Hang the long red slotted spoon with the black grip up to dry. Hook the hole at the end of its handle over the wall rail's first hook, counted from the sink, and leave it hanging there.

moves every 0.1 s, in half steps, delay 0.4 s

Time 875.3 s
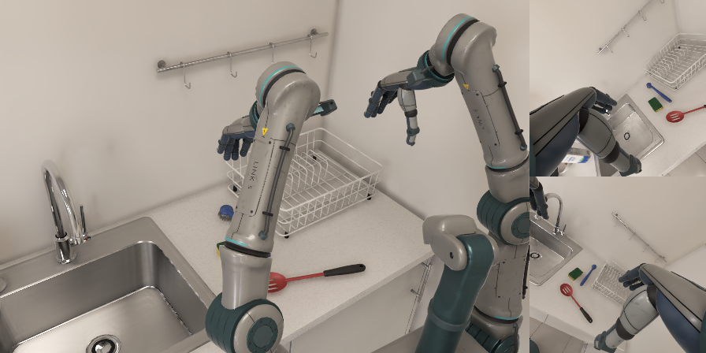C534 R565618461500600500449500586093t515490622i521603619m504605623r487605619l472601598e618645429 L501631438500600499552500415093t515510622i521397619m504395623r487394619l472398598e499652367

hold
Lm500501500
Li498500500m500515501r500508502l500502501
Li496500500m500539494r500536501l501519507
Li495500500m501557477r501558485l504543503
Lm502550466r503560464l508560482
Lm502529471r504538462l509548467
Lr503515473l506525471
Lm501503494r501502490l503506487
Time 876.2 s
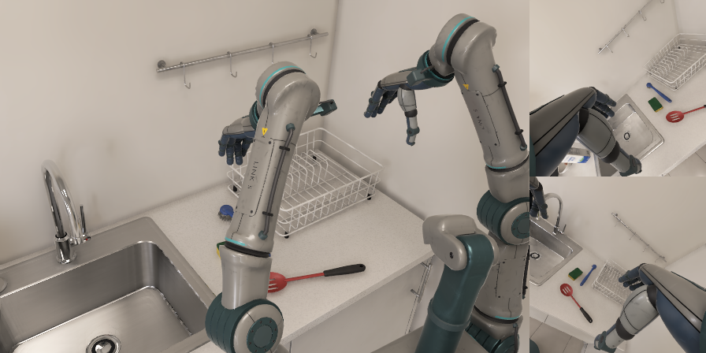C534 R565618461500600500449500586093t515490622i521603619m504605623r487605619l472601598e618645429 L501631438500600499552500415080t515510622i518397619m504434617r487430620l473419605e499652367

Lt500499500i500501500r500501495l502502494
L504506504499506501500t500488500i499511503r500501497
L510516509497514503500t500488500i499510503
L518534522498530506500t500489500
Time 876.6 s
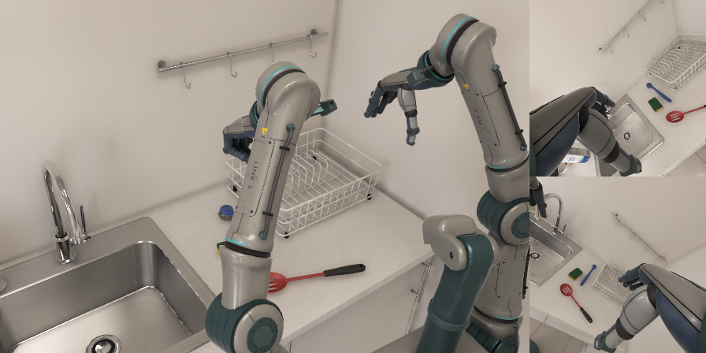C534 R565618461500600500449500586093t515490622i521603619m504605623r487605619l472601598e618645429 L501631438500600499552500415065t515510622i516397619m506463588r491468581l481467574e499652367

L530554535496546510500t500491495i500507499
L538566542497558513500t500489487i500511489e444544530
L544572544497562516500t500491487i501513484e444550539
L545572545500564516500t501490489i501510486e452552543
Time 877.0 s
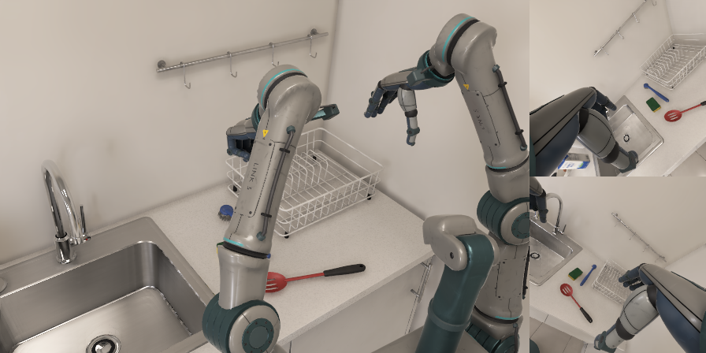C534 R565618461500600500449500586093t515490622i521603619m504605623r487605619l472601598e618645429 L503634441497600498541500409048t515498622i515407621m507463587r491468579l482468571e495654368

L548572545501564514500t501495495i502508493e459554546
L548574545502564515500t501494497i501503498e465556549
L545574545504564514500t500496498i500502499e469560550
L545572545505564512500t500497499i500503498m500501499r500500499e473562551
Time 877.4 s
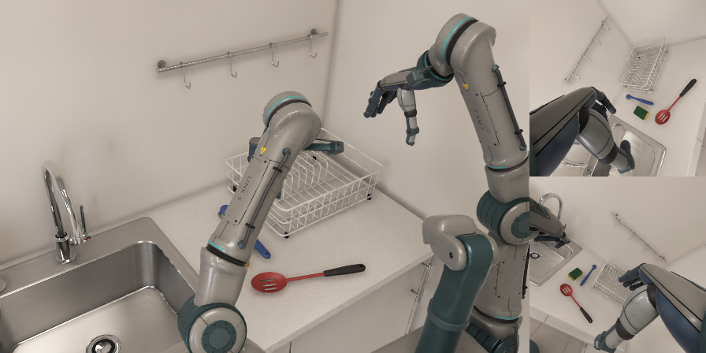C534 R565618461500600500449500586093t515490622i521603619m504605623r487605619l472601598e618645429 L512650450485599500497500400028t516486609i516421608m507463587r491468579l482468571e484664376

L545574545508566512500t500494499i501508498m500502496r500501496l501500497e478568552
L545574543511564512500t500498499i500503499m500500499r500500499l501500500e483572552
L542572543512564511500t500500499i499498501m500499501l500499501e490574553
L541572541512564511500t500502500i499496501e494566543
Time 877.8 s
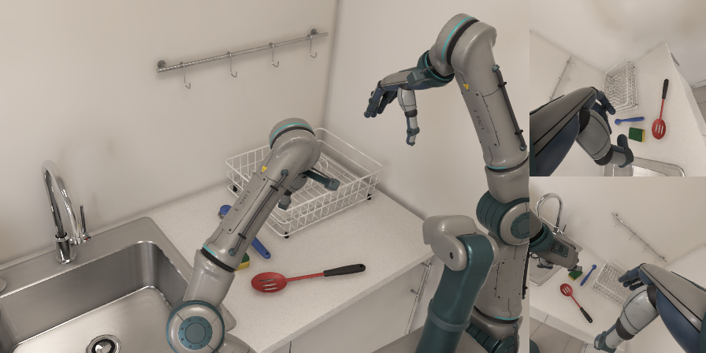C534 R564618461500600500449500586093t515490622i521603619m504605623r487605619l472601598e618645429 L522665460477596513450500413020t516479605i517425605m507464587r491468579l482468571e477677387

L539574540512564508500e496558531
L538572539513564506500e497552524
L535572539514564505500
L533570538517564502500e506560529
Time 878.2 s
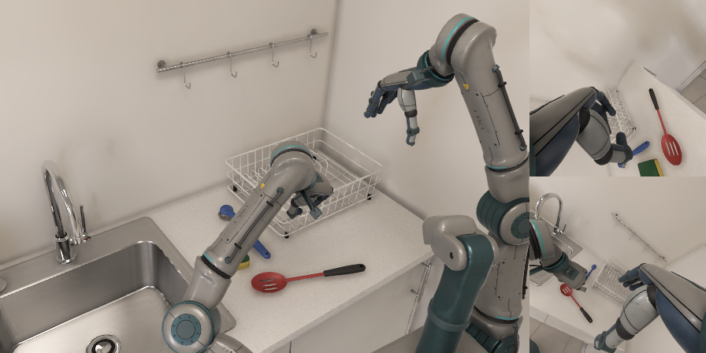C534 R565618461500600500449500586093t515490622i521603619m504605623r487605619l472601598e618645429 L532681470480592532415500447018t516478605i517426605m507464586r491468578l482468570e475692397

L532572539516566500500e513560533
L529570536517566499500
L526568534515564498500e523550531
L523570531515564495500e526542531
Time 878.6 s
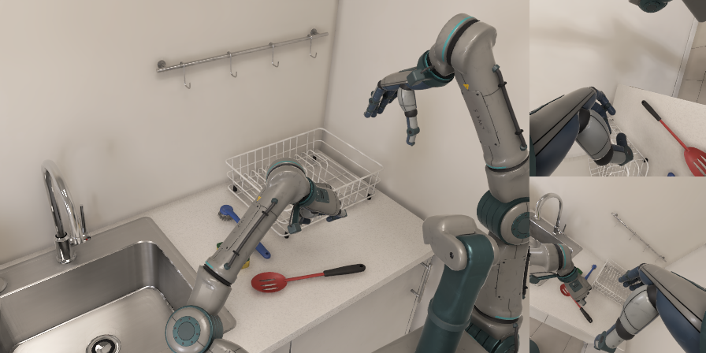C534 R565618461500600500449500586093t515490622i521603619m504605623r487605619l472601598e618645429 L541697479497588548400500493019t516478605i517426605m507463587r491468578l481467570e475704404

L522568530514564493500e536542537
L519570530512566492500
L516568527514564491500
L513566525512564489500
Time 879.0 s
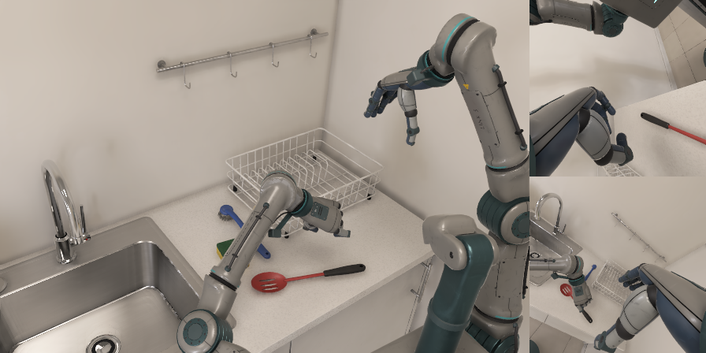C534 R565618461500600500449500586093t515490622i521603619m504605623r487605619l472601598e618645429 L548712486524581553409500541019t516478605i517426605m507463587r491468578l481467570e480716411

L511566521509564490500
L511564518508558488500
L508558515505548491500
L502548510502532494500
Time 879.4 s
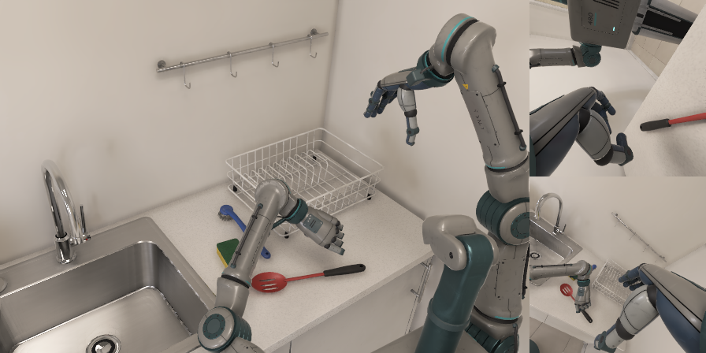C534 R565618461500600500449500586093t515490622i521603619m504605623r487605619l472601598e618645429 L553726492554573541439500579019t516478605i517426605m507463587r491468578l481467570e491722420

L502538504e517492507
L500526500e497494500
Le494496500
hold
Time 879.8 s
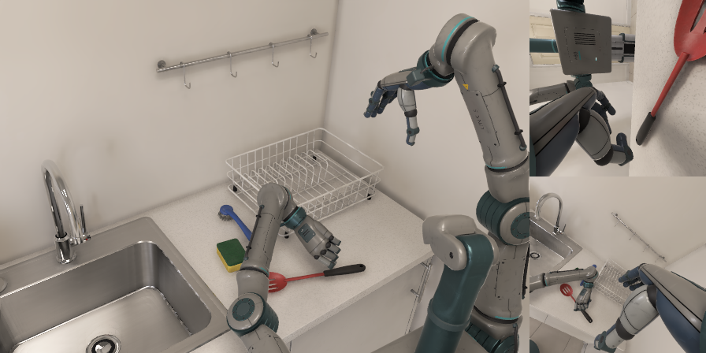C534 R565618462500600500449500586093t515490622i521603619m504605623r487605619l472601598e618645429 L555739494572566521472500596019t516478605i517426605m507463587r491468578l481467570e505720427

hold
hold
L500502500
L499512501501502501500
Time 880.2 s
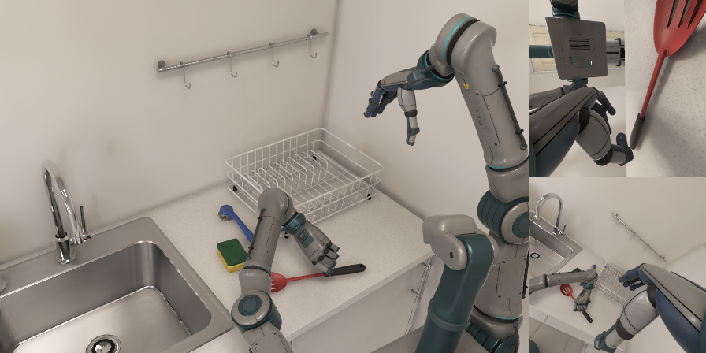C534 R565618461500600500448500586093t515490622i521603619m504605623r487605619l472601598e618645429 L555742494572567520473500596019t516478605i517426605m507463587r491468578l481467570e504720427

L497526503
L499540504500504500500
L499548504
L499540501
L500530500
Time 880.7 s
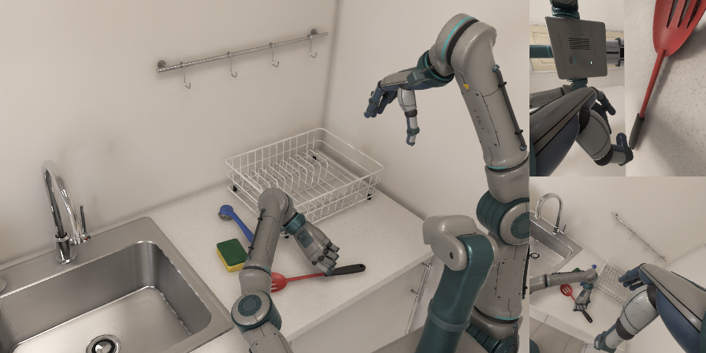C534 R565618461500600500449500586093t515490622i521603619m504605623r487605619l472601598e618645429 L555744494571567520473500596019t516478605i517426605m507463587r491468578l481467570e505720427

L500520500
L500512500
L500506500
hold
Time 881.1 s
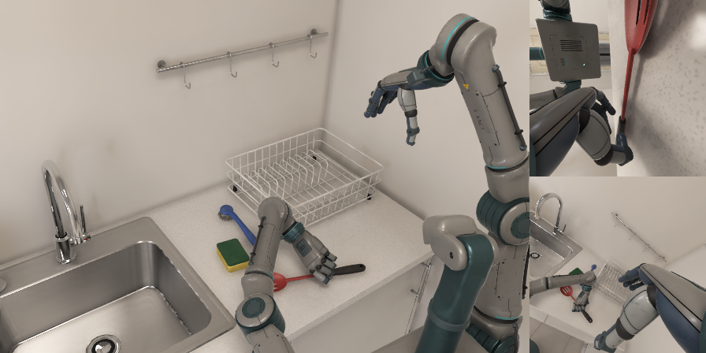C534 R565618461500600500449500586093t515490622i521603619m504605623r487605619l472601598e618645429 L554753495572567519475500597019t516478605i517426605m507463587r491468578l481467570e506724428

hold
L500500500
L500496500t501501500
L494496500
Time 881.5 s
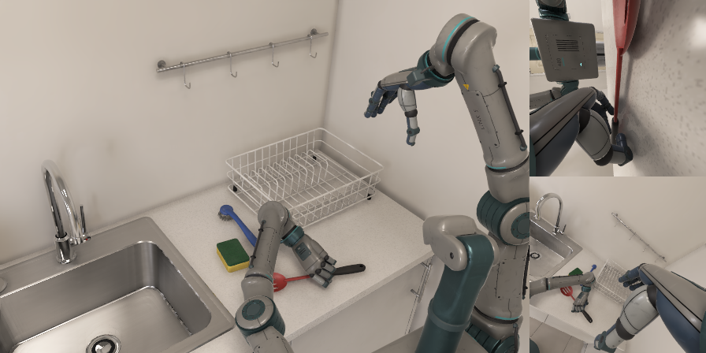C534 R565618461500600500449500586093t515490622i521603619m504605623r487605619l472601598e618645429 L555754495572567519475500597019t516478605i517426605m507463587r491468578l481467570e506724428

L490498499t501500500
L493502499
L497506500
hold
hold
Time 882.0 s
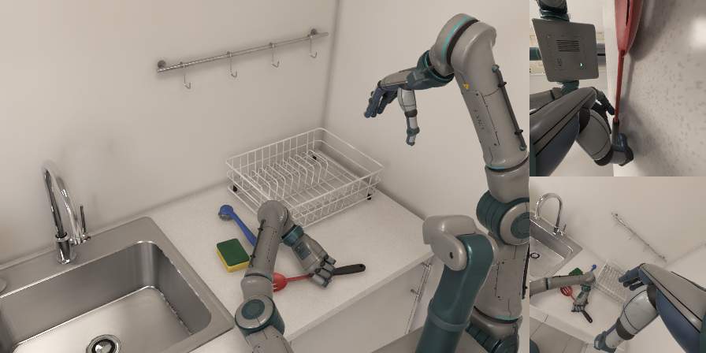C534 R565618461500600500449500586093t515490622i521603619m504605623r487605619l472601598e618645429 L553754495572567519475500597019t517479605i517426605m507463587r491468578l481467570e506724428

Lt501495499i501505500
hold
hold
Lt501497500i501505500
Lt500498500
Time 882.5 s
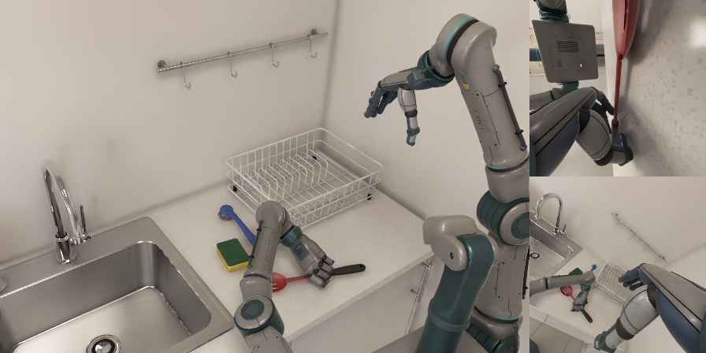C534 R565618461500600500449500586093t515490622i521603619m504605623r487605619l472601598e618645429 L553754495572567519475500597018t517478604i517426605m507463587r491468578l481467570e506724428

Li501505500
Lt500498500i501505499
Lt500498500i501505499
Lt500497500i501505499
Li501505499
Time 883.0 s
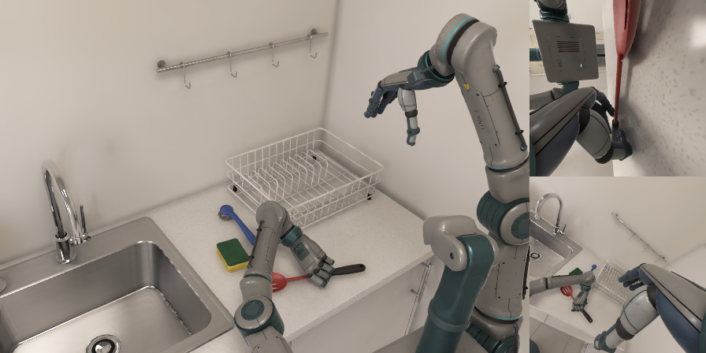C534 R565618461500600500449500586093t515490622i521603619m504605623r487605619l472601598e618645429 L553754494572567519475500597010t517472604i517431605m507463587r491468578l481467570e506724428

Lt500497500
Li500504499
Lt500501500i500502500m500500499l501500500
Lt501498499i501504499m500502496r500501496l501501497
Li501504498l502501496
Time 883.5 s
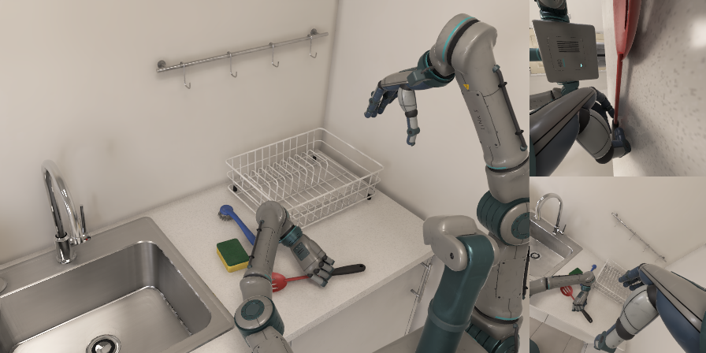C534 R565618461500600500449500586093t515490622i521603619m504605623r487605619l472601598e618645429 L553754494572567519475500597004t517469604i518435605m507463587r491468578l481467570e506724428

Li501505498m500502496r500501496
Lt500497499m500502496r500501496l502501496
Lm500502496r500501496l501501496
Lm500501496r500501496
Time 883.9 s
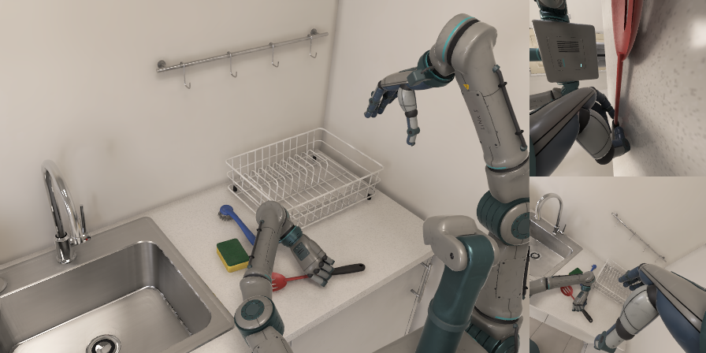C534 R565618461500600500449500586093t515490622i521603619m504605623r487605619l472601598e618645429 L553754494572567519475500597001t518467603i518437604m507464584r491469576l482468569e506724428

Lt501496498i501505498m500501496r500501496l501500497
Lt501491496i502510495r500501496
Lt501485492i503515491m500501496r500501496l501500498
Lt501487493m500500496r500501496l501500498
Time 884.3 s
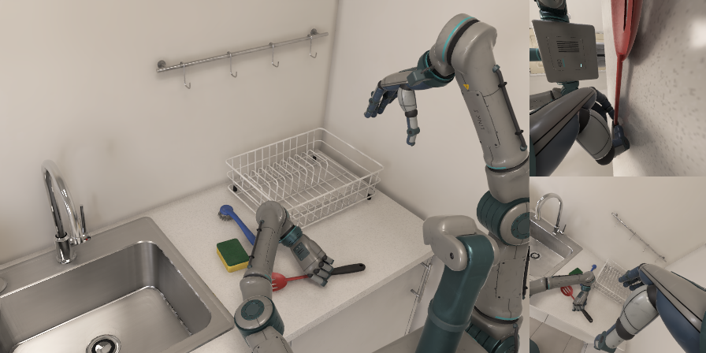C534 R565618461500600500449500586093t515490622i521603619m504605623r487605619l472601598e618645429 L553754495572567519475500597000t518465603i519440603m507467580r492470572l483469563e506724428

Lt501487493i502513492r500500496l500500498
Lt501490496i502509495m500500497r500500496l500500498
Lt499502504i499500503m499496513r499497511l499498512
Lt499507504i498490504m500497510r499498508l500499509
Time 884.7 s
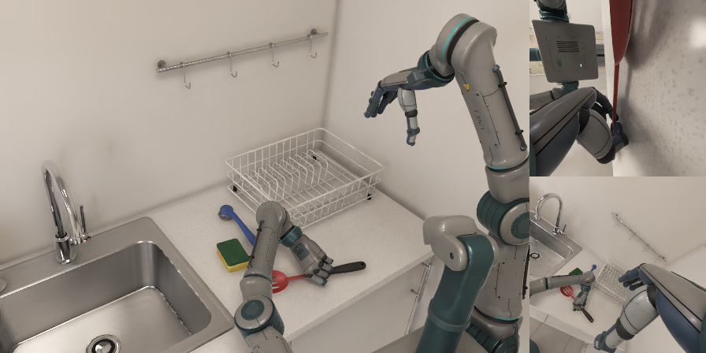C534 R565618461500600500449500586093t515490622i521603619m504605623r487605619l472601598e618645429 L553755495572567519475500597000t518458600i520448599m507468575r492471568l483470560e506724428

Lt499519504i498483504m500498507l500499507
Lt499518502i497477503m500499503r500499503l500499502
Lt499516502i497479502m500499503l500499502
Lt499512501i498484501l500499502
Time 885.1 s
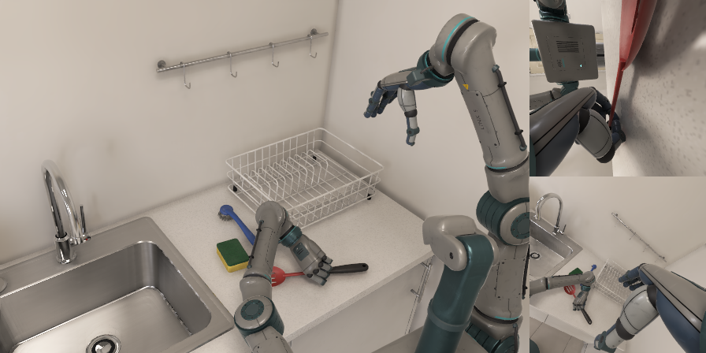C534 R565618461500600500449500586093t515490622i521603619m504605623r487605619l472601598e618645429 L553754495572567519475500597000t518458602i520447602m506466579r492470572l482469564e506724428

Lt499509499i499490500m500499502r500500501l500499503
Lt501503499
Lt502493498i501508499m500501499r500500499l501500500
Lt503486496i502517497m500502496r500501496l501501497
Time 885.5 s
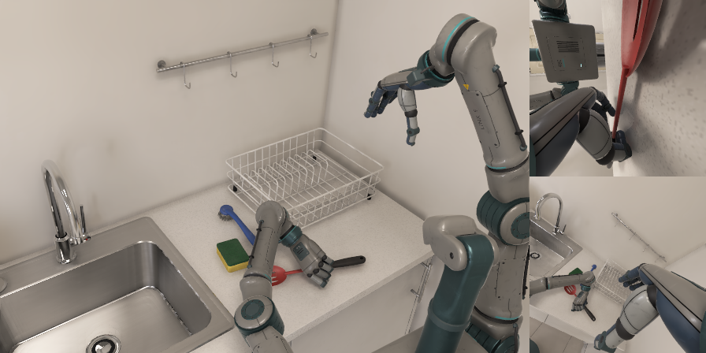C534 R565618461500600500449500586093t515490622i521603619m504605623r487605619l472601598e618645429 L553754495572567519475500597018t516477605i517423605m507464585r491469577l482468568e506724428

Lt503480493i503522493l501501496
L500500500t502486496i503516495m500502496r500501496l501501496
L500498500t501498500i501506499m500502496r500501496l502500496
Lt499519505i498488506m500499503r500499503l500499502
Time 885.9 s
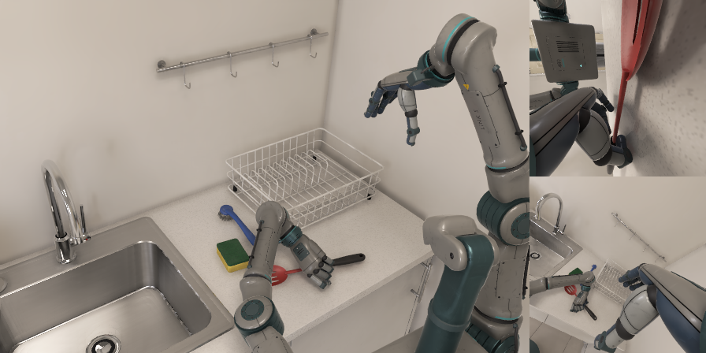C534 R565618461500600500449500586093t515490622i521603619m504605623r487605619l472601598e618645429 L553755495572567519475500597020t515477605i516422604m507464585r491469578l482468569e506724428

Lt498522505m499497505r500499503l499498504
Lt499521504
Lt499512501i499496501m500499503r500500502
Ll500500501
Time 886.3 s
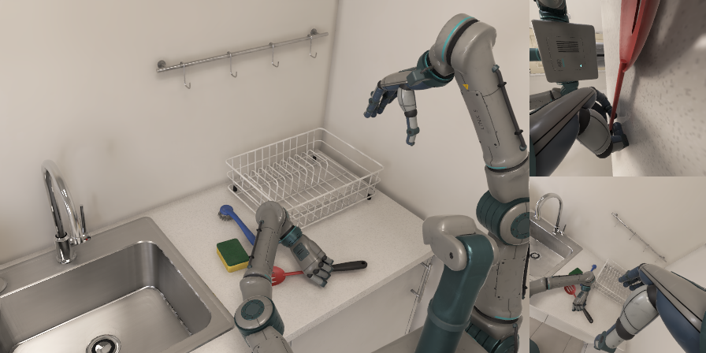C534 R565618461500600500449500586093t515490622i521603619m504605623r487605619l472601598e618645429 L553755495572567519475500597000t518464601i519439600m507467580r492470573l483469564e506724428

Lt501503498m500500501l500500503
L501502501t502501498
Lt502500497
Lt502499497
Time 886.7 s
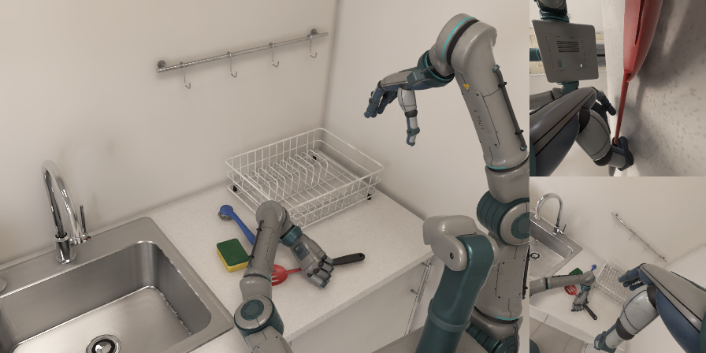C534 R565618461500600500449500586093t515490622i521603619m504605623r487605619l472601598e618645429 L553754495572567519475500597025t515485607i517426605m506464586r492469577l482467568e506724427

Lt502498497
Lt502499497
Lt501499497
Lt501500497
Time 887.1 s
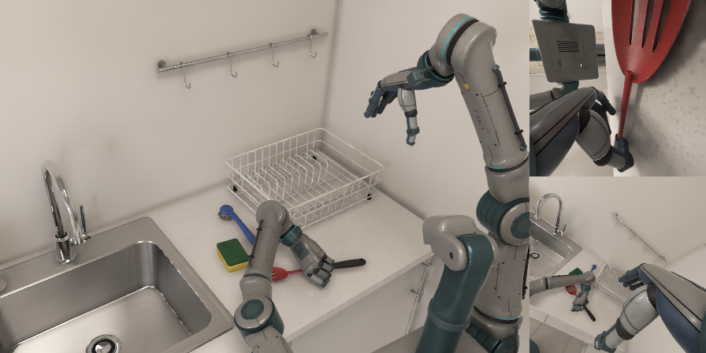C534 R565618461500600500449500586093t515490622i521603619m504605623r487605619l472601598e618645429 L553754495572567519475500597024t516484607i517426605m506464587r492469579l482467570e506724428

hold
hold
hold
hold
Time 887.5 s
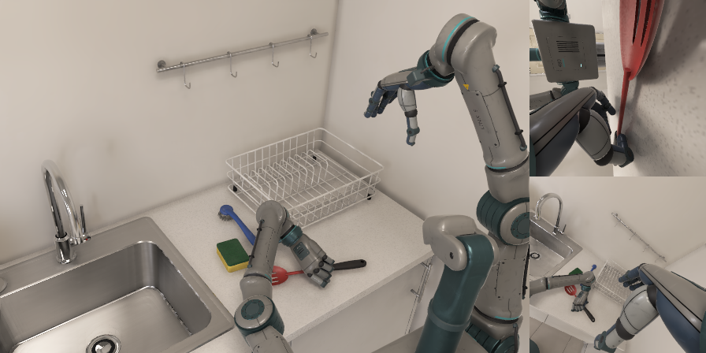C534 R565618461500600500449500586093t515490622i521603619m504605623r487605619l472601598e618645429 L553754495572567519475500597019t517479605i517426605m506464587r492469579l482467571e506724428

L500500503
L499498507500498500500
L501496511500496500500
L502496513500496500500t499502500
L505496515499494501500t499501500
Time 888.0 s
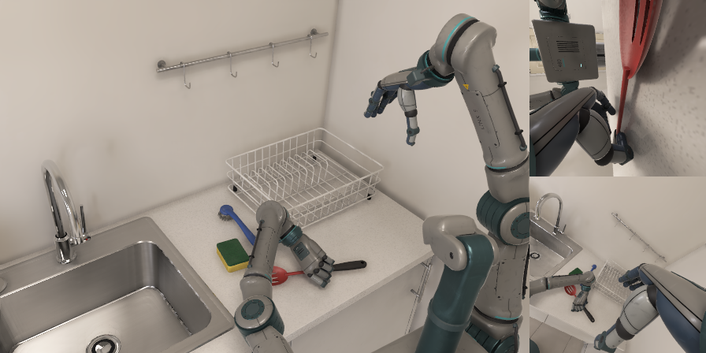C534 R565618461500600500449500586093t515490622i521603619m504605623r487605619l472601598e618645429 L553754495572567519475500597018t517478604i517426605m506464587r492469579l482467571e506724428

L509498514500494503500
L512502511501494501500
L510506506500492500500
L507506504
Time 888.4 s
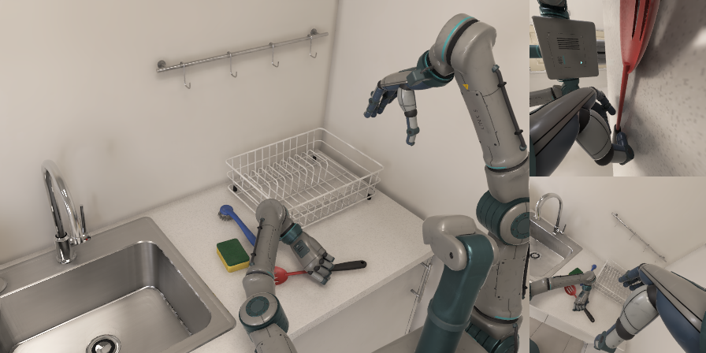C534 R565618461500600500449500586093t515490622i521603619m504605623r487605619l472601598e618645429 L554754498571567521471500596018t517478605i517426605m506464587r492469579l482467571e510722429

L501504501
Lt500501500
hold
hold
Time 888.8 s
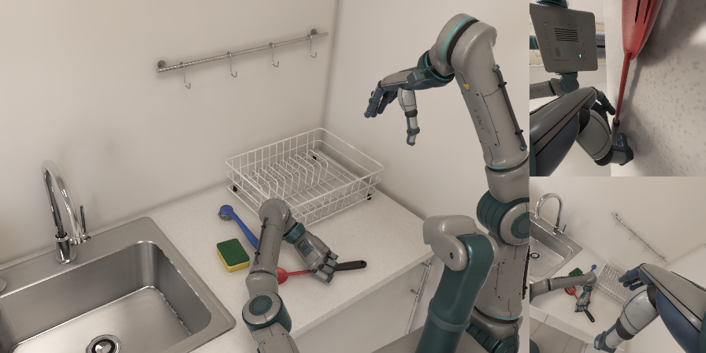C534 R565618461500600500449500586093t515490622i521603619m504605623r487605619l472601598e618645429 L556754499569568524467500594018t517478604i517426605m506464587r492469579l482467571e510723429

hold
L501504501t501495500i501505500
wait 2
Li501505500
L499504501i501505500
Lt501498500
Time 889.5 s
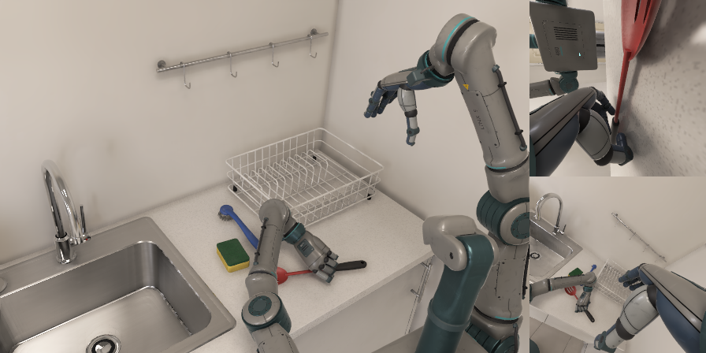C534 R565618461500600500449500586093t515490622i521603619m504605623r487605619l472601598e618645429 L556754499569568524467500594016t517476604i517427605m506464587r492469579l482467571e510723429

Lt501497499i501505499
Li501505499
Lt500497500i501505499
Li501505499
Lt500498500i501505499
Lt500497500i501505499
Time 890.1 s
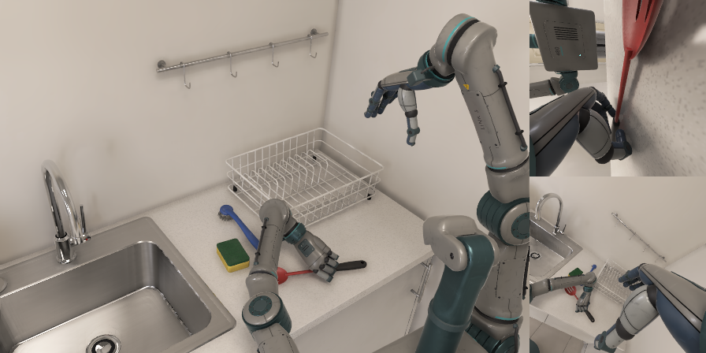C534 R565618461500600500449500586093t515490622i521603619m504605623r487605619l472601598e618645429 L556754499569568524467500594008t518472604i518432605m506464587r492469579l482467571e510723429

Lt500497500i500499500
Lt500498500i500499500
Lt500500499i500502499m500500499r500500498l500500499
Lt501499498i501505498m500502496r500501496l501501496
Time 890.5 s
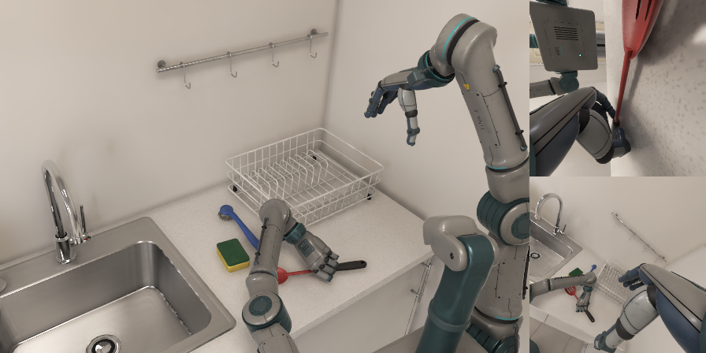C534 R565618461500600500449500586093t515490622i521603619m504605623r487605619l472601598e618645429 L556754499569568524467500594003t517468604i518436605m506464587r492469579l482467571e510723429

hold
Li501505499m500502496r500501496l502501496
Lt500497499m500502496r500501496l501501496
Lm500502496r500501496
Li501505498m500501496r500501496l501501496
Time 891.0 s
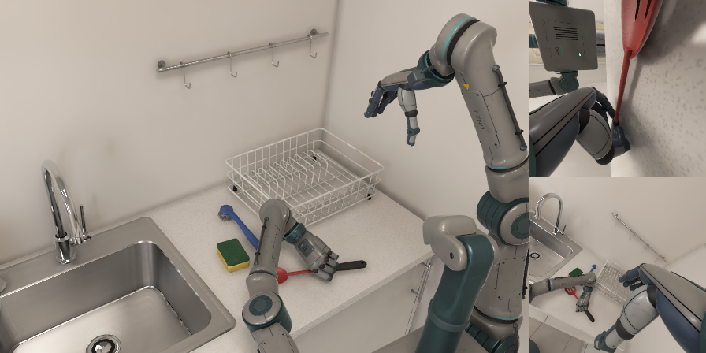C534 R565618461500600500449500586093t515490622i521603619m504605623r487605619l472601598e618645429 L556754499569568524467500594002t518468603i518437604m506465584r492469576l482468568e510723429

Lt500493497i501509496m500501496r500501496l501500497
Lt501487494i503514492r500500496
Lt502484492i504517490m501500497r500500496l500500498
Lm501500497r500500496l500500498
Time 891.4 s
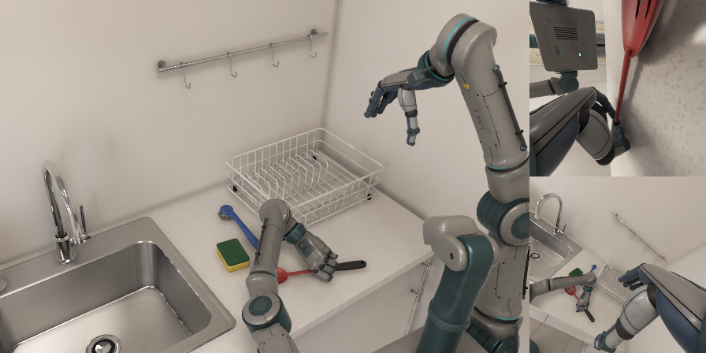C534 R565618461500600500449500586093t515490622i521603619m504605623r487605619l472601598e618645429 L556754499569568524467500594000t518467603i518437604m506467579r492471572l483469563e510723429

Lt502483491m500500497r500500496l500500498
Lm500500497r500500496l501500498
Lm500500497
R499498501e501496501 L499500501
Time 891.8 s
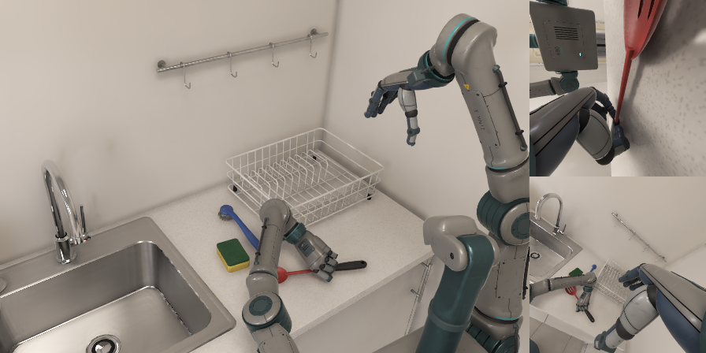C534 R565618461500600500449500586093t515490622i521603619m504605623r487605619l472601598e618645429 L556754499569568524467500594000t518466604i519439604m507468575r492471568l483469560e510723429

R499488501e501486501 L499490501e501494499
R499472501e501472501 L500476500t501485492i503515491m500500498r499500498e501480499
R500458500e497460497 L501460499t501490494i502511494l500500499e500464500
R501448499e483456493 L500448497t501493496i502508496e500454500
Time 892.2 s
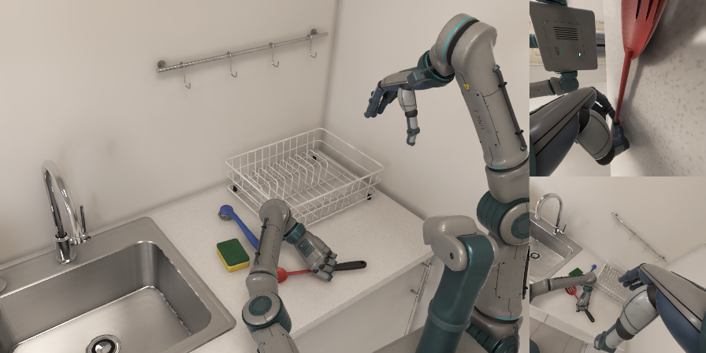C534 R565618461500600500449500586093t515490622i521603619m504605623r487605619l472601598e618645429 L556754499569568524467500594000t518466604i518439604m507468571r492471565l483469557e510722429

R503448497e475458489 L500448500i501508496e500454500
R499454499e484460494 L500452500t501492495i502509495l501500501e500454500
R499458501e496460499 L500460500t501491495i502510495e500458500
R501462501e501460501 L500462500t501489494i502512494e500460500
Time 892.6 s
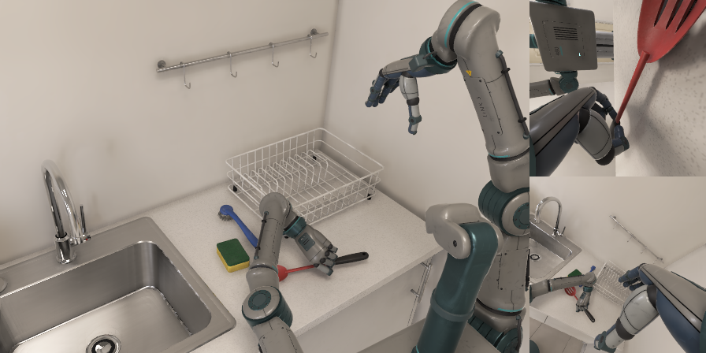C534 R565609461500600500449500586093t515490622i521603619m504605623r487605619l472601598e616637428 L556746499569568524467500594000t518466604i518439604m507468570r492472564l483469556e510716429

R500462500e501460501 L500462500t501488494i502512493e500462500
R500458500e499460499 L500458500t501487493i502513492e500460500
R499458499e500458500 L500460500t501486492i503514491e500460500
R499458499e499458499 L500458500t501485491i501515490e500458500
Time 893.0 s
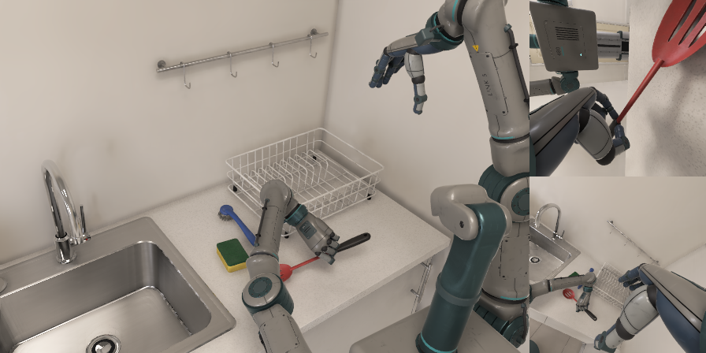C534 R565600461500600500449500586093t515490622i521603619m504605623r487605619l472601598e614628427 L556737499569568524467500594000t518466604i519439604m507468570r492472564l483469556e510706429

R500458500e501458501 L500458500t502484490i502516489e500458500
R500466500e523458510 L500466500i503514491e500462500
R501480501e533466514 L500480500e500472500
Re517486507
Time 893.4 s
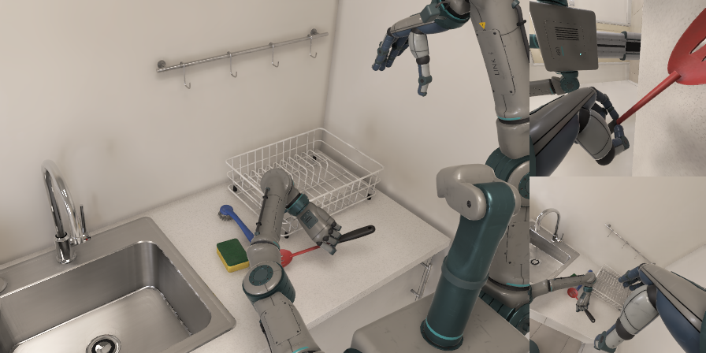C534 R564591461500600500449500586093t515490622i521603619m504605623r487605619l472601598e614619427 L556727499569568524467500594000t518465603i519441603m507468569r492472564l483469556e510697429

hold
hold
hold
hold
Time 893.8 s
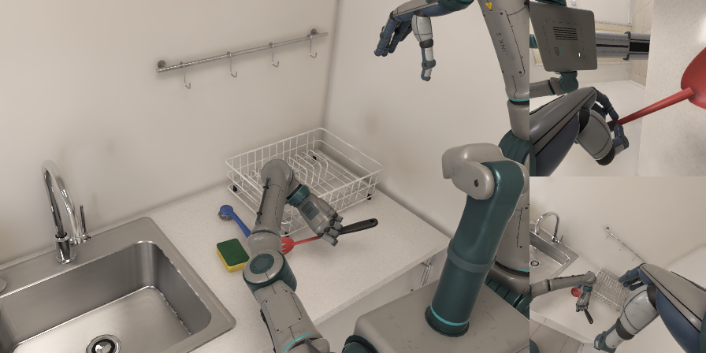C534 R565586461500600500449500586093t515490622i521603619m504605623r487605619l472601598e619612429 L556723499569568524467500594000t518464604i519441603m507468569r492472564l483469556e510691429

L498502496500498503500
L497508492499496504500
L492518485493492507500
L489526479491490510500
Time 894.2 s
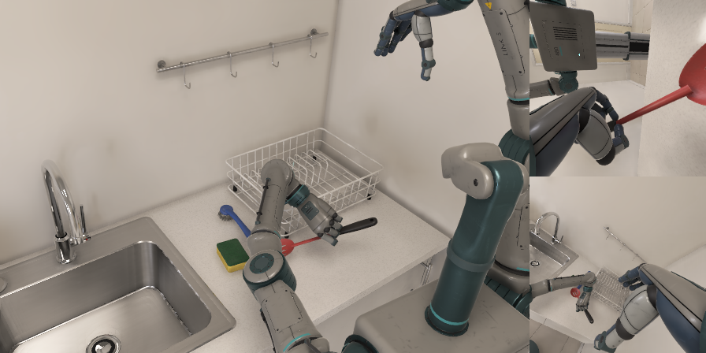C534 R564586461500600500449500586093t515490622i521603619m504605623r487605619l472601598e618613429 L556723499569568524467500594000t518464604i519441603m507468569r492472564l483469556e510692429

L489536477491486513500
L489542477488484516500
L490544478488484516500
L490546481488484516500
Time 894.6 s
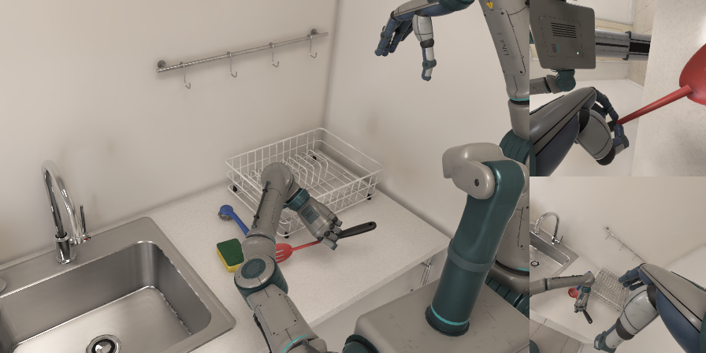C534 R565586461500600500449500586093t515490622i521603619m504605623r487605619l472601598e618613429 L554727496564573525462501593000t518464604i519441604m507468569r492472564l483469556e504695426

L492546482487482518500e482520484
L493548483487482518500e488522487
L495546488487482518500
L496544489487484518500
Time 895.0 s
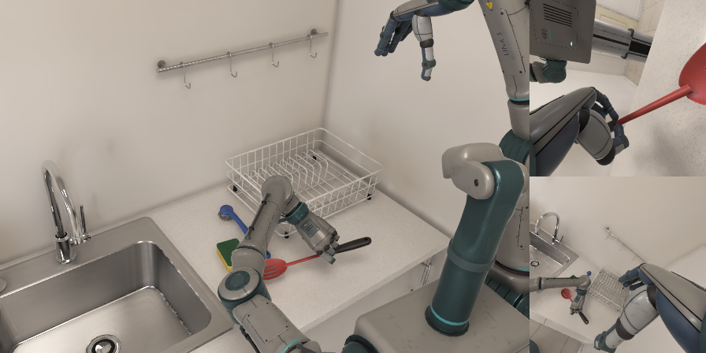C534 R565586461500600500449500586093t515490622i521603619m504605623r487605619l472601598e618613429 L552737492551582526451503587000t518464604i519441604m507468569r492472564l483469556e497699422

L498538493490484518500
L498530496491486516500
L499522499492488512500
L500518500494490510500
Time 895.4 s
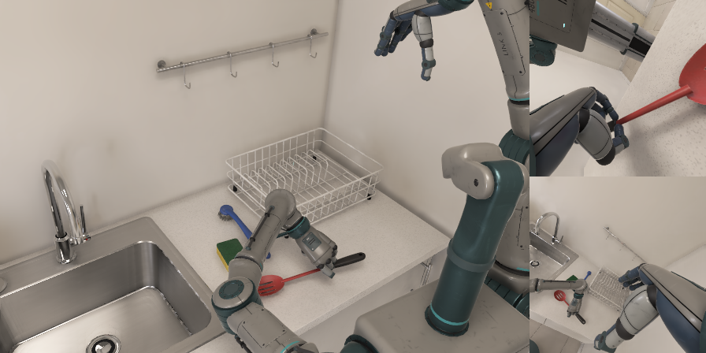C534 R564586461500600500449500586093t515490622i521603619m504605623r487605619l472601598e618613429 L550747489536590523439504579000t518464604i519441604m507468569r492472564l483469556e495702419

L501512499493492507500
L501506499496496504500
hold
L500500500
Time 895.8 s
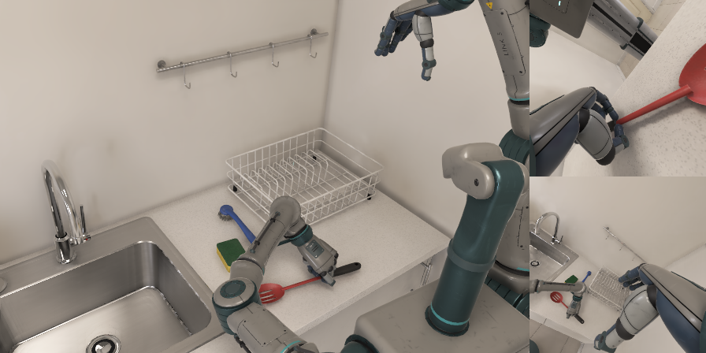C534 R565586461500600500449500586093t515490622i521603619m504605623r487605619l472601598e618613429 L549754488525595520431502573000t518464604i519441604m507468569r492472564l483469556e495702420

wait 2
Lt501492495i501507496l500500501
Lt499500500i500499500r500500501l500500501
L500500500t500503501i500498500r501500500l501500500
Lt500505501i500497500r500500499l501500500
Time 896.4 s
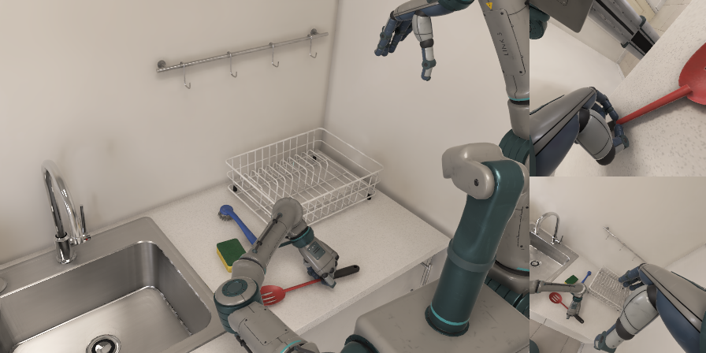C534 R565586461500600500449500586093t515490622i521603619m504605623r487605619l472601598e618613429 L549754488522596519430502571000t518464604i519441604m507468569r492472564l483469556e495702420

Lt500510499i499491500m500500505r500500503l500500502
Lt498512501i498487501m499499510r499499506l500500509
Lt499509502i498490501m499499511l500500507
Lt499504500i499496500m499497509r499498509l500499509
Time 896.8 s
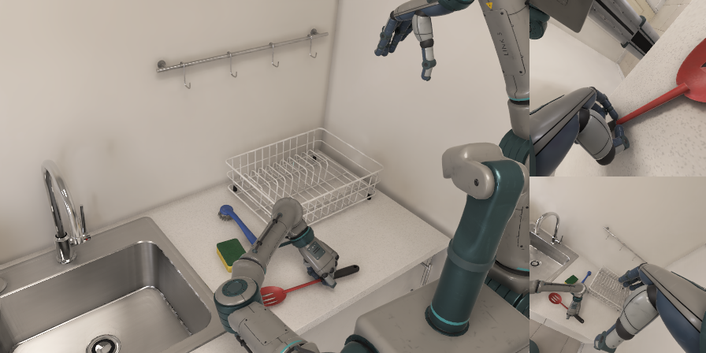C534 R565586461500600500449500586093t515490622i521603619m504605623r487605619l472601598e618613429 L549754488522596519430502571000t518467605i519438604m507468569r492472564l483469556e495702420

Lm500497507
Lm500497505r500498504l500499505
Lr500499502
Lm500499502l500499502
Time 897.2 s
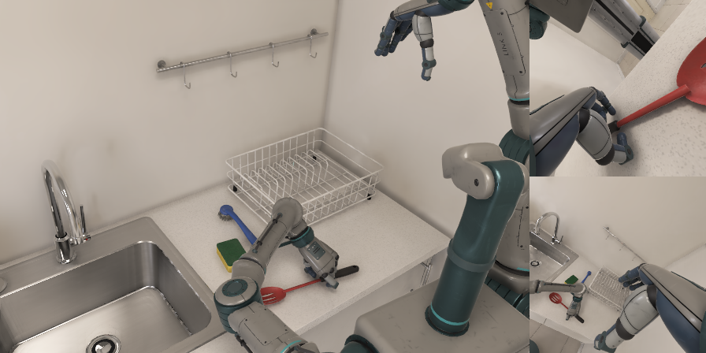C534 R565586461500600500449500586093t515490622i521603619m504605623r487605619l472601598e618613429 L549754488522596519430502571017t517478606i517426605m506467581r492471572l482469564e496702420

Lr500500501l500499502
Ll500499502
L500498500501500499500
L500496500504504496500
L499490499509508490500
L499486499513514482500l500500501
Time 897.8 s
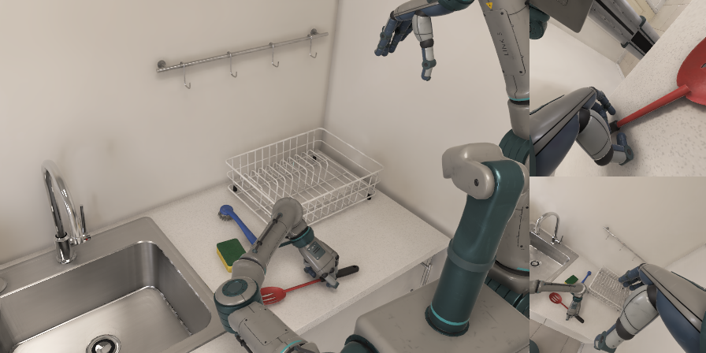C534 R565586461500600500449500586093t515490622i521603619m504605623r487605619l472601598e618613429 L549754488522596519430502572018t517478604i517426605m506464586r491469578l482468569e496702420

L497482500516518479500
L500482500518520476500e495520490
L501486501517520475500
L503488503517520475500
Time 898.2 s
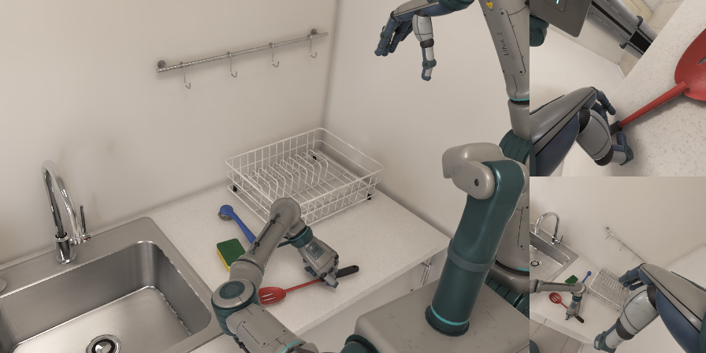C534 R565586461500600500449500586093t515490622i521603619m504605623r487605619l472601598e618613429 L550752488531592524435503576018t517478604i517426605m506464586r491469578l482468570e494703418

L504488504518520476500
L507492504517520478500
L507494504514516481500
L506496502510510485500
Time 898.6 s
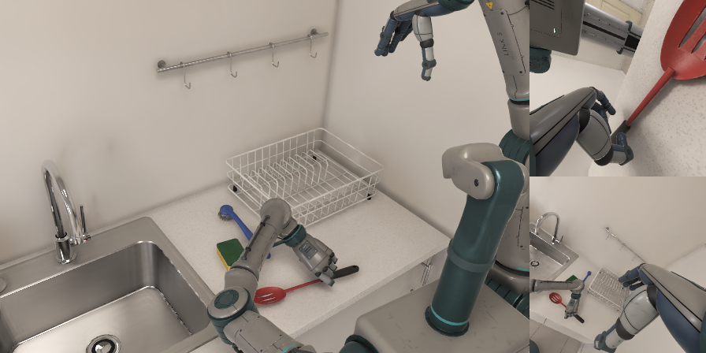C534 R565586461500600500449500586093t515490622i521603619m504605623r487605619l472601598e618613429 L551748488551581529448503585018t517478604i517426605m506464586r491469578l482468570e493707417

L503498500505506494500
hold
L501500501
L501500501500500500500
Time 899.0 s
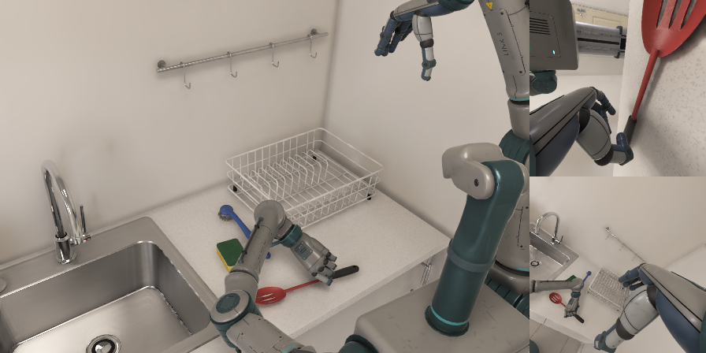C534 R565586461500600500449500586093t515490622i521603619m504605623r487605619l472601598e618613429 L552746489566569530458500591018t517478604i517426605m506464586r491469578l482468570e495709417

L500500500
hold
hold
hold
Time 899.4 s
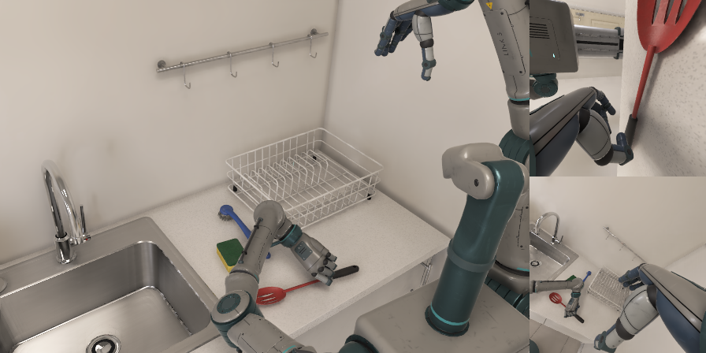C534 R565586461500600500449500586093t515490622i521603619m504605623r487605619l472601598e618613429 L553746489567568530459500591018t517478604i517426605m506464586r491469578l482468570e495709417

L500508503
L500518503
L500526503
L500530503
L500528503
L501520501e510512501
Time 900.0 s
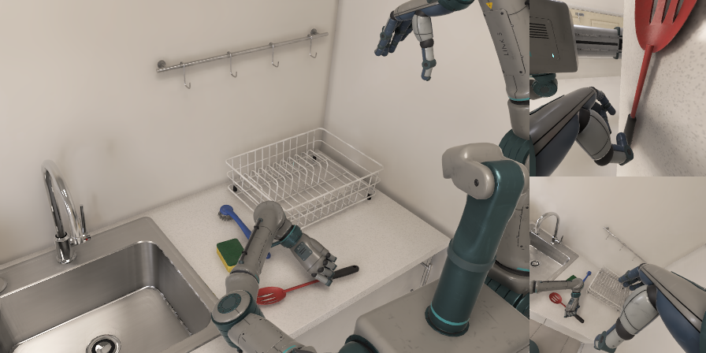C534 R565586461500600500449500586093t515490622i521603619m504605623r487605619l472601598e618613429 L553748490567568530459500591018t517478604i517426605m506464586r491469578l482468570e496709417

L500512500e507512498
L500506500
L500502500t500501500
L500502500i500500501
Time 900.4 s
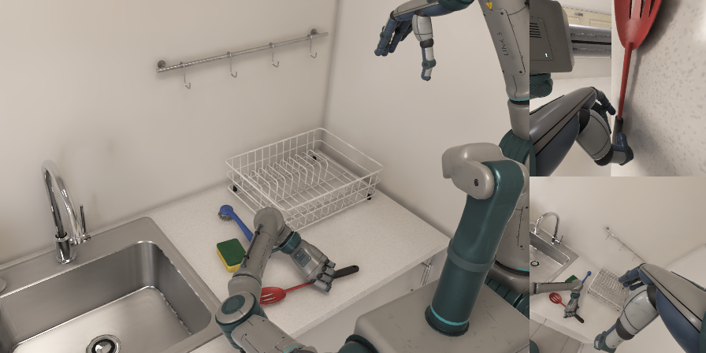C534 R564586461500600500449500586093t515490622i521603619m504605623r487605619l472601598e618613429 L553754490567568530459500591018t517478604i517426605m506464586r491469578l482468570e498712418

hold
hold
Lt501495499i501505500
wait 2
Lt500497500i500505500
hold
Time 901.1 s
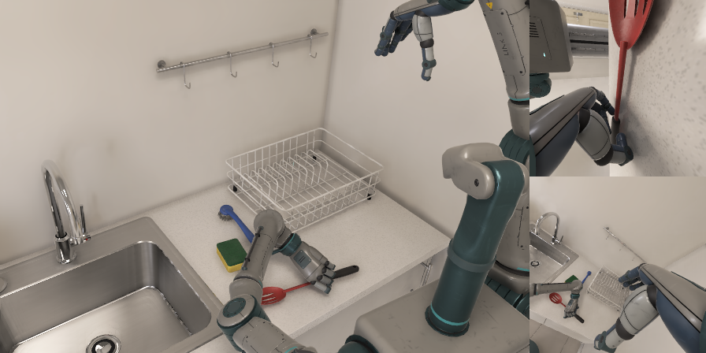C534 R565586461500600500449500586093t515490622i521603619m504605623r487605619l472601598e618613429 L553754490567568530459500591018t517478605i517426605m506464586r491469578l482468570e498712417

Li501505500
Lt501498500i501505499
Li501505499
Lt500497500i501505499
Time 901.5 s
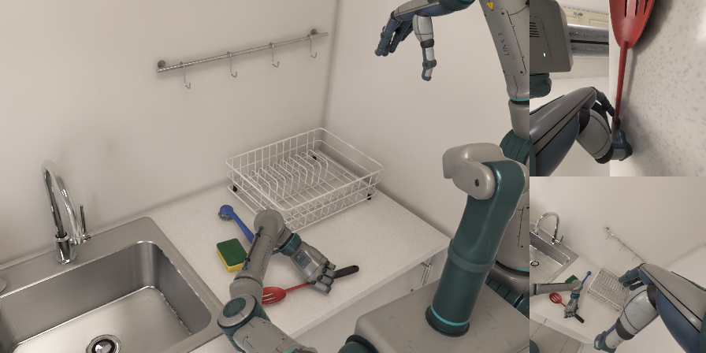C534 R565586461500600500449500586093t515490622i521603619m504605623r487605619l472601598e618613429 L553754490567568530459500591010t517472604i517431606m506464586r491469578l482468570e498712417

Li501505499
Lt500497500
Lt500499500i501505499
Lt500502500i500501500
Lt500499499i500503499m500501499r500500498l501500499
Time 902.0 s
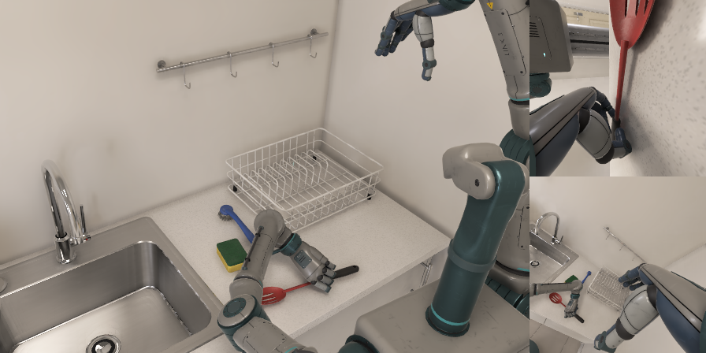C534 R565586461500600500449500586093t515490622i521603619m504605623r487605619l472601598e618613429 L553754490567568530459500591005t518470604i518435605m506464586r491469578l482468570e498712417

Lt500497498m500502496r500501496l501501496
Li500504498l502501496
Lt500497499i501505498m500502496r500501496l502501496
Lm500502496r500501496l501500496
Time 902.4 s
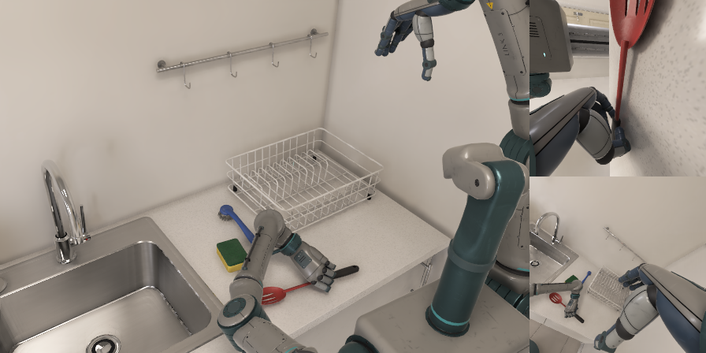C534 R565586461500600500449500586093t515490622i521603619m504605623r487605619l472601598e618613429 L553754490567568530459500591004t518470604i518437605m506464586r491469578l482468570e498712417

Lm500501496r500501496l501501496
Lt500497499m500501496r500501496l501500497
Lm500501496r500501496l501500497
Lt501493497i502509496r500501496
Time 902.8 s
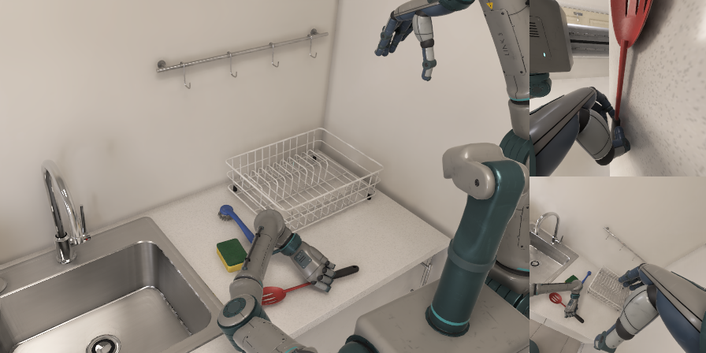C534 R565586461500600500449500586093t515490622i521603619m504605623r487605619l472601598e618613429 L553754490567568530459500591001t518468604i518437604m507466582r492470574l483469565e498712417

Lt501487494i503515492m500500497
Lt502484491i504518489m500500497r500500496l500500499
Li503516490m500500497l500500498
Lt502482490i503516490m500500497r500500496
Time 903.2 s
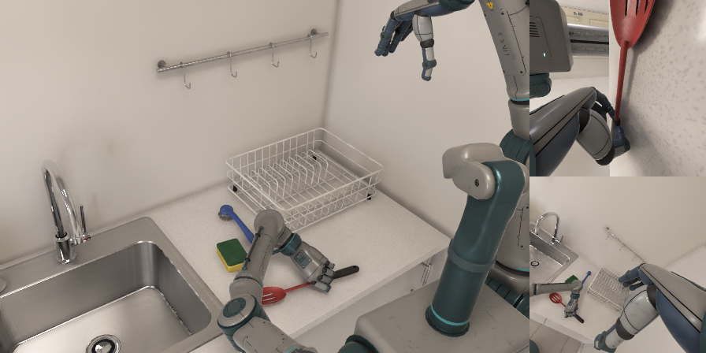C534 R565586461500600500449500586093t515490622i521603619m504605623r487605619l472601598e618613429 L553754490567568530459500591000t518468604i518437604m507467577r492471570l484469561e498712417

Lm500500497r500500496
Lm500500497
L497502500500502497500
L497496500502502494500
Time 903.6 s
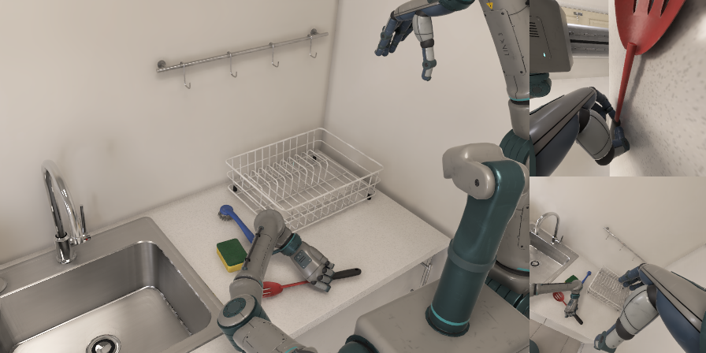C534 R565586461500600500449500586093t515490622i521603619m504605623r487605619l472601598e618613429 L553754490567568530459500591000t517467604i519440603m507468573r492471567l483469558e498712417

L497486500505500488500t503482490l501500500
L497472497506498481500t503484491i502514492r500500498
L497466495507500477500t503489494i501510495m500500499l500500499
L497468495508500475500t502491495i501508497
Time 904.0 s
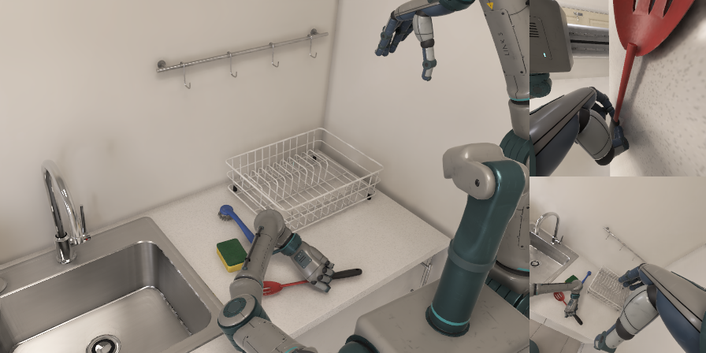C534 R565586461500600500449500586093t515490622i521603619m504605623r487605619l472601598e618613429 L553754490568567529460500592000t517466604i520440603m507468570r492471565l483469557e498713417

L497470495508500473500t502489494i502510495
R500500500 L496472496508500473500t501487492i502512493l501500501
L494474495508502475500t501486491i502514491
L494472495508502475500t501487492i501513492
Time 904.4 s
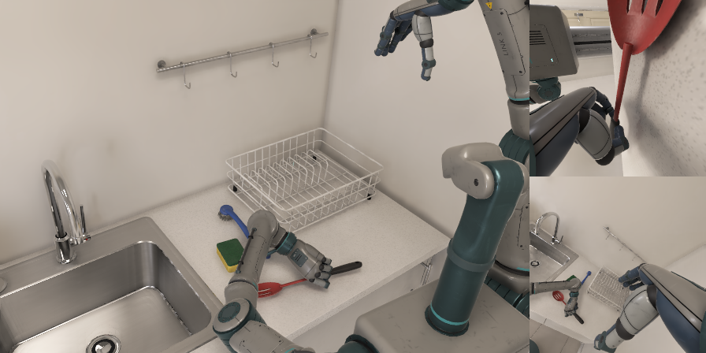C534 R565586461500600500449500586093t515490622i521603619m504605623r487605619l472601598e618613429 L552748489576556533460501591000t518466605i519440604m507468570r492472564l483469556e495714414

L494472495508500473500t501492495i500508496
L491472495508500473500
L490472496507500474500t501491495e502516491
L490470496507500477500t500492495e504514493
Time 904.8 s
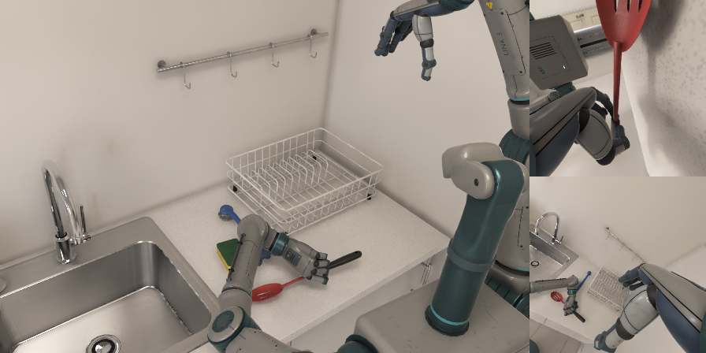C534 R564586461500600500449500586093t515490622i521603619m504605623r487605619l472601598e618613429 L552741488585538535460503592000t518466604i520440604m507468569r492471564l483469556e493717412

L494464498505500483500
L499458499i501508496
L501456499
L500456500
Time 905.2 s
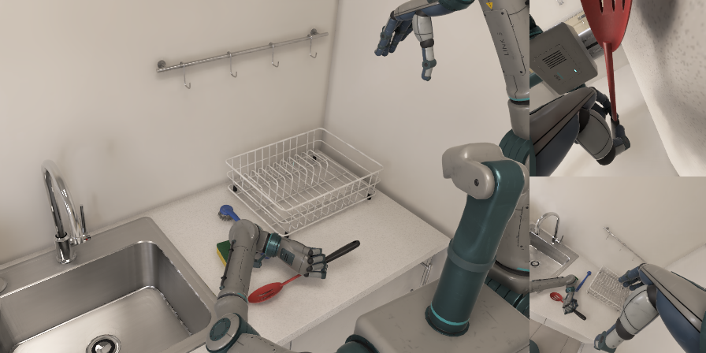C534 R565586461500600500449500586093t515490622i521603619m504605623r487605619l472601598e618613429 L550734487591518537461506592000t519466604i519439604m507468569r492471564l483469556e493720409

L500462500
L500474500501500499500
L500486500t500491495i501509495
Lt501490494i502511494m500500501
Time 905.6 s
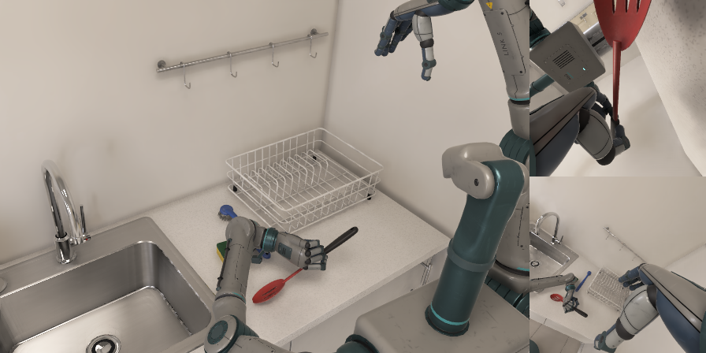C534 R565586461500600500449500586093t515490622i521603619m504605623r487605619l472601598e619613429 L550725487592513538461507592000t519466604i519439604m507468569r492471564l483469556e491718409

L500498500t501488493i503512493
Lt501486492i503514492
Lt501485491i502515490
Lt502484491i501517489
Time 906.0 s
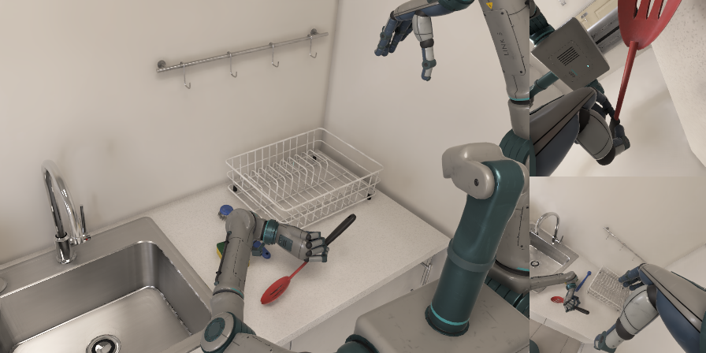C534 R565586461500600500449500586093t515490622i521603619m504605623r487605619l472601598e618613429 L549720487592512538461506592000t519466604i518439604m507468569r492471564l483469556e491717409

hold
hold
L499496501499498501500i503516489
L497492500497494503500
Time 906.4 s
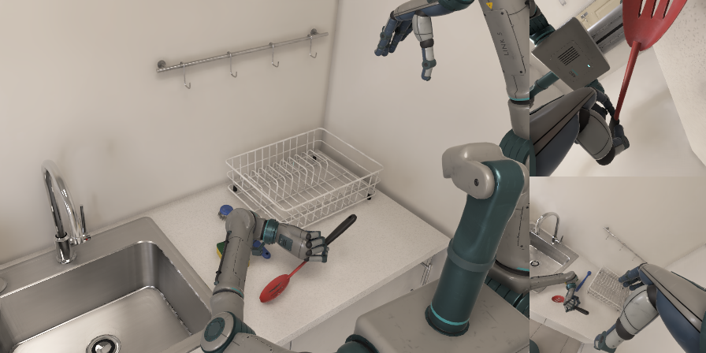C534 R565586461500600500449500586093t515490622i521603619m504605623r487605619l472601598e618613429 L549720487592512538461506592000t518465603i519440604m507468570r492471564l483469556e491717409

L493484502498488506500
L490478502496482507500e467488476
L489472504495478509500e459480471
L486470504494476510500e461482471
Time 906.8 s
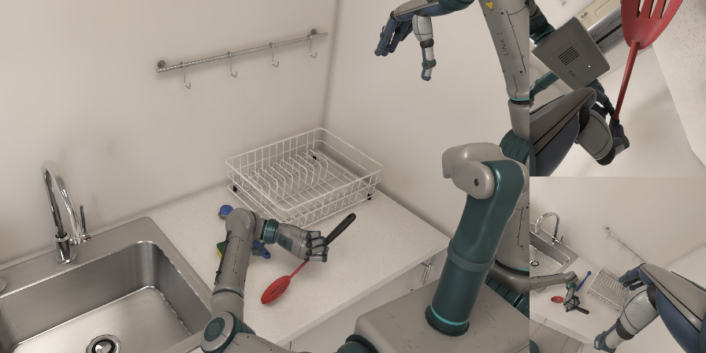C534 R565586461500600500449500586093t515490622i521603619m504605623r487605619l472601598e618613429 L549719487591513539460507592000t518465603i519440604m507468570r492471564l483469556e490717409

L486468504492474509500
L486466504493474507500
L486468504493476507500
L488468505492476509500
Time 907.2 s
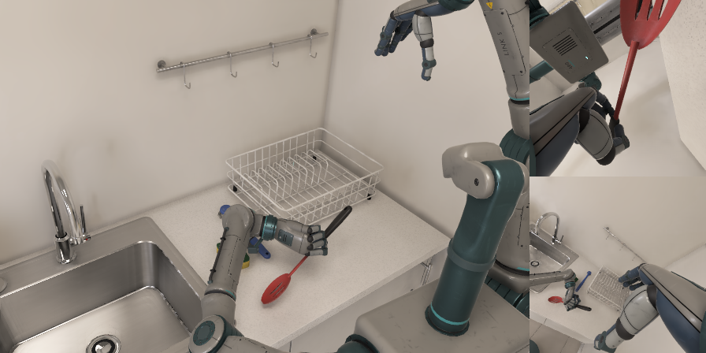C534 R565586461500600500448500586093t515490622i521603619m504605623r487605619l472601598e618613429 L547714489584520550448507585000t519465603i519440604m507468570r492471564l483469556e482714403

L489470504492476509500
L489474504493480505500
L493482502495486503500
L496490502497492503500
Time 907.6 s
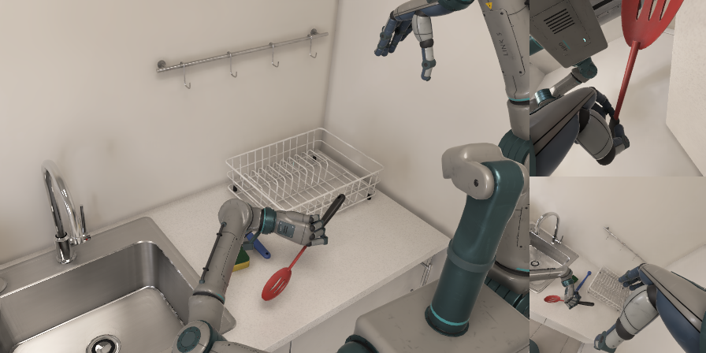C534 R565586461500600500449500586093t515490622i521603619m504605623r487605619l472601598e618613429 L543708490571528564432507573000t519465603i519440604m507468570r492471564l483469556e476710398

hold
hold
hold
hold
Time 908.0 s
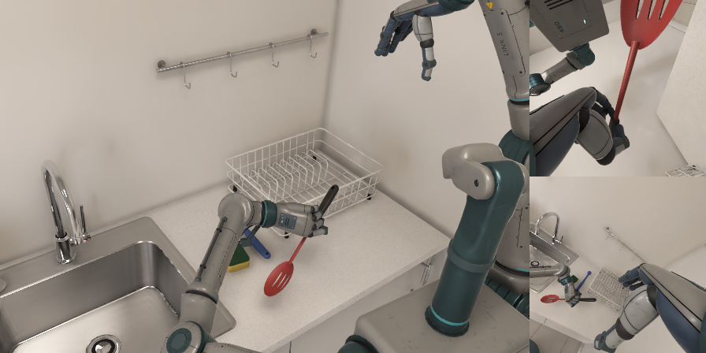C534 R565586461500600500449500586093t515490622i521603619m504605623r487605619l472601598e618613429 L541703491561534571422507563000t519465603i519440604m507468570r492471564l483469556e473707395

hold
L503508500499502501500
L506520500496504504500
L510538498495506509500
L515556498494510513500
L517570499491512516500e515510516
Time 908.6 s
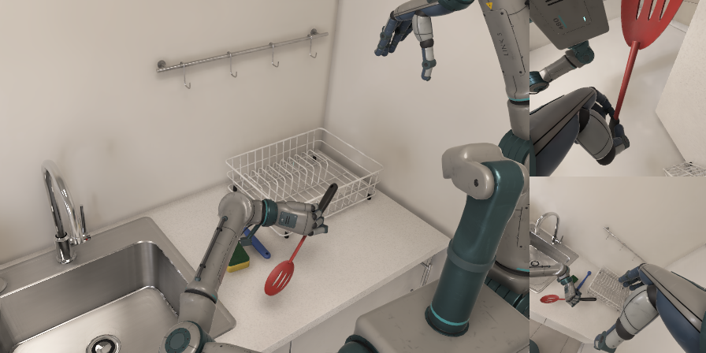C534 R565586461500600500449500586093t515490622i521603619m504605623r487605619l472601598e618613429 L541703491561534572422507562000t519465603i519440604m507468570r492471564l483469556e473707395

L515580498490512518500e518512519
L514584499490512518500e517508520
L514584499491514519500e520506523
L511582499491514519500e521506524
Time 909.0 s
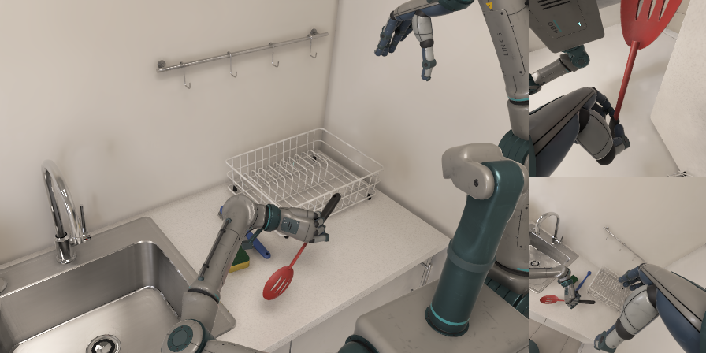C534 R564586461500600500449500586093t515490622i521603619m504605623r487605619l472601598e618613429 L544713491562542567426504567000t519465603i519440604m507468570r492471564l483469556e475708398

L508582499491512519500e523506526
L507568501491510516500
L506554500492510515500
L503542500494510513500
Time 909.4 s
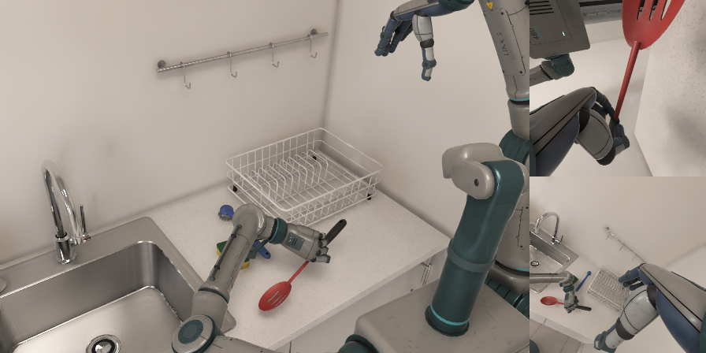C534 R564586461500600500449500586093t515490622i521603619m504605623r487605619l472601598e619613429 L547732490562554557432499574000t519465603i519440604m507468570r492471564l483469556e480710403

L503534500494508513500
L503528500495506512500
L501524501495506509500
L499518501495506509500
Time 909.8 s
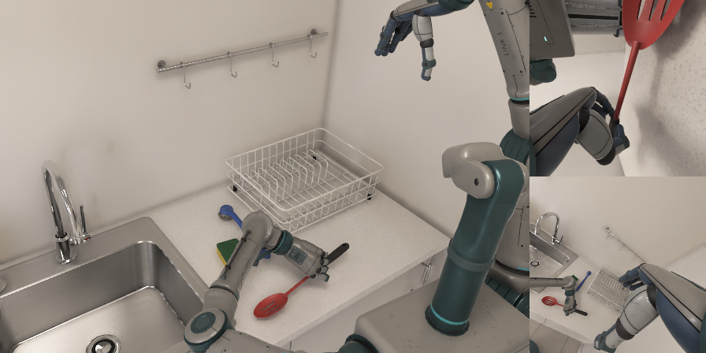C534 R565586461500600500449500586093t515490622i521603619m504605623r487605619l472601598e619613429 L548746490559564549439496579000t519465603i519440604m507468570r492471564l483469556e484710407

L501510501
hold
L500500500499500501500
L499500499
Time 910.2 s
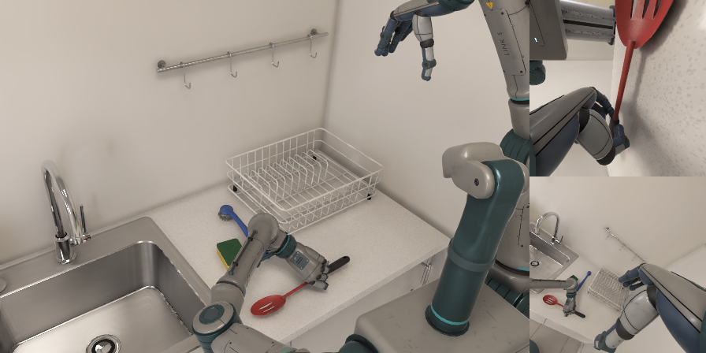C534 R565586461500600500449500586093t515490622i521603619m504605623r487605619l472601598e619613429 L549753490557570543444495583000t519465603i519440604m507468570r492471564l483469556e487709411

hold
L500500500t500488494i503513492l500500501
Lt500496498i501505497l500500501
Lt500501500i500499500r501500500l501500500
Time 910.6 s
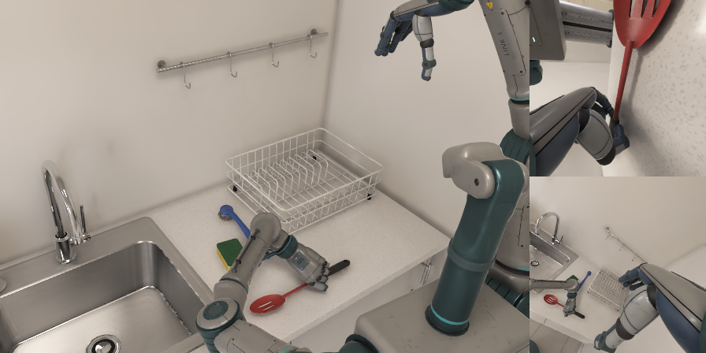C534 R565586461500600500449500586093t515490622i521603619m504605623r487605619l472601598e619613429 L549754490556572541445495583000t519465603i519440604m507468570r492471564l483469556e488709412

Lt501504501i500497500r501500500l501500500
Lt500505500i499496500r499500500
Lt498510500i498490500m500499508r499499506l500501504
Lt498509501i498490500m500499511l499500509
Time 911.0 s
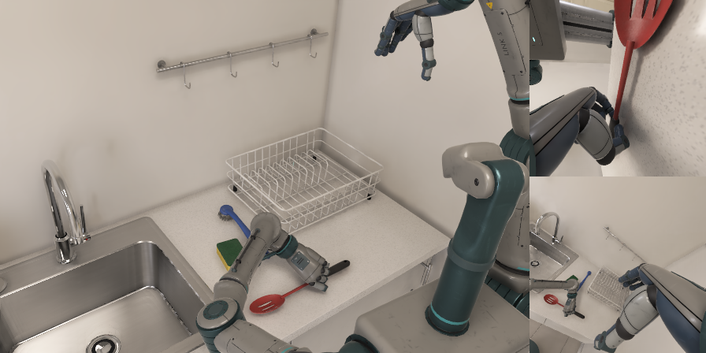C534 R565586461500600500449500586093t515490622i521603619m504605623r487605619l472601598e619613429 L549754490556572541445495583000t518465604i518439605m507468570r492471564l483469556e488709411

Lt499505500i499495500m500498511r499498510l499500507
Lm499497509l499498509
Lr499499506
Li500501500m500499503l500498506
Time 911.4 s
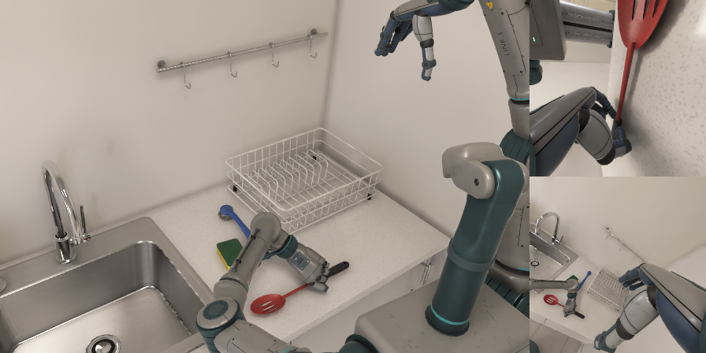C534 R565586461500600500449500586093t515490622i521603619m504605623r487605619l472601598e619613429 L549754490556572541445495583009t518473604i517431605m507467574r492471567l483470558e488709411

Lm500499502r500499502l500499502
Ll500499502
hold
hold
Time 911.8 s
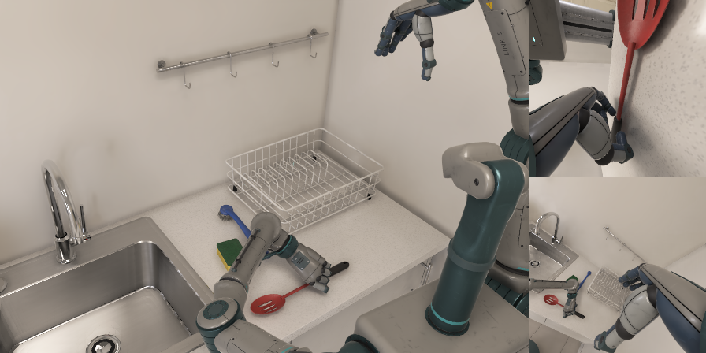C534 R565586461500600500449500586093t515490622i521603619m504605623r487605619l472601598e619613429 L549754490556572541445495583015t517476604i517428605m506465585r491469577l482468569e488709411

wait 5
L500500500499500499500t500495500i501505500
L501500501496498496500
L501500501493496493500i500505500
L501498501491494492500t500498500i500505500
L500498503493494493500t500498500i500505499
L499500501493496496500t500498500i501505499
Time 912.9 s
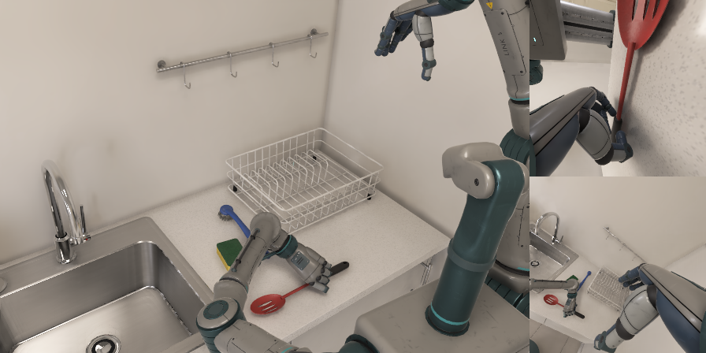C534 R565586461500600500449500586093t515490622i521603619m504605623r487605619l472601598e619613429 L549754490556572541444497583010t517473604i518432605m506464586r491468578l482468570e488709412

L500500500t500497500i501505499
Lt500497500i501505499
Lt500500499i500501499
Lt500498498i500503498m500501496r500501496l501501497
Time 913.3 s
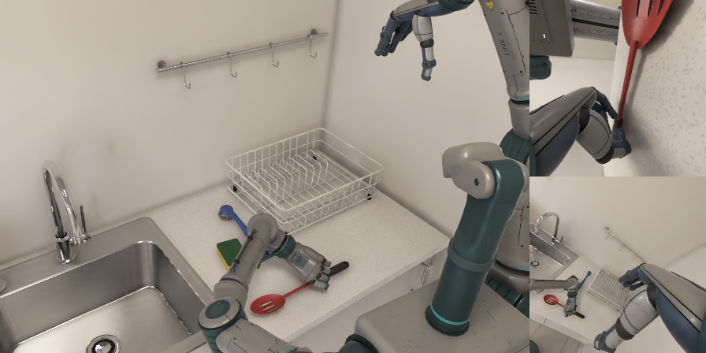C534 R565586461500600500449500586093t515490622i521603619m504605623r487605619l472601598e619613429 L549753490558572538441504581004t517470604i518437605m506464586r491468578l482468570e489709412

Lm500502496
Lt500496498i500504498m500502496r500501496l502501496
Li501504498m500502496r500501496l502501496
Lm500502496r500501496
Lm500501496r500501496l501500497
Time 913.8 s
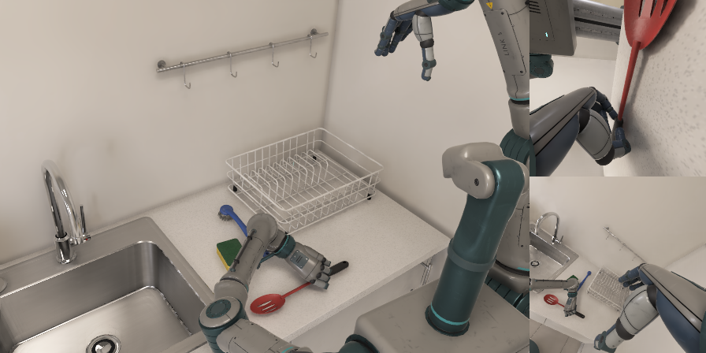C534 R565586461500600500449500586093t515490622i521603619m504605623r487605619l472601598e619613429 L549753490558572538441505581003t518469604i518439604m506465585r492469576l482468569e489709412

Lm500500497r500501496
hold
Lm500500497r500500497l500500499
L500500500504500501500
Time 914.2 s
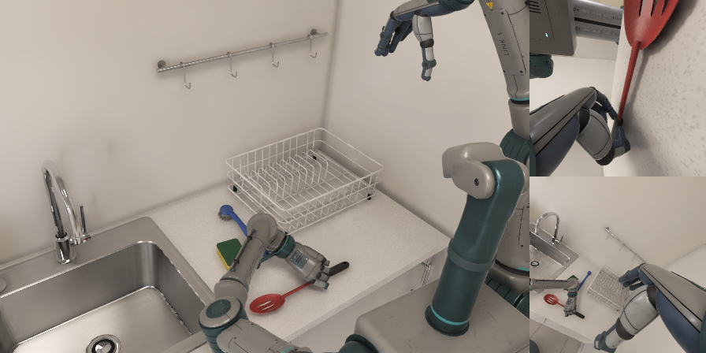C534 R565586461500600500449500586093t515490622i521603619m504605623r487605619l472601598e619613429 L549753490558572538441505581000t518468604i519438605m506467580r492470572l483469564e489709412

L500500500509500505500e492508491
L501500499513500509500
L501500499516500512500
L500500500518500513500
L500500500519500514500
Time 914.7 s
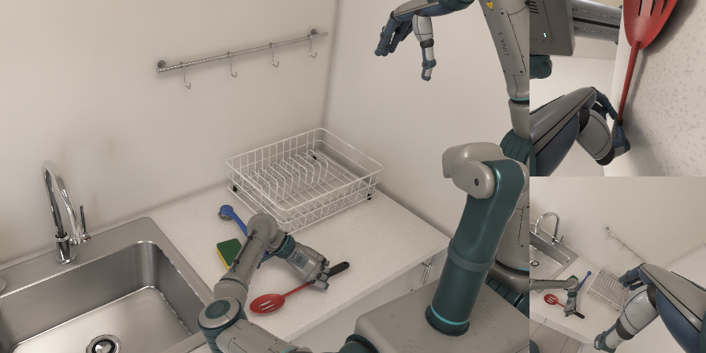C534 R565586461500600500448500586093t515490622i521603619m504605623r487605619l472601598e618613429 L549753490557572541441501581000t518468604i519438605m506467575r492471569l483469561e488710411

L501500499519500514500
L500500497518500513500
L500500497513500512500
L500500500509500508500
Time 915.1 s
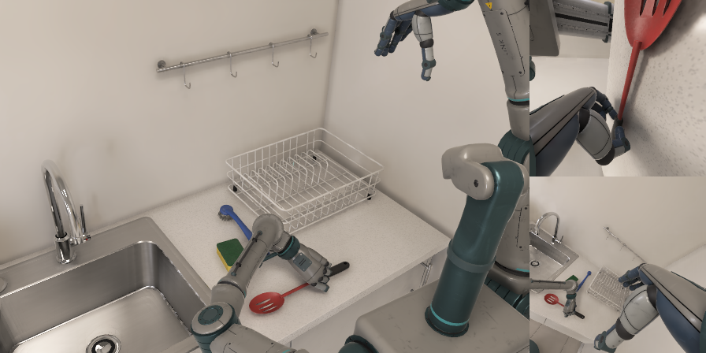C534 R565586461500600500449500586093t515490622i521603619m504605623r487605619l472601598e618613429 L549753490550571550442484580000t518468604i519438605m506467575r492471569l483469561e485709408

hold
L500500500
hold
hold
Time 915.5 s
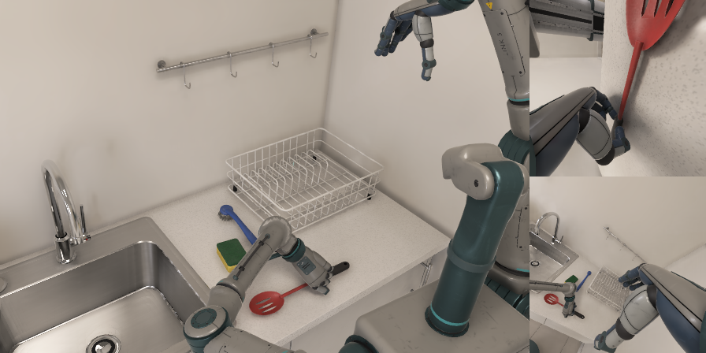C534 R564586461500600500449500586093t515490622i521603619m504605623r487605619l472601598e618613429 L549753490544569558444471577000t518468604i519438605m506467575r492471569l483469561e482709406

Lt500499499i500502499
Lt501500500i500499500r500500499
Lt500502500i500498500r500500499
Lt500505500i500496500r499500500
Lt499507500i499493501m500499503r500500502l500500502
Lt500504500i499493501r500499503l500499506
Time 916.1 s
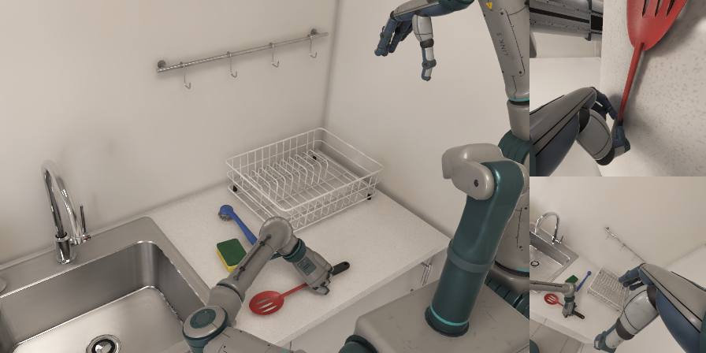C534 R565586461500600500449500586093t515490622i521603619m504605623r487605619l472601598e618613429 L549753490544569558444471577000t518468604i519438605m506467575r492471569l483469561e482709406

L500500500i498494501m500499503r500499503
Li499495501m500499503r500499503l500499506
Li499496501m500499503r499499503
Lt499499500m500499503r499499503l500499503
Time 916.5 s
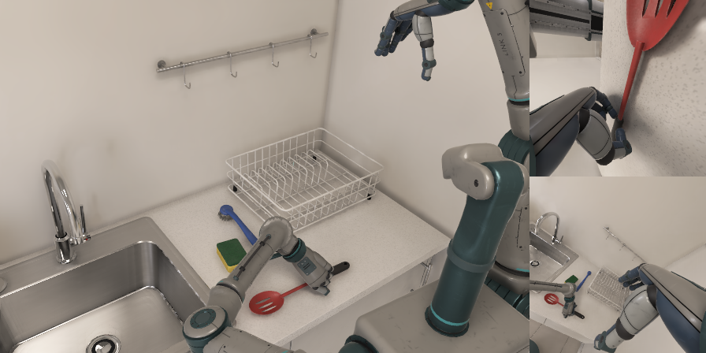C534 R565586461500600500449500586093t515490622i521603619m504605623r487605619l472601598e618613429 L549753490544569558444471577008t518474604i518434604m506467577r492471570l482469562e482709406

L500502500499500499500i499497502m500499503r500500502l500499502
L500500500495502493500m500499503r500500502l500499502
L500500500489502488500m500499503
L499502501485502484500i499499501m500499503
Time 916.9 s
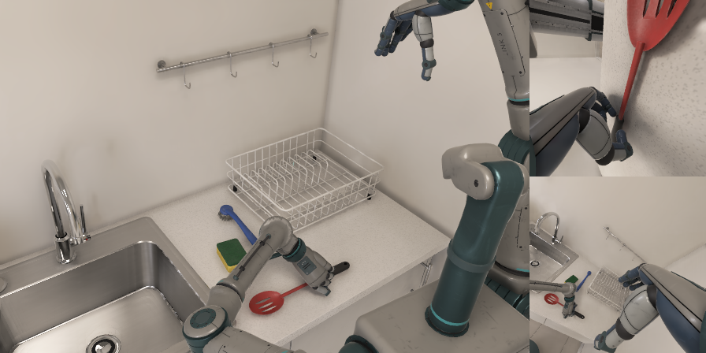C534 R565586461500600500449500586093t515490622i521603619m504605623r487605619l472601598e618613429 L549753490544569558444471577011t518474604i517430605m506465581r491469576l482468568e482709406

L497504503482502481500i500501500e521512513
L497506503480502480500i500503499m500500502
L499506501483502483500
L499506501489502488500i500502499
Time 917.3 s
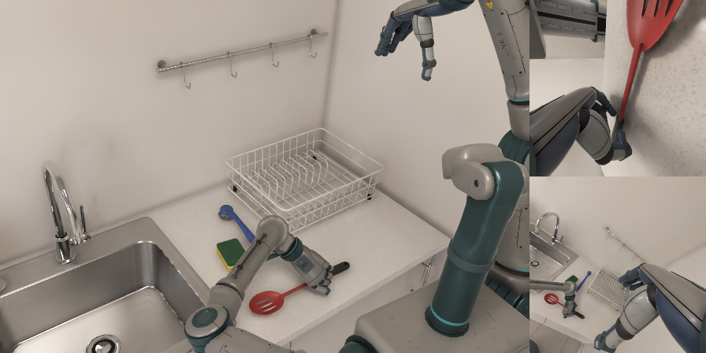C534 R565586461500600500449500586093t515490622i521603619m504605623r487605619l472601598e618613429 L549753490550569552443481580012t517473604i517428606m507464584r491469578l481468570e484709407

L499506499
L499504499499500499500
hold
L500502500i500501500
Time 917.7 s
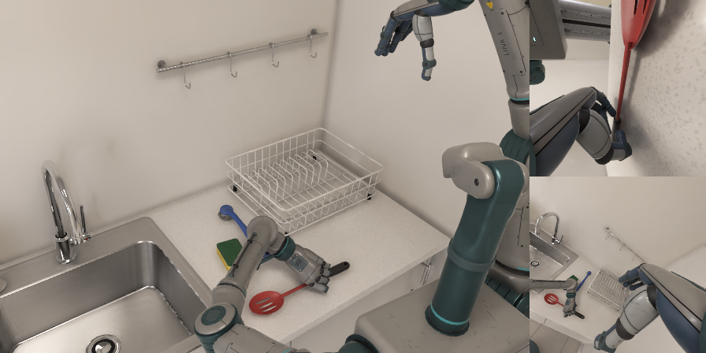C534 R565586461500600500449500586093t515490622i521603619m504605623r487605619l472601598e619613429 L548754490559568543443499582011t517473604i517430606m507464586r491469578l481468570e488711410

hold
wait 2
Lt501495499i501505499
hold
hold
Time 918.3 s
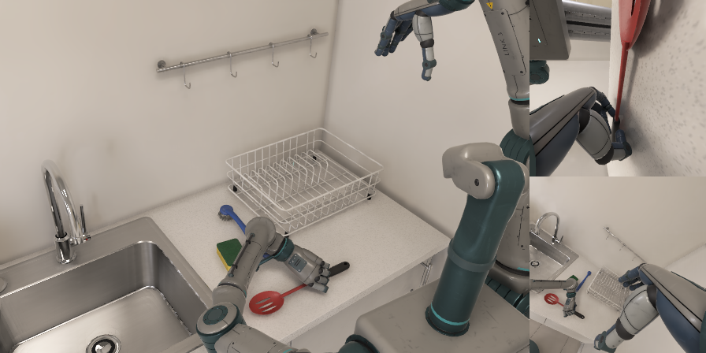C534 R565586461500600500449500586093t515490622i521603619m504605623r487605619l472601598e619613429 L548754490560568542443500582010t517473604i517431605m507464586r491469578l481468570e488711410

Lt500498500i501505499
hold
Lt500503501i501504500
Lt500501500i500501500r500500499l501500500
Lt500498498i500503498m500501497r500501496l501501497
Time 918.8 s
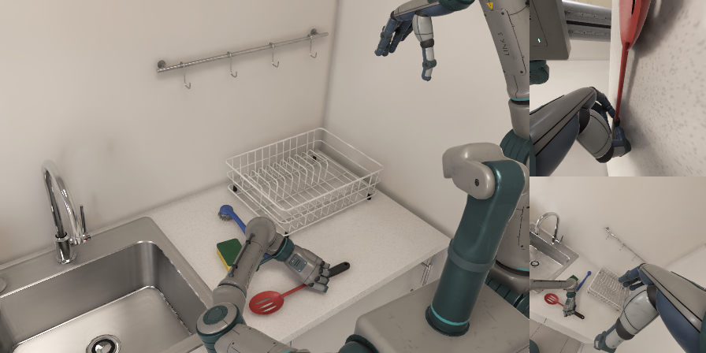C534 R565586461500600500449500586093t515490622i521603619m504605623r487605619l472601598e619613429 L549754490560568542443500582003t518468604i518435605m507464586r491469578l481468570e488711410

Lt500495498i500504498m500502496l502501496
Li501504498m500502496r500501496
Lm500502496r500501496l502500496
Lm500502496r500501496l501501496
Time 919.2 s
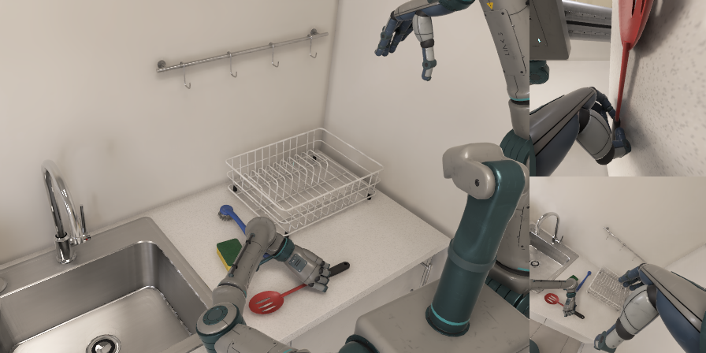C534 R565586461500600500449500586093t515490622i521603619m504605623r487605619l472601598e619613429 L548754490560568542443500582003t518469604i518437604m507464586r491469577l482468569e488711410

Lm500501496r500501496l501501496
Lt500493497i501508496m500501496r500501496l501500497
Lt501487494i503514493r500501496
Lt502484491i504517490m500500496r500501496l500500498
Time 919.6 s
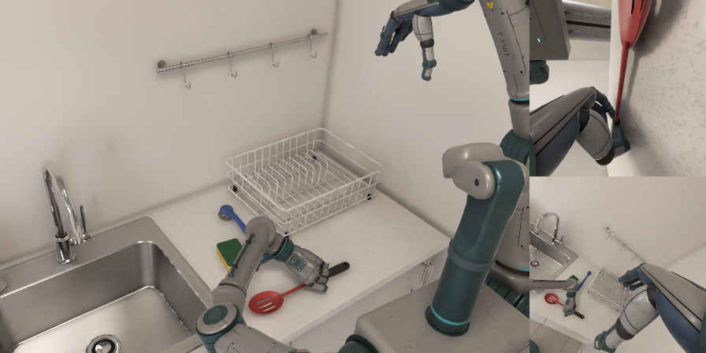C534 R565586461500600500449500586093t515490622i521603619m504605623r487605619l472601598e619613429 L548754490560568542443500582000t518467603i518438604m507467580r492470573l483469564e488711410

Lm500500496r500500496l500500498
Lt503483491i501516490r500500496l500500498
Lt502484491i503514492m500500496r500500496l501500498
Lt502483491i503515491
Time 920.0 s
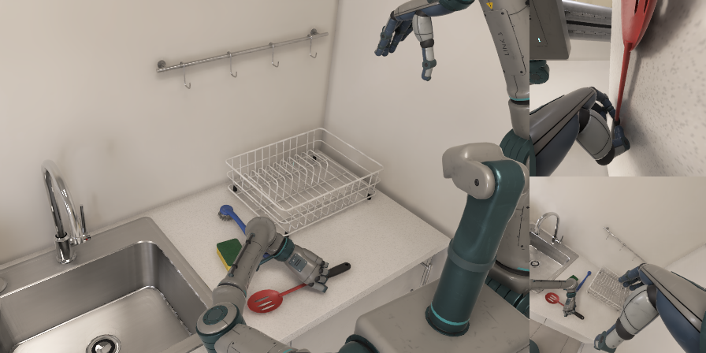C534 R565586461500600500449500586093t515490622i521603619m504605623r487605619l472601598e619613429 L549754490560568542443500582000t517467604i521440604m507468576r492471569l483469560e488711410

L499500501t502483490i503516490r500500497
L499496501501500499500i503516490m500500499
L497488500504500496500
L499476499506500490500t502484491i502515491m500500499
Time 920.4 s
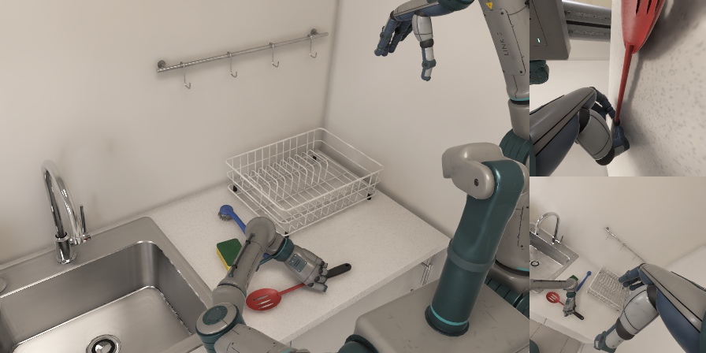C534 R565586461500600500449500586093t515490622i521603619m504605623r487605619l472601598e619613429 L548754490560568542443500582000t517466604i519439604m507468571r492472565l483469557e488711410

L497466497508502488500t502489494i501510495l500499500
L497460497509502487500t502492496i501507497
L497456500510500485500t501492495
L496458499510500485500i501508496e491506486
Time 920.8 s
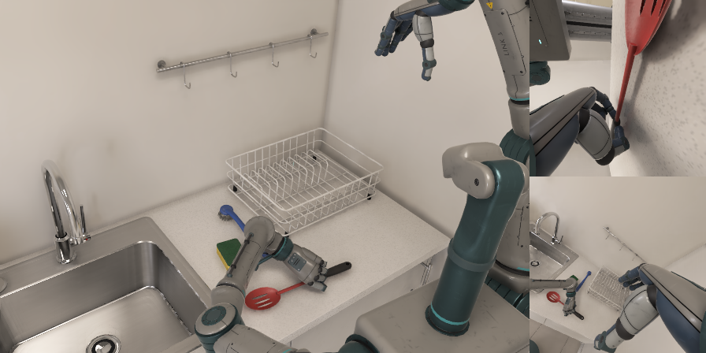C534 R564586461500600500449500586093t515490622i521603619m504605623r487605619l472601598e619613429 L548751490562565544443500582000t517466604i519439604m507468570r492472564l483469557e487711409

L496458499510500485500e491506486
L494458500509500487500t500491495i501509495e492504491
L494458500509498487500t500489494i502511494
L496456502510496485500t501488493i503513493
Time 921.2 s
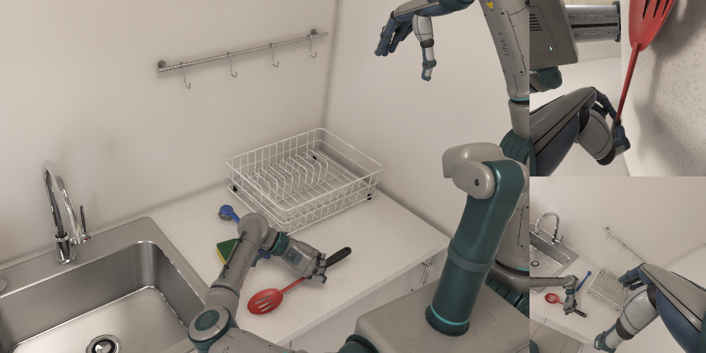C534 R565586461500600500449500586093t515490622i521603619m504605623r487605619l472601598e619613429 L548742490569554548443500582000t519466604i519438605m507468570r492471564l483469556e484711407

L496454502508492488500t501486492i503514491
L494452500504488496500t502484491i503516490
L493446502501484499500t502483490i501517488
L492440503500480500500
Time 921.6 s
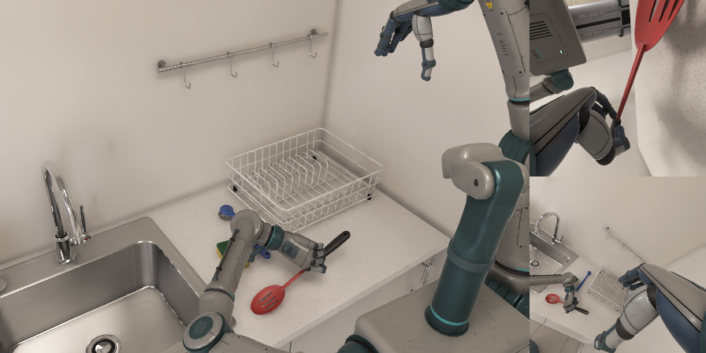C534 R564586461500600500449500586093t515490622i521603619m504605623r487605619l472601598e618613429 L547732490573543553441500581000t518466604i519439605m507468570r492471564l483469556e482712404

L492442503500480500500
L492448503500484500500i503517489e487488488
L495460503500488500500
L496474504501490499500
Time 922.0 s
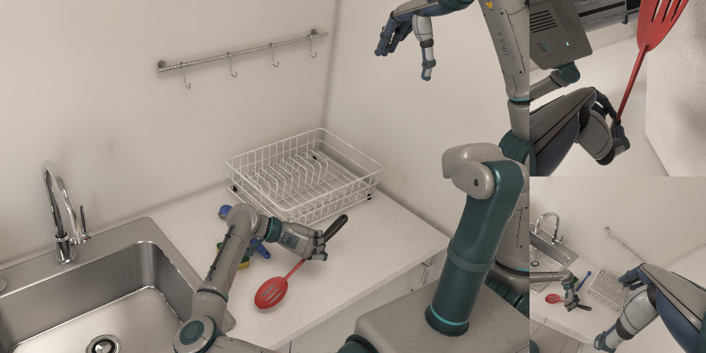C534 R565586461500600500449500586093t515490622i521603619m504605623r487605619l472601598e618613429 L545721491567541562432499574000t518466604i519439604m507468570r492471564l483469556e477709400

L497486503
hold
L500498500
hold
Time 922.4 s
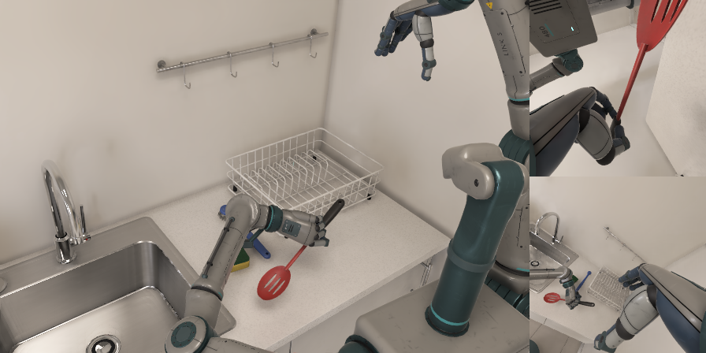C534 R565586461500600500449500586093t515490622i521603619m504605623r487605619l472601598e618613429 L543712492560540569425499566000t518466604i519439604m507468570r492471564l483469556e475707398

hold
L500500500499500501500
hold
hold
L497490500499494499500
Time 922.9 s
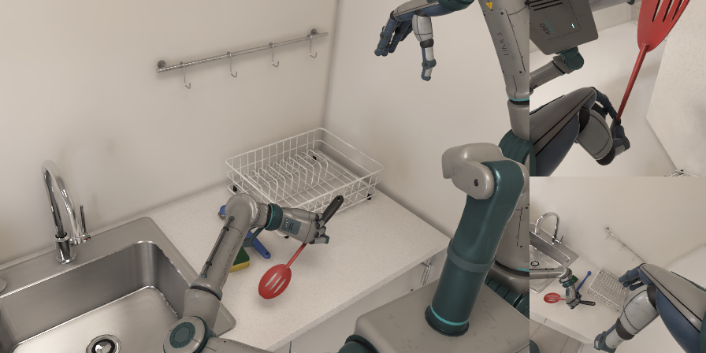C534 R565586461500600500449500586093t515490622i521603619m504605623r487605619l472601598e618613429 L543711492560540569425500566000t518466604i519439604m507468570r492471564l483469556e475707398

L493476502499488499500
L485456505499480499500
L478440510497472497500
L470430516497466497500
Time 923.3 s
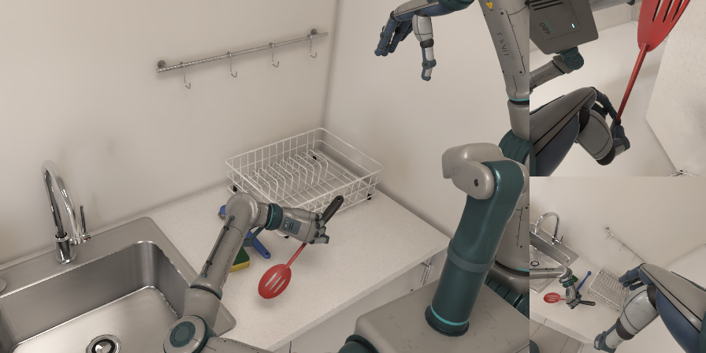C534 R565586461500600500449500586093t515490622i521603619m504605623r487605619l472601598e618613429 L543710493559541570424500565000t518466604i519439604m507468570r492471564l483469556e474706397

L464430519498466496500e484468485
L459432525498466496500e488472489
L455434530498464496500
L450436533497464495500
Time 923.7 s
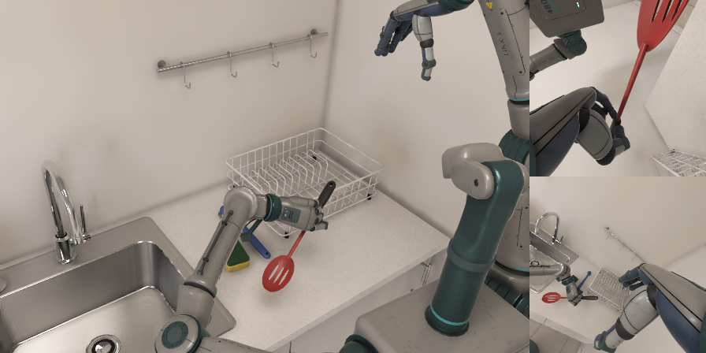C534 R565586461500600500449500586093t515490622i521603619m504605623r487605619l472601598e618613429 L538698495545542579412502548000t518466604i519439604m507468570r492471564l483469556e470700394

L448438534498464496500
L447440539498464496500
L444442542500464494500
L442446545500464494500e503464508
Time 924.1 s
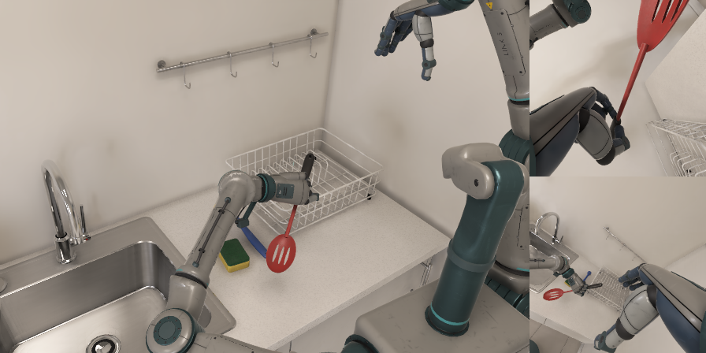C534 R565586461500600500449500586093t515490622i521603619m504605623r487605619l472601598e618613429 L527684502524542587403506524000t518466604i519439604m507468570r492471564l483469556e468693392

L440448546501464496500e507464514
L441452549501464496500e510460516
L439454550501462496500e512458519
L441460552500464497500
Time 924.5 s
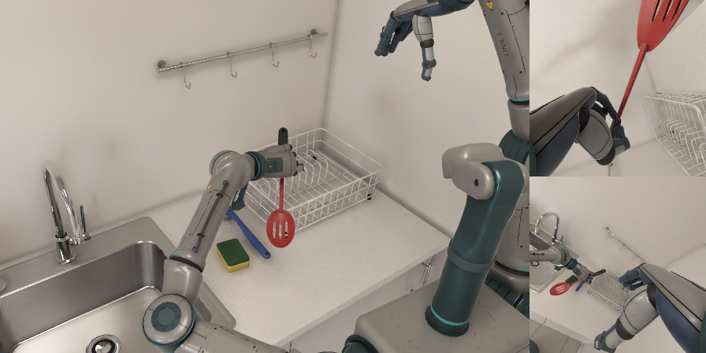C534 R565586461500600500449500586093t515490622i521603619m504605623r487605619l472601598e618613429 L514671511502543590401510497000t518466604i519439604m507468570r492471564l483469556e468684393

L442464553501464496500
L442466556501464496500
L444470557501464496500
L447476557501464496500e538468539
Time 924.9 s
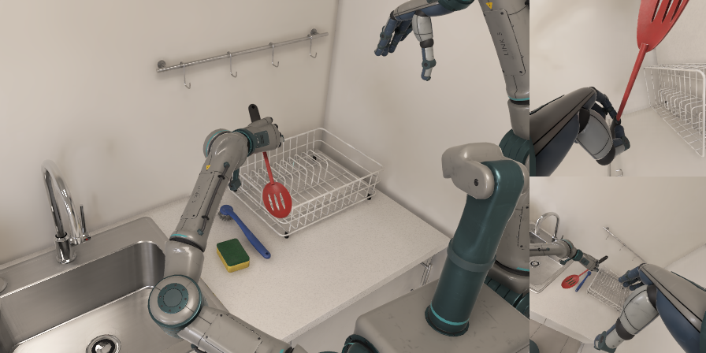C534 R565586461500600500449500586093t515490622i521603619m504605623r487605619l472601598e618613429 L500662523479543588405513471000t518466604i519439604m507468570r492471564l483469556e471675398

L451480555503464497500e542474543
L456486552503466497500e546476541
L460490548503468497500e551478542
L468494539503474500500
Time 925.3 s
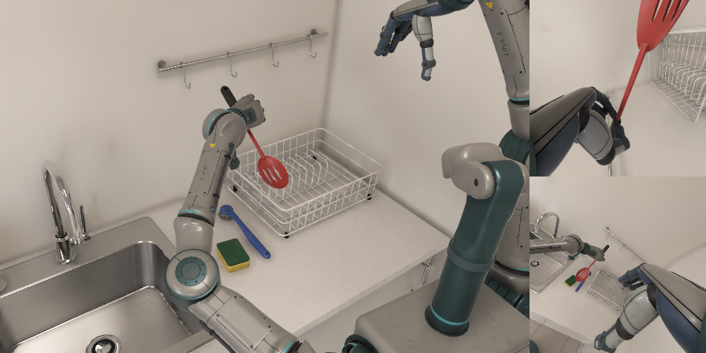C534 R564586461500600500449500586093t515490622i521603619m504605623r487605619l472601598e618613429 L487655535458544580417517447000t518466604i519439604m507468570r492471564l483469556e478667405

L476496533503480500500
L484500524
L490500515
L493502507
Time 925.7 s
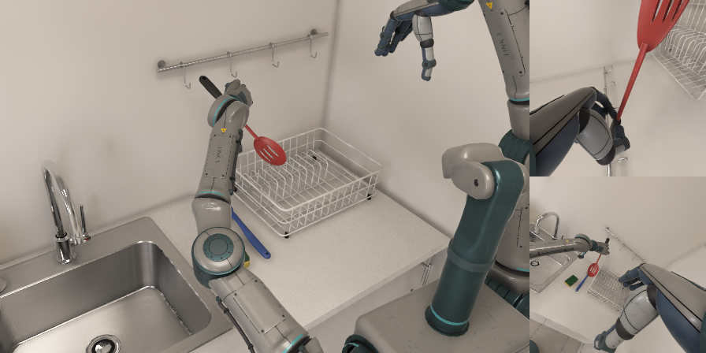C534 R565586461500600500449500586093t515490622i521603619m504605623r487605619l472601598e618613429 L478652544442544569431520430000t518466604i519439604m507468570r492471564l483469556e488662414

L497502503
hold
hold
hold
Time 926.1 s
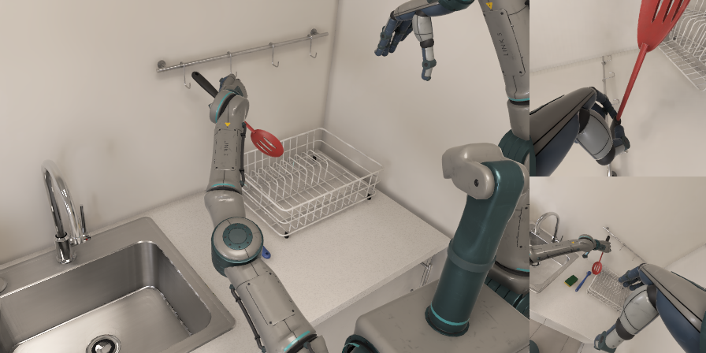C534 R565586461500600500449500586093t515490622i521603619m504605623r487605619l472601598e618613429 L475652548440543567434521427000t518466604i519439604m507468570r492471564l483469556e494662418

hold
L494502500499500501500
L487506499496502502500
L482510500495504503500
L477514501495504506500
L483514501493504507500
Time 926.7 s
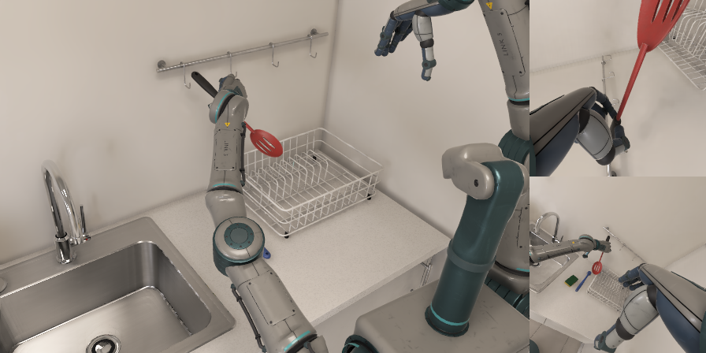C534 R565586461500600500449500586093t515490622i521603619m504605623r487605619l472601598e618613429 L475652548439543567434520427000t518466604i519439604m507468570r492471564l483469556e494662418

L490512499493504505500
L496506499
L500502500499502501500
hold
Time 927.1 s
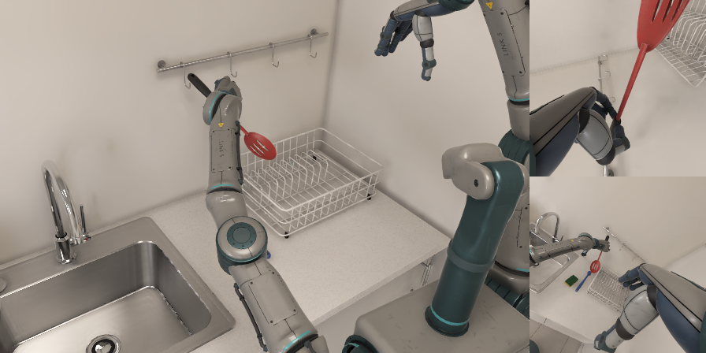C534 R564586461500600500449500586093t515490622i521603619m504605623r487605619l472601598e618613429 L471655548440543567432515428000t518466604i519439604m507468570r492471564l483469556e497663420

hold
hold
L500502500
L499504501
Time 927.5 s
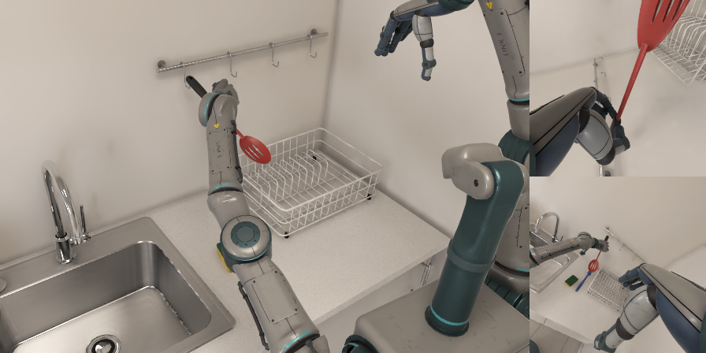C534 R565586461500600500449500586093t515490622i521603619m504605623r487605619l472601598e618613429 L470656548440544567430512430000t518466604i519439604m507468570r492471564l483469556e498663421

L497508503
L500510503501500499500
L497510503
L496510502
L499508501
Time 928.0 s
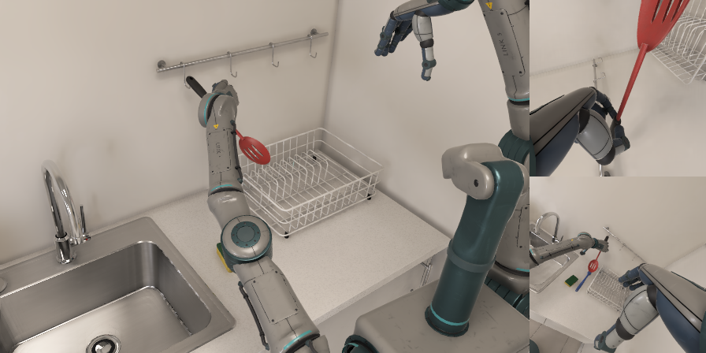C534 R565586461500600500449500586093t515490622i521603619m504605623r487605619l472601598e618613429 L470657549440544567430512430000t518466604i519439604m507468570r492471564l483469556e499663421

L499508501
L497512503503500503500
L499516504504500504500
L499512501503500503500
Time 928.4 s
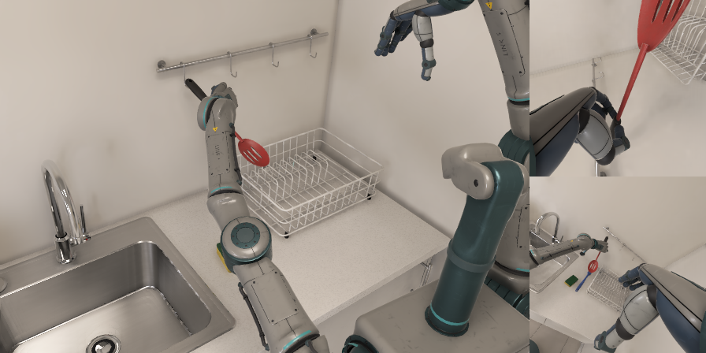C534 R564586461500600500449500586093t515490622i521603619m504605623r487605619l472601598e618613429 L470659549440544567430513430000t518466604i519439604m507468570r492471564l483469556e498664421

hold
hold
hold
hold
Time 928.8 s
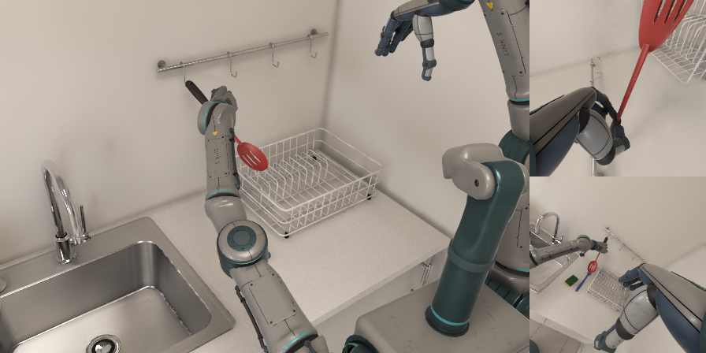C534 R565586461500600500449500586093t515490622i521603619m504605623r487605619l472601598e618613429 L469662550439541568430513430000t518466604i519439604m507468570r492471564l483469556e495666420

hold
L497504500501500501500
L496506502504502504500
L493510502508504509500
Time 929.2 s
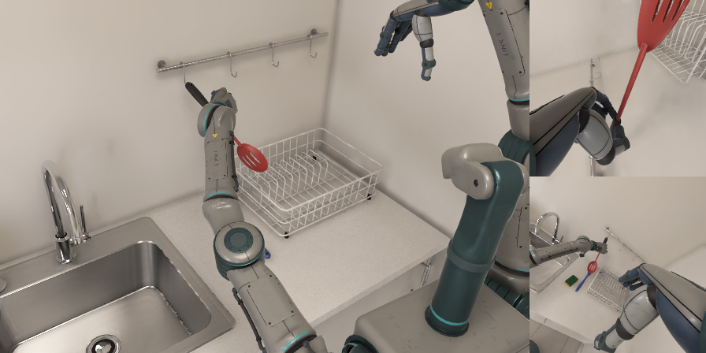C534 R565586461500600500449500586093t515490622i521603619m504605623r487605619l472601598e618613429 L469662550439541568430513430000t518466604i519439604m507468570r492471564l483469556e495666420

L492514501512504513500
L490516502514504515500
L489516504514506515500
L489516506512504516500
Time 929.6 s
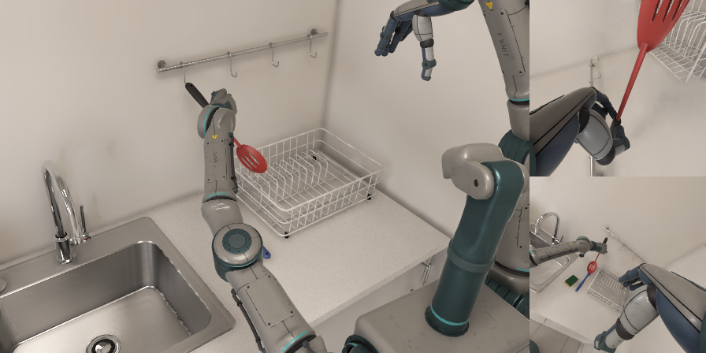C534 R565586461500600500449500586093t515490622i521603619m504605623r487605619l472601598e618613429 L469663550439538570429513431000t518466604i519439604m507468570r492471564l483469556e492668419

L489516506514504518500
L491516508514504518500
L489514509514504515500
L489512509514504515500
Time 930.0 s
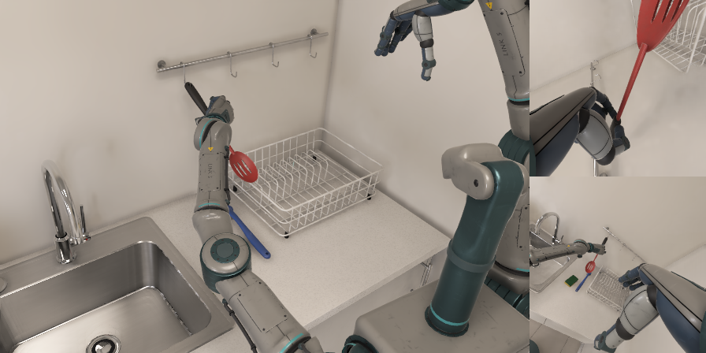C534 R564586461500600500449500586093t515490622i521603619m504605623r487605619l472601598e618613429 L466666551438524575425512435000t518466604i519439604m507468570r492471564l483469556e488673417

L488512508514504518500
L485512508512502519500
L485510508514502518500
L486506509512502516500
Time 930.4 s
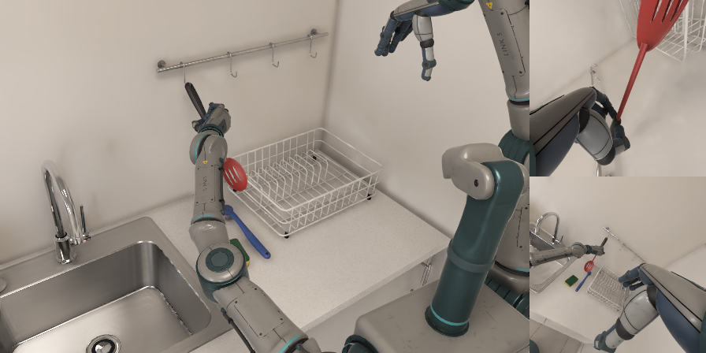C534 R565586461500600500449500586093t515490622i521603619m504605623r487605619l472601598e618613429 L464668553439508578422509438000t519466604i519439604m507468570r492471564l483469556e488680418

L489506509512500513500
L495504509509498508500
L498502506506498505500
hold
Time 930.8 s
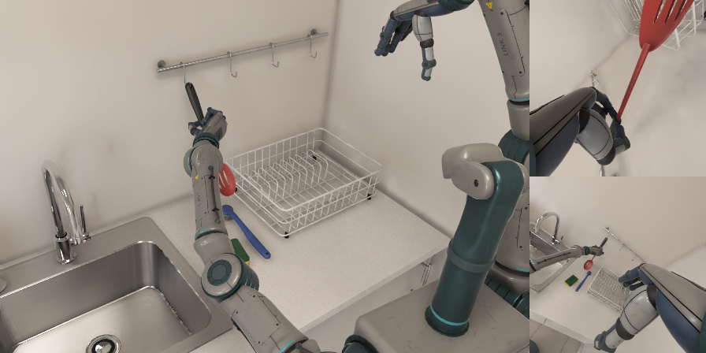C534 R565586461500600500449500586093t515490622i521603619m504605623r487605619l472601598e618613429 L461670555440492580420505440000t519466604i519439604m507468570r492471564l483469556e493688421

hold
hold
L500504500t502487493i502513492
L500514500499498499500t501491496i501510495
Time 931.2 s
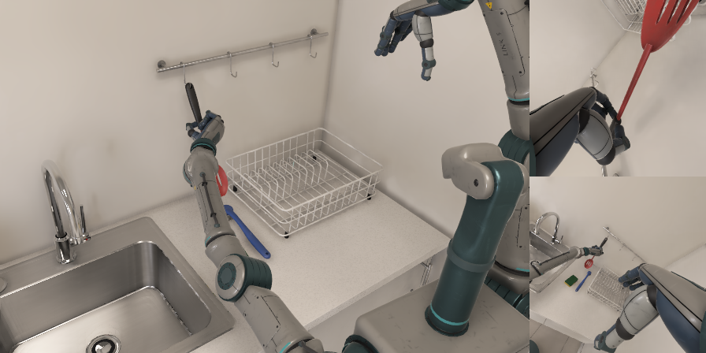C534 R565586461500600500449500586093t515490622i521603619m504605623r487605619l472601598e618613429 L460671556440484579420504440000t519466604i519439604m507468570r492471564l483469556e497688424

L500532500496494499500t501493497i501508496e487514494
L499546501496492499500t501495497i501506497
L499560501496492499500t502496497i501505497
L500560503496492499500t501496498i500505497m500500501l501500502
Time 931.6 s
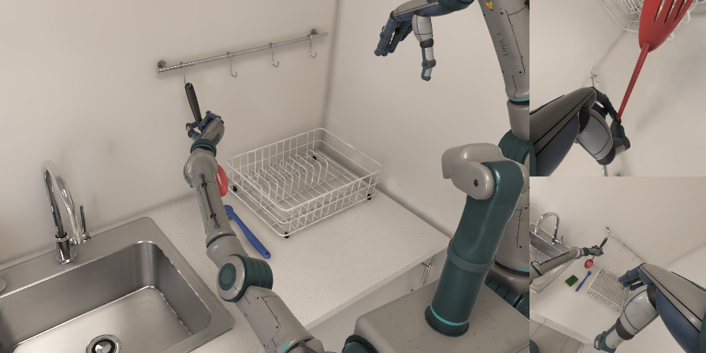C534 R565586461500600500449500586093t515490622i521603619m504605623r487605619l472601598e618613429 L460672556440484578420504440000t519466604i519439605m507468570r492471564l483469556e497689424

L497554503494492500500t499498500m500500503r499499500l501500503
L499552501496492499500t498499501i500501500m500500504r499499502l501500504
L500550500496490499500t498500502i500503501m499496516r499497514l499499514
L501548501496492499500t499497502
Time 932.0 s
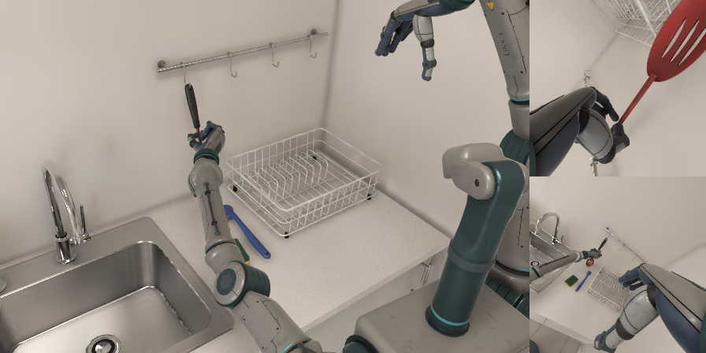C534 R565586461500600500449500586093t515490622i521603619m504605623r487605619l472601598e618613429 L460683556435487575424503435000t520462602i519444602m507468570r492471564l483469556e496694422

L500532503
L499516501499498499500t500496500
Li500501499
hold
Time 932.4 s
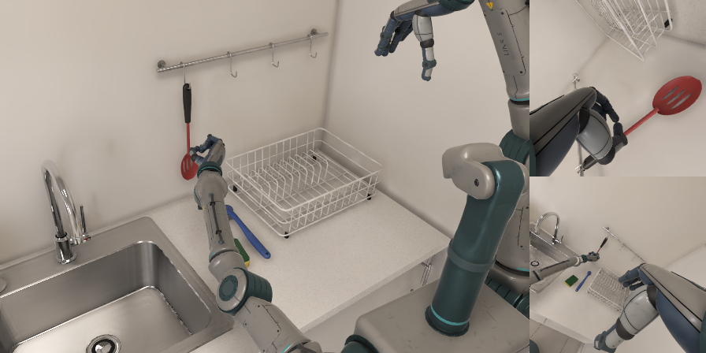C534 R565586461500600500449500586093t515490622i521603619m504605623r487605619l472601598e618613429 L459694557430490571428501430000t518461604i520446603m506465583r491469576l482469567e498698423

Lt500498499
L500500500t500501498i500502498r500501498
Lm500501497r500501496l501500498
Lm500502496l501501497
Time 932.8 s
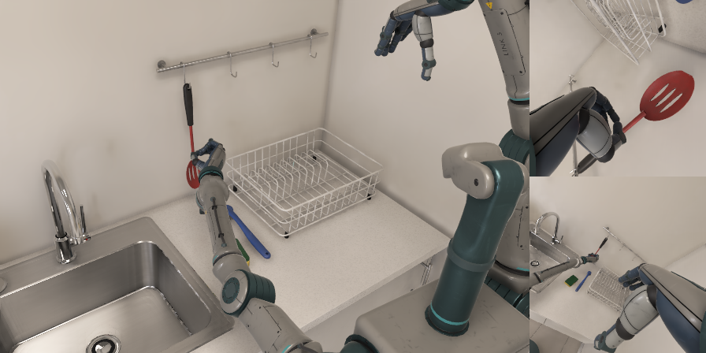C534 R565586461500600500449500586093t515490622i521603619m504605623r487605619l472601598e618613429 L459696557430491571429501430000t517458605i519446603m506464586r491468579l482468570e499699423

Lm500502496r500501496l501501497
Ll501500498
L500492494t500503503i499497503m500500499r500501498
L506490490t499515508i498486507m500499502r500500501l500499502
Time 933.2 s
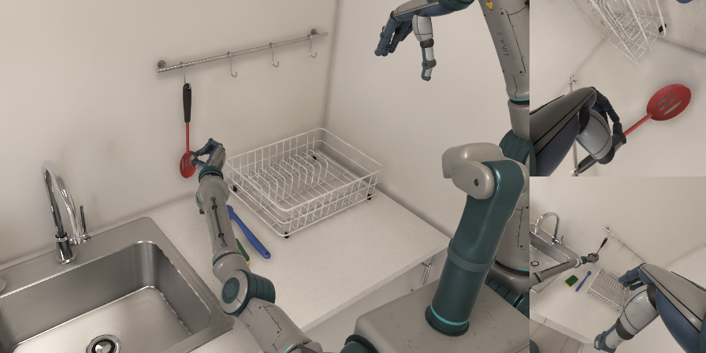C534 R565586461500600500449500586093t515490622i521603619m504605623r487605619l472601598e618613429 L459696557430491571429501430000t517460603i520447602m506465584r491469576l482468568e499699423

L516486488501500501500t497526510i496473511m500499503r500499503
L519496482t497525508i497475508m500499503
L517502478t498514502i497481505m500499503r500499502l500499502
L518502473t500507500m500499502r500500501l500499502e453460466
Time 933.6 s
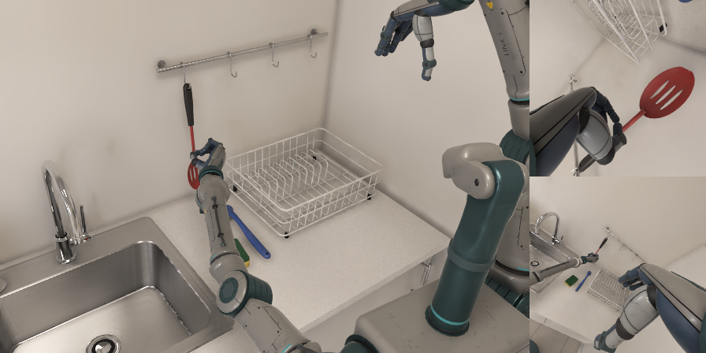C534 R565586461500600500449500586093t515490622i521603619m504605623r487605619l472601598e618613429 L460695556430490570429501429000t517464607i519443605m506466582r491470575l482468566e495699421

L526494464499502499500e448438459
L534490453i500499500l500500501e449432455
L539490444e461430457
L541488445l500500501e472434465
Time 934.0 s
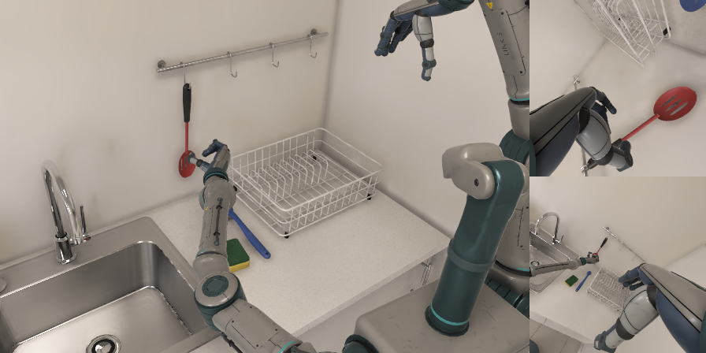C534 R564586461500600500449500586093t515490622i521603619m504605623r487605619l472601598e619613429 L464694551430490570429501429033t515488613i515416614m506464586r491469578l482467569e484692414

L537488452e481444467
L533490463e490452475
L524492473e495464482
L515494484e498476487
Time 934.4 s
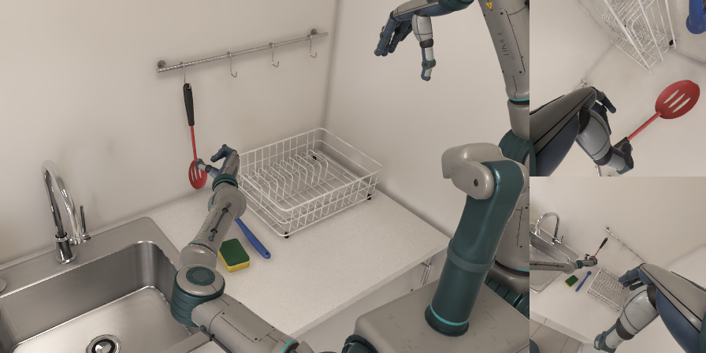C534 R564586461500600500449500586093t515490622i521603619m504605623r487605619l472601598e618613429 L472692539430491571429502430036t515490613i515415614m506464586r491469578l482468570e475677404

L507496493
hold
hold
L501500501
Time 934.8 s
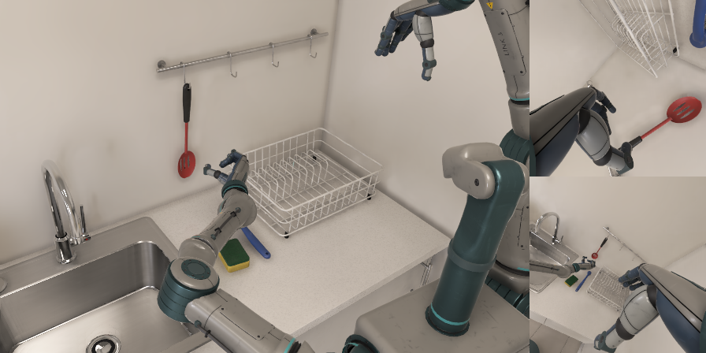C534 R565586461500600500449500586093t515490622i521603619m504605623r487605619l472601598e618613429 L477690533430491571429501430036t515490613i515415614m506464586r491469578l482468570e473670400

hold
hold
hold
hold
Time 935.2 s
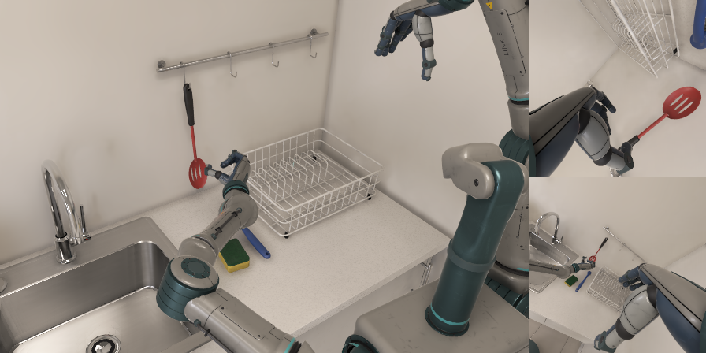C534 R565586461500600500449500586093t515490622i521603619m504605623r487605619l472601598e618613429 L477690532430491571429501430036t515490613i515415614m506464586r491469578l482468570e473669400

hold
hold
hold
hold
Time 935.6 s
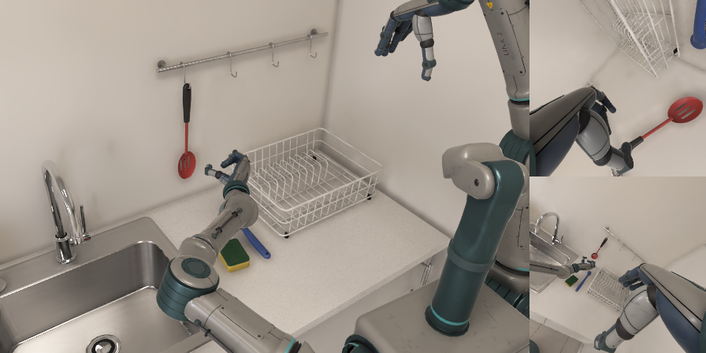C534 R565586461500600500449500586093t515490622i521603619m504605623r487605619l472601598e618613429 L477690532430491571429501430036t515490613i515415614m506464586r491469578l482468570e473669400

hold
hold
hold
hold
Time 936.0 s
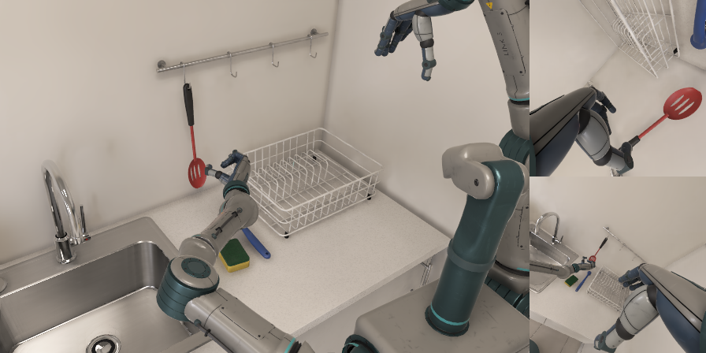C534 R565586461500600500449500586093t515490622i521603619m504605623r487605619l472601598e618613429 L477690532430491571429501430036t515490613i515415614m506464586r491469578l482468570e473669400

hold
hold
hold
hold
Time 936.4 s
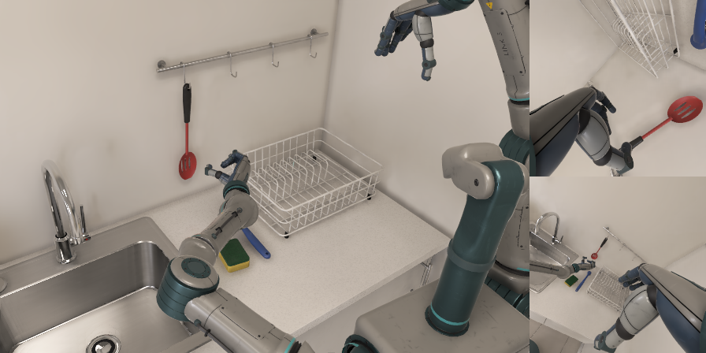C534 R565586461500600500449500586093t515490622i521603619m504605623r487605619l472601598e618613429 L477690532430491571429501430036t515490613i515415614m506464586r491469578l482468570e473669400

hold
hold
hold
hold
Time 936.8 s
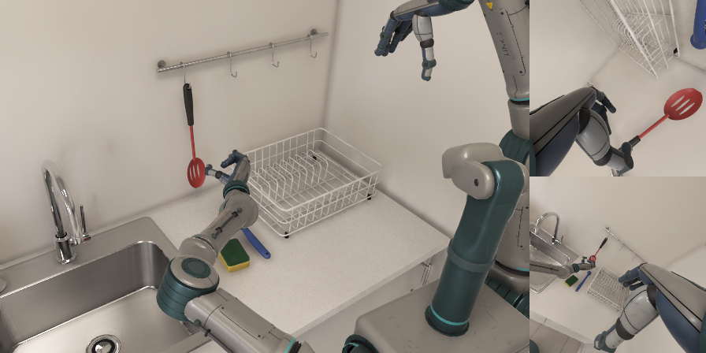C534 R565586461500600500449500586093t515490622i521603619m504605623r487605619l472601598e618613429 L477690532430491571429501430036t515490613i515415614m506464586r491469578l482468570e473669400

hold
hold
hold
hold
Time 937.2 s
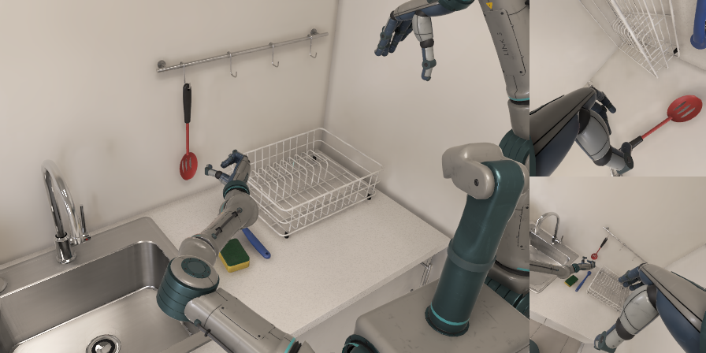C534 R565586461500600500449500586093t515490622i521603619m504605623r487605619l472601598e618613429 L477690532430491571429501430036t515490613i515415614m506464586r491469578l482468570e473669400

hold
hold
hold
hold
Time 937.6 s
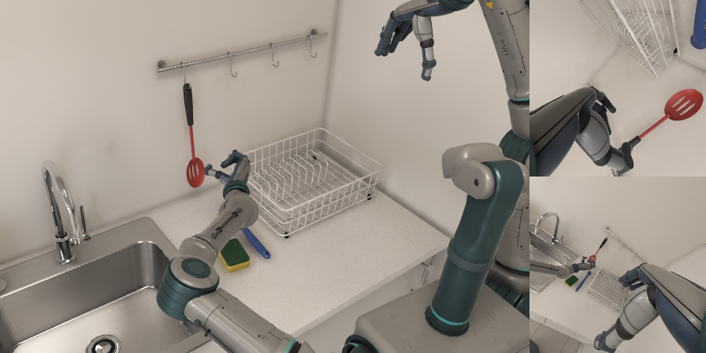C534 R565586461500600500449500586093t515490622i521603619m504605623r487605619l472601598e618613429 L477690532430491571429501430036t515490613i515415614m506464586r491469578l482468570e473669400

hold
hold
hold
hold
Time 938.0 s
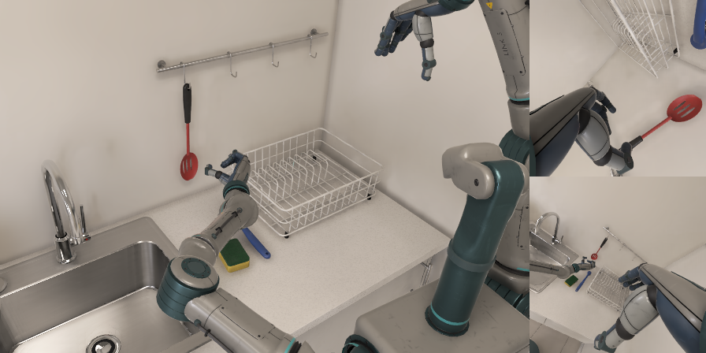C534 R565586461500600500449500586093t515490622i521603619m504605623r487605619l472601598e618613429 L477690532430491571429501430036t515490613i515415614m506464586r491469578l482468570e473669400

hold
hold
hold
hold
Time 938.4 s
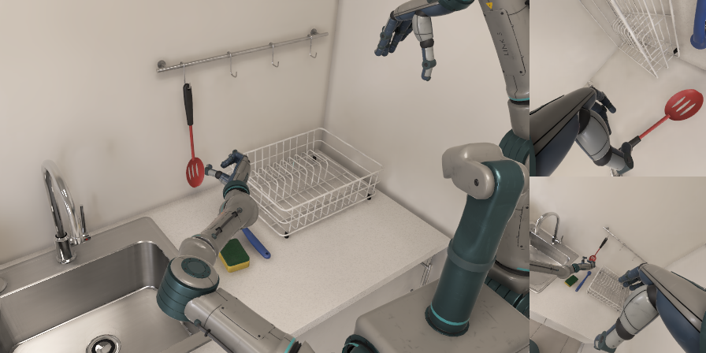C534 R565586461500600500449500586093t515490622i521603619m504605623r487605619l472601598e618613429 L477690532430491571429501430036t515490613i515415614m506464586r491469578l482468570e473669400

hold
hold
hold
hold
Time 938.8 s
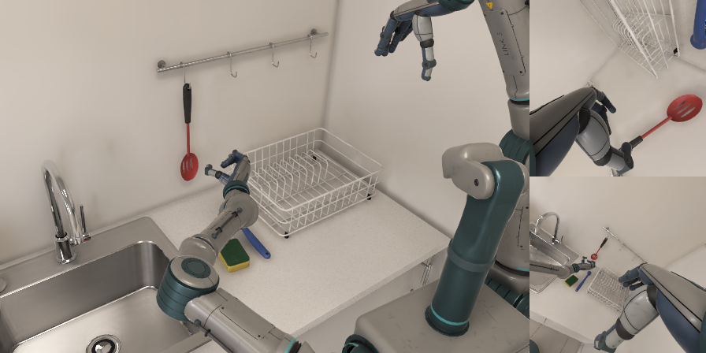C534 R565586461500600500449500586093t515490622i521603619m504605623r487605619l472601598e618613429 L477690532430491571429501430036t515490613i515415614m506464586r491469578l482468570e473669400

hold
hold
hold
hold
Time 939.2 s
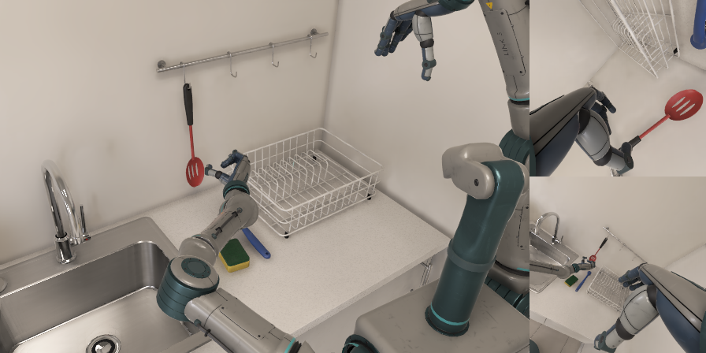C534 R565586461500600500449500586093t515490622i521603619m504605623r487605619l472601598e618613429 L477690532430491571429501430036t515490613i515415614m506464586r491469578l482468570e473669400

hold
hold
hold
hold
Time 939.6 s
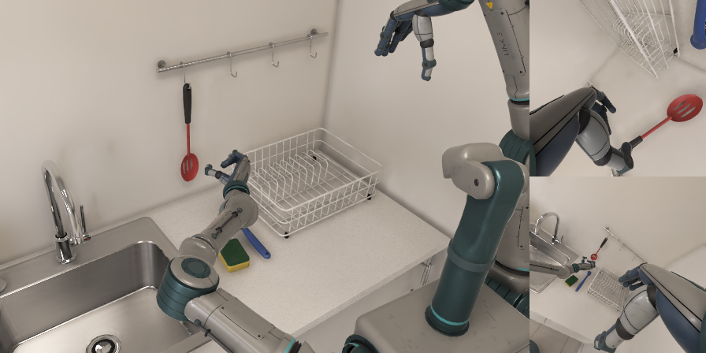C534 R565586461500600500449500586093t515490622i521603619m504605623r487605619l472601598e618613429 L477690532430491571429501430036t515490613i515415614m506464586r491469578l482468570e473669400

hold
hold
hold
hold
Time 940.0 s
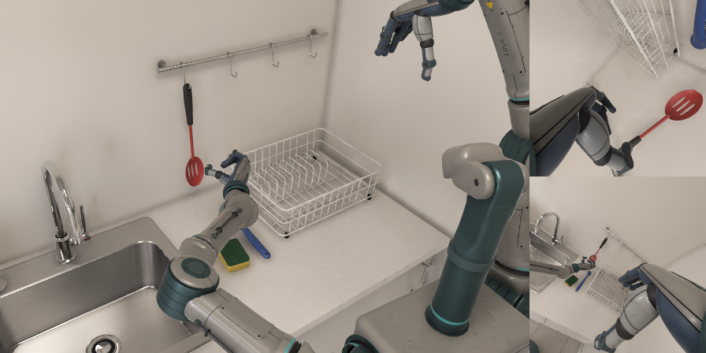C534 R565586461500600500449500586093t515490622i521603619m504605623r487605619l472601598e618613429 L477690532430491571429501430036t515490613i515415614m506464586r491469578l482468570e473669400

hold
hold
hold
hold
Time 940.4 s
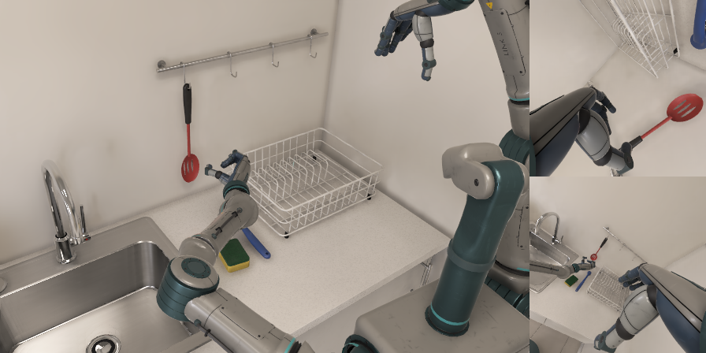C534 R565586461500600500449500586093t515490622i521603619m504605623r487605619l472601598e618613429 L477690532430491571429501430036t515490613i515415614m506464586r491469578l482468570e473669400

hold
hold
hold
hold
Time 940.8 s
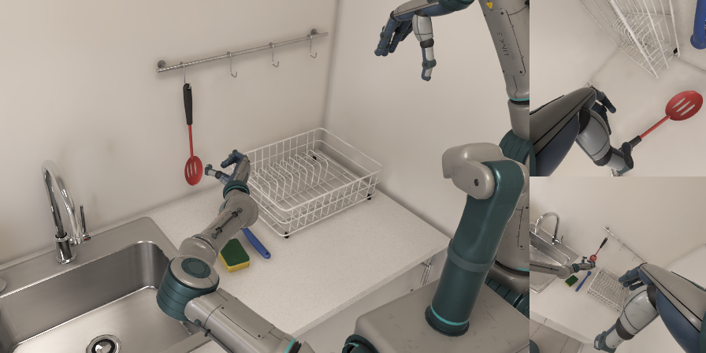C534 R565586461500600500449500586093t515490622i521603619m504605623r487605619l472601598e618613429 L477690532430491571429501430036t515490613i515415614m506464586r491469578l482468570e473669400

hold
hold
hold
hold
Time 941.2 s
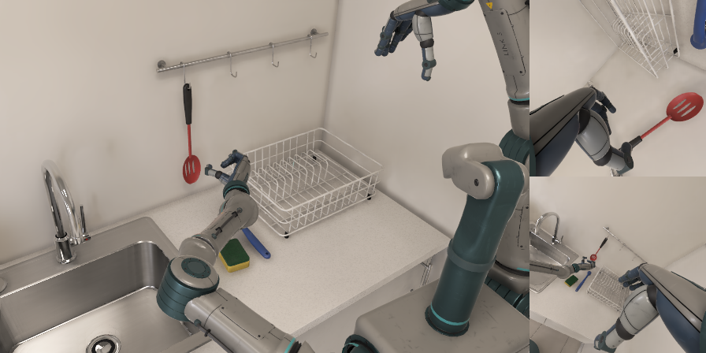C534 R565586461500600500449500586093t515490622i521603619m504605623r487605619l472601598e618613429 L477690532430491571429501430036t515490613i515415614m506464586r491469578l482468570e473669400

hold
hold
hold
hold
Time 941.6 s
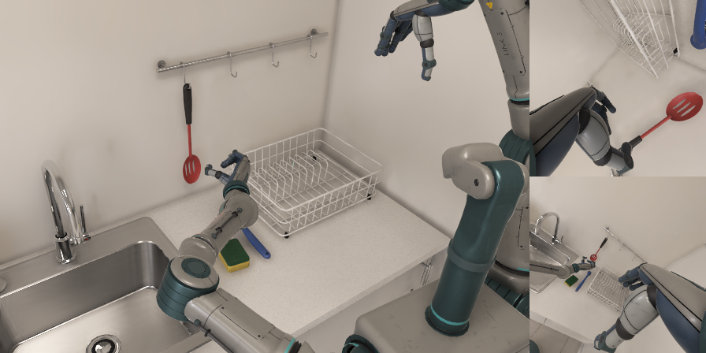C534 R565586461500600500449500586093t515490622i521603619m504605623r487605619l472601598e618613429 L477690532430491571429501430036t515490613i515415614m506464586r491469578l482468570e473669400

hold
hold
hold
hold
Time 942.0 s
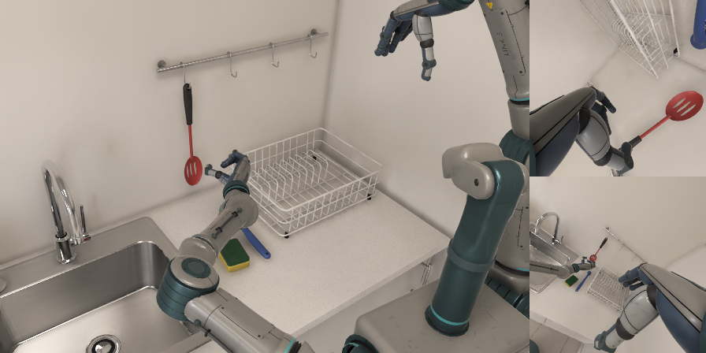C534 R565586461500600500449500586093t515490622i521603619m504605623r487605619l472601598e618613429 L477690532430491571429501430036t515490613i515415614m506464586r491469578l482468570e473669400

hold
hold
hold
hold
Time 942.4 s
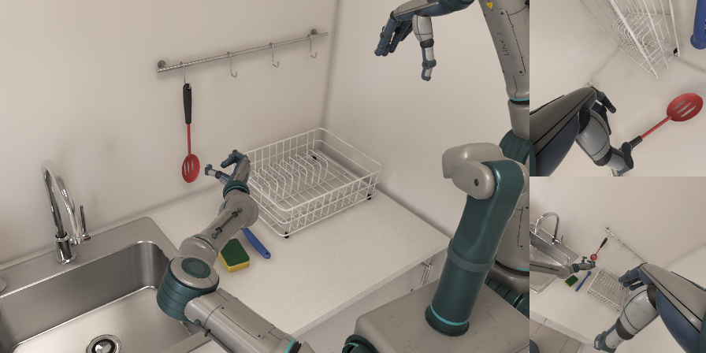C534 R565586461500600500449500586093t515490622i521603619m504605623r487605619l472601598e618613429 L477690532430491571429501430036t515490613i515415614m506464586r491469578l482468570e473669400

hold
hold
hold
hold
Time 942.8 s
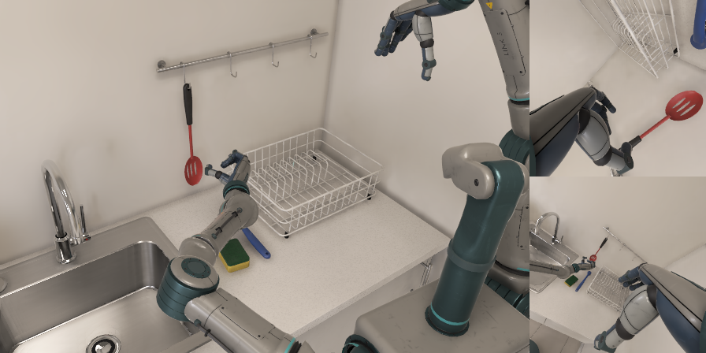C534 R565586461500600500449500586093t515490622i521603619m504605623r487605619l472601598e618613429 L477690532430491571429501430036t515490613i515415614m506464586r491469578l482468570e473669400

hold
hold
hold
hold
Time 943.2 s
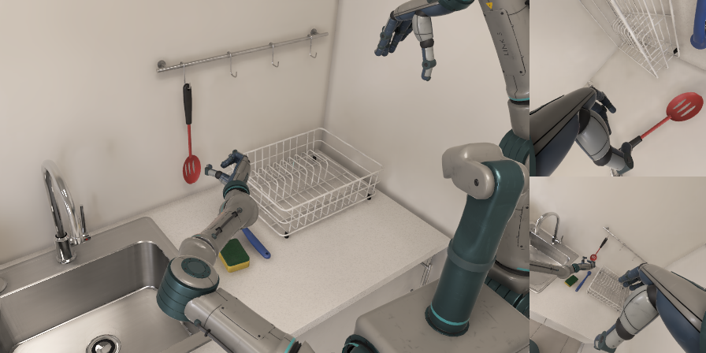C534 R565586461500600500449500586093t515490622i521603619m504605623r487605619l472601598e618613429 L477690532430491571429501430036t515490613i515415614m506464586r491469578l482468570e473669400

hold
hold
hold
hold
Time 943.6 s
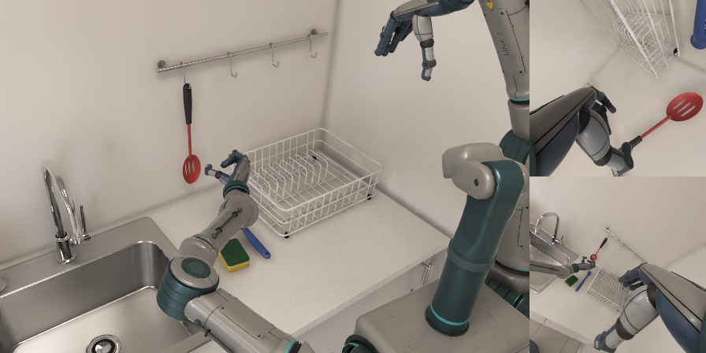C534 R565586461500600500449500586093t515490622i521603619m504605623r487605619l472601598e618613429 L477690532430491571429501430036t515490613i515415614m506464586r491469578l482468570e473669400

hold
hold
hold
hold
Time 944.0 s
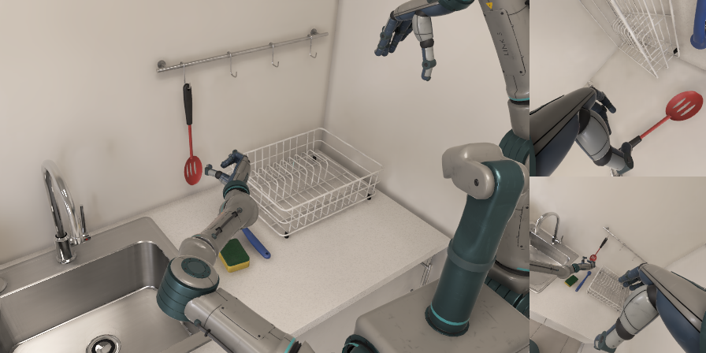C534 R565586461500600500449500586093t515490622i521603619m504605623r487605619l472601598e618613429 L477690532430491571429501430036t515490613i515415614m506464586r491469578l482468570e473669400

hold
hold
hold
hold
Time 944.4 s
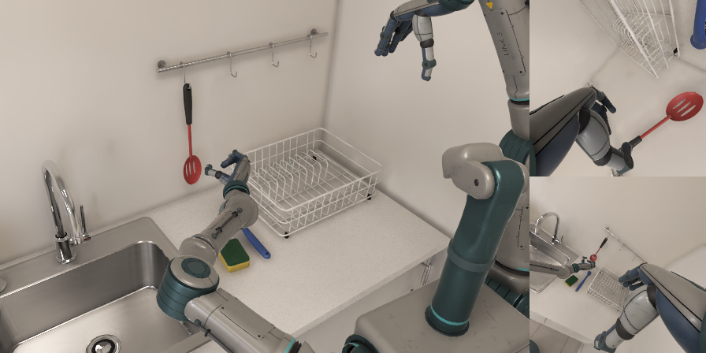C534 R565586461500600500449500586093t515490622i521603619m504605623r487605619l472601598e618613429 L477690532430491571429501430036t515490613i515415614m506464586r491469578l482468570e473669400

hold
hold
hold
hold
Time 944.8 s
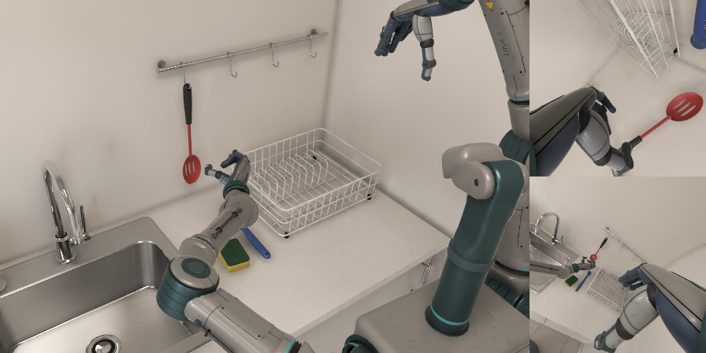C534 R565586461500600500449500586093t515490622i521603619m504605623r487605619l472601598e618613429 L477690532430491571429501430036t515490613i515415614m506464586r491469578l482468570e473669400

hold
hold
hold
hold
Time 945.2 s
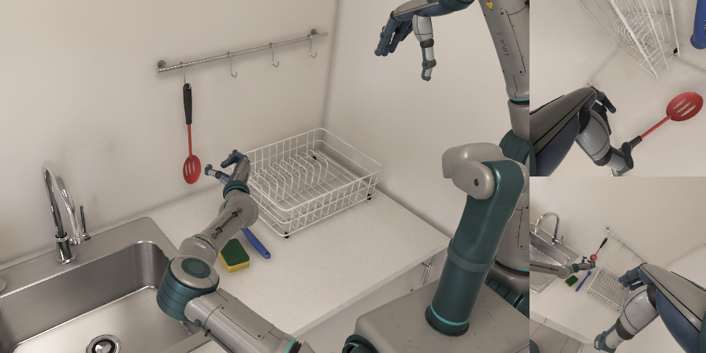C534 R565586461500600500449500586093t515490622i521603619m504605623r487605619l472601598e618613429 L477690532430491571429501430036t515490613i515415614m506464586r491469578l482468570e473669400

hold
hold
hold
hold
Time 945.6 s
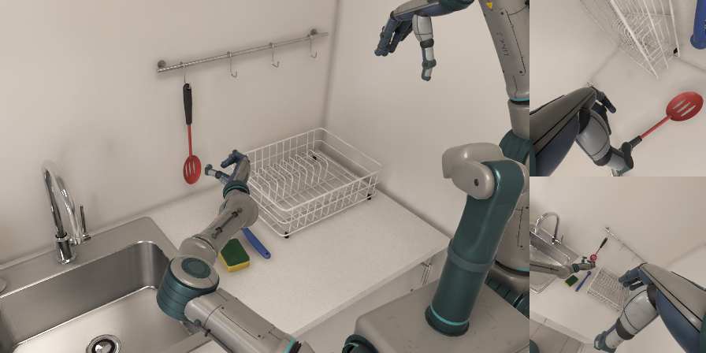C534 R565586461500600500449500586093t515490622i521603619m504605623r487605619l472601598e618613429 L477690532430491571429501430036t515490613i515415614m506464586r491469578l482468570e473669400

hold
hold
hold
hold
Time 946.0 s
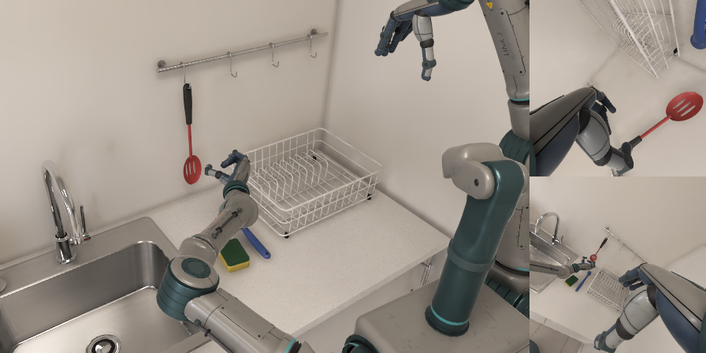C534 R565586461500600500449500586093t515490622i521603619m504605623r487605619l472601598e618613429 L477690532430491571429501430036t515490613i515415614m506464586r491469578l482468570e473669400

hold
hold
hold
hold
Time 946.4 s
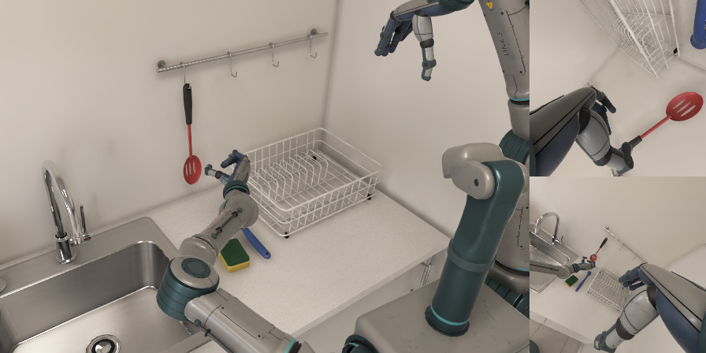C534 R565586461500600500449500586093t515490622i521603619m504605623r487605619l472601598e618613429 L477690532430491571429501430036t515490613i515415614m506464586r491469578l482468570e473669400

done
